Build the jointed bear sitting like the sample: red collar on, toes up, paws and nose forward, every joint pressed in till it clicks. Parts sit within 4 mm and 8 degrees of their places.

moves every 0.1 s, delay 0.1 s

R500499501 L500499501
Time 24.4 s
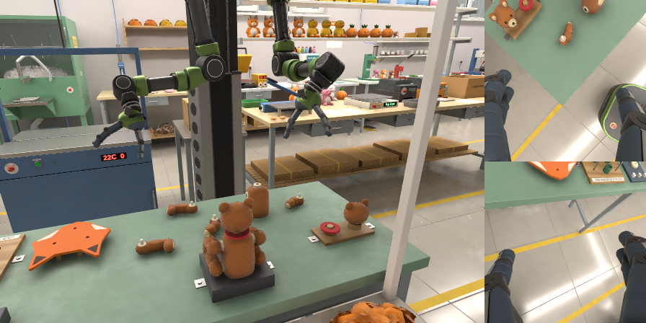C520 R396576491475572435407463495126t500425646i512574647m488574647e469515565 L554565495490587451419521554126t500575645i512426647m488426647e549514595

B502497498
B506489493
B512478487
R498502498 B517467481
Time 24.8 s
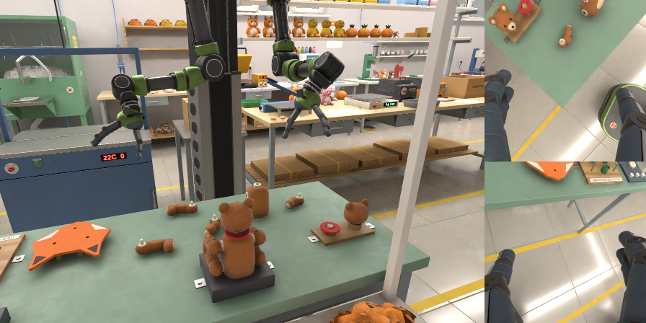C520 R394576490474571435407463497126t500425646i512574647m488574647e468515564 L552565492489586451419521555126t500575645i512426647m488426647e548514593

B522457475
B526449470
B529444467
B530441466
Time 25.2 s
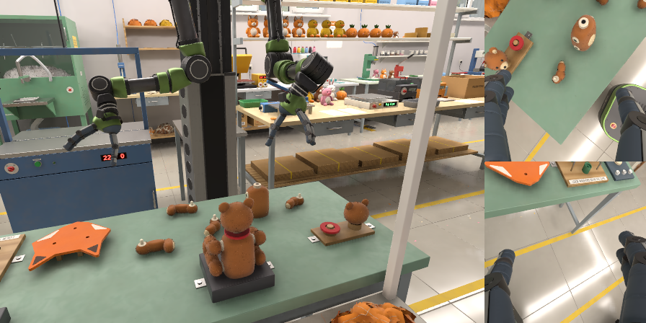C520 R372576476468572438407463505126t500425646i512574647m488574647e452515543 L530565464485587452425521562126t500575645i512426647m488426647e534514564

B530441466
B529443466
B527448468
B524454472
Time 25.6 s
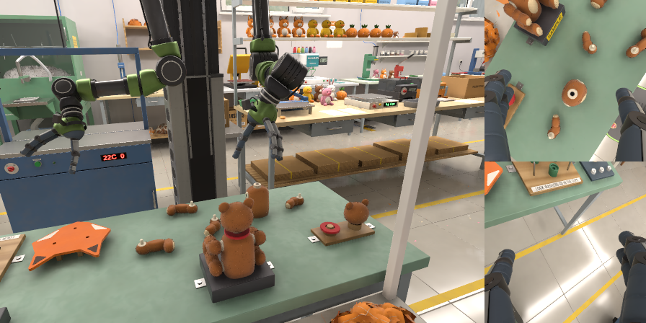C520 R350577465463572441408463513126t500425646i512574647m488574647e438515527 L506566439481587454430521569126t500575645i512426647m488426647e521514542

B520462478
B514472484
B509484490
hold
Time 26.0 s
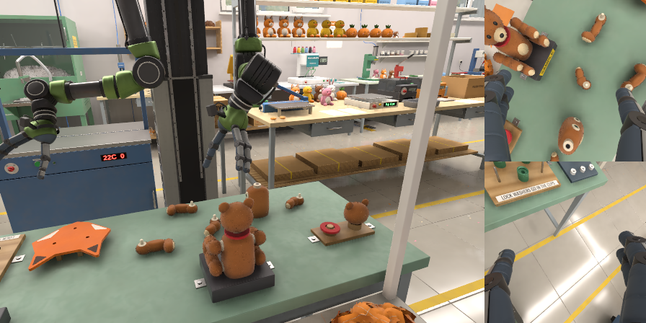C520 R333577458460572443409463518126t500425646i512574647m488574647e424515514 L487566423478587455435521573126t500575645i512426647m488426647e508514524

hold
hold
hold
hold
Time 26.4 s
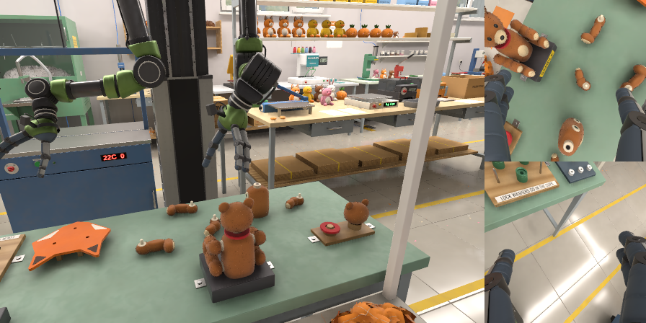C520 R334576459459571443409463519126t500425646i512574647m488574647e423515513 L488565424478586455435521573126t500575645i512426647m488426647e507514522

hold
hold
hold
hold
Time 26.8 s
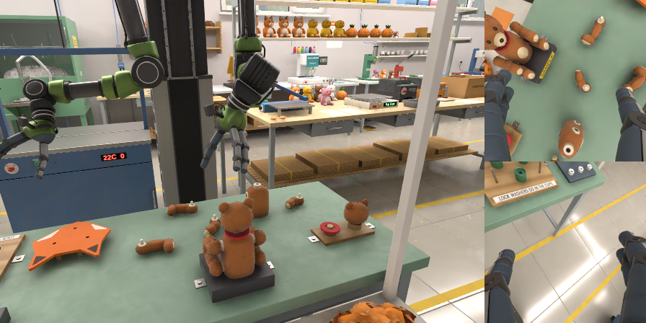C520 R333577458460572443409463519126t500425646i512574647m488574647e423515513 L487565423478587455435521573126t500575645i512426647m488426647e507514521

L497503506501503499500t500498500i500502500m500502500
L491507510502507498500t500490500i500510500m500510500
L480516517504513496500t500488500i500512500m500512500
L471523525505518495500t500489500i500511500m500511500
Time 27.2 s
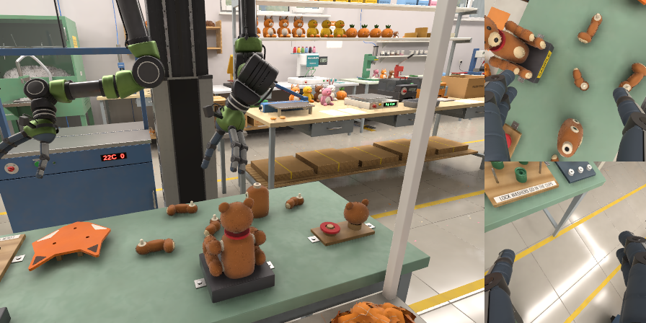C520 R334576459459572443409463519126t500425646i512574647m488574647e423515513 L485567425477588458440521577114t500566646i512435647m488435647e506514521

L463530533506522493500t500489500i500511500m500511500
L459534538506524493500t500489500i500511500m500511500
L457536541506525492500t500489500i500511500m500511500
L456537541507525493500t500489500i500511500m500511500
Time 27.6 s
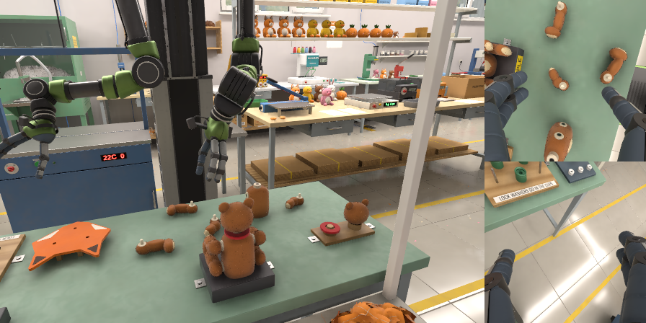C520 R333576459459572443409463519126t500425646i512574647m488574647e423515513 L473578436475592470462520590088t500553646i512448647m488448647e503514523

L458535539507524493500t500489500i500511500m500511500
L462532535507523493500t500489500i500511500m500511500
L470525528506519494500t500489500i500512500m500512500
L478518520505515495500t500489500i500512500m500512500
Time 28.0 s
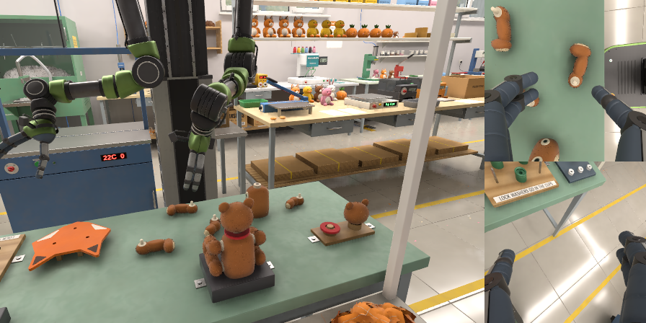C520 R334576459459572443409463519126t500425646i512574647m488574647e423515513 L462587447476595481484515598065t500541646i512460647m488460647e500514522

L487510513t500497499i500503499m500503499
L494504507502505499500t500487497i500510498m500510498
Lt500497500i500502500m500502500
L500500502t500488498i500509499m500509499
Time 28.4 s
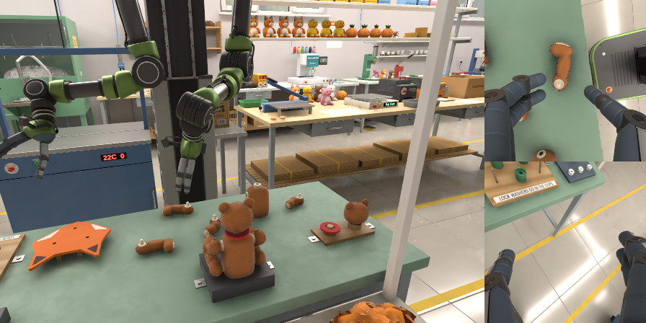C520 R333576459459572443409463519126t500425646i512574647m488574647e423515513 L458591451478597487495512599041t500529644i512471646m488471646e497513520

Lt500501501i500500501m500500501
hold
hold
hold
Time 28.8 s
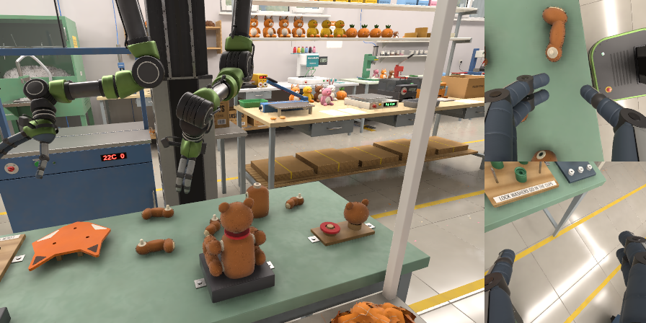C520 R334576459459572443409463519126t500425646i512574647m488574647e423515513 L458591451478597488495512599040t500529645i512472647m488472647e497513519

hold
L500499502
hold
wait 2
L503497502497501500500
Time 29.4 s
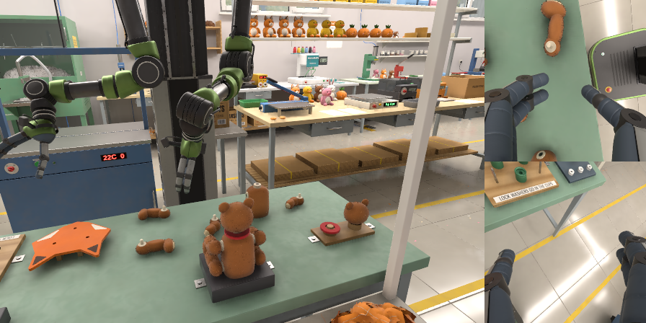C520 R333576459459572443409463519126t500425646i512574647m488574647e423515513 L457591451478597488495512599041t500530645i512471647m488471647e497513520

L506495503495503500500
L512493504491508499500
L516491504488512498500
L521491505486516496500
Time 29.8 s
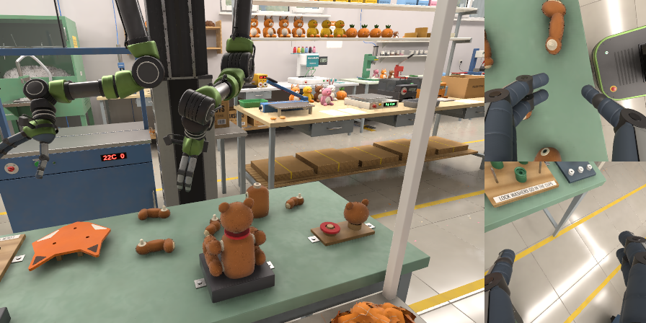C520 R333576459460572443409463519126t500425646i512574647m488574647e423515513 L459590451477596483500518598041t500530645i512471647m488471647e498514523

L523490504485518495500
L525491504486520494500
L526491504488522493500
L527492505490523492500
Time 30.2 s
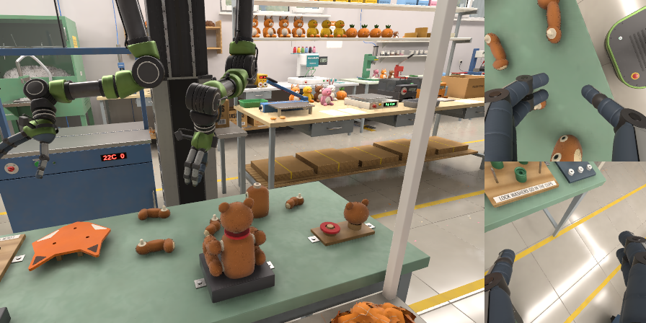C520 R334576459459572443409463519126t500425646i512574647m488574647e423515513 L467587452477593473520532593041t500530645i512471647m488471647e501516531

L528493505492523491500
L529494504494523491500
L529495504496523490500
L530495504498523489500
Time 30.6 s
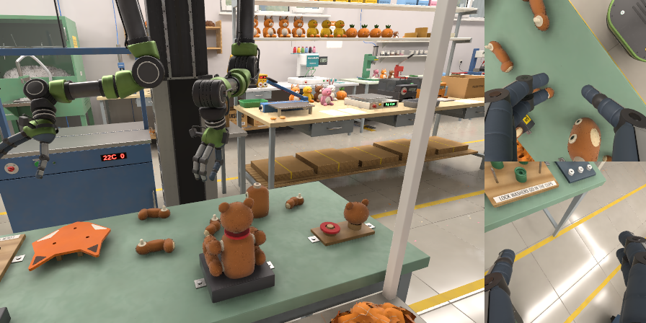C520 R334576459459572443409463519126t500425646i512574647m488574647e423515513 L476585453478593470548537579041t500530645i512471647m488471647e503517538

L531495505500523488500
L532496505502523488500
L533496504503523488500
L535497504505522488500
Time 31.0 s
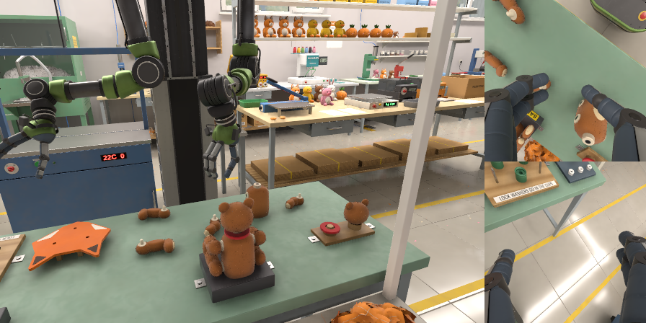C520 R334576459459572443409463519126t500425646i512574647m488574647e423515513 L485584454482595475568530566041t500530645i512471647m488471647e504517539

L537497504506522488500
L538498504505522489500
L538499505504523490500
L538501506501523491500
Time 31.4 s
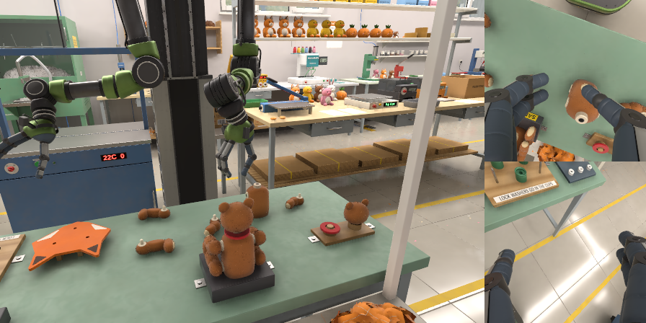C520 R334576459459572443409463519126t500425646i512574647m488574647e423515513 L497583455489598484585518549041t500530645i512471647m488471647e504517539

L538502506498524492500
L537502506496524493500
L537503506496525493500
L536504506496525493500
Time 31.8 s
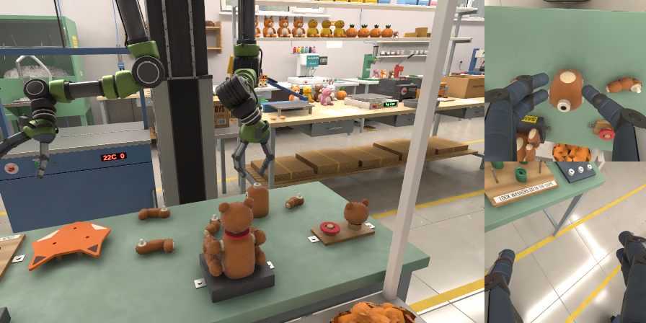C520 R334576459459572443409463519126t500425646i512574647m488574647e423515513 L510584456493599484597510521041t500530645i512471647m488471647e506517546

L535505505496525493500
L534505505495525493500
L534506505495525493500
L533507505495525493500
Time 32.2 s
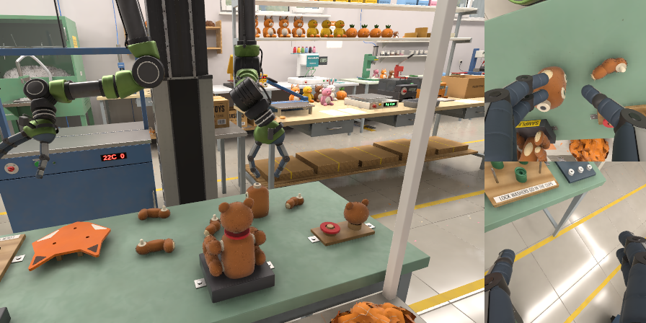C520 R334576459459572443409463519126t500425646i512574647m488574647e423515513 L521586457495598482600504494041t500530645i512471647m488471647e506517554

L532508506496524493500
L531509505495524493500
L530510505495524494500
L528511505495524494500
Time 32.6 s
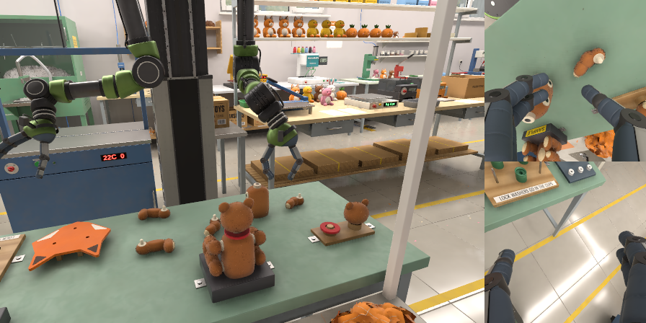C520 R334576459459572443409463519126t500425646i512574647m488574647e423515513 L531588458497598478595496468041t500530645i512471647m488471647e504517559

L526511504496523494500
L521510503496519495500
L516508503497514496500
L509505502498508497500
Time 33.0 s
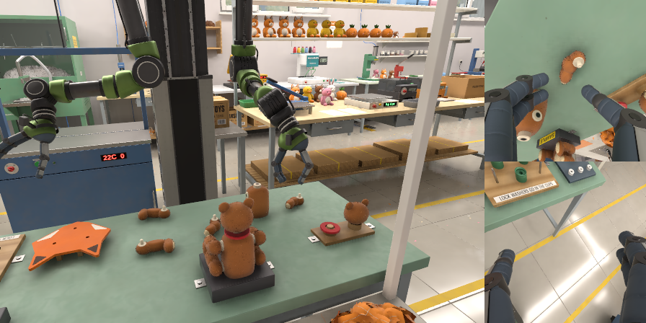C520 R334576459459572443409463519126t500425646i512574647m488574647e423515513 L538591459496597476586490449041t500530645i512471647m488471647e502516561

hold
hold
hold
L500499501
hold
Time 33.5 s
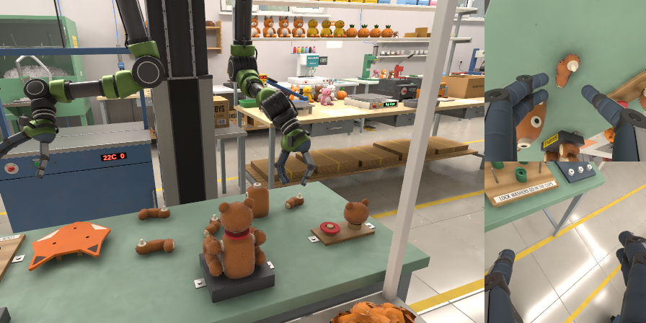C520 R334576459459572443409463519126t500425646i512574647m488574647e423515513 L539592459497597474583488445041t500530645i512471647m488471647e501516562

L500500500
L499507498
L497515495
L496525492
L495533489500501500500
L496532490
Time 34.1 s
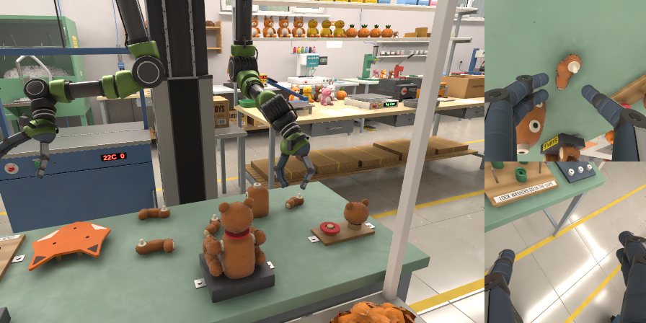C520 R334576459459572443409463519126t500425646i512574647m488574647e423515513 L539596458497597475583488445041t500530645i512471647m488471647e502517560

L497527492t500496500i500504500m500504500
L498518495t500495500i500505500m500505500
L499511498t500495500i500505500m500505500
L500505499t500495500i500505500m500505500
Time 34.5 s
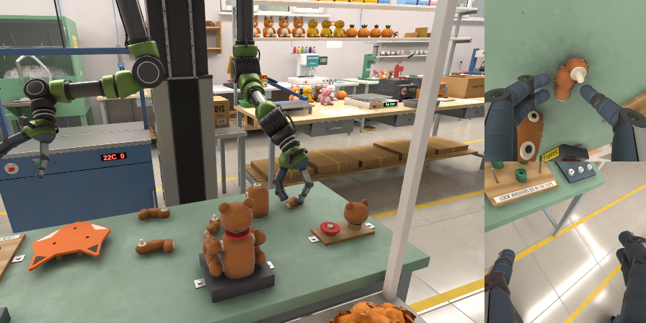C520 R334576459459572443409463519126t500425646i512574647m488574647e423515513 L538605455497597475582488444036t500527645i512474647m488474647e504517554

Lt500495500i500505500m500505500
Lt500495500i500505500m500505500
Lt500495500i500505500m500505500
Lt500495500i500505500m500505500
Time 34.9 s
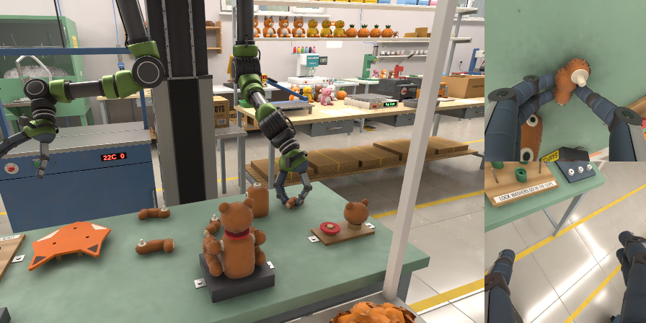C520 R334576459459572443409463519126t500425646i512574647m488574647e423515513 L538607454497597475582488444023t500520645i512480647m488480647e504517553

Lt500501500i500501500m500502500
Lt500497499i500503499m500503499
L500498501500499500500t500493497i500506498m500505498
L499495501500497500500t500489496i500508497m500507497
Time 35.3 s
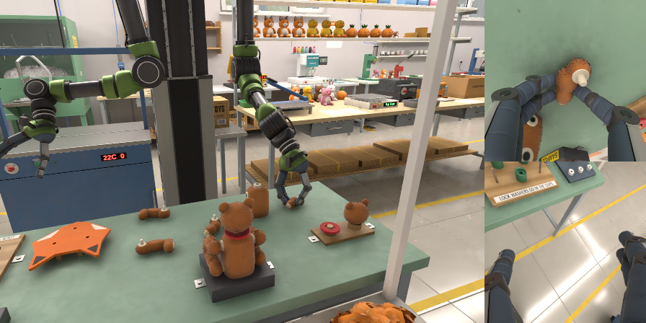C520 R334576459459572443409463519126t500425646i512574647m488574647e423515513 L538607454497597475582488444021t500520646i512481647m488482647e504517553

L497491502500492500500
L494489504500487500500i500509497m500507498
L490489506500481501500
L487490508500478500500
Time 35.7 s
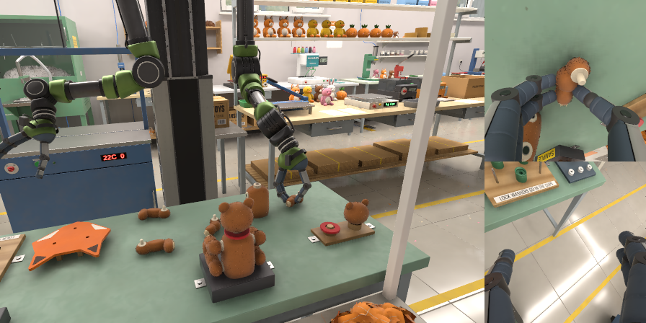C520 R334576459459572443409463519126t500425646i512574647m488574647e423515513 L537604455499597475587488452018t500518645i512482647m488483646e504517555

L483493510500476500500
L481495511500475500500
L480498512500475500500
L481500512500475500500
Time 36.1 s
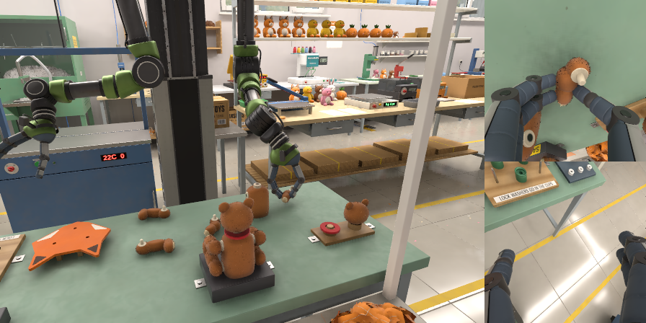C520 R334576459459572443409463519126t500425646i512574647m488574647e423515513 L532602458505597475596489476018t500518645i512482647m488483646e505517555

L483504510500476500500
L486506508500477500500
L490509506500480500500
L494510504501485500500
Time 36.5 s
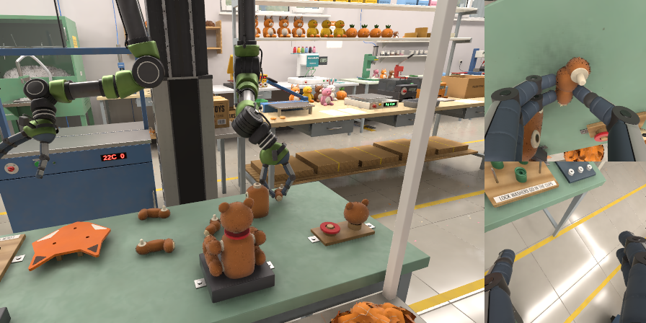C520 R334576459459572443409463519126t500425646i512574647m488574647e423515513 L527603461511597477599489499018t500518645i512482647m488483646e506517553

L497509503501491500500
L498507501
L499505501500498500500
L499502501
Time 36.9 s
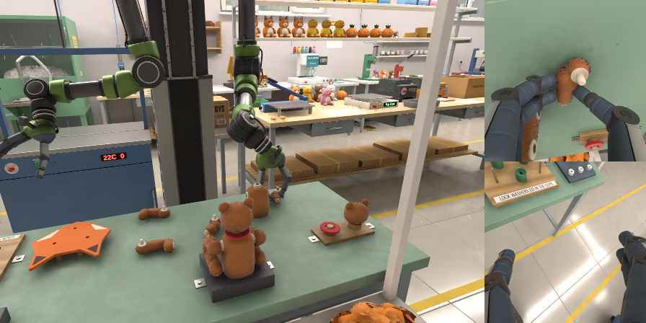C520 R334576459459572443409463519126t500425646i512574647m488574647e423515513 L526606462514597479599488512018t500518645i512482647m488483646e506517549

hold
hold
hold
Lt500493498i500507498m500505499
Lt500498499i500502499m500502499
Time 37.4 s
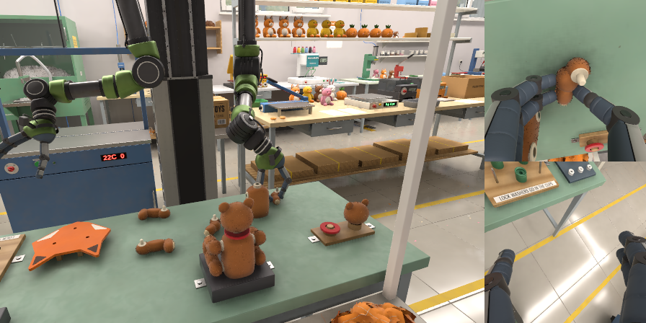C520 R334576459459572443409463519126t500425646i512574647m488574647e423515513 L525607462514597479598488513018t500518645i512482647m488483646e506517549

Lt500501500i500499500m500499500
Lt500502500i500498500m500498500
Lt500503500i500497500m500497500
hold
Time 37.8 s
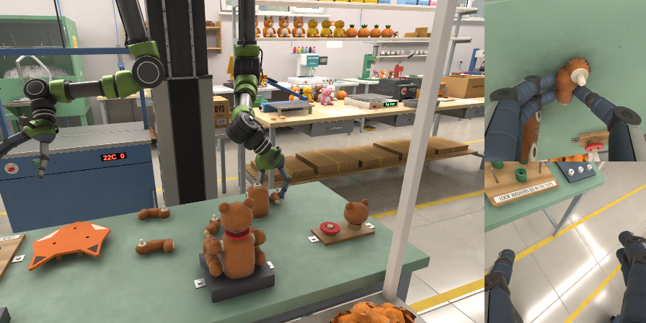C520 R334576459459572443409463519126t500425646i512574647m488574647e423515513 L525607462514597479598488513022t500520645i512480647m488481647e506517549

hold
Lm500498500
Lt500504500i500496500m500495500
L500498500t500508501i500493500m500492500
L500496500
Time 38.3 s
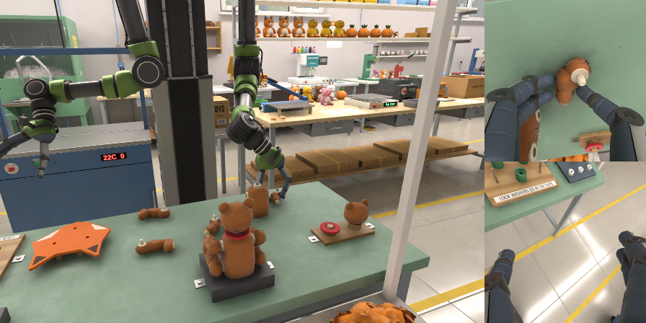C520 R334576459459572443409463519126t500425646i512574647m488574647e423515513 L525607462514597479598488513033t500525645i512475647m488475647e506517549

L500494501t500505500
L500491501
L500482501
L500471501500501500500
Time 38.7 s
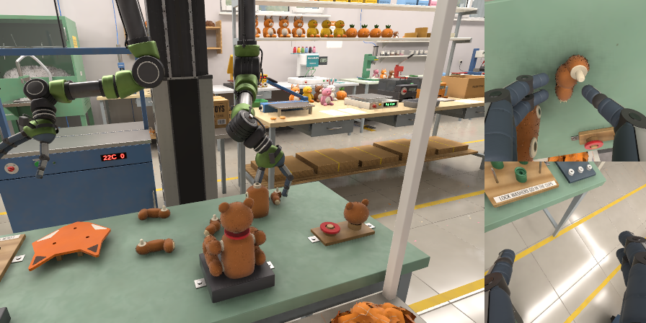C520 R334576459459572443409463519126t500425646i512574647m488574647e423515513 L525605462514597479599488513042t500530645i512471647m488471647e506517550

L500459500500503501500
L499449499500505501500
L496441496500508501500
L492437494501510501500
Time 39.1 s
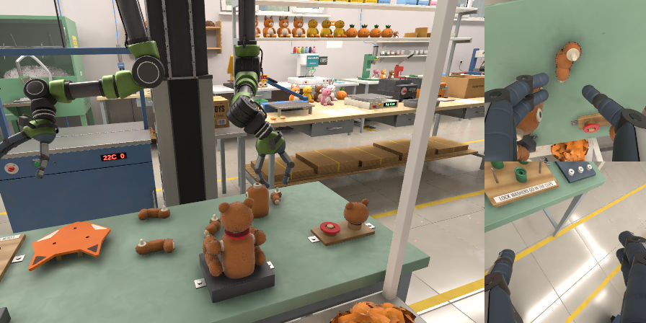C520 R334576459459572443409463519126t500425646i512574647m488574647e423515513 L525590461512597478599489508042t500530645i512471647m488471647e506517555

L487435489501512502500
L481435483501514502500
L472441475500516503500
L464449467500518503500
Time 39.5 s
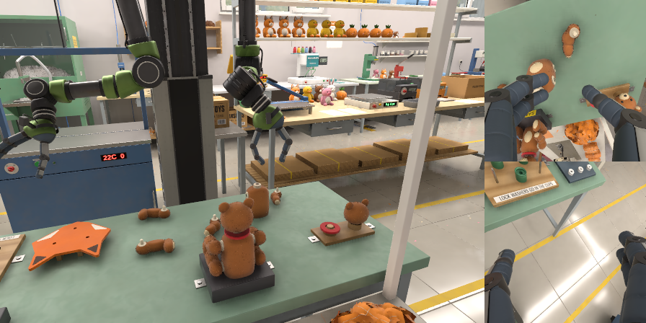C520 R334576459459572443409463519126t500425646i512574647m488574647e423515513 L520570456507597478599491494042t500530645i512471647m488471647e507517556

L456466460501519503500
L451482455501520503500
L449502454501520504500
L449517454500520504500
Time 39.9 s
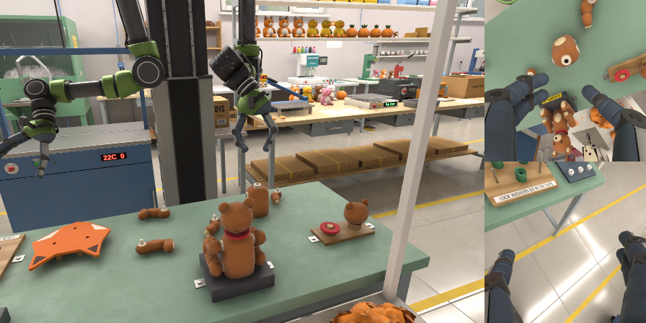C520 R334576459459572443409463519126t500425646i512574647m488574647e423515513 L507562445501598478597494476042t500530645i512471647m488471647e506517548

L452532457500519504500
L456542461500518503500
L462550467500516503500
L468553472500514503500
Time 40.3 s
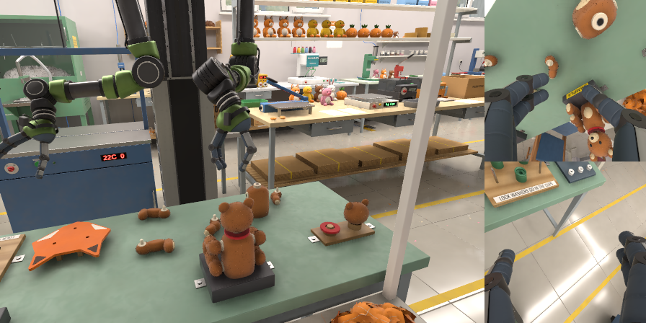C520 R334576459459572443409463519126t500425646i512574647m488574647e423515513 L490574430492598480589498454042t500530645i512471647m488471647e502516533

L476552479500511503500
L482547485500509502500
L489537491499506502500
L493526496499504501500
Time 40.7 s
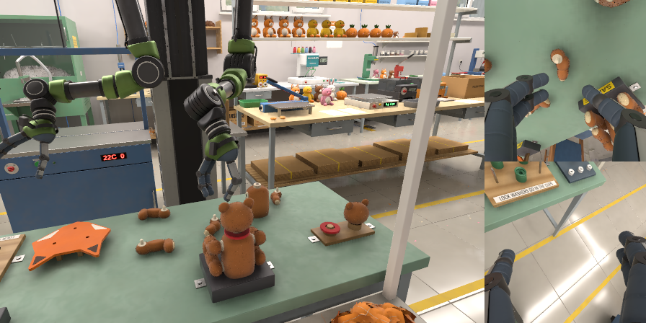C520 R334576459459572443409463519126t500425646i512574647m488574647e423515513 L483589424488598482584500445042t500530645i512471647m488471647e499514525

L497515499
hold
hold
hold
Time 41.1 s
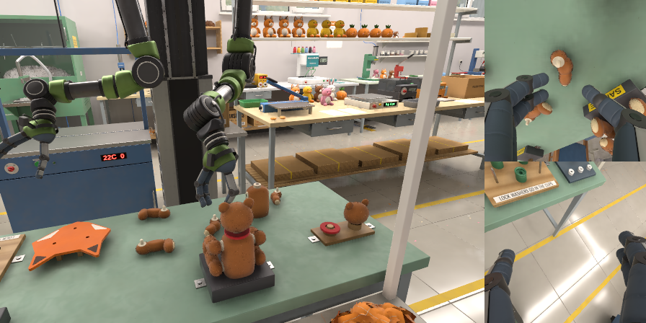C520 R333576459459572443409463519126t500425646i512574647m488574647e423515513 L482593423487597481583500444042t500530645i512471647m488471647e498514523

hold
L499507499
L498515498500499500500
L496526496500498500500
L495532495500497500500
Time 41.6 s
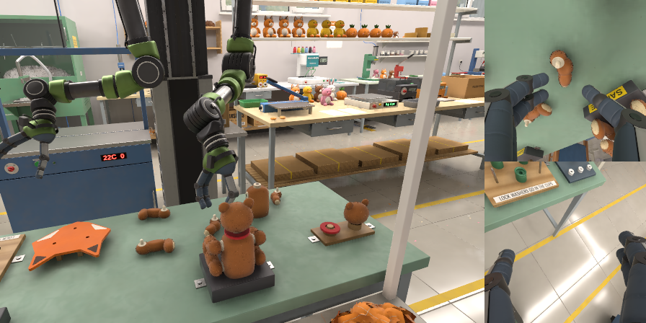C520 R334576459459572443409463519126t500425646i512574647m488574647e423515513 L482595423487597481583500444042t500530645i512471647m488471647e498513521

L495532496
L496526496t500496500i500505500m500504500
L498518498i500506500m500505500
L499511499t500495500i500506500m500505500
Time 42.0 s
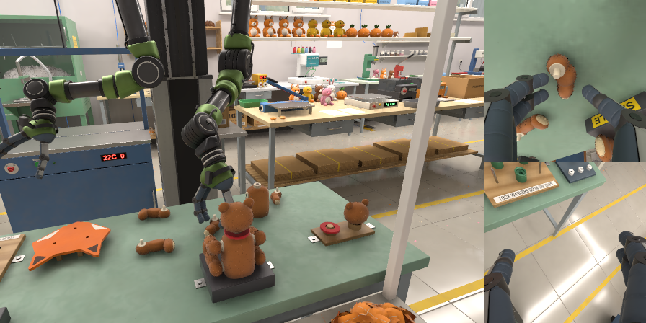C520 R333576459460572443409463519126t500425646i512574647m488574647e423515513 L480605421488597481584500446038t500528645i512473647m488473647e495510514

Lt500496500i500506500m500505500
Lt500496500i500506500m500505500
Lt500496500i500506500m500505500
Lt500496500i500506500m500505500
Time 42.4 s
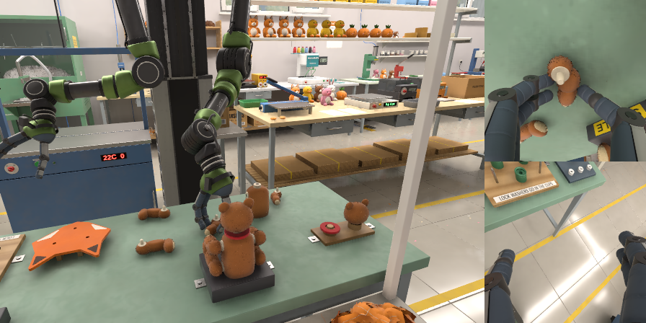C520 R333576459459572443409463519126t500425646i512574647m488574647e423515513 L480607421488597481584500446026t500523645i512481647m488479647e494510512

Lt500496500i500506500m500505500
Lt500501500i500501499m500505500
L500499501t500501500m500505500
L500497501500501500500t500499500i500502499m500501500
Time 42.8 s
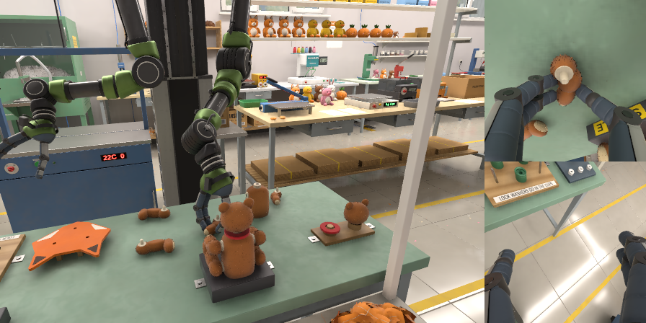C520 R333576459459572443409463519126t500425646i512574647m488574647e423515513 L480607421488597481584500446022t500522646i512483647m488484647e494510512

L499494501500503500500t500494498i500505499m500502499
L497489502500508500500t500490497i500508498m500504498
L494486502500514500500t500489496i500509497m500507497
L489485503500519500500t500490497
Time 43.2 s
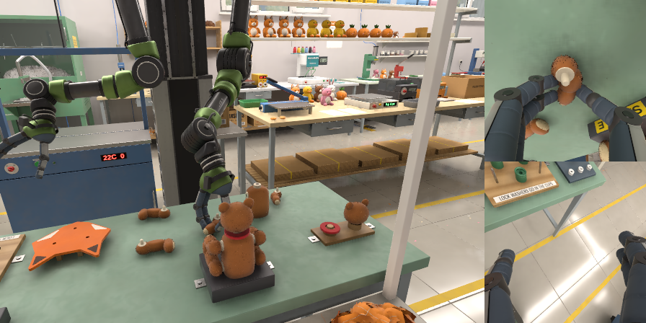C520 R333576459459572443409463519126t500425646i512574647m488574647e423515513 L479605421487597482582500442019t500521645i512485647m488485647e495511515

L484486504500523500500
L478488504499525500500
L473491505499526500500
L470494504499526501500
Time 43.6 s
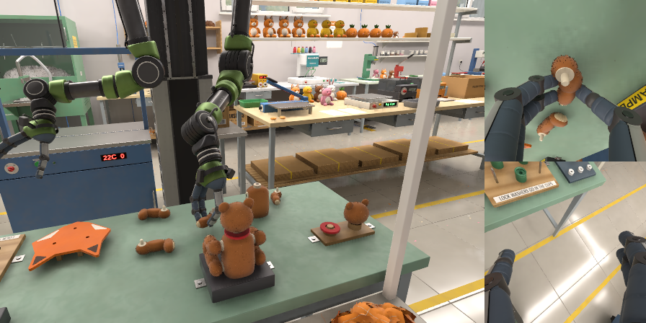C520 R333576459459572443409463519126t500425646i512574647m488574647e423515513 L474601422483597485565500424018t500520645i512485647m488485646e496512519

L468498505500526501500
L469502505500526501500
L471505504500526500500
L476508504500526500500
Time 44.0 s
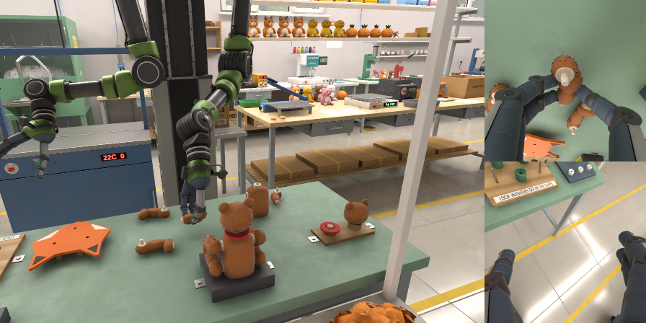C520 R333576459459572443409463519126t500425646i512574647m488574647e423515513 L464601423479597491541500409018t500520645i512485647m488485646e495512519

L480510503500525500500
L487512502499521501500
L492513502499516501500
L496511502
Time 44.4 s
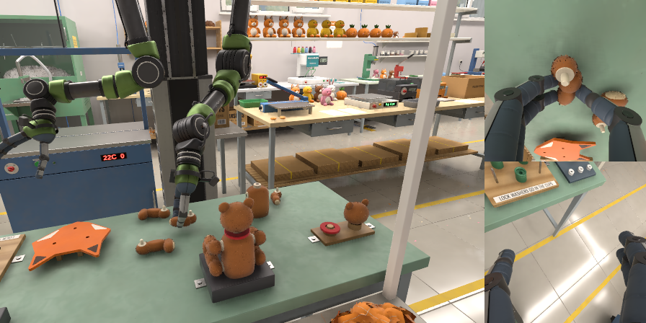C520 R333576459460572443409463519126t500425646i512574647m488574647e423515513 L458605424478597497516500401018t500520645i512485647m488485646e494511515

L499507501500505500500
L500504501
hold
hold
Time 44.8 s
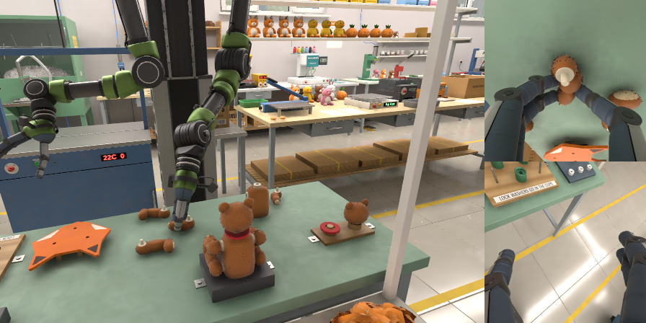C520 R333576459460572443409463519126t500425646i512574647m488574647e423515513 L457607424477597498510500401018t500520645i512485647m488485646e493510514

hold
hold
Lt500496499i500505499m500503499
Lt500499500i500501500m500501500
Lt500501500i500498500m500498500
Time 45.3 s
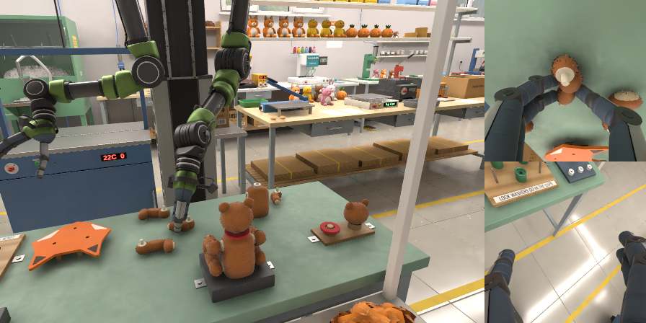C520 R333576459459572443409463519126t500425646i512574647m488574647e423515513 L457607424477597498510500401019t500521645i512484647m488485647e493510513

Lt500503500i500497500m500497500
Lm500497500
Li500498500
Lt500499500i500496500m500496500
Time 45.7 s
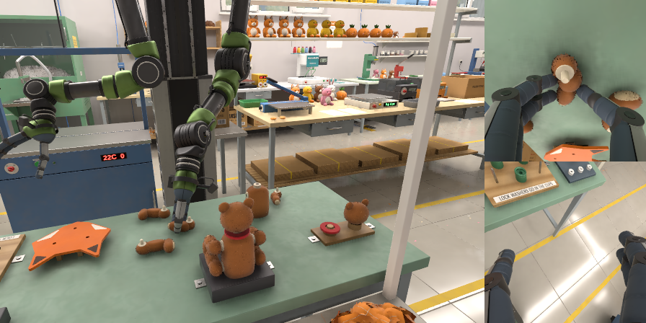C520 R333576459459572443409463519126t500425646i512574647m488574647e423515513 L457607424477597498510500401025t500524645i512482647m488482647e493510513

Lt500499500
L500498502t500506500i500491500m500490500
L500497502t500507500i500492500
L500495501
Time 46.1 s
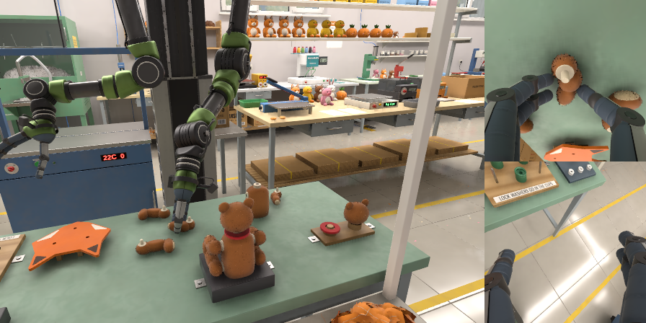C520 R333576459459572443409463519126t500425646i512574647m488574647e423515513 L457607424477597498510500401034t500526645i512475647m488475647e493510514

L501492501
L499485503499501499500
L495476506497502497500
L484470515494504494500
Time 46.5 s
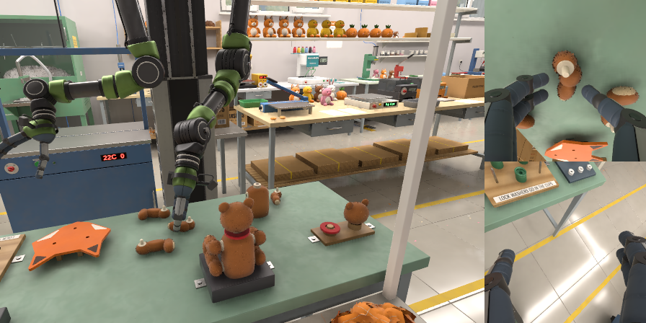C520 R333576459459572443409463519126t500425646i512574647m488574647e423515513 L457604424478598498510500400042t500530645i512471647m488471647e494511515

L471468526492505490500
L459473538490506487500
L450480545489507486500
L451487543490507487500
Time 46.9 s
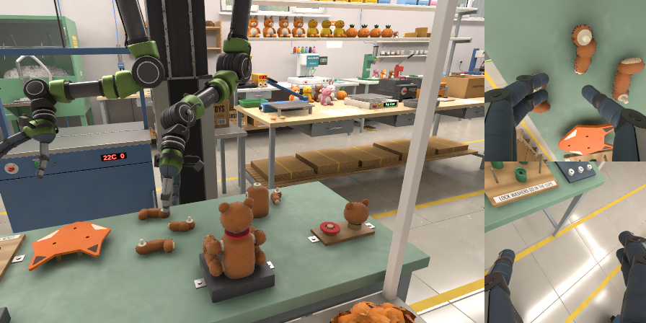C520 R333576459459572443409463519126t500425646i512574647m488574647e423515513 L446595434490599489503489401042t500530645i512471647m488471647e494515528

L460492536491506490500
L473495524494504493500
L486498514
L494498506
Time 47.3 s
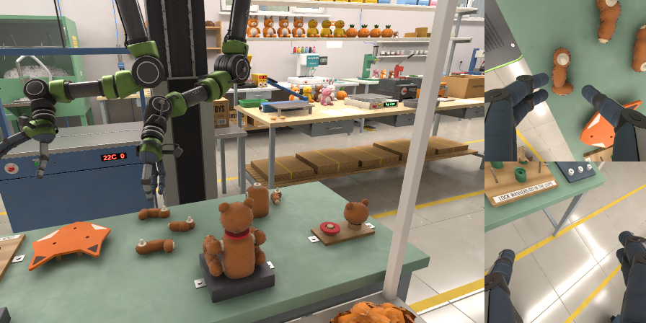C520 R333576459460572443409463519126t500425646i512574647m488574647e423515513 L436593443499598481496481402042t500530645i512471647m488471647e492515532

hold
hold
hold
L500507501
L500515501
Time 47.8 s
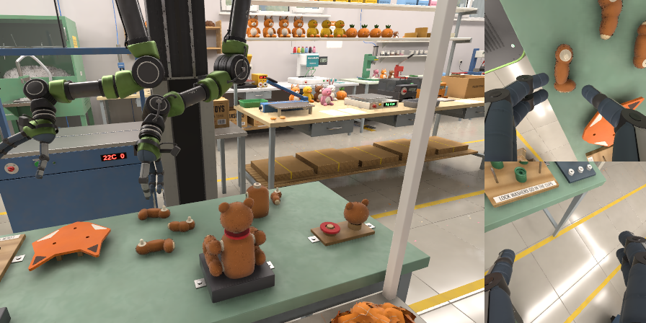C520 R333576459460572443409463519126t500425646i512574647m488574647e423515513 L435593443499598481496481402042t500530645i512471647m488471647e492515532

L500526500
L500533499500499500500
L500532498
L500526498t500496501i500505500m500505500
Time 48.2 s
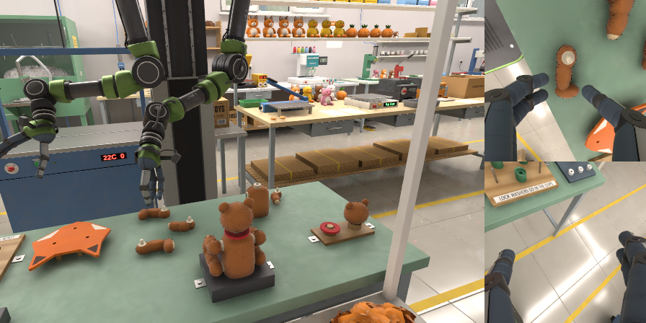C520 R333576459459572443409463519126t500425646i512574647m488574647e423515513 L435599443499598481496481402042t500530645i512471647m488471647e490514530

L500517499t500495501i500506500
L500510500t500495500i500506500m500506500
L501505500t500494500i500506500m500506500
Lt500494500i500506500m500506500
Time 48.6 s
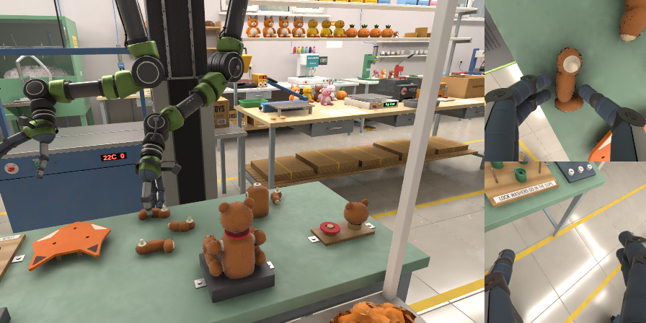C520 R333576459460572443409463519126t500425646i512574647m488574647e423515513 L435606442499598481497481402031t500525646i512477647m488476647e486513526

Lt500494500i500506500m500506500
Lt500494500i500506500m500506500
Lt500494500i500506500m500506500
Lt500497499i500503499m500502499
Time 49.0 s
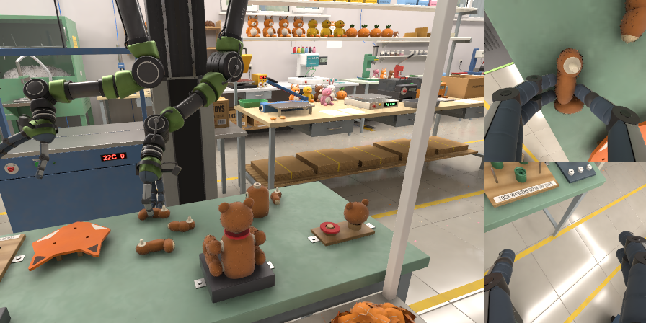C520 R333576459460572443409463519126t500425646i512574647m488574647e423515513 L435607442499598481497481402020t500519646i512482647m488482647e486513526

R501499501t500504500i500496500m500496500 Lt500494497i500505497m500505498
R505499498501497500500t500512500i500488500m500488500 L501497501500499500500t500490495i500508496m500507496
R512499495502494500500 L502492501500497500500t500489496i500509497m500508497
R523498490504488500500t500511499i500490499m500490499 L505485502500492500500t500491496i500509497
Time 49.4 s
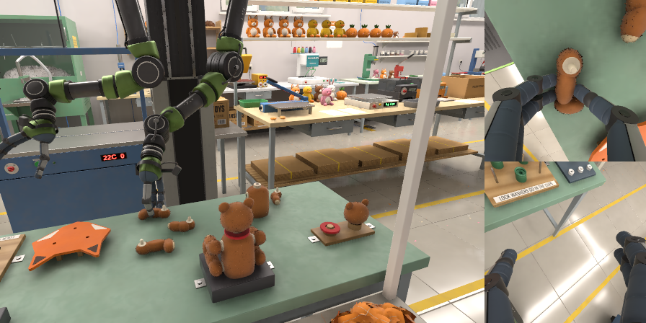C520 R334576459460572443409463518120t500430646i512568647m488568647e423515513 L435607442499598481497481402018t500518645i512483647m488483647e486513526

R533498485506483501500t500511499i500489499m500489499 L510480503500486500500t500491497
R542499480508479501500t500511500i500489500m500489500 L518477503500481500500
R548500476509477501500t500512500i500488500m500488500 L526477504500477500500
R553501474509476501500t500513500i500487500m500487500 L535479505500475500500
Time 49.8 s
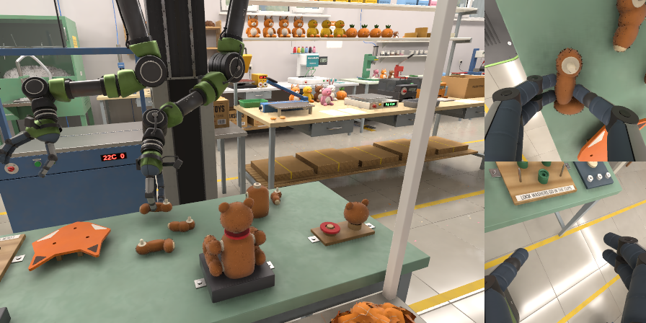C520 R342576454468575442408462502091t500445645i512554646m488554646e424515516 L437602442501598481509481402018t500517645i512483647m488482647e488514528

R555501472509475502500t500512500i500488500m500488500 L543481506500474500500
R557502472509475502500t500512500i500488500m500488500 L550486507500474500500
R559503471509475502500t500512500i500488500m500488500 L554489507500474499500
R561504470509475503500t500503500i500498500m500498500 L558494508500474499500
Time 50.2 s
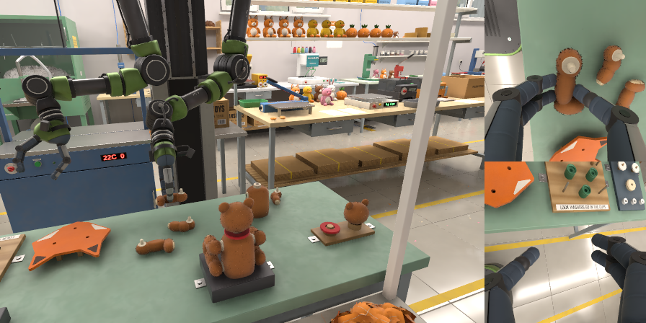C520 R361577444484581444412462470059t500462646i512538647m488538647e421514524 L452595444506598483538482409018t500517645i512483647m488482647e494516533

R562504469508474503500t500512498i500491499m500491499 L559498507500474499500
R563505468508474504500t500502500i500498500m500498500 L558503507500474499500
R564506468508475504500t500512498i500490499m500490499 L556506507500474499500
R564507467508475504500t500500501i500498501m500498501 L551511507500474499500
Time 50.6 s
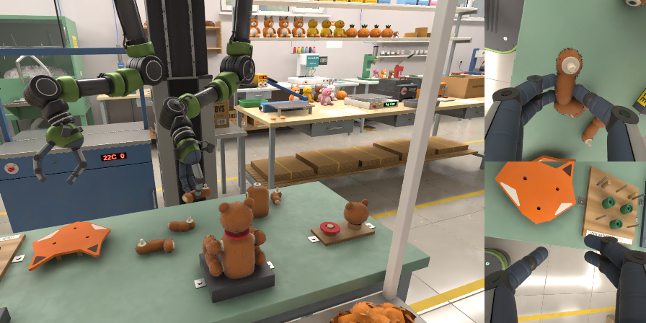C520 R381579433495586450426463444043t500470645i512531646m488531646e412515526 L470595446511598485562481424018t500517645i512483647m488482647e498516536

R564507467508475504500t500507499i500495499m500495499 L546514506500474500500
R564507467508475505500t500496501i500502500m500502500 L538519505500474500500
R564508467508475505500 L530521504500475499500
R564508468508475505500i500502501m500502501 L521522503500479499500
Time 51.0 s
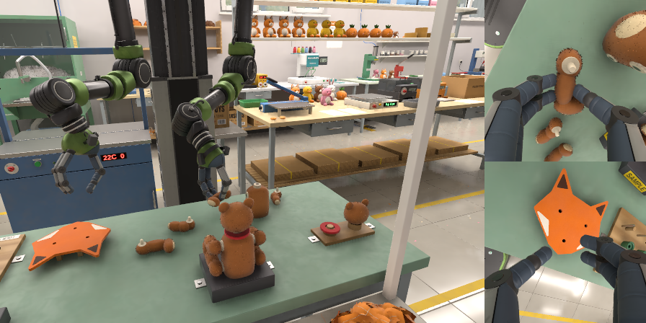C520 R401582423502590457446465424037t500473645i512527646m488527646e404517516 L484600447515598489581482444018t500517645i512483647m488482647e498516533

R564508468507475505500 L513520502500484499500
R563508469507475506500 L507515501500490500500
R562509470506474506500 L503510502
R560509471506474507500 L501505501
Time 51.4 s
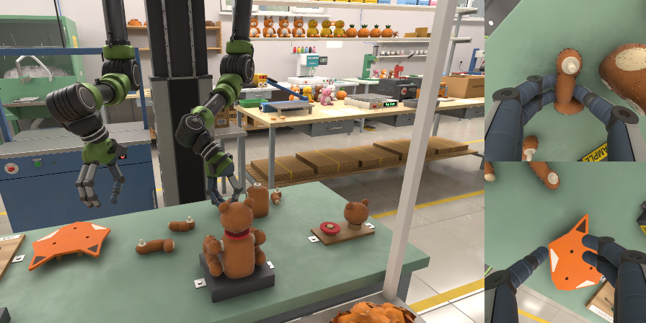C520 R418585413507594465467469411041t500470645i512529647m488529647e403517503 L488605447517598492589481458018t500517645i512483647m488482647e497515529

R559509472506475507500 L500503502500499500500
R557509472505475507500
R554510473505475507500
R550510475504476507500 L500499501
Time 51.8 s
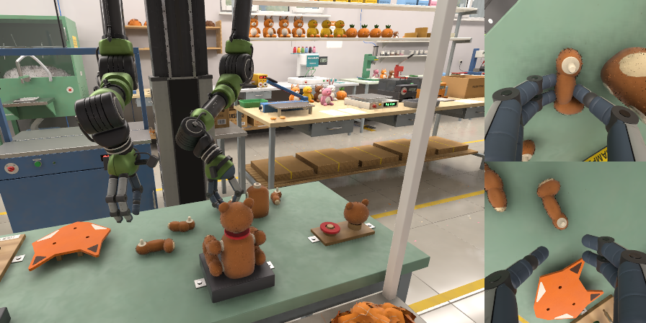C520 R436588404508596474495474404041t500470645i512529647m488529647e409514484 L489607447517598492590481460018t500517645i512483647m488482647e496515528

R545509478504478507500
R535507484503482506500
R525505489502487504500
hold
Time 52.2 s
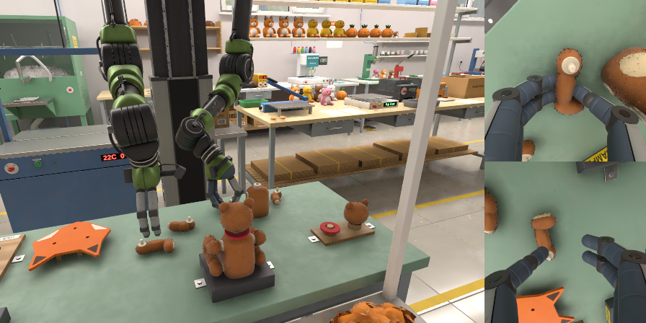C520 R451592396506598480521479404041t500470645i512529647m488529647e420506466 L489607447517598493590481460018t500517645i512483647m488482647e496515528

R506500498 Lt500492498i500510497m500509497
hold
hold
hold
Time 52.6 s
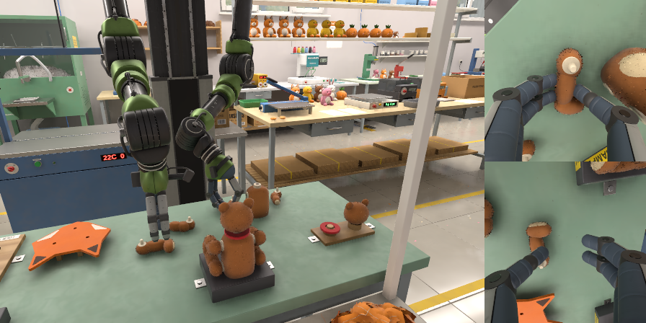C520 R454592394505598481527481406041t500470645i512529647m488529647e423503462 L489607448517598492590481460018t500518645i512483647m488483647e496515528

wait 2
R500499502
hold
R500498503
hold
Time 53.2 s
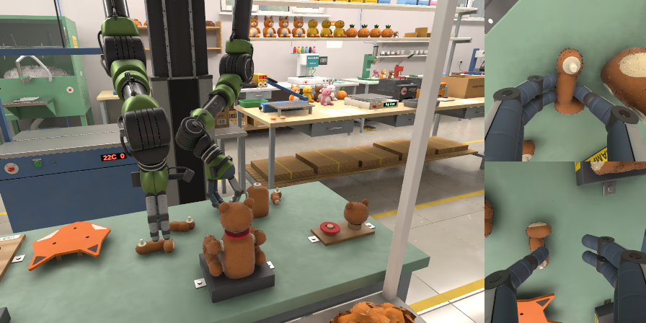C520 R454592394505598481527481406041t500470645i512529647m488529647e423503462 L489607447517598493590481460018t500518646i512483647m488483646e496515528

hold
R500499501
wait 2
R498499506 L501499501501500503500
R495499512 L501499500503500507500t500493498i500507498m500506498
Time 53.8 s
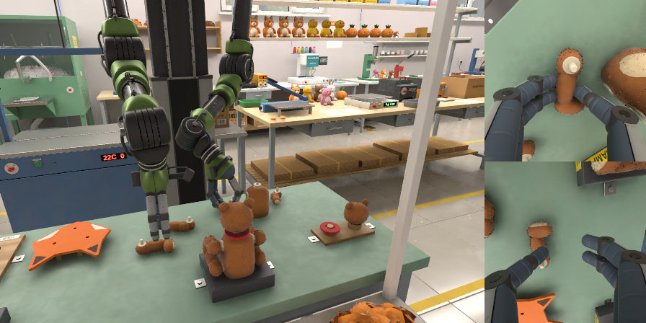C520 R454592394505598481527481406041t500470645i512529647m488529647e423503463 L489607447517598493590481460018t500518646i512483647m488483646e496515528

R490500523 Lt500498499i500502499m500502499
R488500529 Lt500501500i500499500m500499500
R487500530 L501498501t500502500i500498500m500498500
R490499524 L501497502t500503500i500497500m500497500
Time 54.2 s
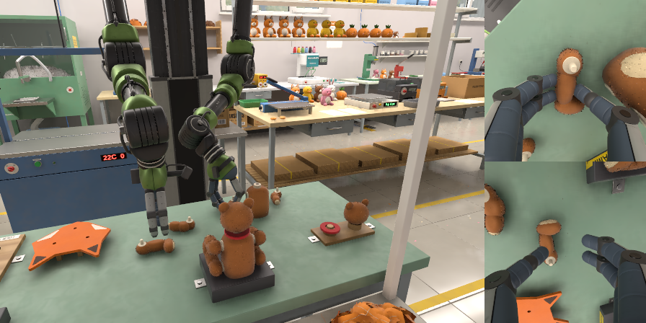C520 R452592401505598481527481406041t500470645i512529647m488529647e419508471 L489607447511599495591488459020t500519646i512482647m488482647e497515528

R493499516 Lt500504500i500496500m500496500
L500498501t500510500i500490500m500490500
hold
hold
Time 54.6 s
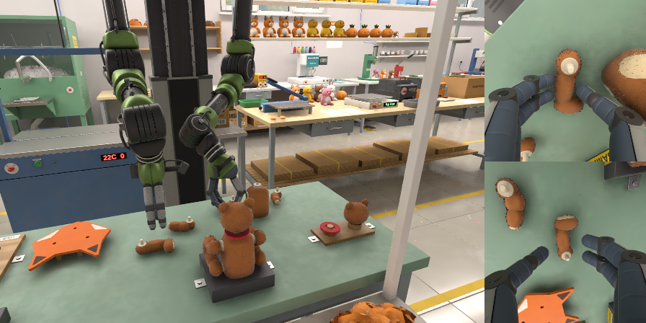C520 R450592406505598481527480406041t500470645i512529647m488529647e417510476 L489606448511599495591488459034t500526646i512475647m488475647e497515529

hold
hold
R499507500
R498516499
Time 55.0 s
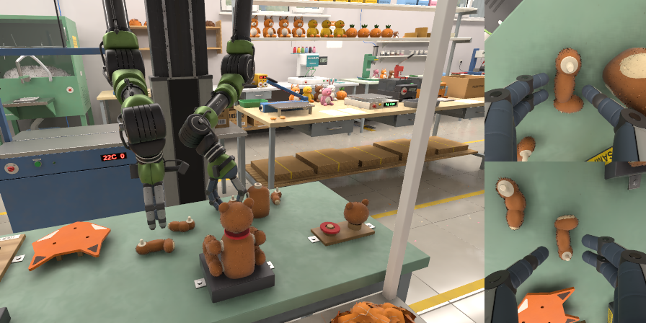C520 R449592406505598481527481406041t500470645i512529647m488529647e417510476 L489606447511599495591488459042t500530646i512471647m488471647e497515529

R498527497
R497533495
R498532495
R499527496t500504500i500495500m500495500
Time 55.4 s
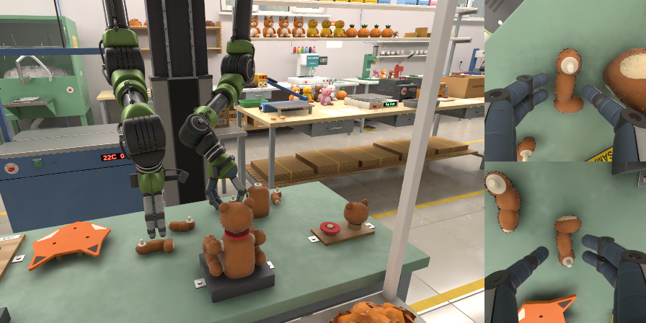C520 R449599405505598481527481406041t500470645i512529647m488529647e419509472 L489606447511599495591488459042t500530646i512471647m488471647e497515529

R500518498t500505500
R500510500t500505500i500494500m500494500
R500505501t500505500i500494500m500494500
Rt500505500i500494500m500494500
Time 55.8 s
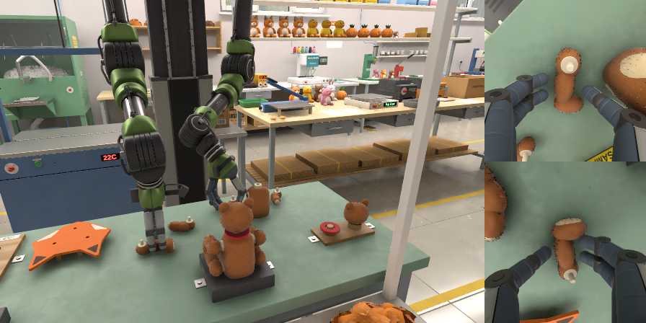C520 R449607403505598481527481406032t500475645i512524647m488524647e421506467 L489606447511599495591488459042t500530646i512471647m488471647e497515529

Rt500505500i500494500m500494500
Rt500505500i500494500m500494500
Rt500499500i500493499m500494500
Rt500499500i500492499m500499500
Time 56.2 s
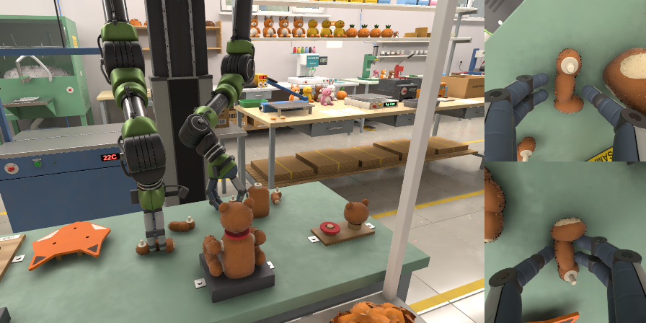C520 R449607403505598481527480406023t500479646i512521648m488517647e421506466 L489606447511599495591488459042t500530646i512471647m488471647e497515529

R500500502i500492499
R499498502501498501500i500493499 L500496501
R499495502501496501500i500493499 L500491501
R499494501500490501500i500493499 L501481501499500501500
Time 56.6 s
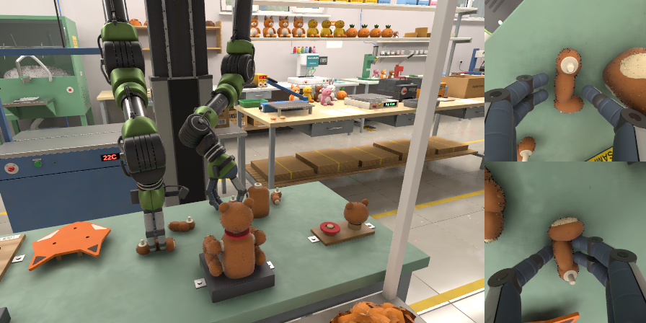C520 R449607403505598481527481406022t500477646i512516647m488517647e421506466 L489606447511599495591488459042t500530646i512471647m488471647e497515529

R500493500500484500500i500494500 L501470501499499502500
R499494500500478500500t500503499i500498499m500497499 L501458502497499503500
R499495501500475500500t500508498i500496498m500494498 L502450503495498504500
R498496501500474500500t500511496i500494496m500492497 L505448504491496507500
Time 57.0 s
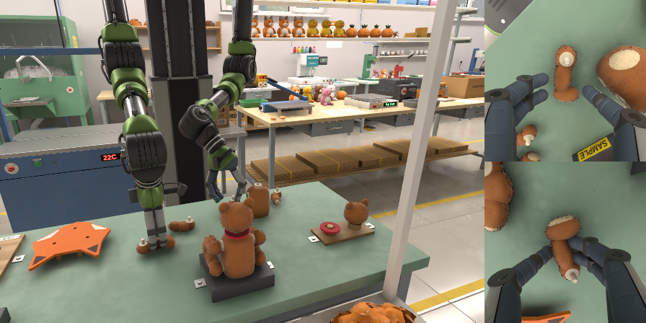C520 R448605403508598483544481412020t500477646i512512647m488516647e421506467 L489596447509599494591489460042t500530646i512471647m488471647e500516535

R498497501500474500500t500511496i500493496 L509452505488495510500t500503500i500496500m500496500
R498497500500473500500i500492497m500492498 L515461507486493513500t500512500i500488500m500488500
R498497500500473500500 L519470508484493515500t500516500i500484500m500484500
R497497500500473500500m500492497 L524478510483492517500
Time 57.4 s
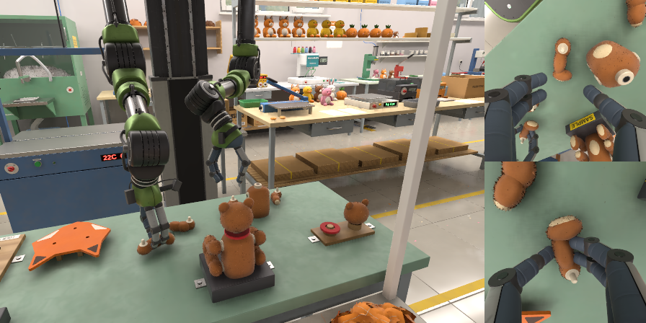C520 R448605403513598486567481428018t500479645i512513646m488516647e421507468 L492582448499598482594495466056t500537646i512464647m488464647e506517547

R497498500499474500500 L528483511482492518500
R496498500499474501500 L531485513482492519500
R496498500499473501500 L533487514483493519500
R496498500500473501500 L534488514483493520500
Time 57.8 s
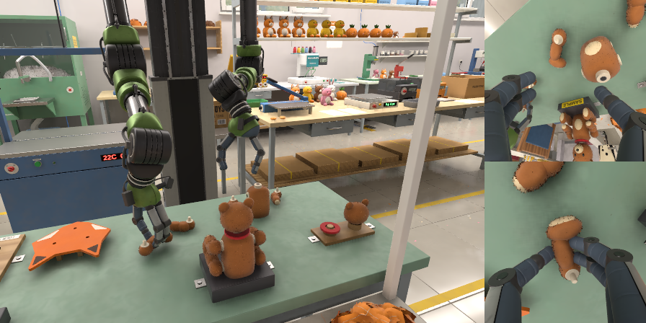C520 R447604403516598490583481447017t500479645i512512647m488516647e420507470 L499577450484593466596507473075t500546646i512455647m488455647e508517559

R496498500500473500500 L535490514483493520500
R496499500500473500500 L535491513484493521500
R495499499500473500500 L534494513484493520500
R495499499500473500500 L530501511486494519500
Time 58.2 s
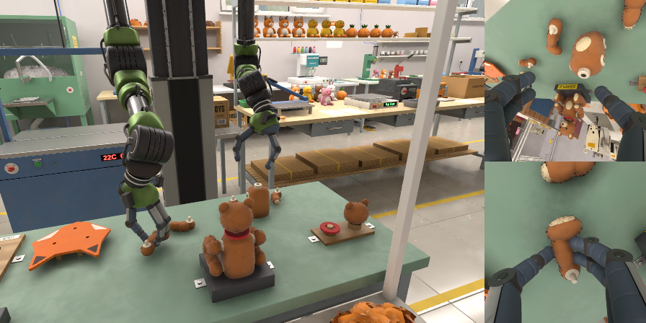C520 R446604403518598495595481474017t500479645i512512647m488516647e420508472 L509574454467580449594524478075t500547646i512455647m488455647e504514572

R495499499500474500500 L526511510487495517500
R496499499500474500500 L520523507489496514500
R496499499500474500500 L514532506492497511500
R496500500500473500500 L509531504495498507500
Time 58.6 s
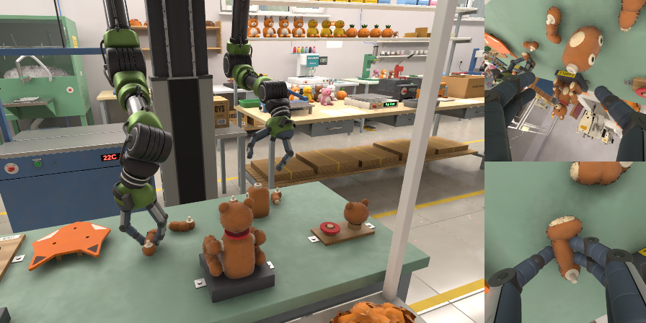C520 R445604402519598501598481505017t500479645i512512647m488516647e418510474 L518577457455562436588541478075t500547646i512455647m488455647e494513573

R496500500499473500500 L506525503498497506500
R496500500499473500500 L503515502505491512500
R496499500499473500500 L501508502513483521500
R496500500500473500500 L500502501522473533500
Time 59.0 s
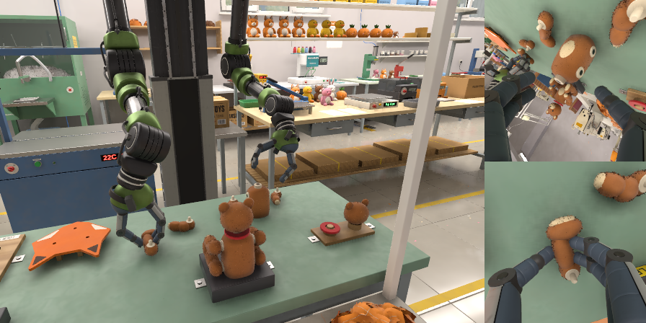C520 R444604402518598506593481530017t500479645i512512647m488516647e417511476 L520584457453557433586547480075t500547646i512455647m488455647e494514570

R497500500500473500500 L500500501528465541500
R498500499500474500500 L500499500533460547500
R498500499500474500500 L500500501535458549500
R498501500500474500500 L500500501536457550500
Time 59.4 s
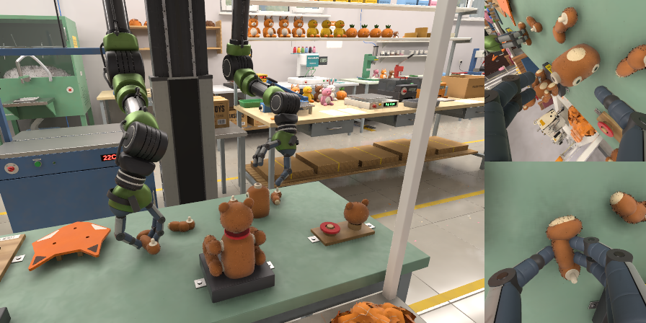C520 R443604402515598511579481559017t500479645i512512647m488516647e416512479 L520585457452556432553580529075t500547646i512455647m488455647e498516562

R498501500500473500500 L500499501536458551500
R498501500499473500500 L500499501536458551500
R498501500499474500500 L500498501535458552500
R499503500500477500500 L500499501535458552500
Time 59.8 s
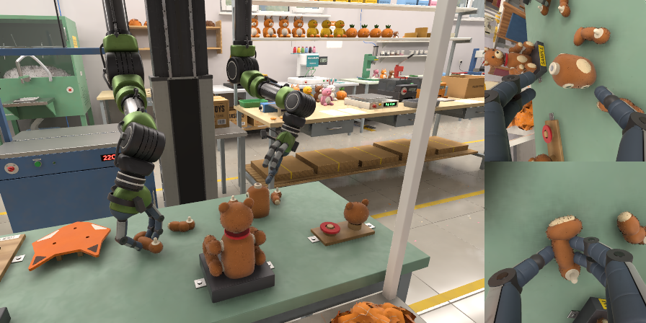C520 R442605402511598515558481579017t500479645i512512647m488516647e415513481 L520585457453557432486571569075t500547646i512455647m488455647e503517551

R499505501500481500500 L500499501535459551500
R500506501500488500500 L500499502531463546500
R500505501 L500499502526469538500
R500503501 L499499502517480525500
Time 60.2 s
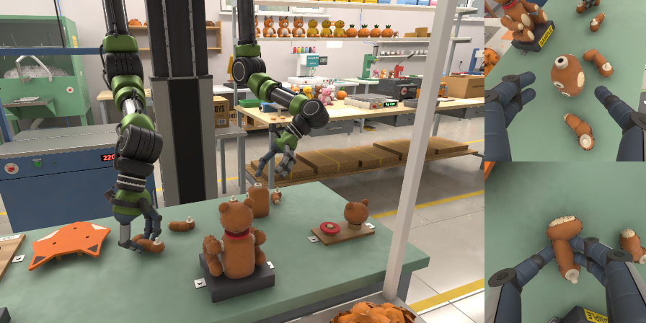C520 R442606402507598517542481589017t500479645i512512647m488516647e414513481 L520585457453557433429520567075t500547646i512455647m488455647e508517545

L499499501510489514500
hold
R499500501
hold
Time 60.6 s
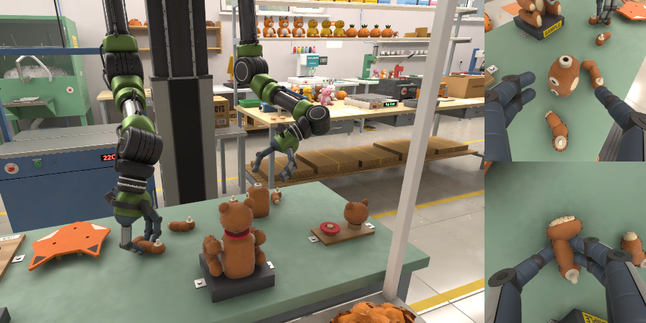C520 R442607402507598517541481589017t500479645i512512647m488516647e414513480 L520585457453557433418500558075t500547646i512455647m488455647e509517544

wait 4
L499500501
hold
hold
R500499501500499500500t500505499i500495499m500496499 L497503497502502498500
Rt500500501i500499500m500499500 L496507492505504496500
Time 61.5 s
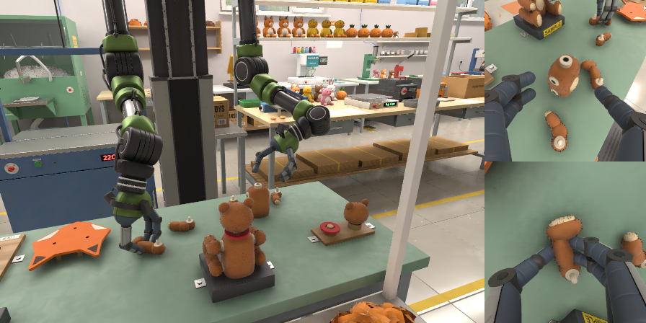C520 R442607402507598517541481589018t500479645i512512647m488516647e414513480 L520585457453557433418500558075t500547646i512455647m488455647e509517544

R500498501t500498500i500501500m500501500 L492515485509507492500
R500497501t500498500i500503500m500503500 L489522479513510489500
Rt500497499i500504500m500504500 L486527476514510488500
R499498500t500493500i500513500m500510500 L485528476513510489500t500496500i500503500m500504500
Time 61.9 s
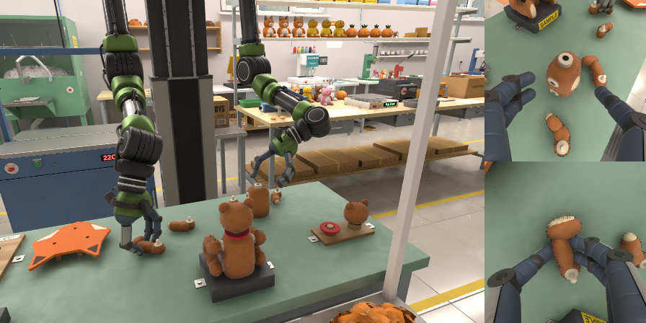C520 R442607402507598517540481590022t500477646i512514647m488518647e414513481 L518590453453567443423500564075t500547646i512455647m488455647e513516536

Rt500493500i500514500m500511500 L485526480i500504500m500505500
Rt500496500 L487523484505504496500t500495500m500505500
L489517490t500495500i500504500m500505500
L492511494t500495500i500505500m500505500
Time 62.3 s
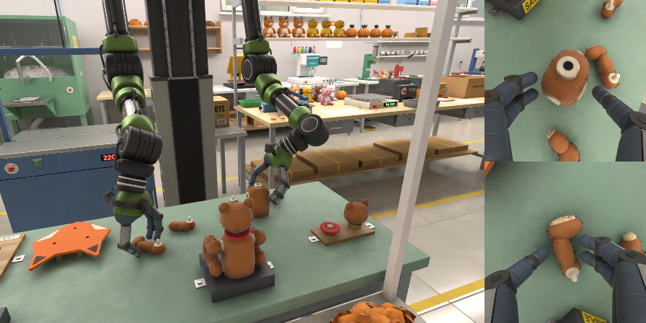C520 R442607402507598517540481590041t500470645i512528647m488528647e414513481 L513599446455576453428500569067t500542646i512458647m488459647e516515527

L496506497t500495500m500505500
R500499501 Lt500495500i500505500m500505500
Lt500495500i500505500m500501500
Lt500495500i500505500m500499500
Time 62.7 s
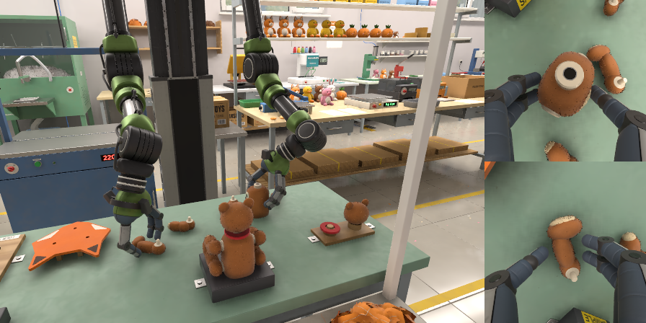C520 R442606402507598517540481590042t500470645i512529647m488529647e414513481 L512601445455576454428500569056t500537646i512463647m488464647e517514525

Lt500500499i500506500
Lt500495499i500504499m500505500
Lt500484496i500513497m500513498
R500496501 L499497501501499500500t500472492i500520495m500521496
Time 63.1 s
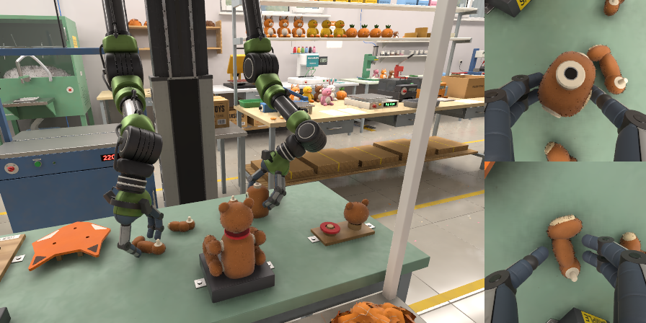C520 R442606402507598517540481590042t500470645i512529647m488529647e414513481 L512601445455576454428500569052t500534645i512467647m488465647e517514525

R500493501500501500500 L499494501503497500500t500470490i500523494m500523495
R499487501501502499500 L499491501508493500500t500470490i500524493m500524494
R499483501502505498500 L499490501512489500500
R499481501505509497500 L498490501516485500500
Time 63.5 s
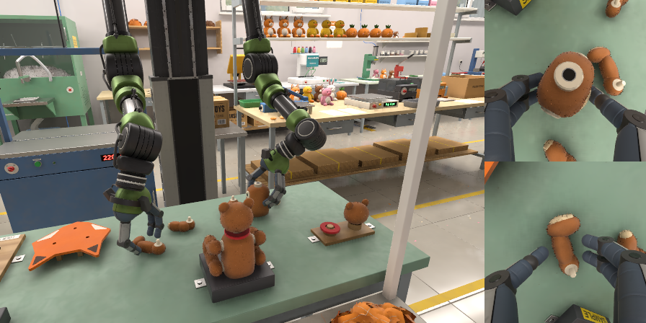C520 R442604402508598518541481589042t500470645i512529647m488529647e414513481 L512600445457579455425497566050t500533645i512467647m488465647e516514526

R499482501507514495500 L497490501518483500500
R498483501509518494500 L497490500519482500500
R498486502511521493500 L496491501520482500500
R497487502512522493500 L496492501520482500500
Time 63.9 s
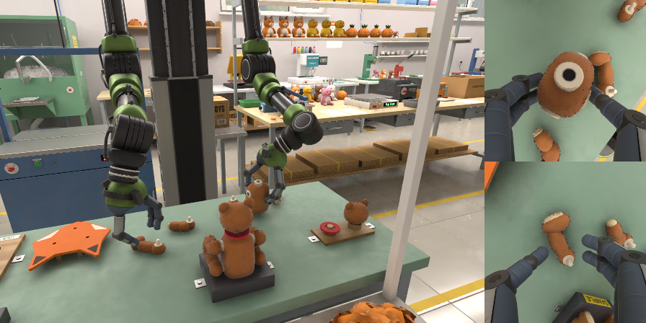C520 R442598402518595524555470578042t500470645i512529647m488529647e413513480 L511597445466588466413484547050t500533645i512467647m488465647e514515528

R497488503512522493500 L495492502520482500500
R497489503511522493500 L495492502519482500500
R497489504511522493500 L495492502519482500500
R497490505511522493500 L495492502519482500500
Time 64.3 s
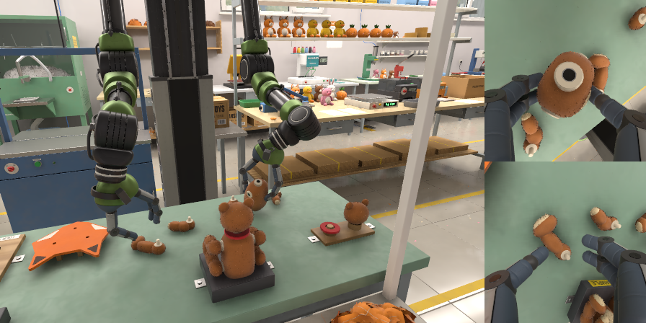C520 R441595403532590529569457559042t500470645i512529647m488529647e412511476 L510595446471594480406477525050t500533645i512467647m488465647e513515528

R497490505512522493500 L495492502519482500500
R496491506512522493500 L495492502520482500500
R496491506512522493500 L495493502520482500500
R496492507512522493500 L494493502520482500500
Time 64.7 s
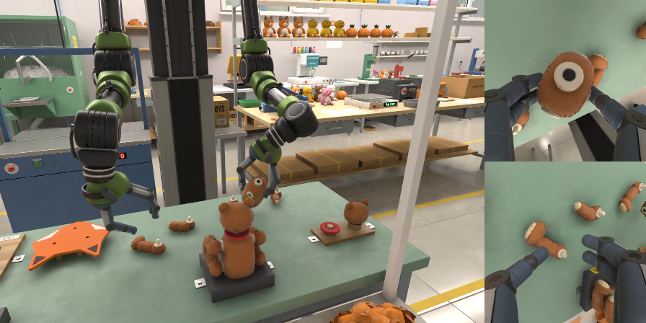C520 R441592404546583531576445535042t500470645i512529647m488529647e410511474 L509593446474597495403474501050t500533645i512467647m488465647e513515526

R496493507511522493500 L494493503519482500500
R496493507511522493500 L494493503519482500500
R496493508511522493500 L494493503519482500500
R496494508512522493500 L494493503520482500500
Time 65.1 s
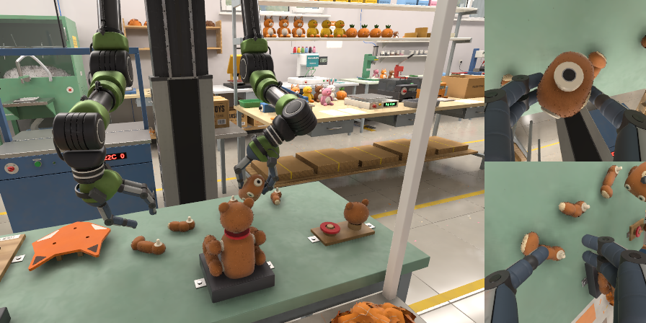C520 R440590406559576528577436509042t500470645i512529647m488529647e408511475 L507591447474596511405477477050t500533645i512467647m488465647e513514524

R496494508512522493500 L494494503520482500500
R496495508512522493500 L494494503520482500500
R496495508511522493500 L494494503520482500500
R496496508511522493500 L494494503520482500500
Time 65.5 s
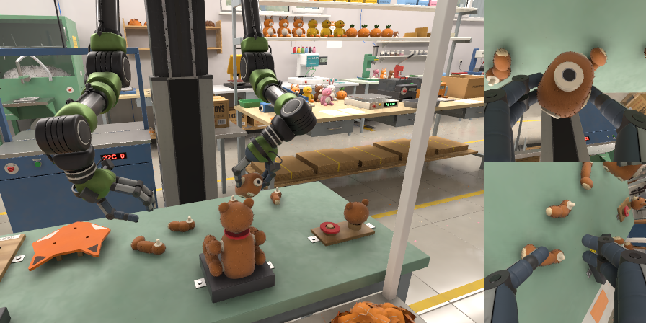C520 R439588408571567521570431482042t500470645i512529647m488529647e405512476 L505589448471592526412485455050t500533645i512467647m488465647e514513521

R496496509511522493500 L494494503519482499500
R497496509511522493500 L494494503519482499500
R497497508511522493500 L495494503519482500500
R497497508512522493500 L495495503520482500500
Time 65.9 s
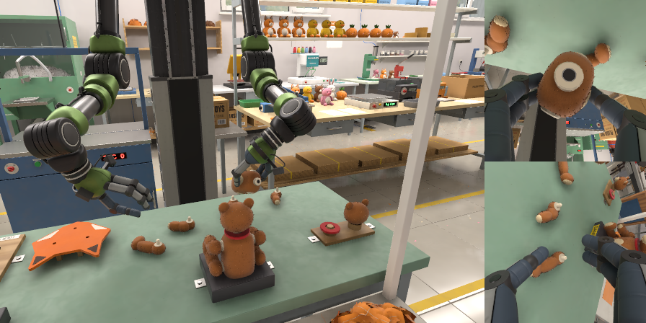C520 R438587410579561511560430461042t500470645i512529647m488529647e403513479 L503588449466586537421496438050t500533645i512467647m488465647e514513519

R497498508512522493500 L495495504520482500500
R497498508512522493500 L495495503520482500500
R498499508511522493500 L495495504519482500500
R498500508511521493500 L496495503519482499500
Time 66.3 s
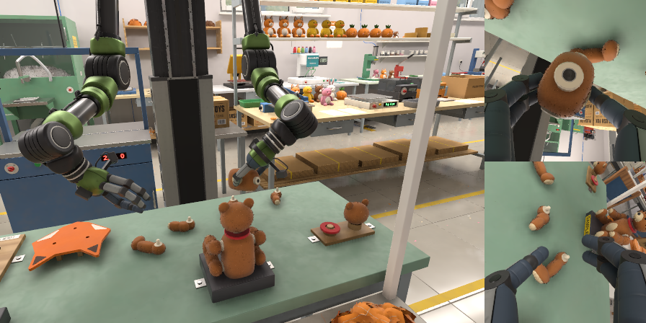C520 R437586412585553497540433438042t500470645i512529647m488529647e401514484 L501586450456576549437513424050t500533645i512467647m488465647e515511515

R498500507510520493500 L497495503519482499500
R498501506508517494500 L497496503519482499500
R499500504506513496500 L497496503519482500500
L497497503516486500500
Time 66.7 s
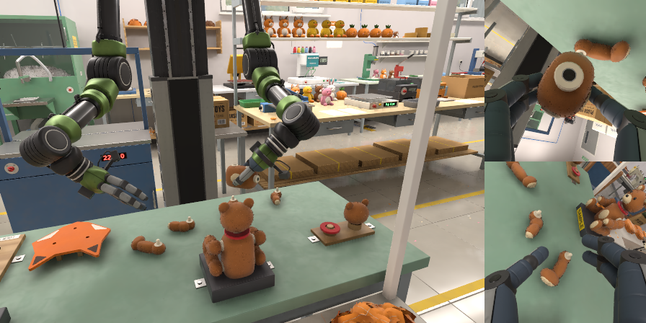C520 R437587413586548486523437426042t500470645i512529647m488529647e401515487 L500585451448567554451528418050t500533645i512467647m488465647e515510513

L498497502512489500500
L499498501507493500500
L500498501504496500500
L500499502502498500500
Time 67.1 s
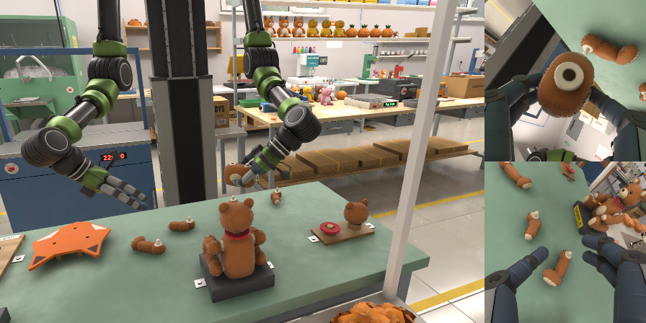C520 R437587414586548483519438424042t500470645i512529647m488529647e401515489 L499584452442559555461539417050t500533645i512467647m488465647e516510512

hold
hold
L500499501
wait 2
L499502501500500499500
L498506501500499498500
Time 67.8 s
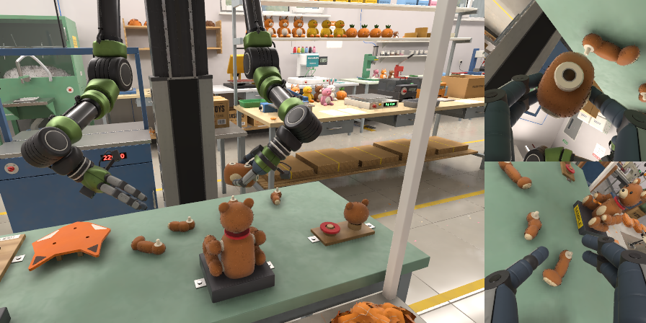C520 R437587414586548483519438424042t500470645i512529647m488529647e401515489 L499584452441559556462540417050t500533645i512467647m488465647e516510512

L497511501499498497500
L496515500499497497500
L496517501499498497500
L498516500499498497500
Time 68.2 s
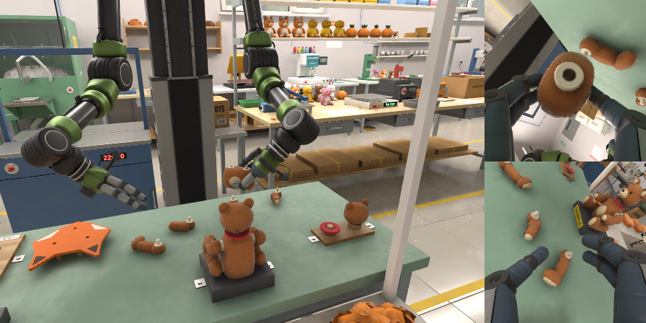C520 R437587414586548483519438424042t500470645i512529647m488529647e401515489 L498588452442561554465541416050t500533645i512467647m488465647e516510512

L499513501
L500510501
L500508501
L500507501
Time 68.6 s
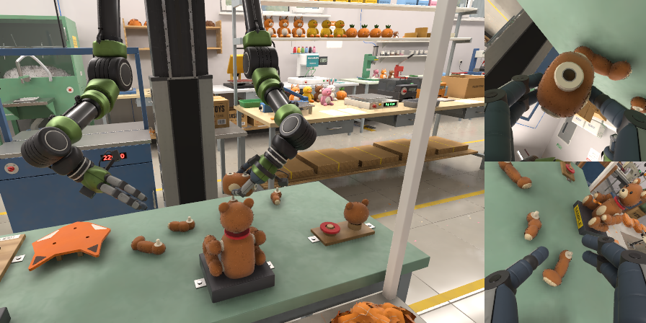C520 R437587414586548483519438424042t500470645i512529647m488529647e401515489 L498592451442562553467541415050t500533645i512467647m488465647e516509511

L501506501
L501504501
Lt500472491m500525493
L500502501
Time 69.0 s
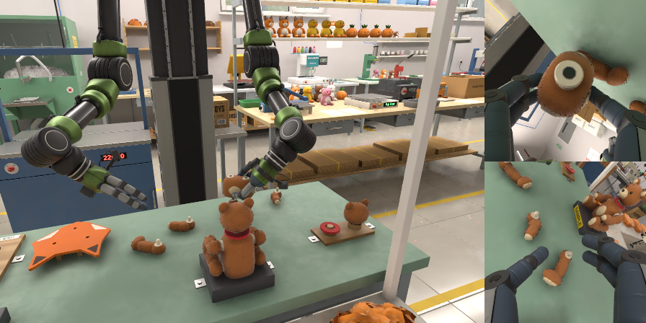C520 R437587414586548483519438424042t500470645i512529647m488529647e401515489 L498594451442562553467541415050t500532645i512467647m488465646e516509509

hold
hold
hold
L500498501499500499500
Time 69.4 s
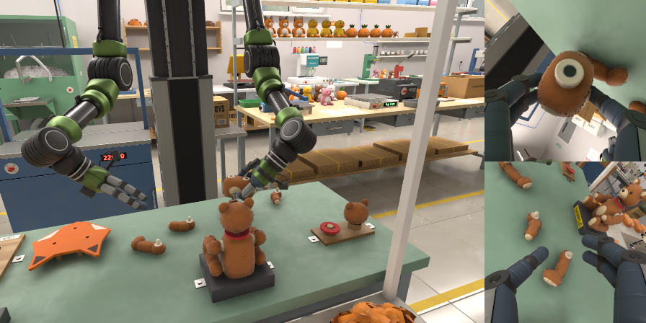C520 R437587414586548483519438424042t500470645i512529647m488529647e401515489 L498594451442562553467541415050t500532645i512467647m488465646e517508509

L500494501
L500484502
L501475501500501501500
L502472501
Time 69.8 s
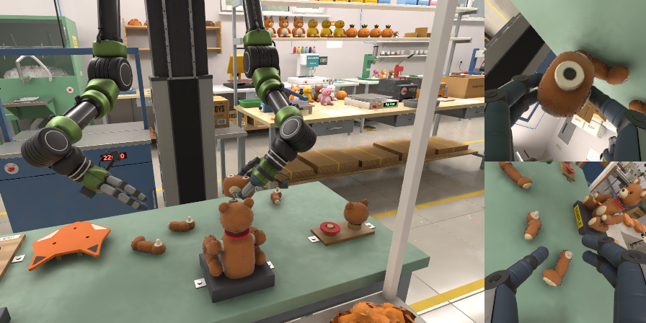C520 R437587414586548483519438424042t500470645i512529647m488529647e401516489 L498592451443563553467541415050t500533645i512467647m488465646e516510512

L502475501500502501500
L502483501
L501489501
hold
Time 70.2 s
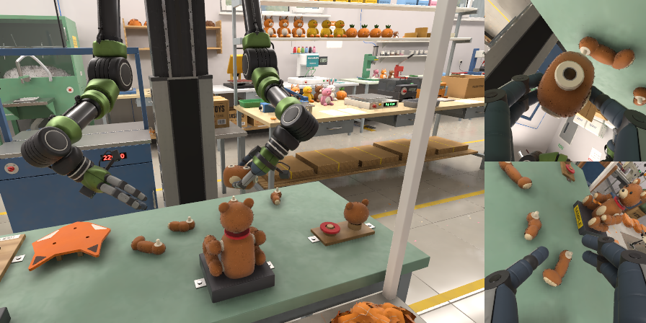C520 R437587414586548483519438424042t500470645i512529647m488529647e401515489 L499585451443562554465541416050t500533645i512467647m488465646e515511514

hold
hold
L500499501500500501500
hold
hold
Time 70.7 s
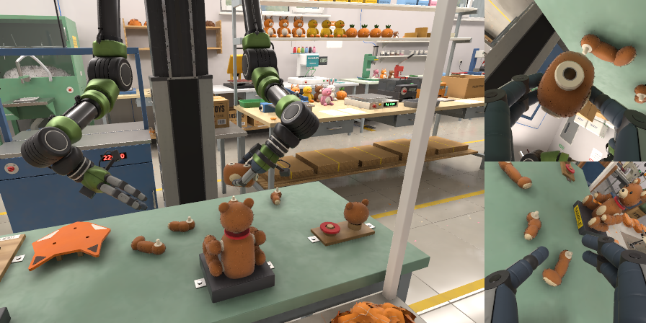C520 R437587414586548483519438424042t500470645i512529647m488529647e401515489 L499584451443562554465541416050t500533645i512467647m488465646e515511514

hold
L501503501
L501507501500500501500
L501512501501500502500
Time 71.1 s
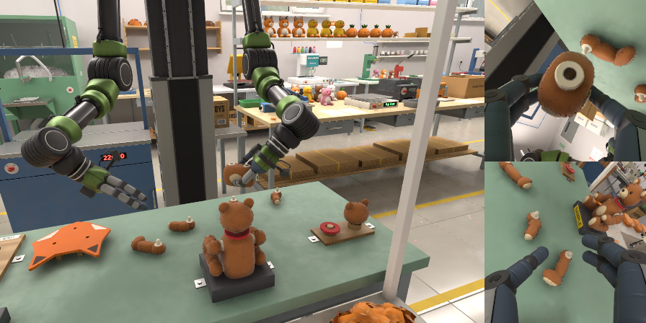C520 R437587414586548483519438424042t500470645i512529647m488529647e401515489 L499584451442562554465541416050t500533645i512467647m488465646e515511514

L502516500501500503500
L502518500
L502517500500499502500
L501514501
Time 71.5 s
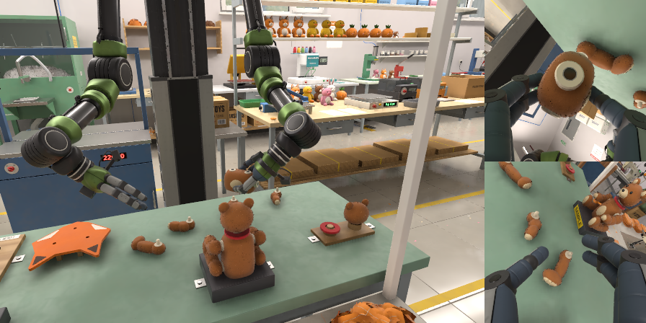C520 R437587414586548483519438424042t500470645i512529647m488529647e401515489 L499589451441559555463541416050t500533645i512467647m488465646e517509509

L500511501
L500509501
L500508501
L500506502
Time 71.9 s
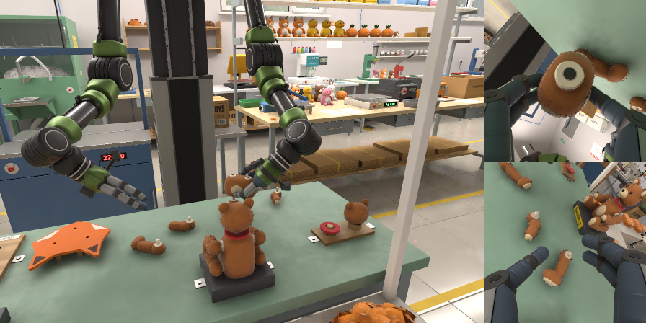C520 R437587414586548483519438424042t500470645i512529647m488529647e401515489 L499593451440559554464540416050t500533645i512467647m488465646e518507506

L500504501
hold
hold
L500501501
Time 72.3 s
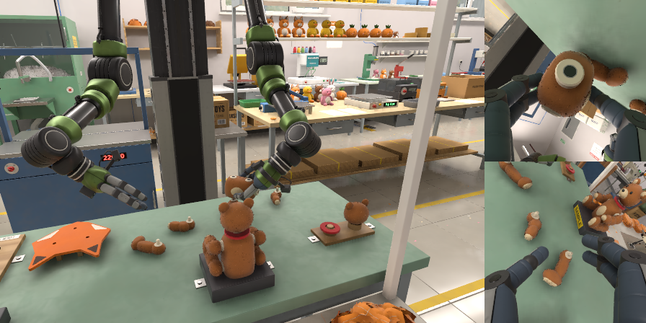C520 R437587414586548483519438424042t500470645i512529647m488529647e401515489 L499594451440559554464540416050t500533645i512467647m488465646e519506504

hold
hold
hold
L500497501
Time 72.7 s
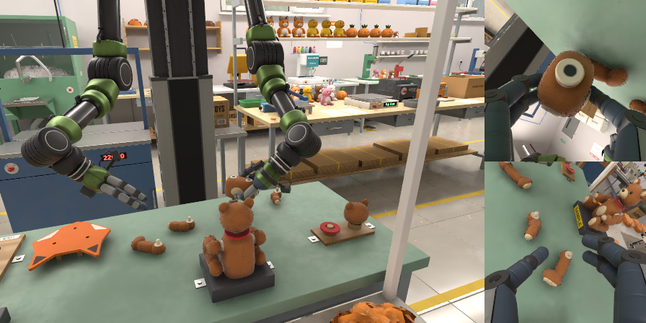C520 R437587414586548483519438424042t500470645i512529647m488529647e401515489 L499594451440559554464540416050t500533645i512467647m488465646e519505504

L499493501
L499483501499501498500
L499474501499501497500
L499471501499502496500
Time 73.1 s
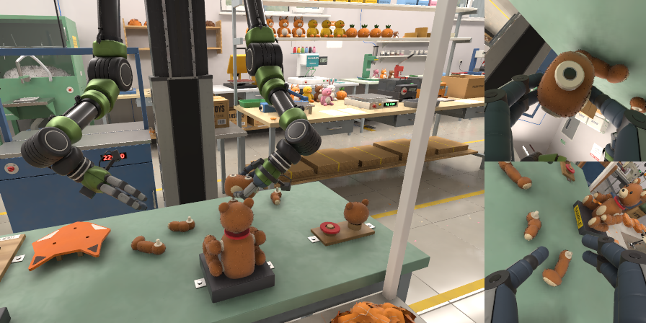C520 R437587414586548483519438424042t500470645i512529647m488529647e401516489 L499591451441560554464540416050t500533645i512467647m488465646e517508508

L499474502499501497500
L499481502499501498500
hold
L500494501
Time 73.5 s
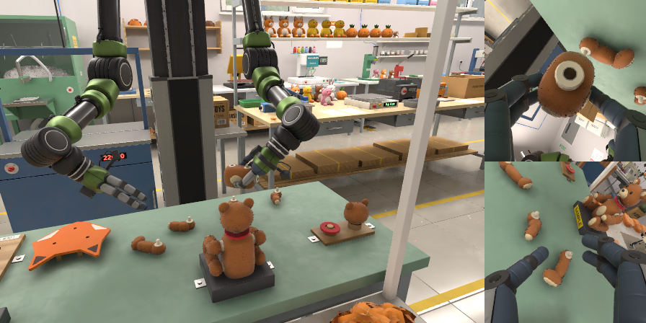C520 R437587414586548483519438424042t500470645i512529647m488529647e401515489 L499584451443562554464540416050t500533645i512467647m488465646e515510513

hold
hold
hold
hold
L500499501
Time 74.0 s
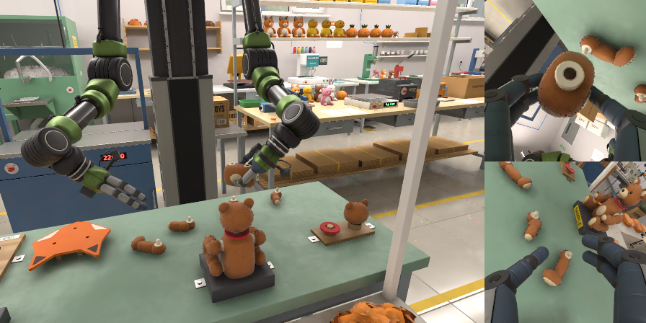C520 R437587414586548483519438424042t500470645i512529647m488529647e401515489 L499584451443562554464540416050t500533645i512467647m488465646e515511513

L500501501
L500504501500500501500
L500509501
L500515501501499503500
L500518501501499503500
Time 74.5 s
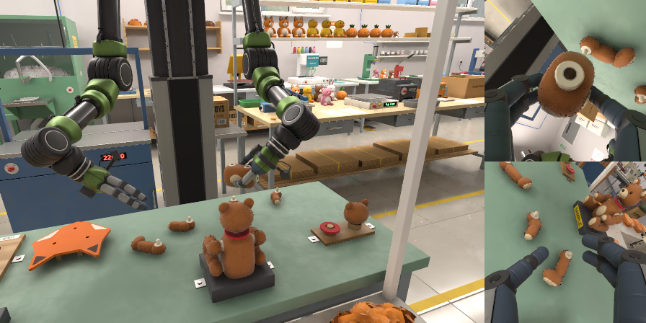C520 R437587414586548483519438424042t500470645i512529647m488529647e401515489 L499585451443562554464540416050t500533645i512467647m488465646e516510512

L500518500501499503500
L501516501500499502500
L501512501
L500510502
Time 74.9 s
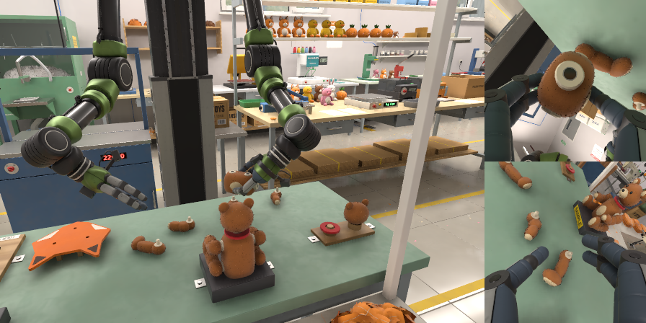C520 R437587414586548483519438424042t500470645i512529647m488529647e401515489 L499591451440559554463540416050t500533645i512467647m488465646e518507507

L500508501
L500507501
L500505501
L500503501
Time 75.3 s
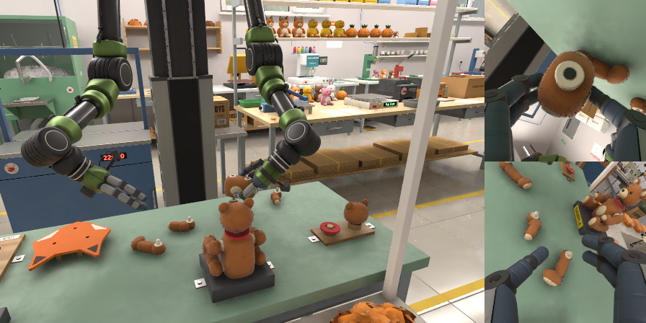C520 R437587414586548483519438424042t500470645i512529647m488529647e401515489 L499594451440559554463540416050t500533645i512467647m488465646e519506505

L500502501
hold
hold
hold
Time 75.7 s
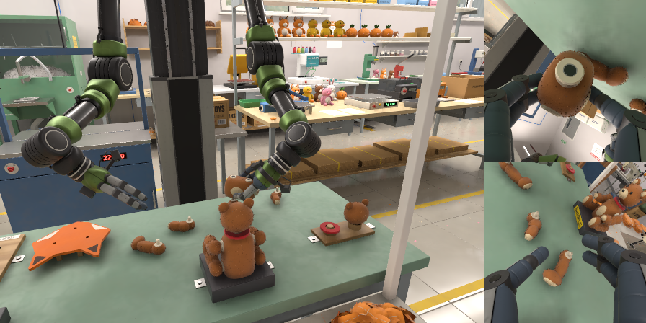C520 R437587414586548483519438424042t500470645i512529647m488529647e401515489 L499594451440559554463540416050t500533645i512467647m488465646e519505504

L499498502
L499493502
L499484501499501498500
L500474501499501496500
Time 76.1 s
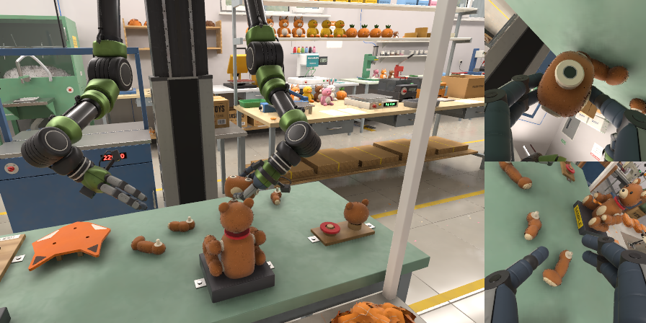C520 R437587414586548483519438424042t500470645i512529647m488529647e401516489 L499594451440559554463540416050t500533645i512467647m488465646e518507506

L500471501499501495500
L500474502500501496500
L500481502500501497500
L500488501
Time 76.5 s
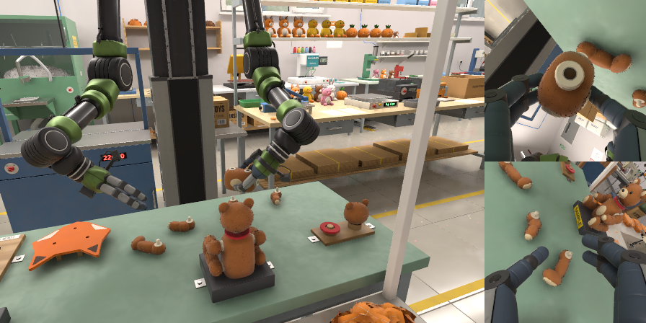C520 R437587414586548483519438424042t500470645i512529647m488529647e401515489 L499586451444562554464541416050t500533645i512467647m488465646e515510513

R500500500
hold
hold
hold
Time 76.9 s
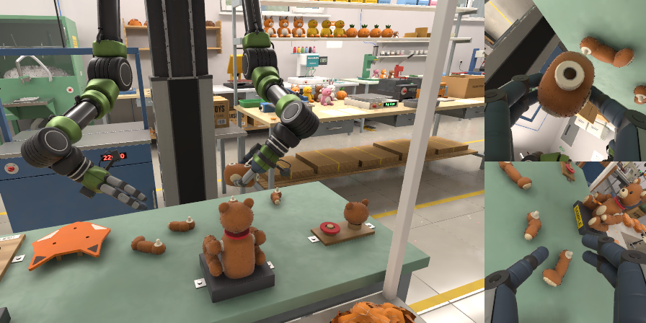C520 R437587414586548483519438424042t500470645i512529647m488529647e400515489 L499584451444563554464541416050t500533645i512467646m488465646e515510513

hold
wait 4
L499502502
L498506502500499500500
L497512503499498499500
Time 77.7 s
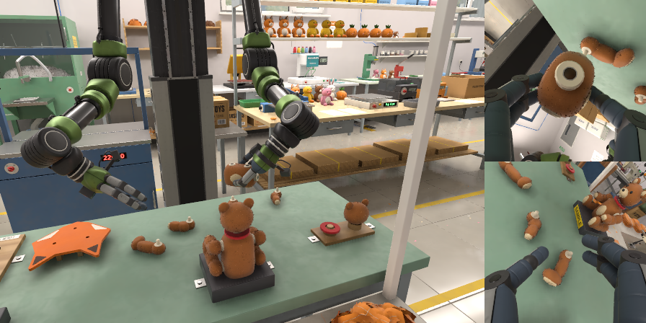C520 R437587414586548483519438424042t500470645i512529647m488529647e400515489 L499584451444563554464541416050t500533645i512467646m488465646e515510513

L496516503
L496517503499498499500
L497516502499498499500
L499513501
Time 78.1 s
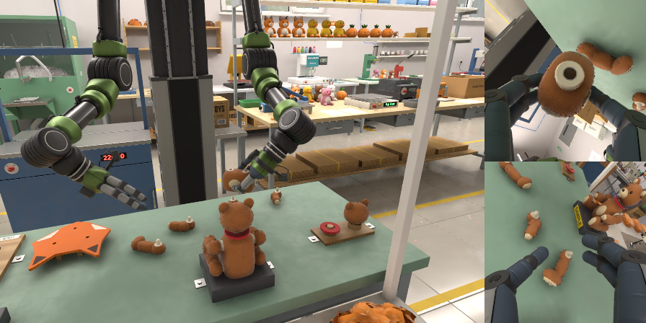C520 R437587414586548483519438424042t500470645i512529647m488529647e400515489 L498590451444564553467541415050t500533645i512467646m488465646e515510513

L500511501
L500509501
L500508501
L500506501
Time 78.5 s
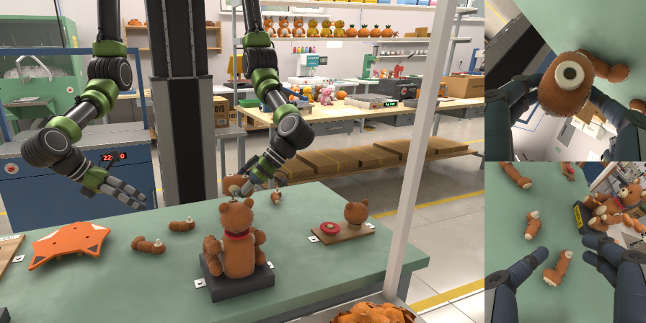C520 R437587414586548483519438424042t500470645i512529647m488529647e400515489 L498593451444564552467541415050t500533645i512467646m488465646e515510512

L501504501
hold
L500502501
hold
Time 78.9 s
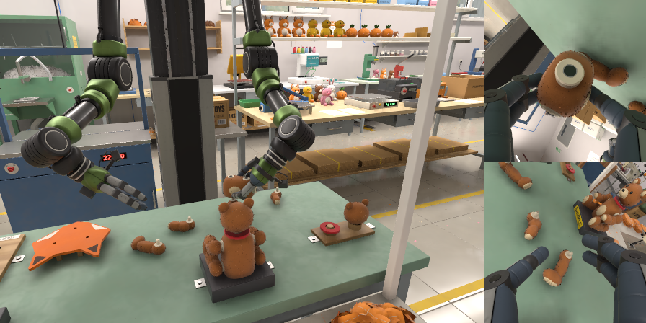C520 R437587414586548483519438424042t500470645i512529647m488529647e401515489 L498594451444564552467541415050t500533645i512467647m488465646e516509511

hold
L500499501
L500494501
L501484501500500500500
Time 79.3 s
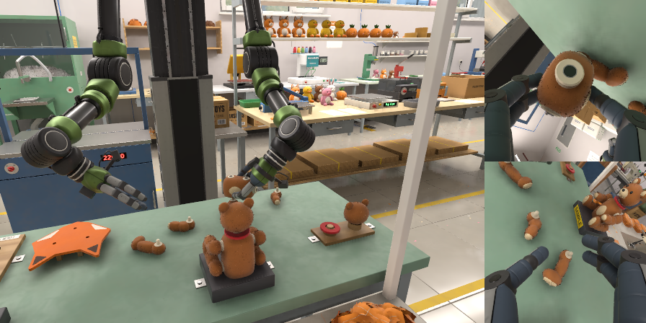C520 R437587414586548483519438424042t500470645i512529647m488529647e401515489 L498594451444564552467541415050t500533645i512467646m488465646e516509511

L501475501500501501500
L502472501
L502475502501502501500
L502483502
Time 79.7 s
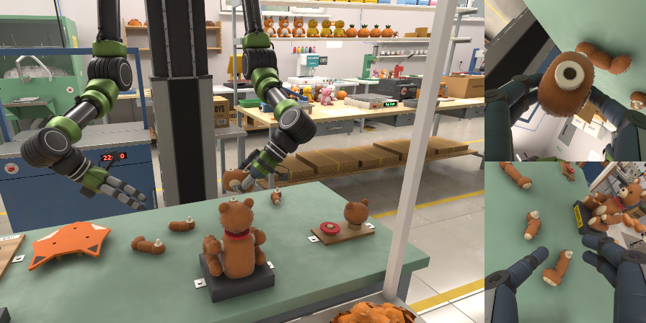C520 R437587414586548483519438424042t500470645i512529647m488529647e400515489 L498586451444564553466540415050t500533645i512467646m488465646e515511514

L501490501501501501500
L501495500
hold
hold
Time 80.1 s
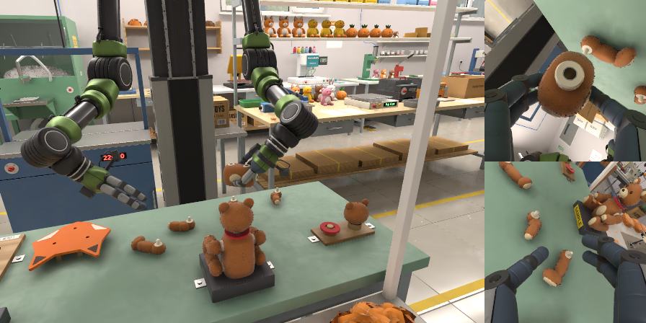C520 R437587414586548483519438424042t500470645i512529647m488529647e400515489 L499584451444563554465541416050t500533645i512467646m488465646e515511514

hold
L500502502500500501500
L501506501500500502500
L501513501500500503500
L502517501500499503500
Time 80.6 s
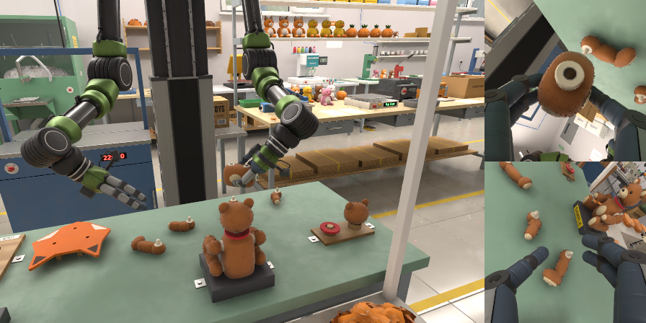C520 R437587414586548483519438424042t500470645i512529647m488529647e400515489 L499585451443562554465541416050t500533645i512467646m488465646e516510513

L501519501500499503500
L501517501500499503500
L501514501
L501511501
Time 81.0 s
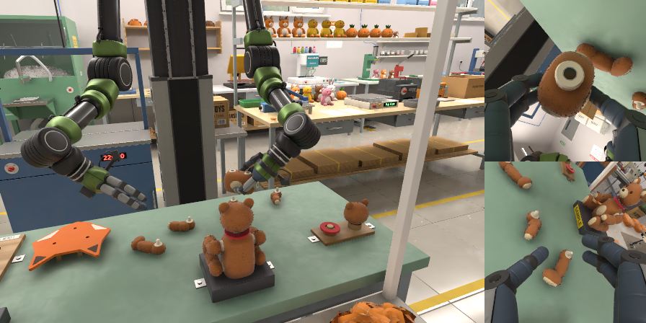C520 R437587413586548483519438424042t500470645i512529647m488529647e400515489 L499591451440560554464540416050t500533645i512467646m488465646e518508508

L501509501500500500500
L500508501
L500506501
hold
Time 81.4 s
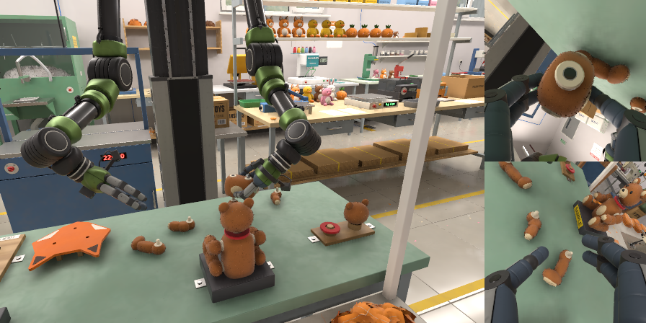C520 R437587414586548483519438424042t500470645i512529647m488529647e401515489 L499594451440559554464540416050t500533645i512467646m488465646e518506505

L500502501
hold
hold
hold
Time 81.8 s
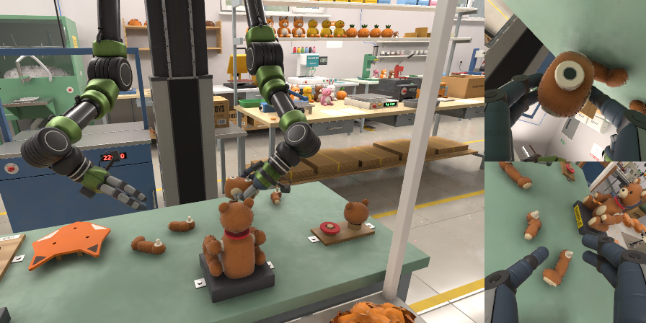C520 R437587414586548483519438424042t500470645i512529647m488529647e401515489 L499595451440559554464540416050t500533645i512467646m488465646e519506505

hold
L500501501
L500504502
L500506501499501497500
L500507501498502495500
L499507501496504491500
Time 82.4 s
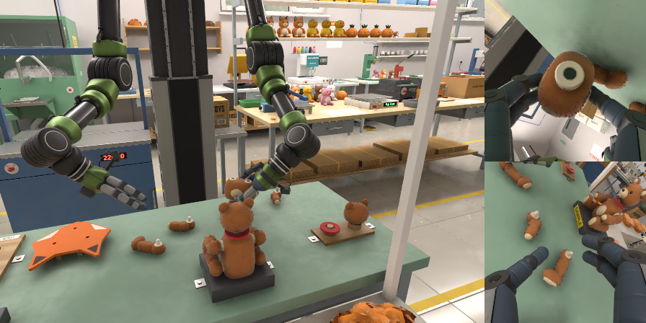C520 R437587414586548483519438424042t500470645i512529647m488529647e400515489 L499596451441560554464540416050t500533645i512467646m488465646e519506504

L499507502495505490500t500473492i500525492
L498509503495506489500
L498510503495505489500
L498510502496504490500t500472490i500524494m500524496
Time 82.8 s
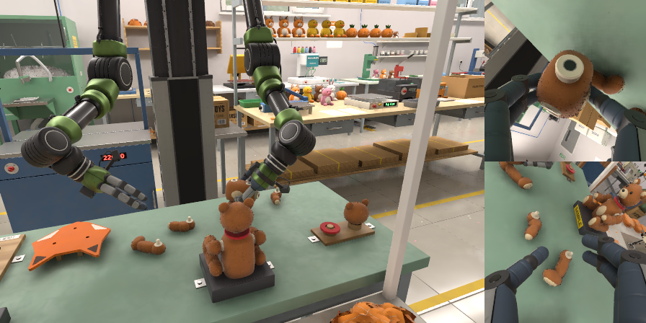C520 R437587414586548483519438424042t500470645i512529647m488529647e401515489 L500597451448567554463539416050t500532645i512466646m488464645e516507506

L497510503
L498510504498502495500
L498509505
L499506505500498502500
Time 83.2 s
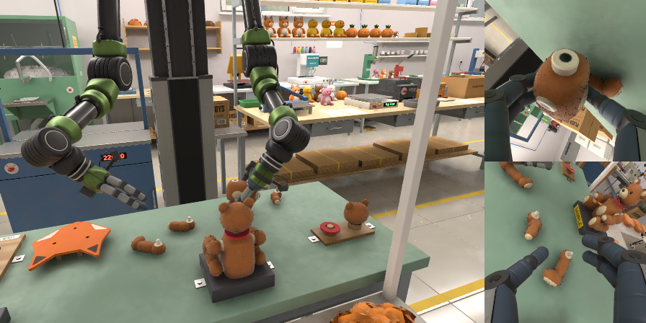C520 R437587414586548483519438424042t500470645i512529647m488529647e401515488 L500598450456572554463540416050t500529643i512463647m488461644e515508508

L498502505502495507500
L499499505505493513500
L500495504506492515500
L500492503504494512500
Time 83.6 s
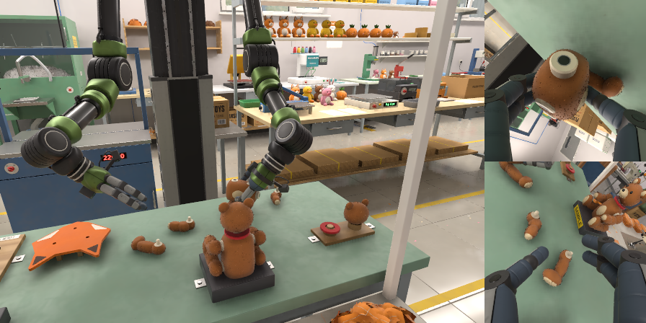C520 R437587414586548483519438424042t500470645i512529647m488529647e400516489 L499598451447566554463540416050t500529643i512463647m488461646e518506504

L501488503502495507500
L505481505500493503500
L511476509500489501500
L522475515500483500500
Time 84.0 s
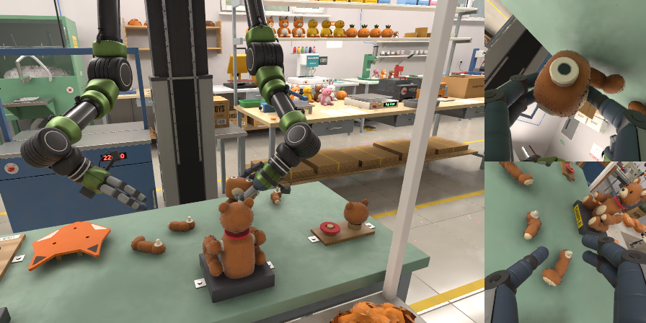C520 R437587413586548483519438424042t500470645i512529647m488529647e400516489 L500595451439559553465540415050t500530644i512464647m488462646e518507506

L533478522500478500500
L545484529500475500500
L553490534501474500500
L555494535501474500500
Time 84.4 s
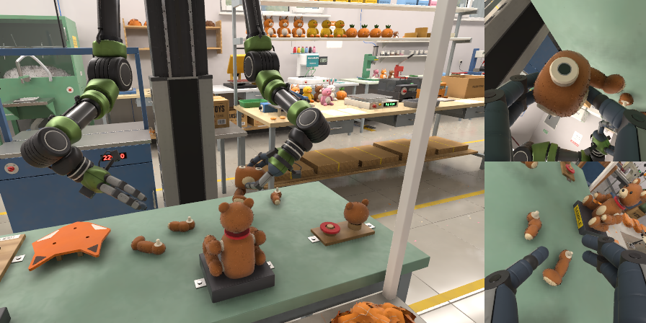C520 R437587414586548483519438424042t500470645i512529647m488529647e400515489 L508588456430560539484539409050t500530644i512464647m488462646e517513523

L552497534501476500500
L540498527500480500500
L528499519500486500500
L516499511500492500500
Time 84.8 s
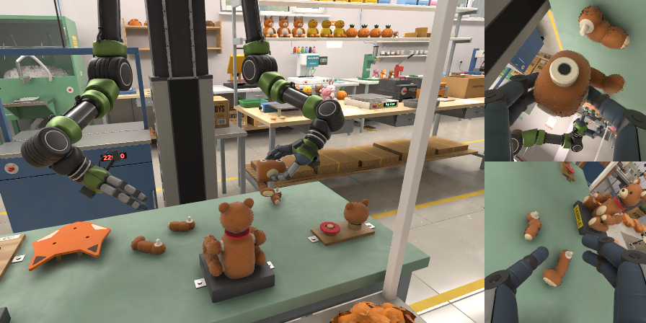C520 R437587414586548483519438424042t500470645i512529647m488529647e400515489 L526586466421559517510540409050t500530644i512464647m488462646e516516536

L509499506500496500500
hold
hold
hold
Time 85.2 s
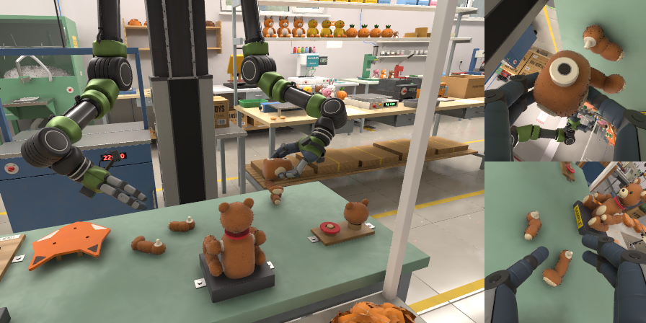C520 R437587414586548483519438424042t500470645i512529647m488529647e400515489 L529586468420559513515540409050t500530644i512464647m488462646e516516537

hold
L497502500501501500500
L493504499501502499500
L489507497502503498500
L485510496502504497500
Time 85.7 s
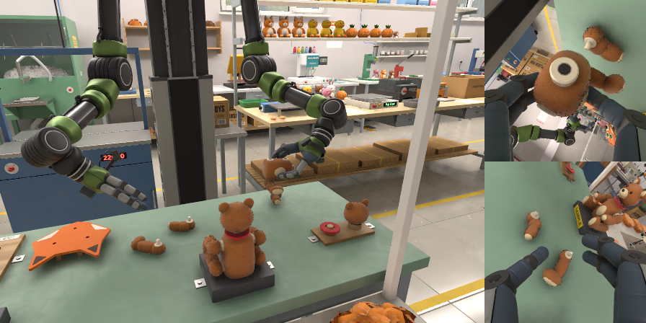C520 R437587414586548483519438424042t500470645i512529647m488529647e400515489 L528587468421559514514540410050t500530644i512464647m488462646e516516536

L485512496502504497500
L488513497501504497500
L492512498501503498500
L496511499
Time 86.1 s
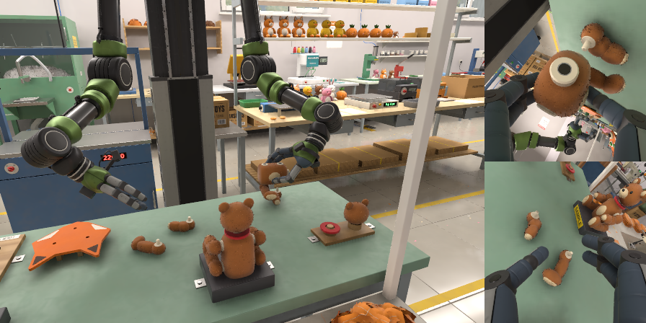C520 R437587414586548483519438424042t500470645i512529647m488529647e400515489 L524591466424562519512542410050t500530644i512464647m488462646e516516535

L498509500
L500508500
L500506501
L500504501
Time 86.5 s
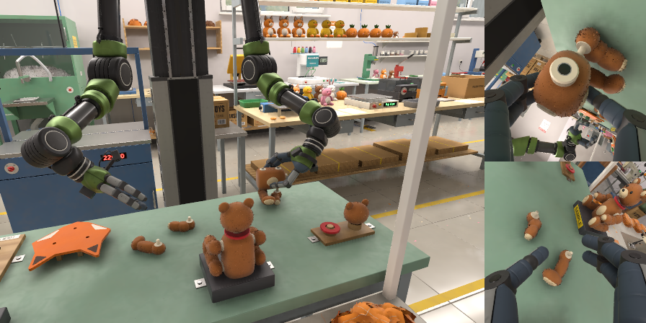C520 R437587414586548483519438424042t500470645i512529647m488529647e400515489 L523594466424562520511542410050t500530644i512464647m488462646e516516534

hold
L500501501
hold
hold
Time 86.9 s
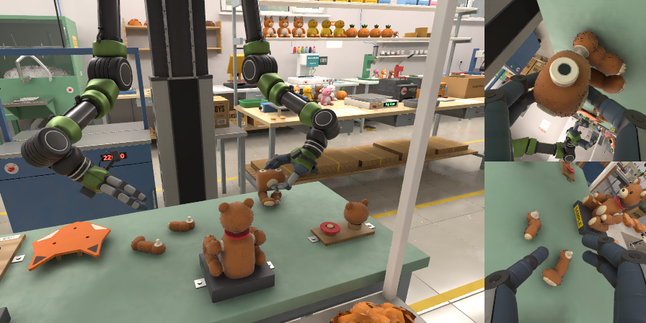C520 R437587414586548483519438424042t500470645i512529647m488529647e400515489 L523595466424562520511542410050t500530644i512464647m488462646e517516533

hold
R505498506503502500500t500492500i500508500m500508500 L500502501
R513496513506503500500t500483500i500517500m500516500 L500504501i500526494m500527493
R526493524511506500500m500515500 L501507501499499502500
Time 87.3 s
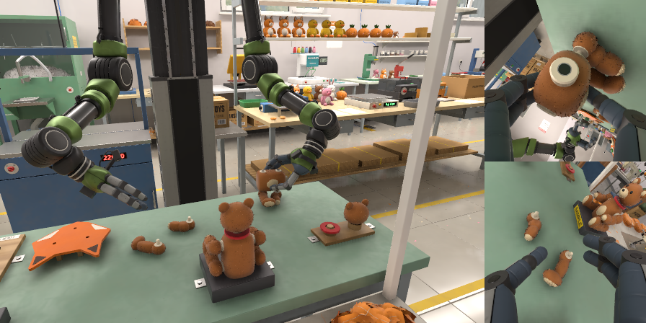C520 R438586415586548483518440422056t500463646i512536647m488536647e401516490 L523596466424562520511542410050t500530644i512464647m488462646e517516533

R537491535516508500500 L502508501499497505500
R546489544519510500500 L503509501499496508500
R552488550521511500500 L504509501499495510500
R555487552521511500500 L505511501498495511500
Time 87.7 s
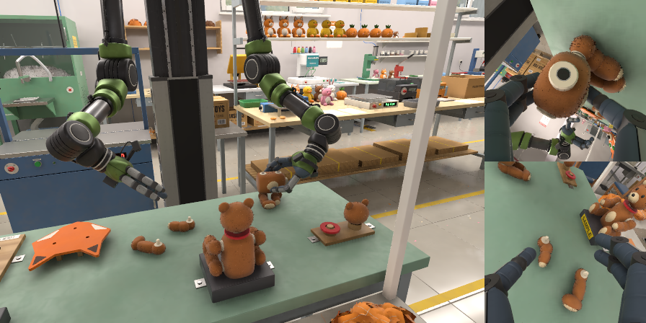C520 R451583426584551484510456411074t500453645i512545647m488545647e403517500 L523597466419557517511542410050t500529643i512464647m488462646e520515530

R557486552521511500500 L505511500498495510500
R558486552521511500500 L505511500499496508500t500475492i500527493m500528494
R558486552522511500500 L505510500499498505500
R555487550522510500500 L504510502499499503500
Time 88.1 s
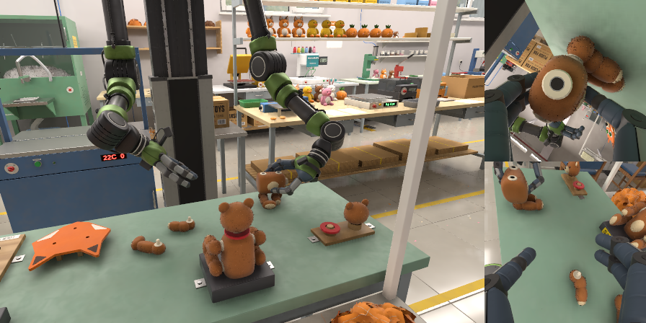C520 R466580440582555485500474403075t500453645i512546647m488545647e402517509 L524598465413549512511543410049t500526643i512461647m488458647e524513527

R551489546521510499500 L504509503499500500500
R541491536517508499500 L502506503500502495500
R530493525513506499500 L500501503501504490500
R518496514 L498497503501507486500
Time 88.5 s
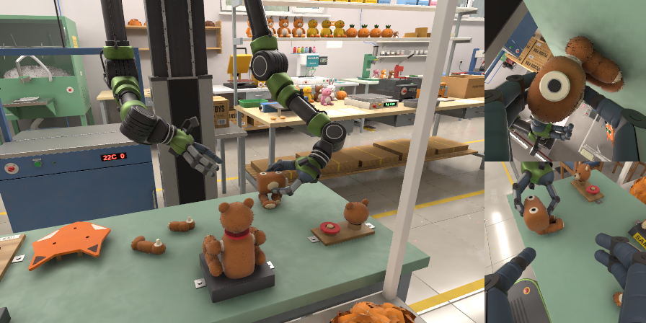C520 R482576455581557489489496401075t500453645i512546647m488545647e399517516 L524598465414550513511543410049t500526643i512461647m488458647e524513527

R509498507504502500500 L496493504502508484500
L496490504501506487500
L497487503499503492500
L497484502494500495500t500475491i500526494m500527495
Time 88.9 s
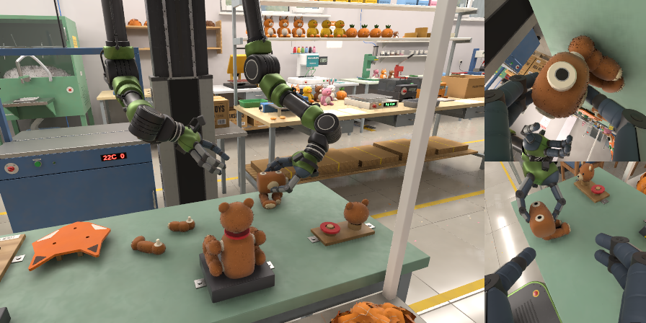C520 R485576456581558490487500401075t500453645i512546647m488545647e398517517 L524596466424562519511542410049t500529644i512464647m488461647e517516533

L496483499488497496500
L494486496483495495500
L493490492479494494500
L491495488477494492500
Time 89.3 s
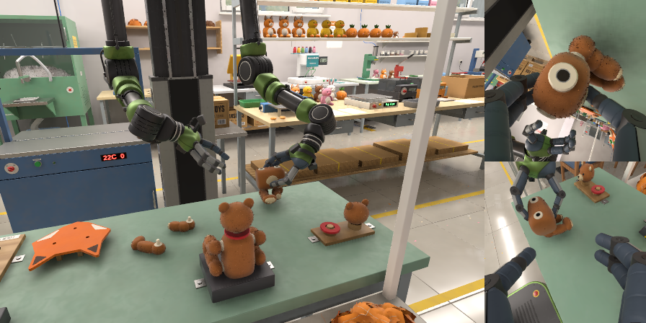C520 R485576456581558490487500401075t500453645i512546647m488545647e398517517 L523592465426567509516530406049t500529644i512464647m488461647e513517539

L489499485476494491500
L487503482476494490500
L486506480476493490500
L485508479476493489500
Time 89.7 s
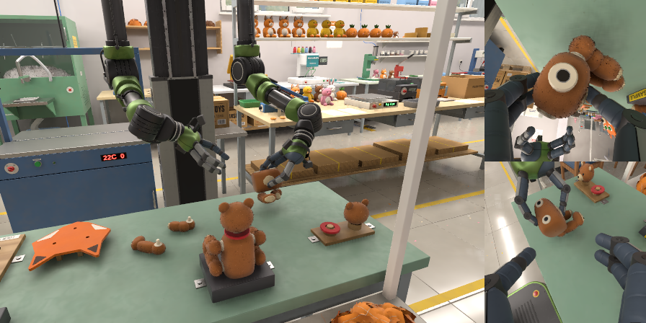C520 R485576456581558490487500401075t500453645i512546647m488545647e398517517 L519592459433573486523503403049t500529644i512464647m488461647e506517547

L485508479476493488500
L486509480477494487500
L487508482478494487500
L490506486482495489500t500473490m500525495
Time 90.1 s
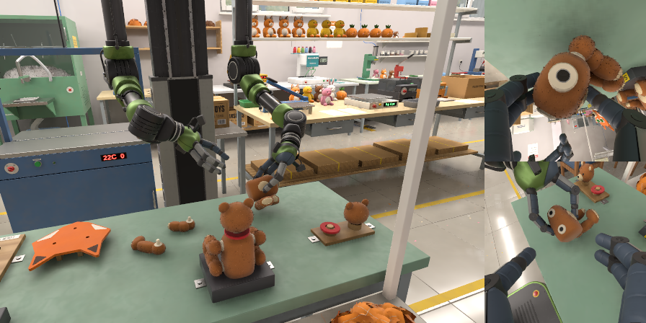C520 R485576456581558490487500401075t500453645i512546647m488545647e398517517 L514595451445574460528472408049t500529644i512464647m488461647e502517554

L493504491485497490500
L496503496485507488500
L498501498482519483500
L499500499476533475500
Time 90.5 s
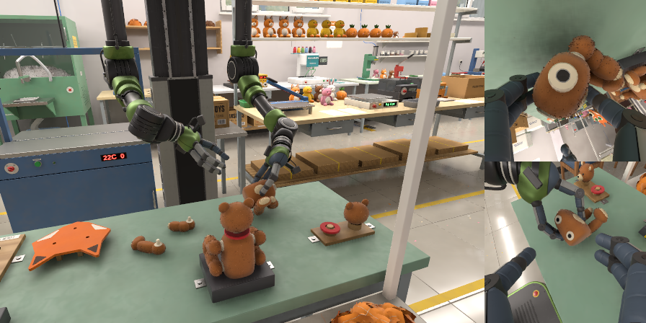C520 R485576456581558490487500401075t500453645i512546647m488545647e398517516 L513597449452572450523456413049t500529644i512464647m488461647e501517556

L500499500470543469500
L500499500467550465500
L500498501465553463500
L500498501465554462500
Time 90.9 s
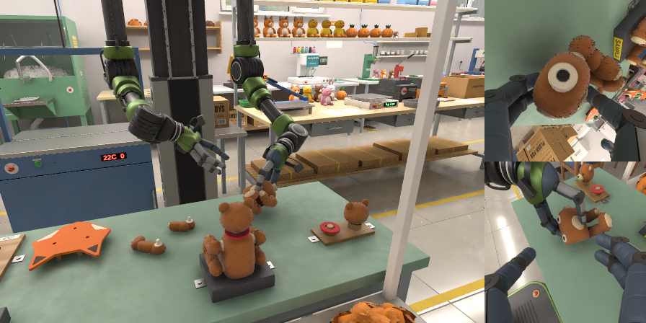C520 R485576456581558490487500401075t500453645i512546647m488545647e398517517 L513597448453572449460431439049t500529644i512464647m488461647e507517545

L500498501465554462500
L500499501466555462500
L500499501466555462500
L499499502466555462500
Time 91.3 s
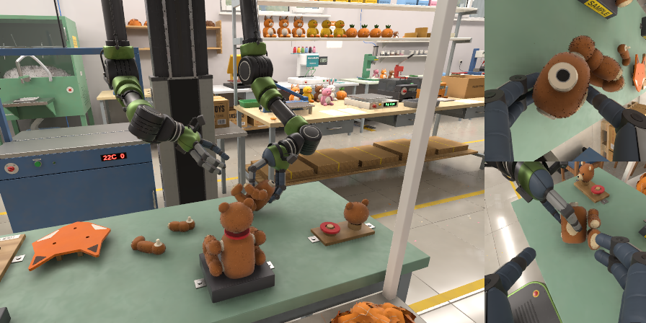C520 R485576456581558490487500401075t500453645i512546647m488545647e398517517 L513597448453572448415447502049t500529644i512464647m488461647e514516535

L499499502466554462500
L499499501470549466500
L500498501475541471500
L500498501484527481500
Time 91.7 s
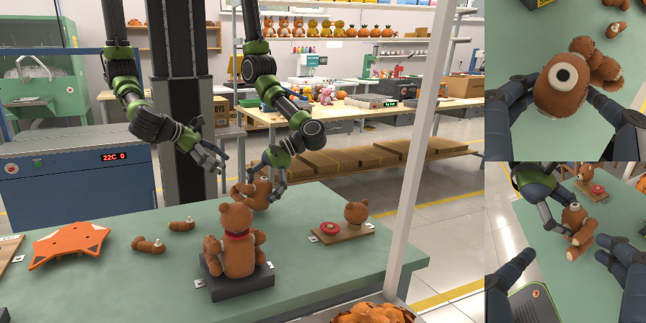C520 R485576456581558490487500401075t500453645i512546647m488545647e398517517 L513597448453572449420490560049t500529644i512464647m488461647e515516531

L500498501491515490500
hold
hold
hold
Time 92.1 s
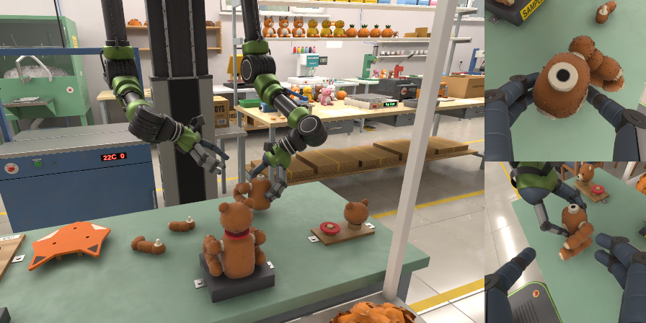C520 R485576456581558490487500401075t500453645i512546647m488545647e398517517 L513597448452572449428502570049t500529644i512464647m488461647e515516531

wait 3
L499499500
hold
hold
L499503500501500498500
L499506500502500497500
L498509501504501496500
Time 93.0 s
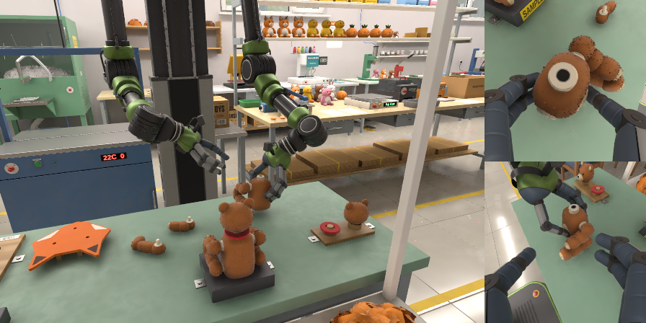C520 R485576456581558490487500401075t500453645i512546647m488545647e398517517 L513597448453572450429502570049t500529644i512464647m488461647e515515531

L499511501505501495500
L499510501
L499507501t500479493i500519496m500519497
Lt500493498i500507499m500507499
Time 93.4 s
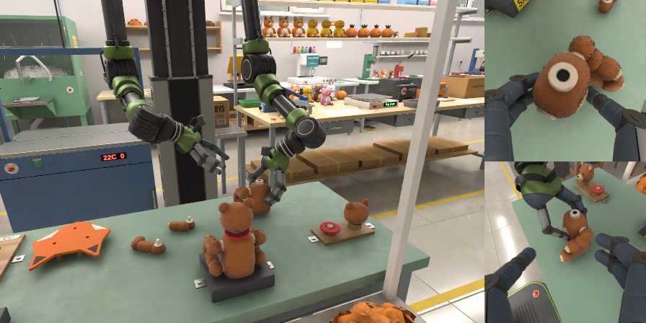C520 R485576456581558490487500401075t500453645i512546647m488545647e398517517 L512600448456576453429502571049t500529644i512464647m488461647e515515529

L500500501t500501500i500499500m500499500
L500498501t500502500i500498500m500498500
L501497501t500502500i500497500m500497500
L501495502t500503500i500496500m500496500
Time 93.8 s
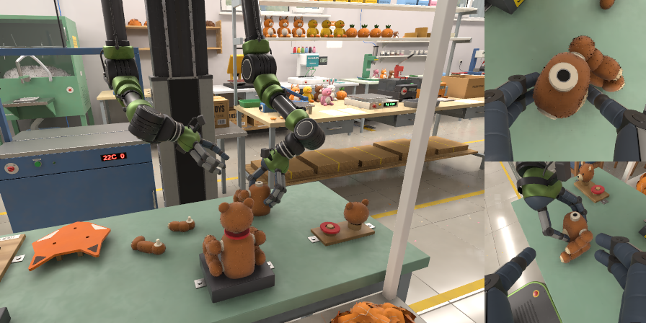C520 R485576456581558490487500401075t500453645i512546647m488545647e398517517 L512601448456577454429502571054t500532644i512462647m488460647e515515529

L501494502t500514501i500490500m500490500
L502490503t500514501i500493500m500493500
L503485503m500498500
L505480503m500502500
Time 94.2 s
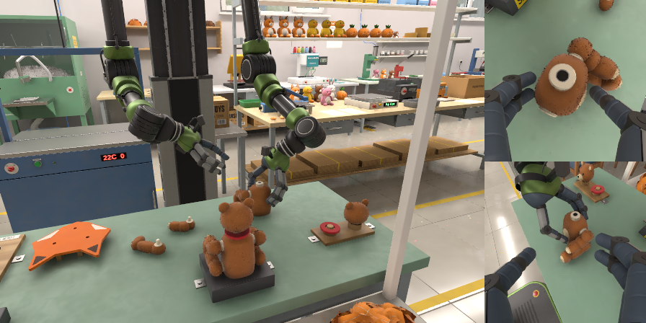C520 R485576456581558490487500401075t500453645i512546647m488545647e398517517 L513599448456577454429502571072t500543645i512455647m488452647e515515530

L506475504
L507472505500499499500
R501500500 L510471507499498498500
R506503497 L518474510496496495500
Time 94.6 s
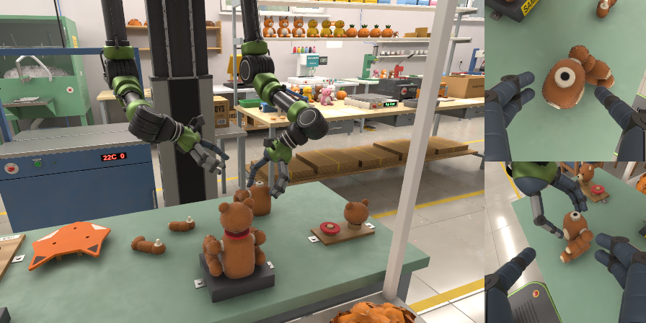C520 R485576456581558490487500401075t500453645i512546647m488545647e398517517 L515591450457577453429503570076t500546645i512454647m488453647e513516534

R513508493 L527480514494494493500
R525516486 L538489518492491491500
R534521481 L544497520491491490500
R535521481 L540502518492491491500
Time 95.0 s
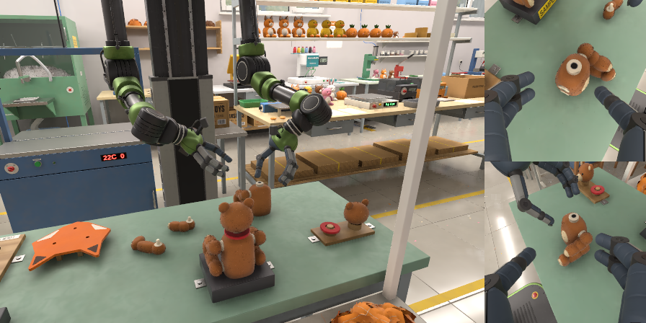C520 R490579453581558490487500401075t500453645i512546647m488545647e402517510 L524586453466577446425512565076t500546645i512454647m488454647e510517542

R528517484 L532504514494493492500
R517511491 L519503509
hold
hold
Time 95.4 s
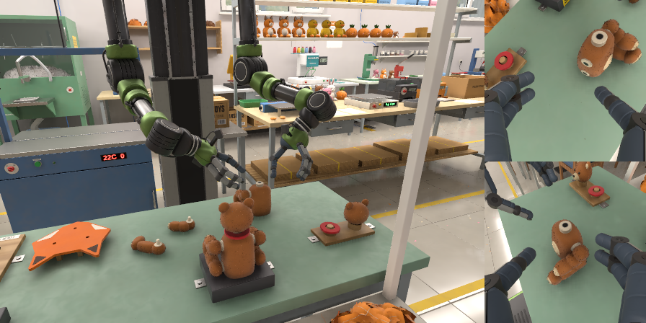C520 R498584448581558490487500401075t500453645i512546647m488545647e406517502 L534587457475575439422522559076t500546645i512454647m488454647e508517545

hold
hold
hold
hold
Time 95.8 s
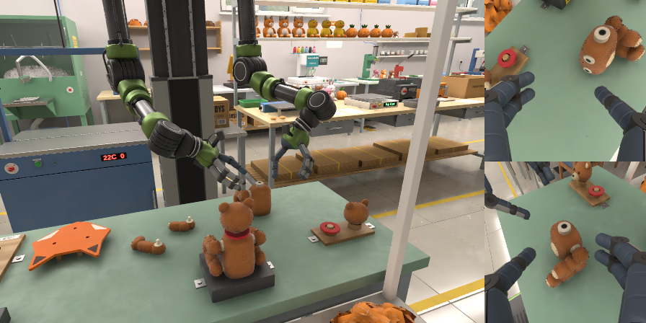C520 R499585448581558490487500401075t500453645i512546647m488545647e407517502 L535587457476575439422523558076t500546645i512454647m488454647e508517545

hold
R499499500
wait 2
R502504499500498503500
R506508498500495506500
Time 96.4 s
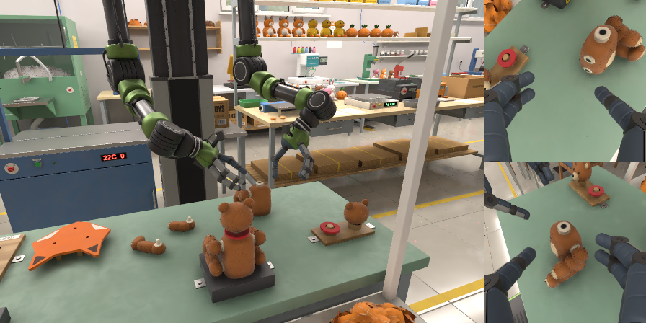C520 R498585448581558490487500401075t500453645i512546647m488545647e407517501 L535587457476575439422523558076t500546645i512454647m488454647e508517545

R512516496500491512500
R517522494500488516500
R521526494500487518500
R522527496501488517500t500504500i500497500m500496500
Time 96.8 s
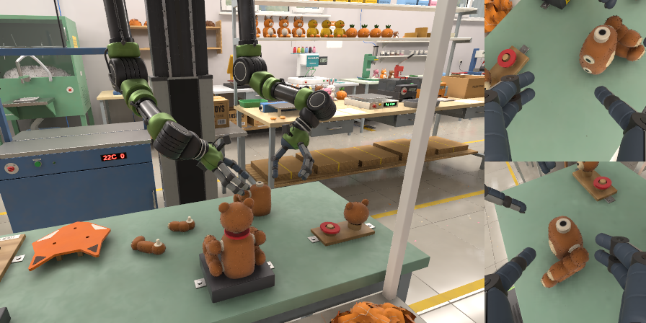C520 R502590447574567497497499400075t500453645i512546647m488545647e415515491 L535587457476575439422523558076t500546645i512454647m488454647e508517545

R521525499500492512500t500505500i500496500m500495500
R519522501500495507500t500505500i500496500
R514517502t500505500i500496500m500495500
R510511502t500505500i500495500m500495500
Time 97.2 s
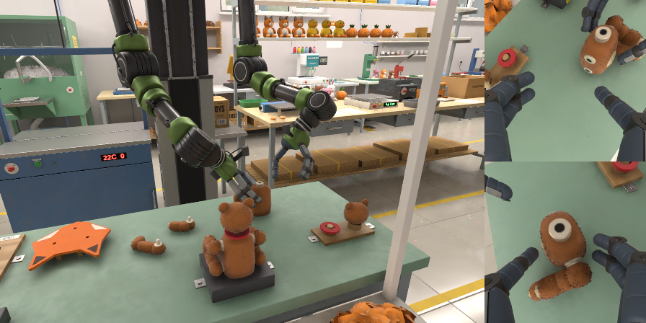C520 R509599446565576504506500400066t500458645i512542647m488541647e426510481 L535587457476575439422523558076t500546645i512454647m488454647e508517545

R505506501t500505500i500495500m500495500
Rt500505500i500495500m500495500
Rt500500501i500495500m500495500
Rt500499500i500495500m500500499
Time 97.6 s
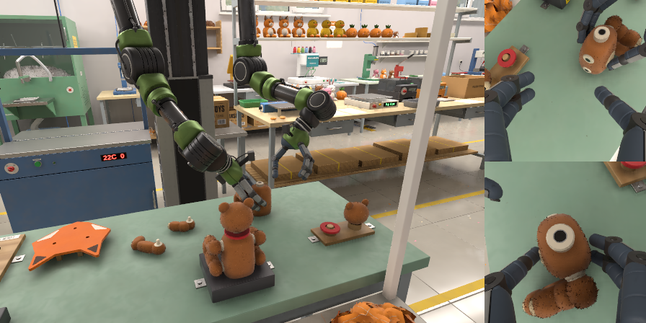C520 R511601446564577504506500400057t500463645i512537647m488537647e429509479 L535587457476575439422523558076t500546645i512454647m488454647e508517545

R499500501i500494500
Ri500494500
R499499501i500494500
R499496501499500501500t500506499i500496499m500496500
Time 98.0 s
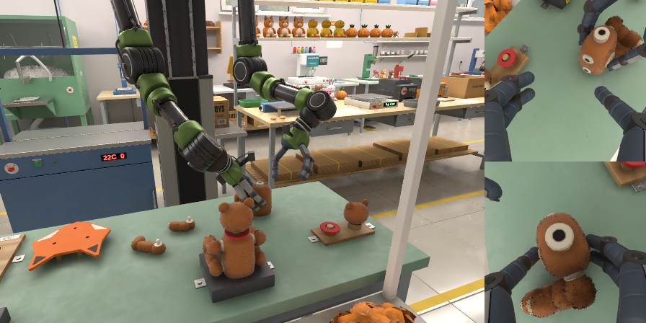C520 R511601446564577504506500400056t500461646i512532647m488537646e429509479 L535587457476575439422523558076t500546645i512454647m488454647e508517545

R499493501498499502500t500518496i500488496m500487498
R498488500494497505500t500529492i500480494m500479496
R496484499490494508500t500530491i500477493m500478495
R493481496486492512500t500530491i500476493m500477495
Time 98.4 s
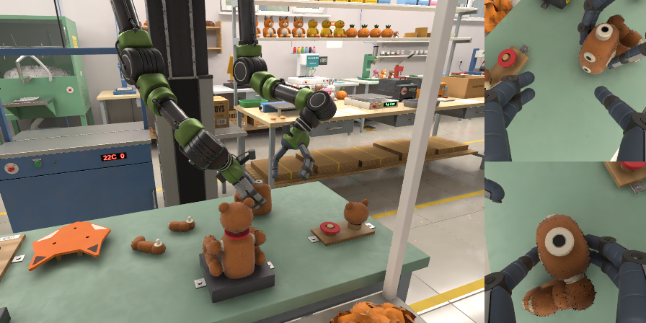C520 R511600446563578503507498400051t500464645i512530646m488534646e428510481 L535587457476575439422523558076t500546645i512454647m488454647e508517545

R489480493484490514500
R485481490482490515500
R481482488482489516500
R477484485482490516500
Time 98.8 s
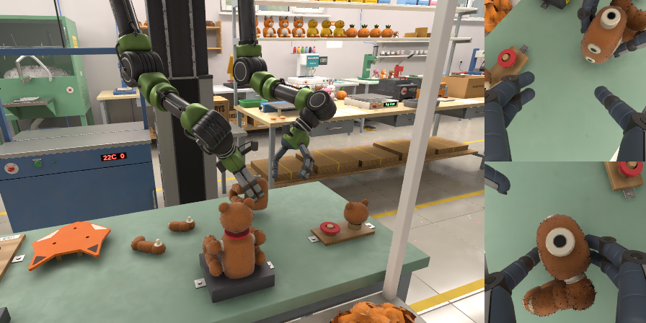C520 R508594444551586496518484403050t500465644i512530646m488534646e425512486 L535587457476575439422523558076t500546645i512454647m488454647e508517545

R474486483482489516500
R470488481481489516500
R467490480481489516500
R465491478481490516500
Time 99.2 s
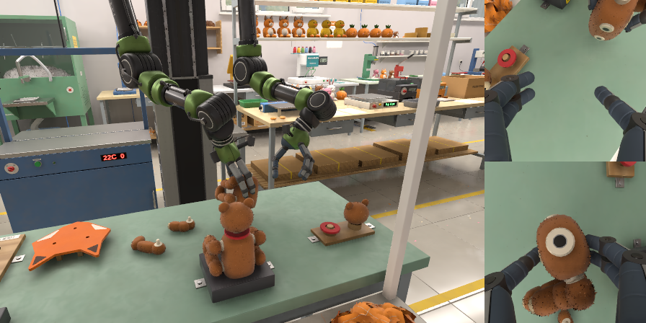C520 R498590438535592482535469412050t500465644i512530646m488534646e423513490 L535587457476575439422523558076t500546645i512454647m488454647e508517545

R464492477482490516500
R462493476482490517500
R461494474481489516500
R459495474481489517500
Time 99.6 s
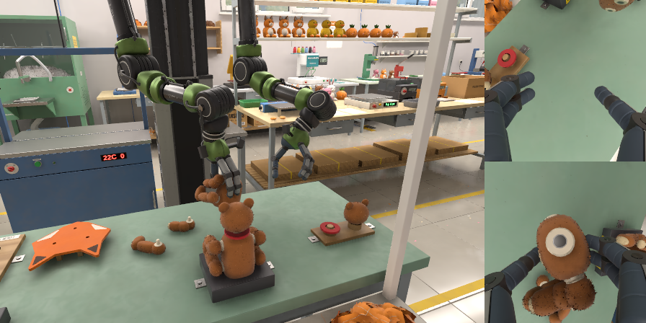C520 R488588431523592469549461422050t500465644i512530646m488534646e421514492 L535587457476575439422523558076t500546645i512454647m488454647e508517545

R459496474481489516500
R459496474481489516500
R459497475481489516500
R460497475481489517500
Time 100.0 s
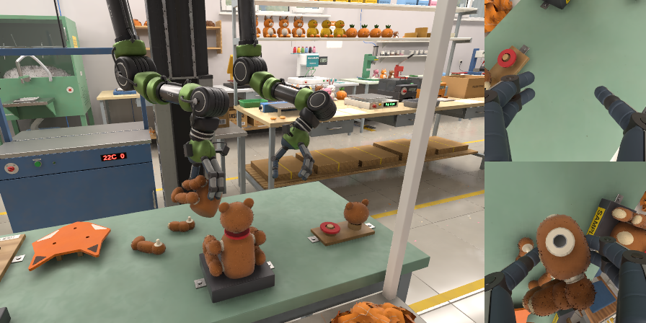C520 R474586421511586451567457439050t500465644i512530646m488534646e416516496 L535587457476575439422523558076t500546645i512454647m488454647e508517545

R461497476482489517500
R463496477481489516500
R465497478481490516500
R468497481482490516500
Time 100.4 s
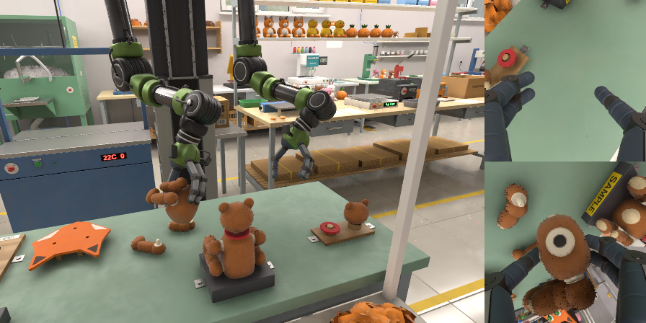C520 R461585413503577436581460456050t500465644i512530646m488534646e412517500 L535587457476575439422523558076t500546645i512454647m488454647e508517545

R471497483483491515500
R478497488487492512500
R485497492490494508500
R491498496494496505500
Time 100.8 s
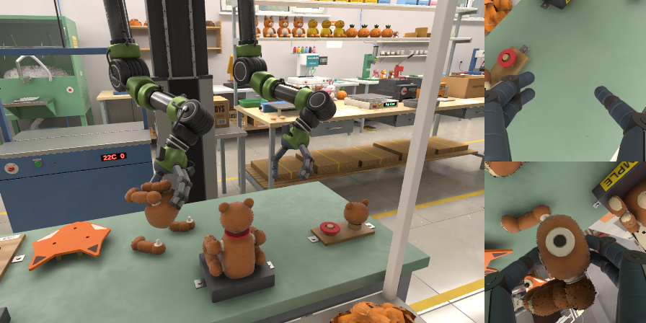C520 R453584408499565424590467471050t500465644i512530646m488534646e409517502 L535587457476575439422523558076t500546645i512454647m488454647e508517545

R494498498496498503500
hold
hold
hold
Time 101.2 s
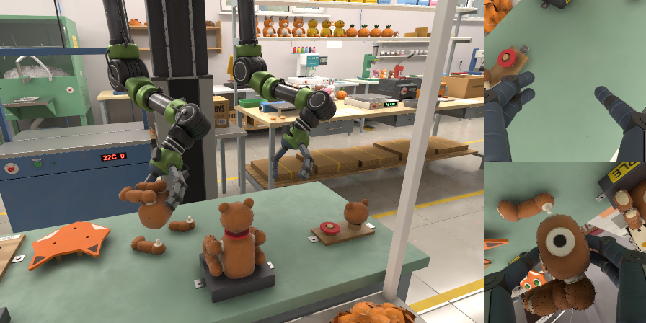C520 R451584407499562421592469475050t500465644i512530646m488534646e408517503 L535587457476575439422523558076t500546645i512454647m488454647e508517545

hold
R500503501499501501500t500529492m500477494
R501507502498501502500
R502512503497501503500
R502516503496501504500
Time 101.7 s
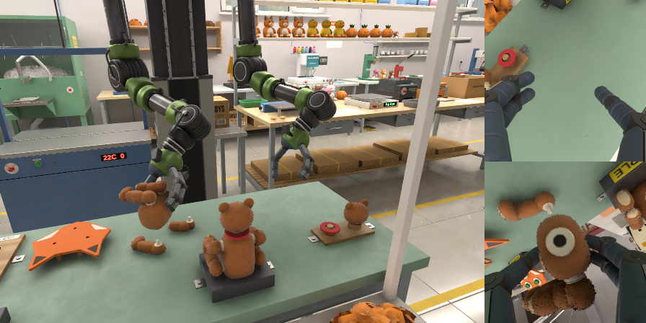C520 R451585407498561421592470474050t500465644i512530646m488534646e409517502 L535587457476575439422523558076t500546645i512454647m488454647e508517545

R501518503496501504500
R501517503497501503500
R500513502498501502500
R500511502499501501500
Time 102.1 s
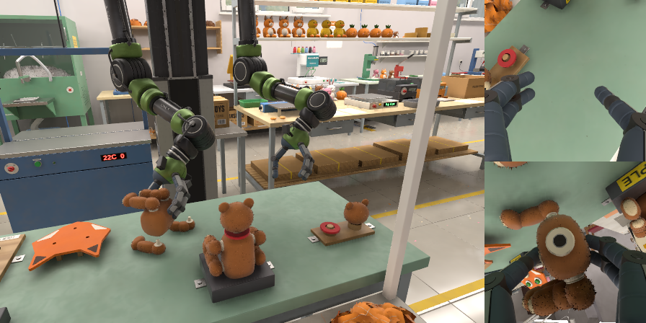C520 R452590407494557418593473475050t500465644i512530646m488534646e412517500 L535587457476575439422523558076t500546645i512454647m488454647e508517545

R500509501
R500508501
R499506501
R499504501
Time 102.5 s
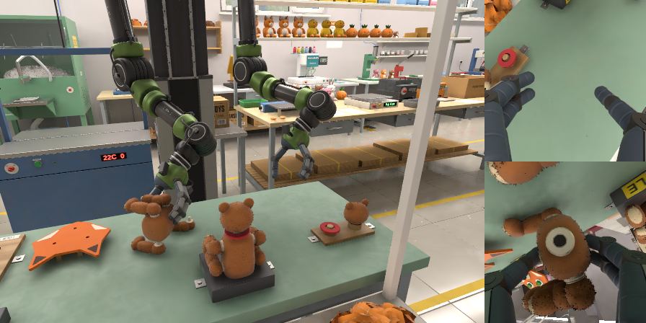C520 R452594407493557418593473474050t500465644i512530646m488534646e414516498 L535587457476575439422523558076t500546645i512454647m488454647e508517545

hold
hold
hold
R500502501
R500504501
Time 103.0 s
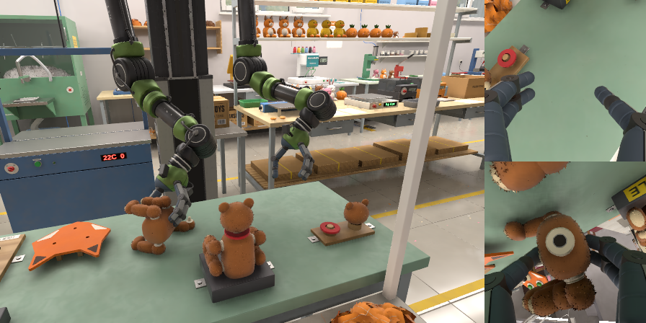C520 R452595407493557418593473474050t500465644i512530646m488534646e415516498 L535587457476575439422523558076t500546645i512454647m488454647e508517545

R499506501503499499500
R499507500506498498500
R499507500509497497500
R498508500511497497500
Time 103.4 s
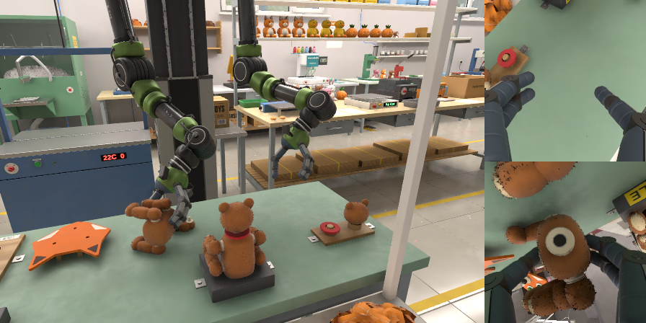C520 R452597407495559420593473474050t500465644i512530646m488534646e415516497 L535587457476575439422523558076t500546645i512454647m488454647e508517545

R498509500512497497500
R497510500512497497500
R497510500511497497500
R497511499
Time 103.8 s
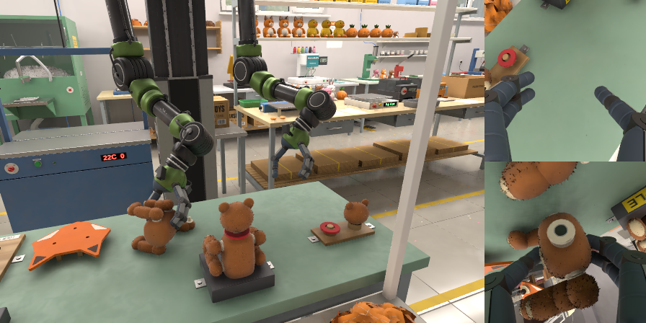C520 R452597408499568426593473474050t500466644i512531647m488535645e414516497 L535587458476575439422523558076t500546645i512454647m488454647e508517545

R497511499506498498500
R498510499504499499500
R498507499499501500500
R498504499493502502500
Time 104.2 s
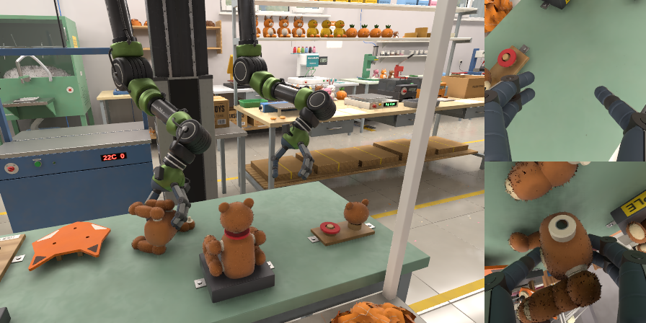C520 R452598408501570429593473474050t500466644i512532647m488536645e413516497 L535587458476575438422523558076t500546645i512454647m488454647e508517545

R498500499487504503500
R499497500484505504500
R499493500487503503500
R499489502
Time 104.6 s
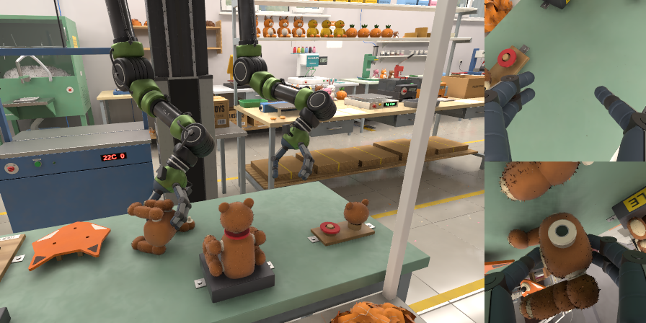C520 R452597408496562422593474474050t500466644i512532647m488536645e415516497 L535587457476575439422523558076t500546645i512454647m488454647e508518545

R501482506496496500500
R504478514499492500500
R510477527500486500500
R515478538500481500500
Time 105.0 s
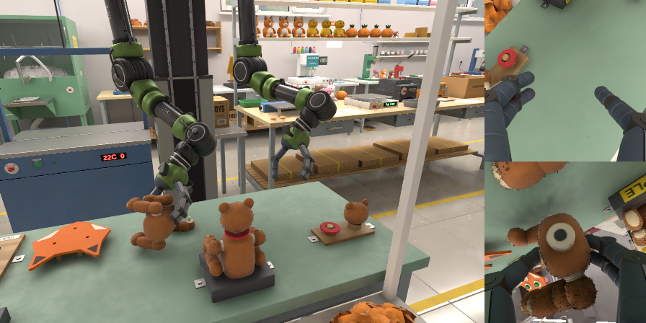C520 R453593409496557418594473477050t500465644i512531647m488535646e412517500 L535587457476575439422523558076t500546645i512454647m488454647e508517545

R519483546500479500500
R520487548499479500500
R517492540499483500500
R512495530499487499500
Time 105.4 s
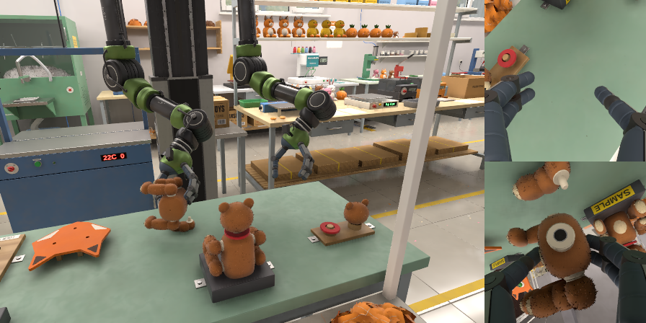C520 R460587423515557419596474500050t500465644i512531647m488535646e399517510 L535587457476575439422523558076t500546645i512454647m488454647e508517545

R507497518500492499500
R503498510
R502499505500498500500
Rt500529491i500476493m500477495
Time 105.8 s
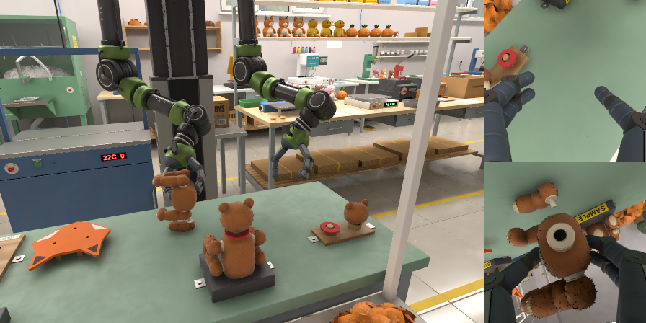C520 R462586429523557421596473508050t500465644i512531647m488535646e396517512 L535587457476575439422523558076t500546645i512454647m488454647e508517545

R500499501
hold
hold
R500500498501501500500
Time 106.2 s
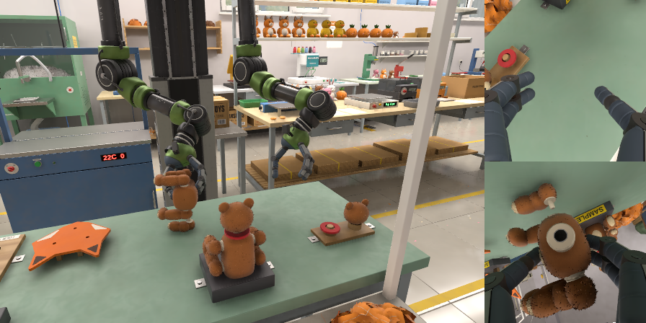C520 R463586429523557421596473509050t500465644i512531647m488535646e396517512 L535587457476575439422523558076t500546645i512454647m488454647e508517545

R500502494503503501500
R502505488505505501500
R503507483507507502500
R503509481507508502500
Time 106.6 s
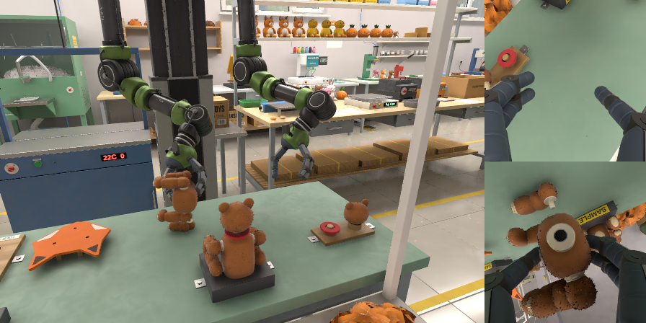C520 R463587426519560422596474504050t500465644i512531647m488535646e400517510 L535587457476575439422523558076t500546645i512454647m488454647e508517545

R503509482507509502500
R502510485507508502500
R501510490507507501500
R500510494505505501500
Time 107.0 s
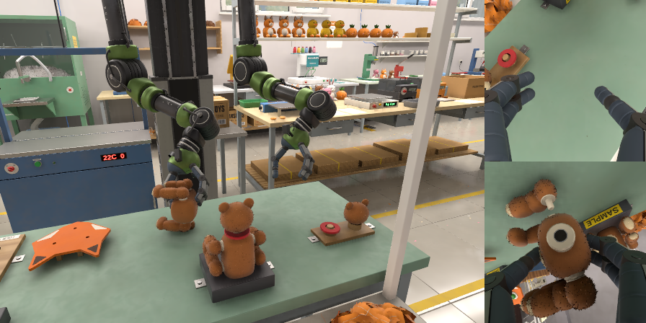C520 R464590421512566426597476494050t500465644i512531647m488535646e406517506 L535587457476575439422523558076t500546645i512454647m488454647e508517545

R500509498
R499508500
R499507501
R499506501
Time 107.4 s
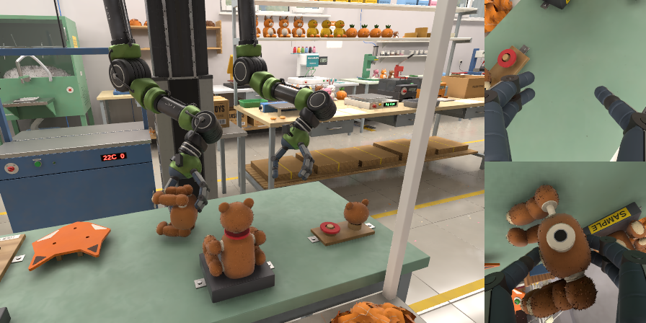C520 R464594420509568427597476490050t500465644i512531647m488535646e410517503 L535587457476575439422523558076t500546645i512454647m488454647e508517545

hold
R499502501
hold
hold
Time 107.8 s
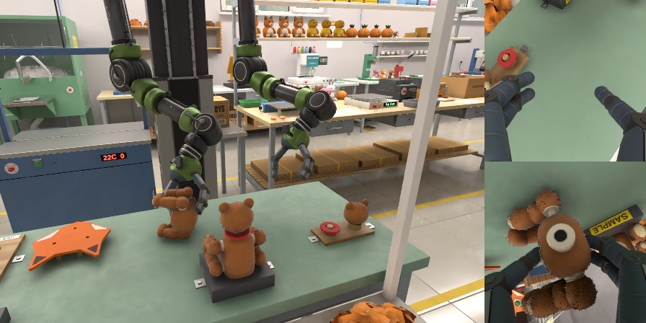C520 R464595420509568427597476490050t500465644i512531647m488535646e410517503 L535587457476575439422523558076t500546645i512454647m488454647e508517545

hold
R499502501 L499499501497510492500t500494501i500504500m500504500
R499504502 L499499501493520483500
R499507502497501500500i500477494 L499499501489534472500t500495500i500504499m500504499
R499508504494502500500 L499499501487543465500i500504500m500505500
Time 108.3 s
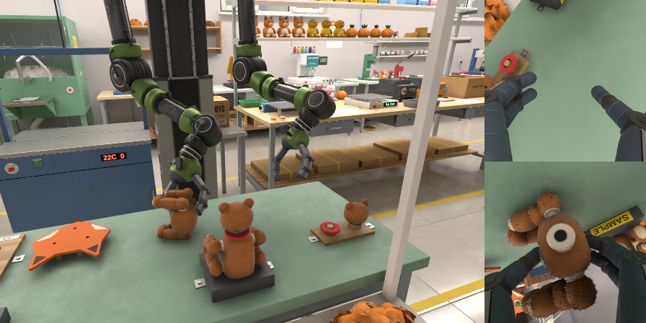C520 R464596420509568427597477490050t500465644i512531647m488535646e411517503 L535587457477575438436536568067t500541646i512457647m488457647e507517546

R499508505491502500500 L499499501486548460500t500497500i500502500m500502500
R498510505489503501500 L499499501485550458500t500492499i500506500m500506500
R498512505489503501500 L499500500485551458500t500501500i500502500m500502500
R498513505490503501500 L499499500485552457500t500502500m500501500
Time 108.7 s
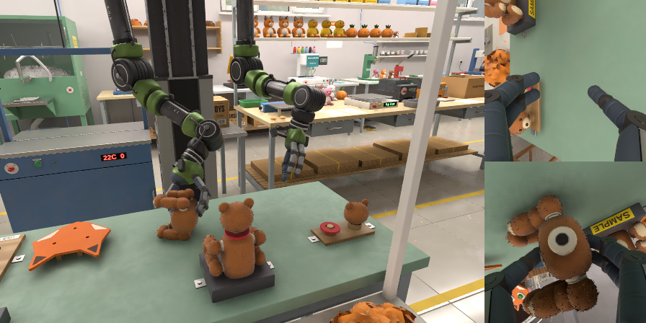C520 R464597421507560421597476490050t500466644i512532647m488536646e412517502 L535587458477575438490562578058t500536645i512461647m488461647e505517549

R497513505493502501500i500475493 L499499500485552457500
R496512504495501501500 L499499500485552457500
R496512504 L500499500484552457500t500501500
L500500500484552457500
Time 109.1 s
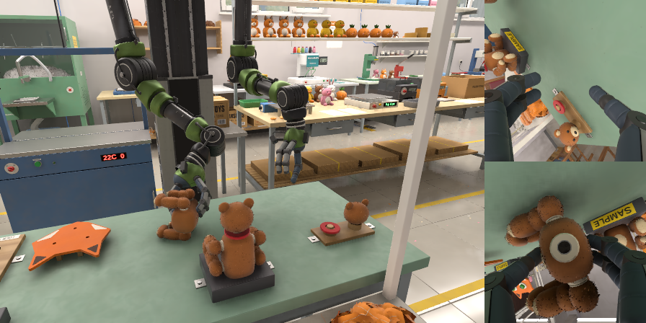C520 R464597421504552415597476490050t500467644i512532646m488537647e416516501 L535587458476575438566559547061t500540645i512462647m488462647e500516559

R497508502506499500500 L500499500484552457500
R497505500511498499500 L499500500484550458500
R498500497517497499500 L499500500486545462500
R498496495519496498500 L500500499488538467500
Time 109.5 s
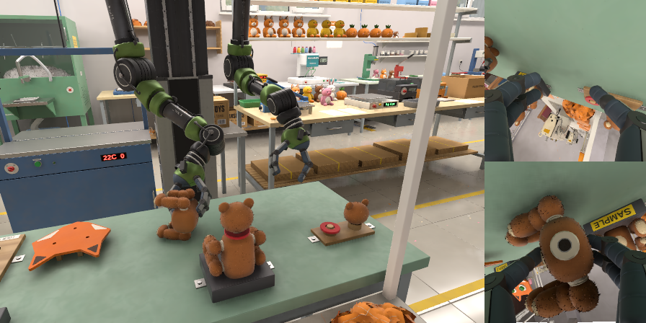C520 R464597421506558419597476490050t500467644i512532646m488536647e414517502 L535587458475575439596525492061t500540645i512461647m488462647e496515567

R499493496515497498500 L503499494494527476500
R499491497 L507499488500517483500
R501487499507501497500 L512500478507512487500
R501482501508504495500 L517501469513511487500
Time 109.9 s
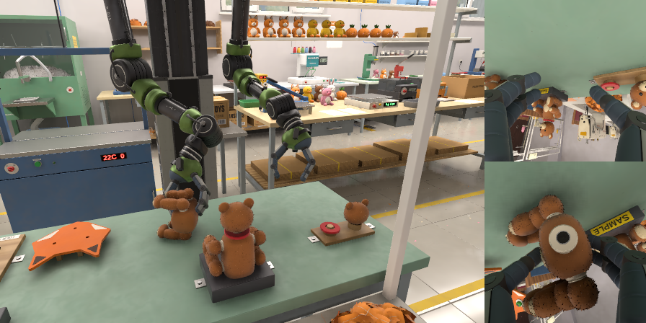C520 R464595420509569428596476489050t500466644i512532647m488536646e411517503 L536587455478579443594502467061t500540645i512461647m488462647e497515566

R503481502511508491500 L522501461516511486500
R505482503514511489500 L524501456518512486500
R509484505516512487500 L526502453519513486500
R512486506517513487500 L526502451519514487500
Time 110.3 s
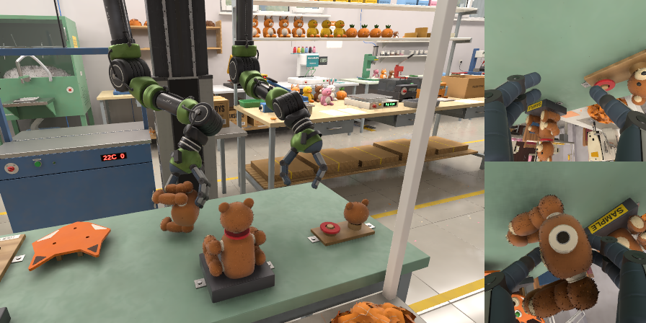C520 R465591421510576435593469478050t500466644i512532647m488536646e410517503 L543588444483589458590496456062t500540645i512461647m488462647e503517555

R515489508518513487500 L527502451519514487500
R517492509518513486500 L526501452519514488500
R519495511518513486500 L525501454520514489500
R521497513518513486500 L523501457519514490500
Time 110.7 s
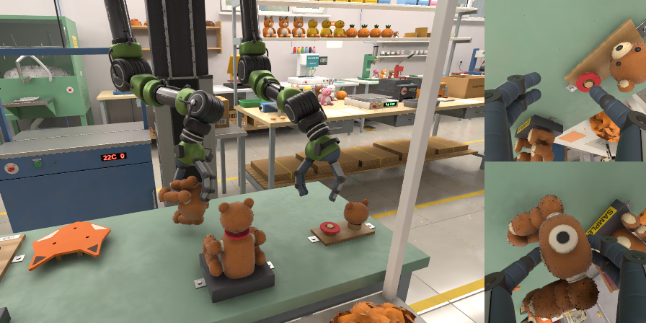C520 R470588423513585449583462459050t500466644i512532647m488536646e412517500 L551590428492598479581495442062t500540645i512461647m488462647e511516532

R523499514518513486500 L519500465517512492500
R525501514518513486500 L514500474513510494500
R526503515518513487500 L508499485
R527503516518513487500 L503499494504503498500
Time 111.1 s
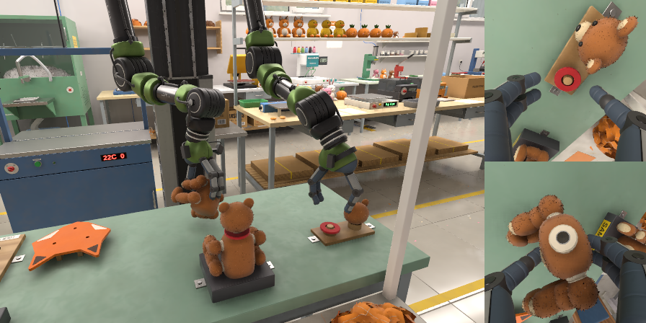C520 R479588428522591465568460438050t500466644i512532647m488536646e416516495 L557590417499600499572500431062t500540645i512461647m488462647e519508508

R527504517518513487500
R528505518518513486500
R529507518518513486500
R529508517518513486500
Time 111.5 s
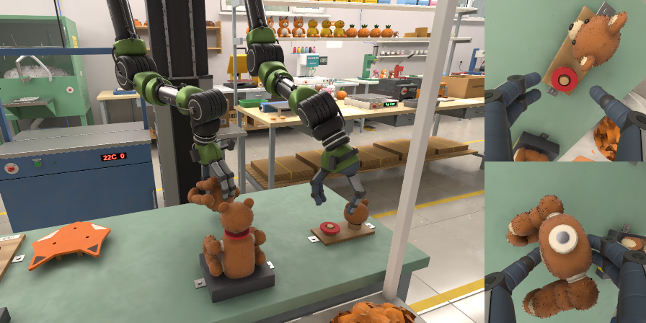C520 R488590434531593479552465422050t500466644i512532647m488536646e420514491 L558590417500600500572500430062t500540645i512461647m488462647e519507507

R529508516518513486500
R528508516518513486500
R527507516518513486500
R526507517518513486500
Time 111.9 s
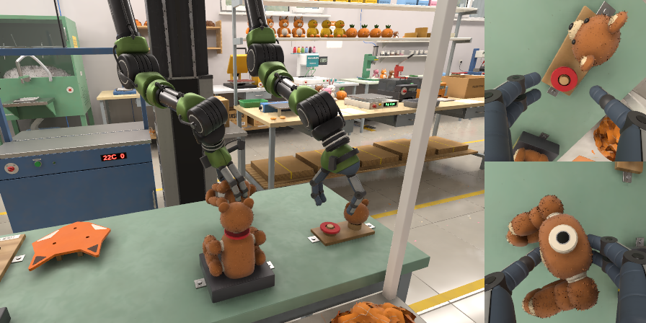C520 R496593438541591490538473411050t500466644i512532647m488536646e422513488 L558590416500600500572500430062t500540645i512461647m488462647e519507507

R525506516517513486500
R523506515517513486500
R521505513517513486500
R519504512516512487500
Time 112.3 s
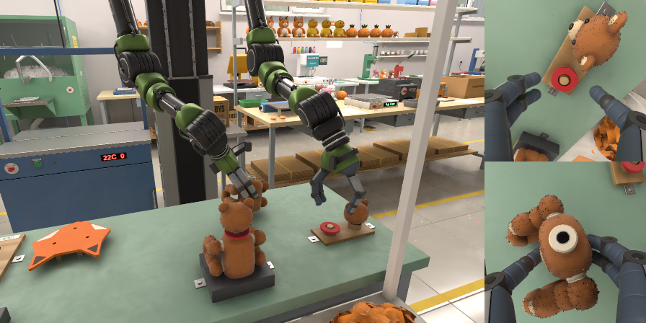C520 R506595443556583501519488403050t500466644i512532647m488536646e425512484 L558590417500600500572500430062t500540645i512461647m488462647e519507507

R514503510514510490500
R510501507510507492500
hold
R502499502503502497500
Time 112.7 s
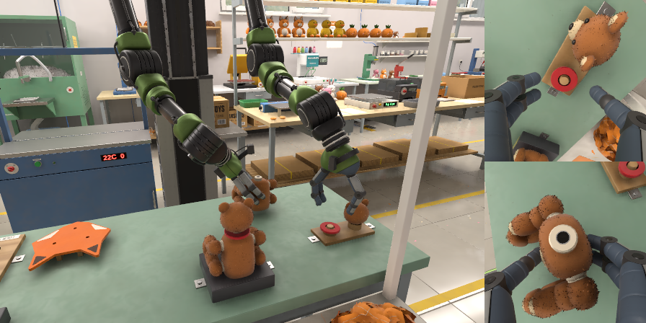C520 R510596446563577505510499401050t500466644i512532647m488536646e426511482 L558590417500600500572500430062t500540645i512461647m488462647e519507507

hold
hold
hold
R499503502499500501500t500525493i500476493m500478495 L498506499
R499506502t500521495i500479495m500481497 L497514497
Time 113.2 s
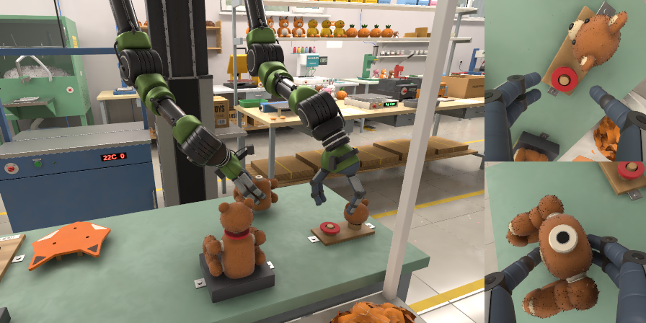C520 R510596446565576506509500400050t500466644i512532647m488536646e426510481 L558590417500600500572500430062t500540645i512461647m488462647e519507507

R499510503499501502500t500519496i500481495m500483497 L495525494
R499511502499501502500t500517497i500483496m500485498 L494532493
R499510502t500516497i500485497m500487498 L494531494
R500508501t500512498i500489498m500490499 L496526497t500496500i500504500m500504500
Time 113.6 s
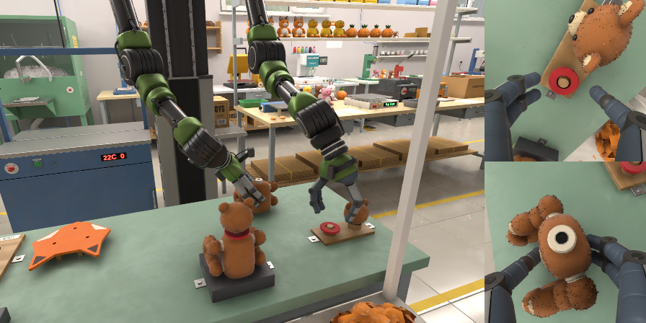C520 R510600446563577505508500400051t500465644i512531647m488535647e428510481 L556598415500600500572500430062t500540645i512461647m488462647e521503500

R499504501t500504500i500496500m500497500 L497517500t500495500i500505500m500505500
R499500501t500499500i500501500m500501500 L498510501t500495500i500505500m500505500
R498498501t500499500i500502500m500502500 Lt500495500i500505500m500505500
R497498501t500498500i500503500m500503500 Lt500495500i500505500m500505500
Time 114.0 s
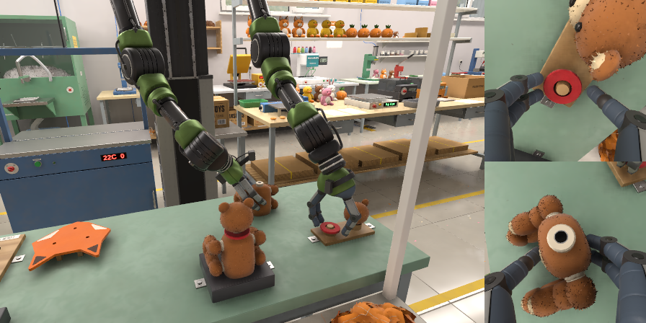C520 R510601446563578504508499400053t500464645i512532647m488536647e428509480 L556604414500600500572500430053t500536645i512465647m488466647e522500495

R498498501t500497500i500504500m500504500 Lt500495500i500505500m500505500
Rt500490500i500512500m500510500 Lt500495500i500505500m500505500
Rm500507500 Lt500500499i500501500m500501500
Lt500495499i500504499m500503499
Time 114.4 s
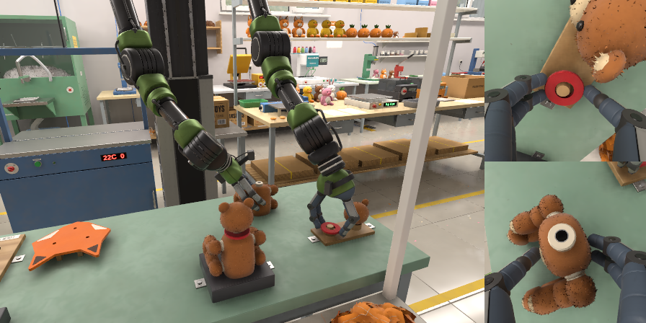C520 R510601446563578504508499400068t500457645i512541647m488544647e428510480 L556605414500600500572500430044t500531646i512470647m488470647e522499494

Rt500498501 Lt500490497i500507498m500507498
Lt500486497i500510498m500510498
Li500510498
Lt500487497i500511498m500510498
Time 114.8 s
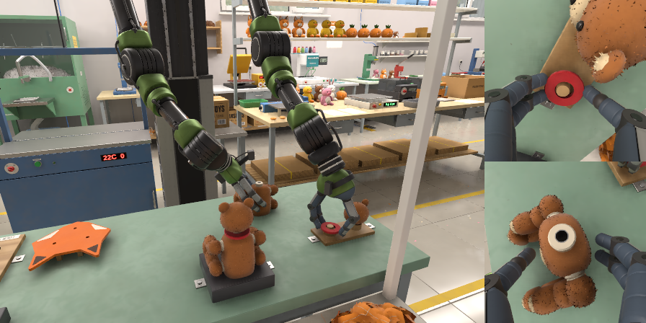C520 R510601446563578504508499400075t500453646i512546647m488546647e428510480 L556605414500600500572500430042t500530645i512470647m488471646e522499494

L499498502
hold
hold
hold
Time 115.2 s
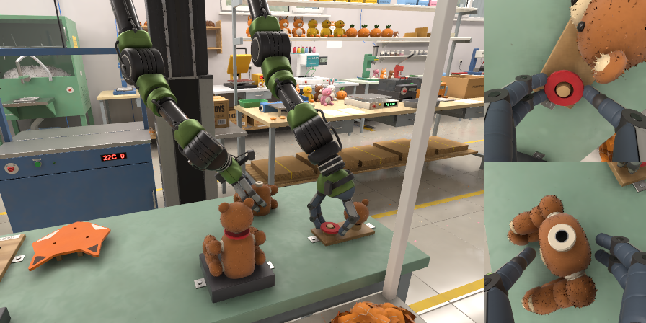C520 R510601446563578504508499400075t500453646i512546647m488546647e428510480 L556605414500600500572500430042t500530645i512470647m488471646e522499495

R498497500
R497494500 L500497501
R494490500 L500494501
R492486499 L498488502500499500500
R490481498 L493477505500495500500
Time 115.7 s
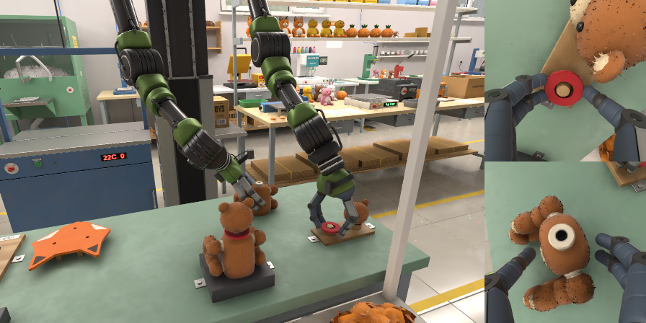C520 R509599446563578505508499400075t500453646i512546647m488546647e426511482 L556604414500600500572500430042t500530645i512470647m488471646e522500496

R488478498 L485467509500491500500
R485473498499501500500 L471461517500486500500
R480471498 L457460524500483500500
R470472498498501500500 L445465530500481500500
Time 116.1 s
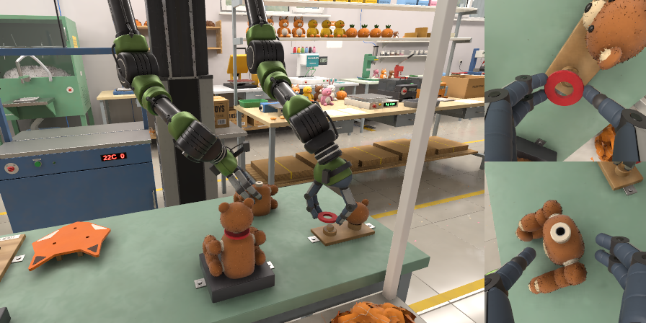C520 R506592445563578504508499400075t500453646i512546647m488546647e420513487 L551595417500600500578500438042t500530645i512470647m488471646e515508508

R459476498498502499500 L438470534500481500500
R447485500498502499500 L434476535500482500500
R439495501498503499500 L433480536501482500500
R436503503497503499500 L435482535501482500500
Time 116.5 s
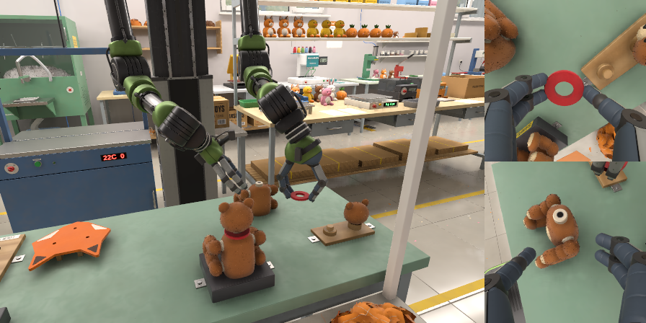C520 R495585445563577501506497400075t500453646i512546647m488546647e413516494 L535586426500600499588500453042t500530645i512470647m488471646e509513519

R439507504 L439484533501483500500
R450507503497502500500 L452487526500486500500
R464505503 L466491519500489500500
R480503502 L480494511
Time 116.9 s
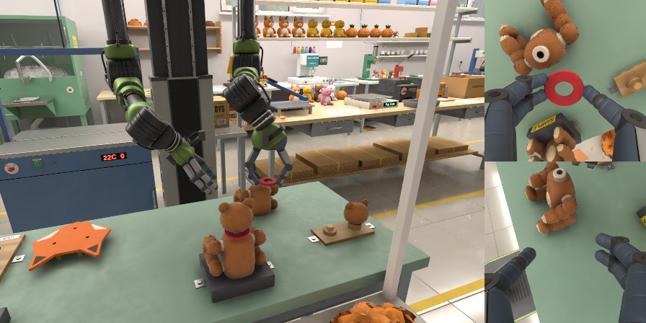C520 R474587445564577497503494400075t500453646i512546647m488546647e404517505 L514580437500600499596500471042t500530645i512470647m488471646e504515528

L490497506
hold
L499499502501499501500
hold
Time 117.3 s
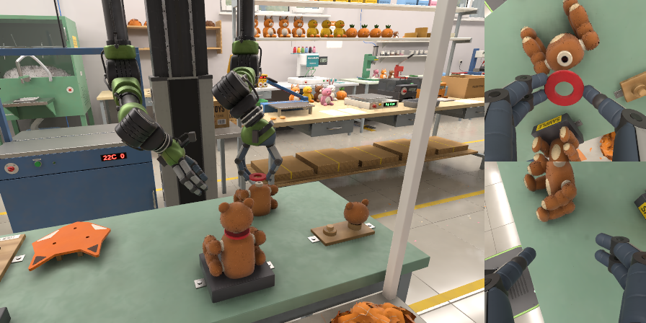C520 R471588446564577497503493400075t500453646i512546647m488546647e404517506 L511579439500600500597500475042t500530645i512470647m488471646e503516529

hold
L499499501500500500500
hold
L500500502
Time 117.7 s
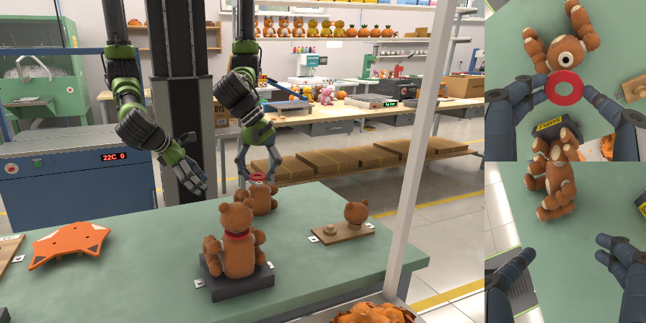C520 R471588446564577497503493400075t500453646i512546647m488546647e404517506 L511579439500600500597501475042t500530645i512470647m488471646e504516529

L501502506
L503505512500500501500
L504509518
L504512521501500502500
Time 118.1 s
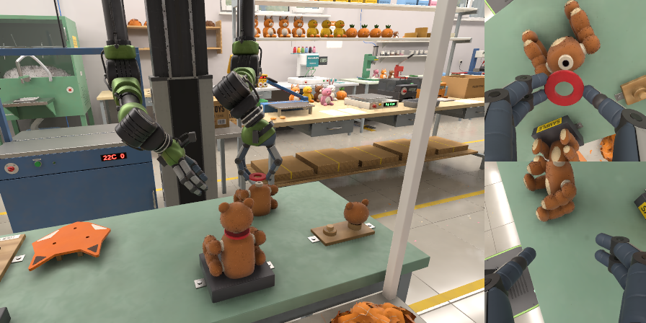C520 R471588446564577497503493400075t500453646i512546647m488546647e404517506 L511581441499600500597501475042t500530645i512470647m488471646e504516531

L503513518501500502500
L502514513
L502513507
L501512504
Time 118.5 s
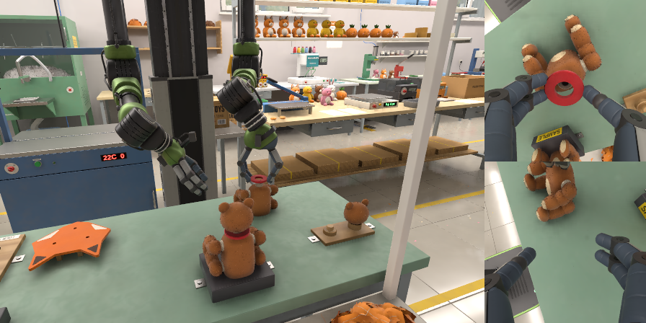C520 R471587446564577497503493400075t500453646i512546647m488546647e404517506 L512585446497600501597503475042t500530645i512470647m488471646e504517535

L500510502
L500508501
hold
hold
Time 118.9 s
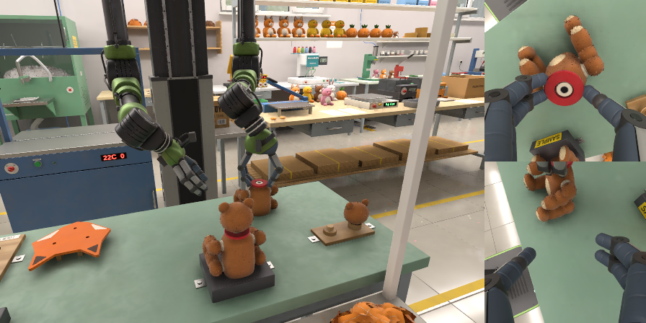C520 R471588446564577497503493400075t500453646i512546647m488546647e404517506 L512588446497600501597503475042t500530645i512470647m488471646e504517535

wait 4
L500500501
hold
hold
L500500500t500494499i500506499m500505499
Lt500500499i500501500m500501500
Lt500501500i500499500m500498500
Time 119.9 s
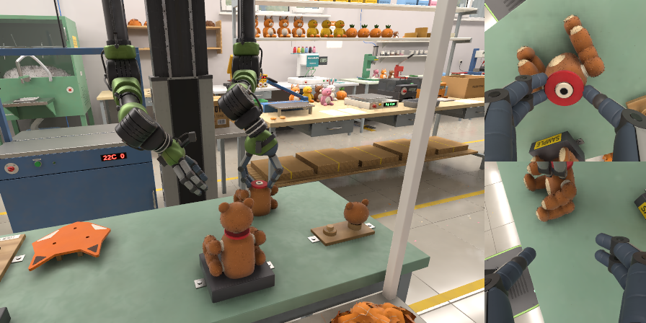C520 R471588446564577497503493400075t500453646i512546647m488546647e404517506 L512588446497600501597503475043t500531645i512470647m488471647e504517534

Lt500502500i500497500m500497500
Lt500502500i500497500m500497500
hold
Li500498500m500498500
Li500499500
Lt500506501i500494500m500494500
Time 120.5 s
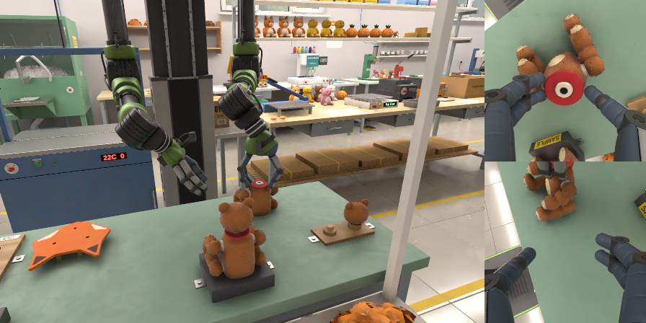C520 R471588446564577497503493400075t500453646i512546647m488546647e404517506 L512588446497600501597503475050t500533645i512467647m488467647e504516534

L500499501m500494500
L500497501t500505501
L500493501
L501488502498498500500
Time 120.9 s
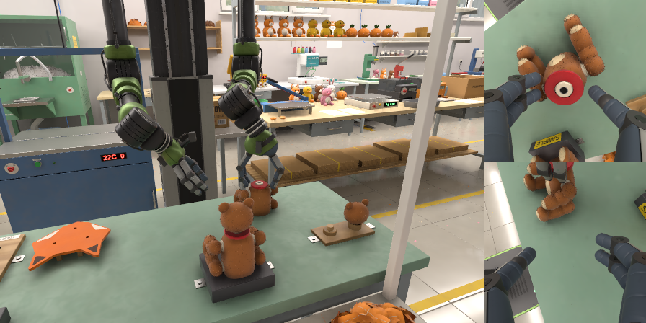C520 R471588446564577497503493400075t500453646i512546647m488546647e404517506 L512588446497600501597503475061t500539646i512461647m488462647e504517534

L503482502494496500500t500501500
L507478502489493499500t500508500i500492500m500492500
L513478501484491498500t500511500i500490500m500490500
L522482500481489498500
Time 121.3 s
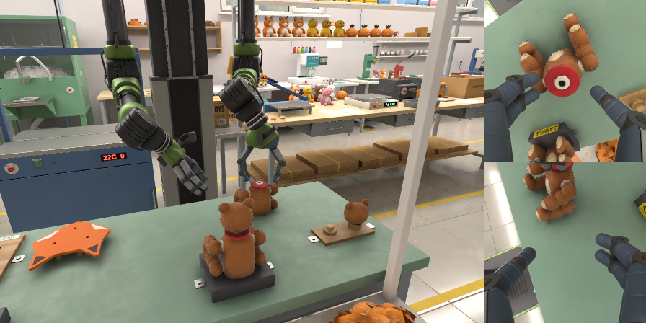C520 R471588446564577497503493400075t500453646i512546647m488546647e404517506 L514582446498600492598500481073t500546646i512456647m488456647e505517539

L530488500479487498500
L539494499478486498500m500498500
L545500497477486497500
L552505496477486497500
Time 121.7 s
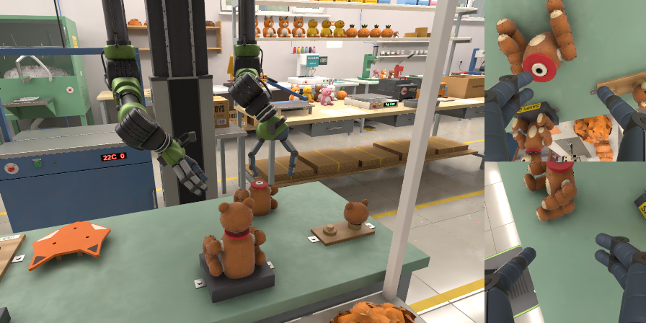C520 R471587446564577497503493400075t500453646i512546647m488546647e404517506 L523579445502596472600496494081t500550646i512452647m488452647e506517546

L556509496477486497500
L559512496477486497500
L560515496476486497500
L560516495476486497500
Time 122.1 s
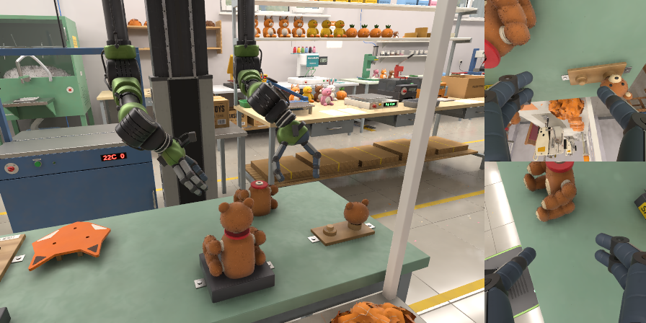C520 R471588446564577497503493400075t500453646i512546647m488546647e404517506 L543582442511585448599494512082t500550646i512452647m488451647e505517552

L559517496477486497500
L555515495477486497500
L551514496478487497500
L542511497480488497500
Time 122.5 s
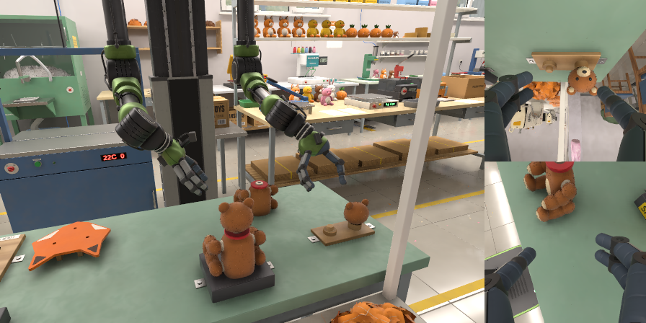C520 R471588446564577497503493400075t500453646i512546647m488546647e404517506 L562587439522569431596497528082t500550646i512452647m488451647e505517549

L531507498484490498500
L520504499489493498500
hold
L504500500
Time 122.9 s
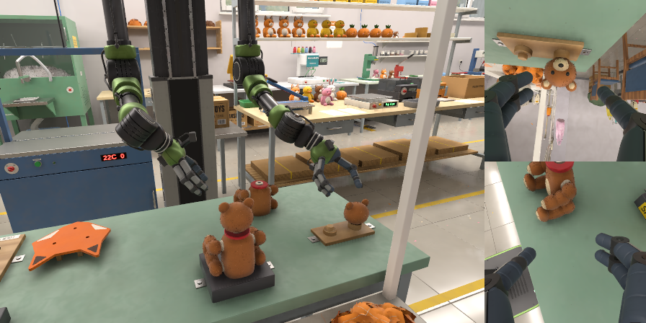C520 R471588446564577497503493400075t500453646i512546647m488546647e404517506 L570589438529558424593500536082t500550646i512452647m488451647e507517546

hold
hold
hold
L500504492500501500500
L501508483
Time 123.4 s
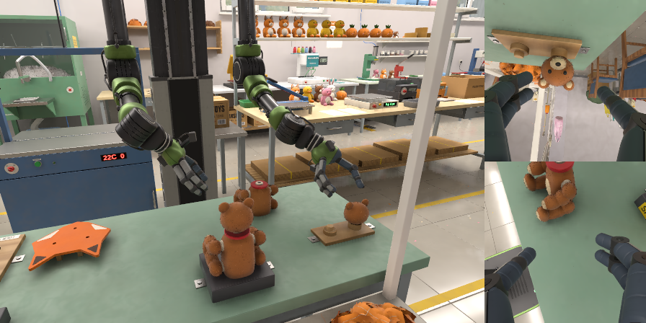C520 R471588446564577497503493400075t500453646i512546647m488546647e404517506 L571589438530557424593500537082t500550646i512452647m488451647e507517544

L503515471500502500500
L505520464500502500500t500497500i500504500m500504500
R499500500 L507521465500502500500t500496500m500505500
L507518471i500504500m500505500
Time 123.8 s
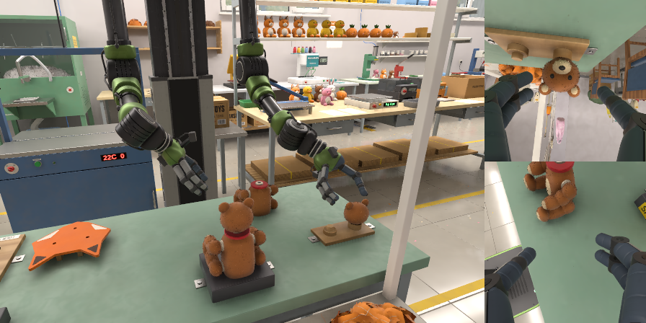C520 R471588446564577497503493400075t500453646i512546647m488546647e404517506 L572594429529557423594500535079t500549646i512453647m488453647e512516532

L505513481t500496500i500505500m500505500
L504508488t500496500i500505500m500505500
Lt500496500i500505500m500505500
Lt500496500i500505500m500505500
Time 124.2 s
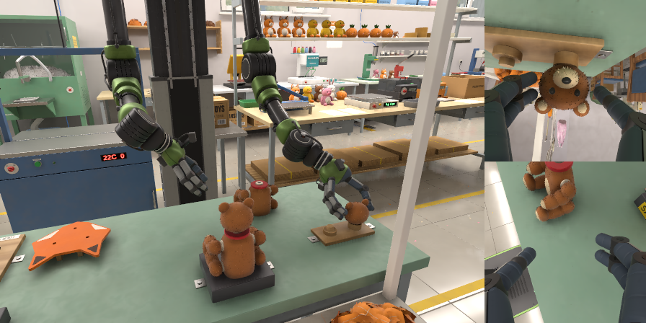C520 R471588445564577497503493400075t500453646i512546647m488546647e404517506 L573598422528557423594500534068t500544646i512459647m488459647e516514523

L500500500t500495500i500505500m500505500
Lt500495500i500505500m500505500
Lt500495500i500505500m500505500
Lt500500499i500501500m500505500
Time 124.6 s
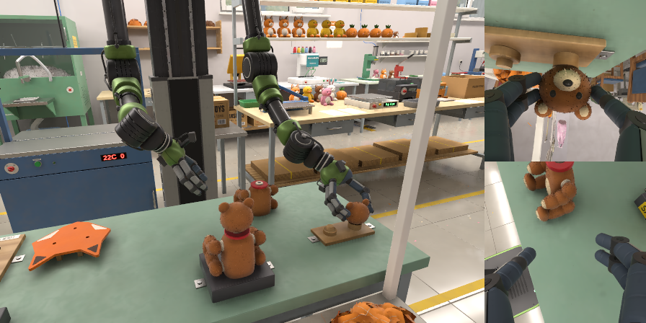C520 R471588446564577497503493400075t500453646i512546647m488546647e404517506 L573599422528557423594500535059t500540646i512463647m488464647e516513522

Lm500505500
L500496501t500488498i500508499m500507499
L499492501t500476495i500517497m500514497
L497482502t500468491i500524494m500522494
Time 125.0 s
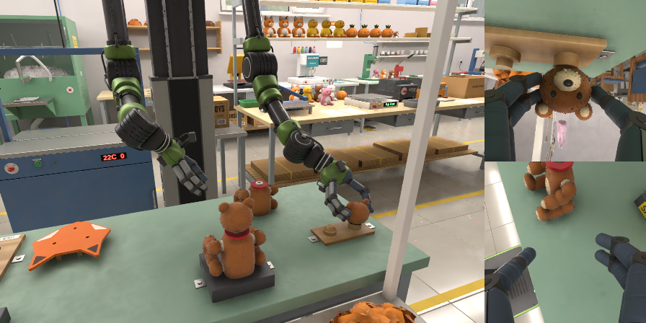C520 R471588446564577497503493400075t500453646i512546647m488546647e404517506 L573598422528557423594500534057t500539645i512464647m488467647e516513522

L493472504
L482462508i500526493m500524493
L470458512i500527493
L456460518
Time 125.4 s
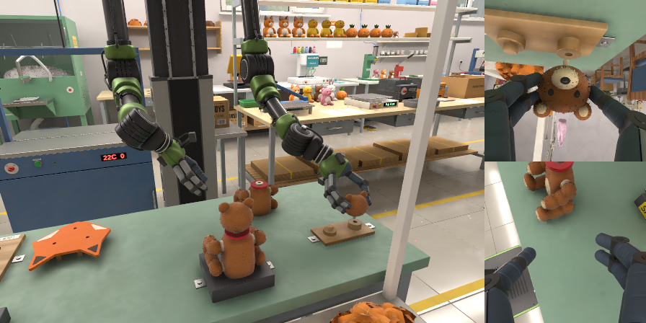C520 R471588446564577497503493400075t500453646i512546647m488546647e404517506 L572592423528557423594500535053t500536644i512464647m488467647e513515529

L446465522
L438473525
L434479527
L432485528
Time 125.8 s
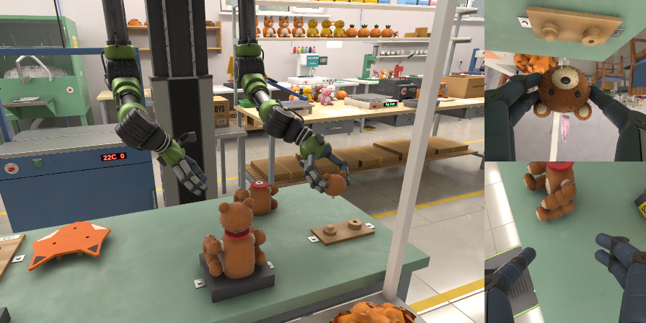C520 R471588446564577497503493400075t500453646i512546647m488546647e404517506 L554579430529557423594500535053t500536644i512464647m488467646e506517548

L431489528
L431493528
L432495528
L435497527
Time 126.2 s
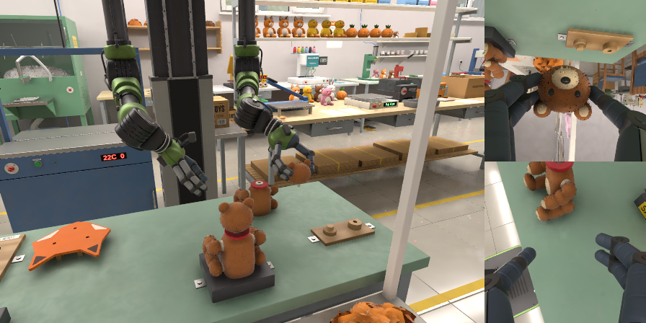C520 R471588446564577497503493400075t500453646i512546647m488546647e404517506 L533576439529557423594500535053t500536644i512464647m488467646e507517558

L441498524
L455500519
L469500512
L482501507
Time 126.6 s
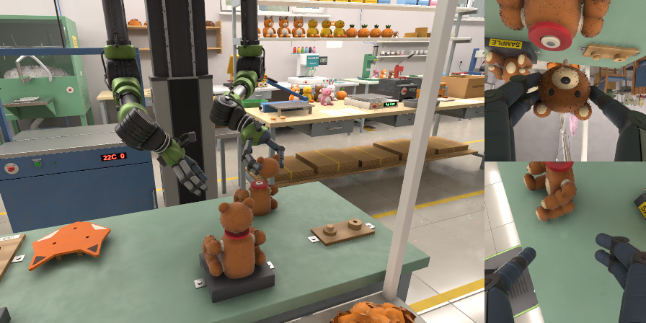C520 R471588446564577497503493400075t500453646i512546647m488546647e404517506 L517575446529557423594500535053t500536644i512464647m488467646e510517560

hold
L495500502
hold
hold
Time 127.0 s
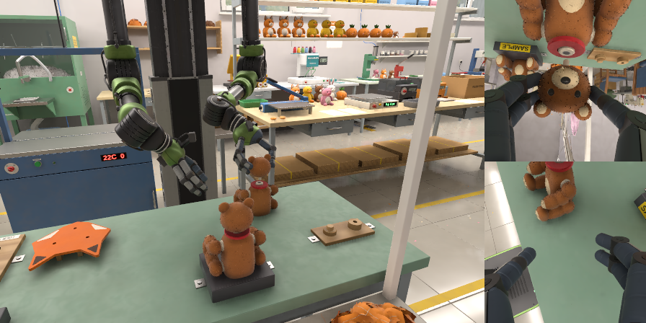C520 R471588445564577497503493400075t500453646i512546647m488546647e404517506 L512576447528557423594500535053t500536644i512464647m488467646e511517560

hold
L500500501502501501500
L501501500503502501500
L501503500504502501500
L501505500504502501500
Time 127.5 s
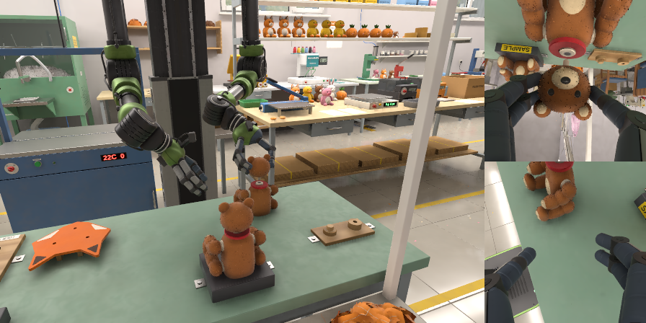C520 R471588446564577497503493400075t500453646i512546647m488546647e404517506 L512576447527559424594500534053t500536644i512464647m488467646e511517560

L500506500
L500507501
L500506501
L500505501
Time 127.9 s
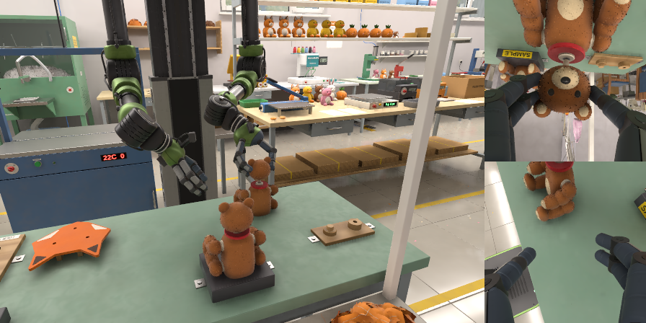C520 R471588446564577497503493400075t500453646i512546647m488546647e404517506 L512578447526561425595500532053t500536644i512464647m488467646e510517560

hold
hold
hold
L500503501
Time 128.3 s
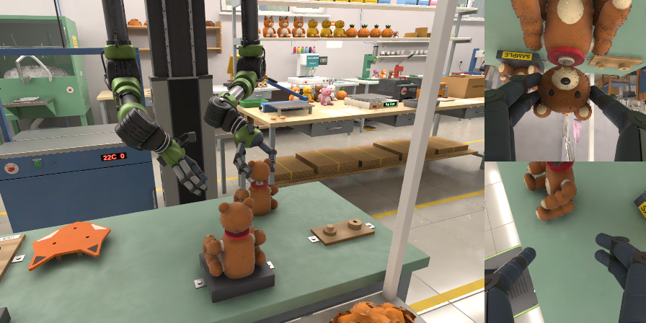C520 R471588446564577497503493400075t500453646i512546647m488546647e404517506 L512579447526561425595500532053t500536644i512464647m488467646e510517559

L500506501
L500508501
L500509501
L500510501
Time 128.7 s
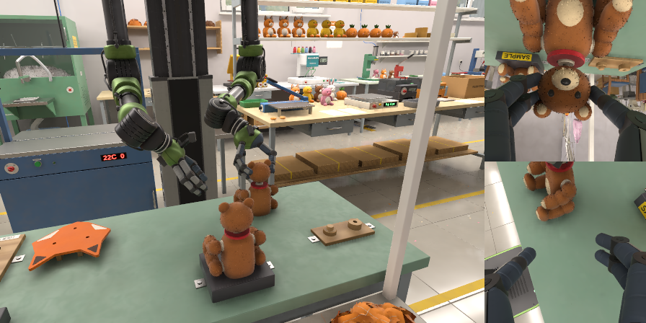C520 R471588446564577497503493400075t500453646i512546647m488546647e404517506 L512580447526561425595500532053t500536644i512465647m488467646e510517559

L500511501
L500511501
hold
L500505501
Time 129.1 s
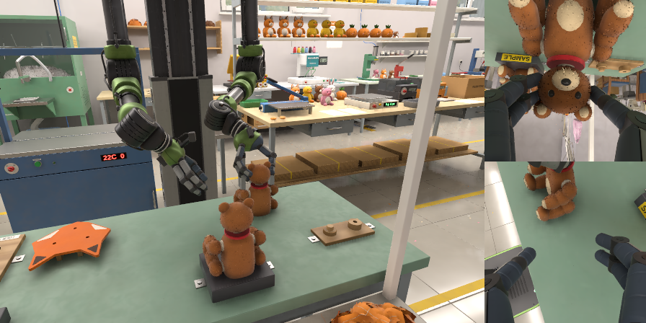C520 R471588446564577496503493400075t500453646i512546647m488546647e404517506 L512581447526561425595500532053t500536644i512465646m488468646e510517558

L500502501
L501500501
L501498501
L500497501
L500496501
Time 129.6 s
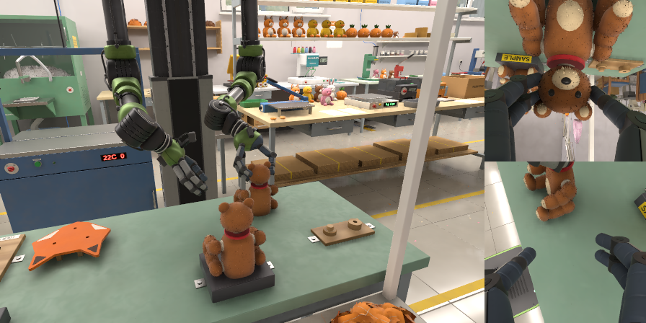C520 R471588446564577497503493400075t500453646i512546647m488546647e404518506 L512581447526561425595500532053t500536644i512465646m488468646e510517559

hold
hold
hold
hold
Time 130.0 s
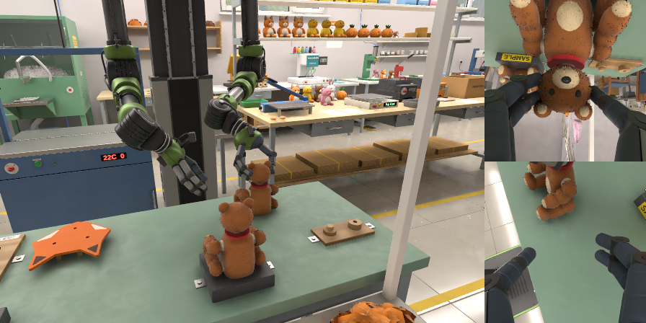C520 R471588446564577497503493400075t500453646i512546647m488546647e404517506 L512580447526562426595500532053t500536644i512465647m488468646e510517559

L500500501
L500501501t500478495i500520495m500518495
Lt500492499i500507499m500506499
L499500502t500501500i500499500m500499500
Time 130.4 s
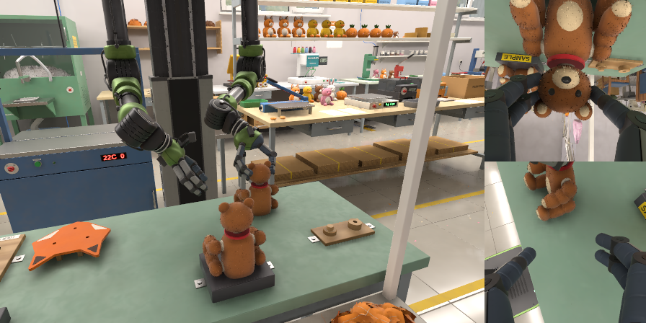C520 R471588446564577497503493400075t500453646i512546647m488546647e404517506 L512581447526562425595500532054t500537645i512464647m488468646e510517559

L499499503t500502500i500498500m500498500
L498498504t500503500i500497500m500497500
L498496505t500503500i500496500m500496500
L497494507t500511500i500488500m500485500
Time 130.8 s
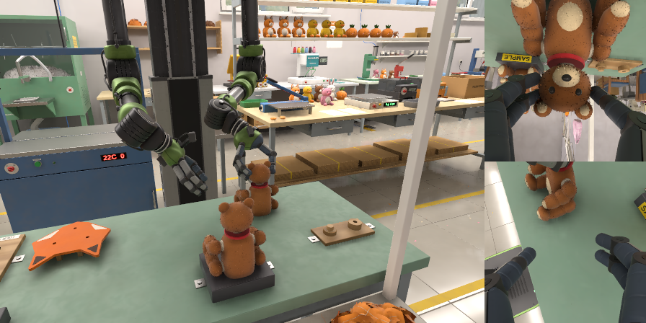C520 R471588446564577497503493400075t500453646i512546647m488546647e404517506 L512580448526561425595500532059t500540645i512462647m488465646e510517559

L496489512t500510501i500490500
L494484518m500490500
L492479524
L491475527m500499500
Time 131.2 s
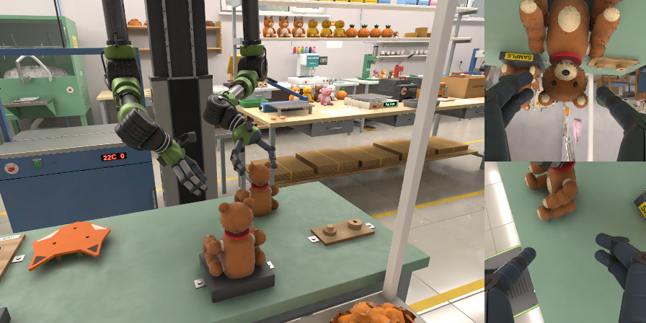C520 R471588446564577497503493400075t500453646i512546647m488546647e404517506 L511577451526562425595500532081t500550646i512452647m488451647e512516562

L490471530
L489468532
L488465533
L488465534
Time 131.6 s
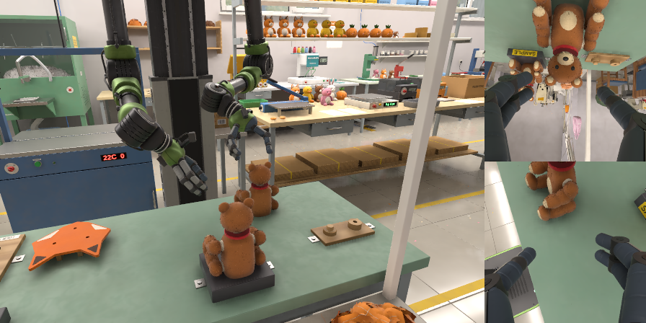C520 R471588446564577497503493400075t500453646i512546647m488546647e404517506 L507567462525562425595500532082t500550646i512451647m488451647e519514570

L490470529
L492477523
L495485514
L497492508
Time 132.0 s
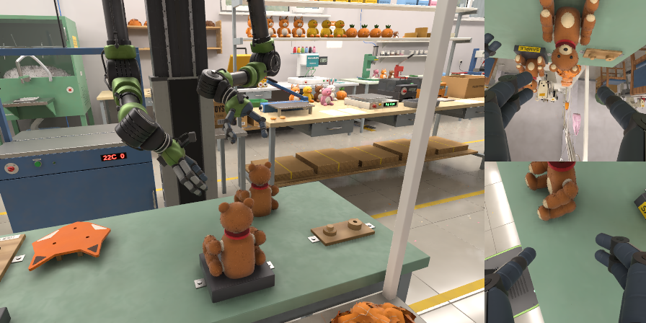C520 R471588446564577497503493400075t500453646i512546647m488546647e404517506 L505558470525562425595500532082t500550646i512451647m488451647e525512573

hold
hold
hold
hold
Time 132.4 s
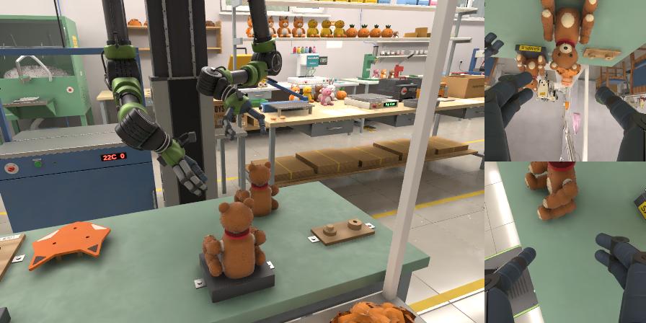C520 R471588446564577497503493400075t500453646i512546647m488546647e404517506 L504558470525562425595500532082t500550646i512451647m488451647e526512574

hold
hold
hold
hold
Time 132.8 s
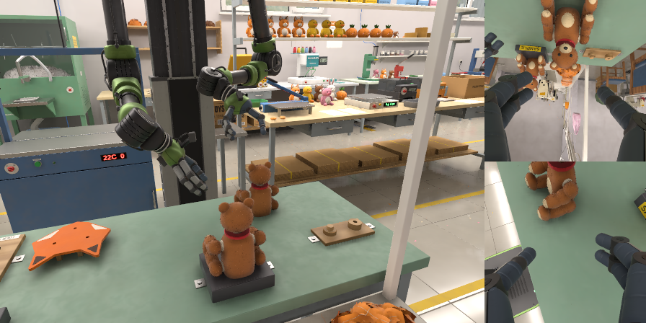C520 R471588446564577497503493400075t500453646i512546647m488546647e404517506 L504558470525562425595500532082t500550646i512451647m488451647e526512574

hold
hold
hold
hold
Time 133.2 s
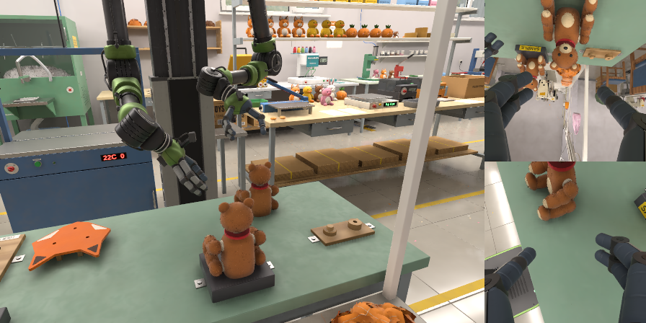C520 R471588446564577497503493400075t500453646i512546647m488546647e404517506 L504558470525562425595500532082t500550646i512451647m488451647e526512574

done
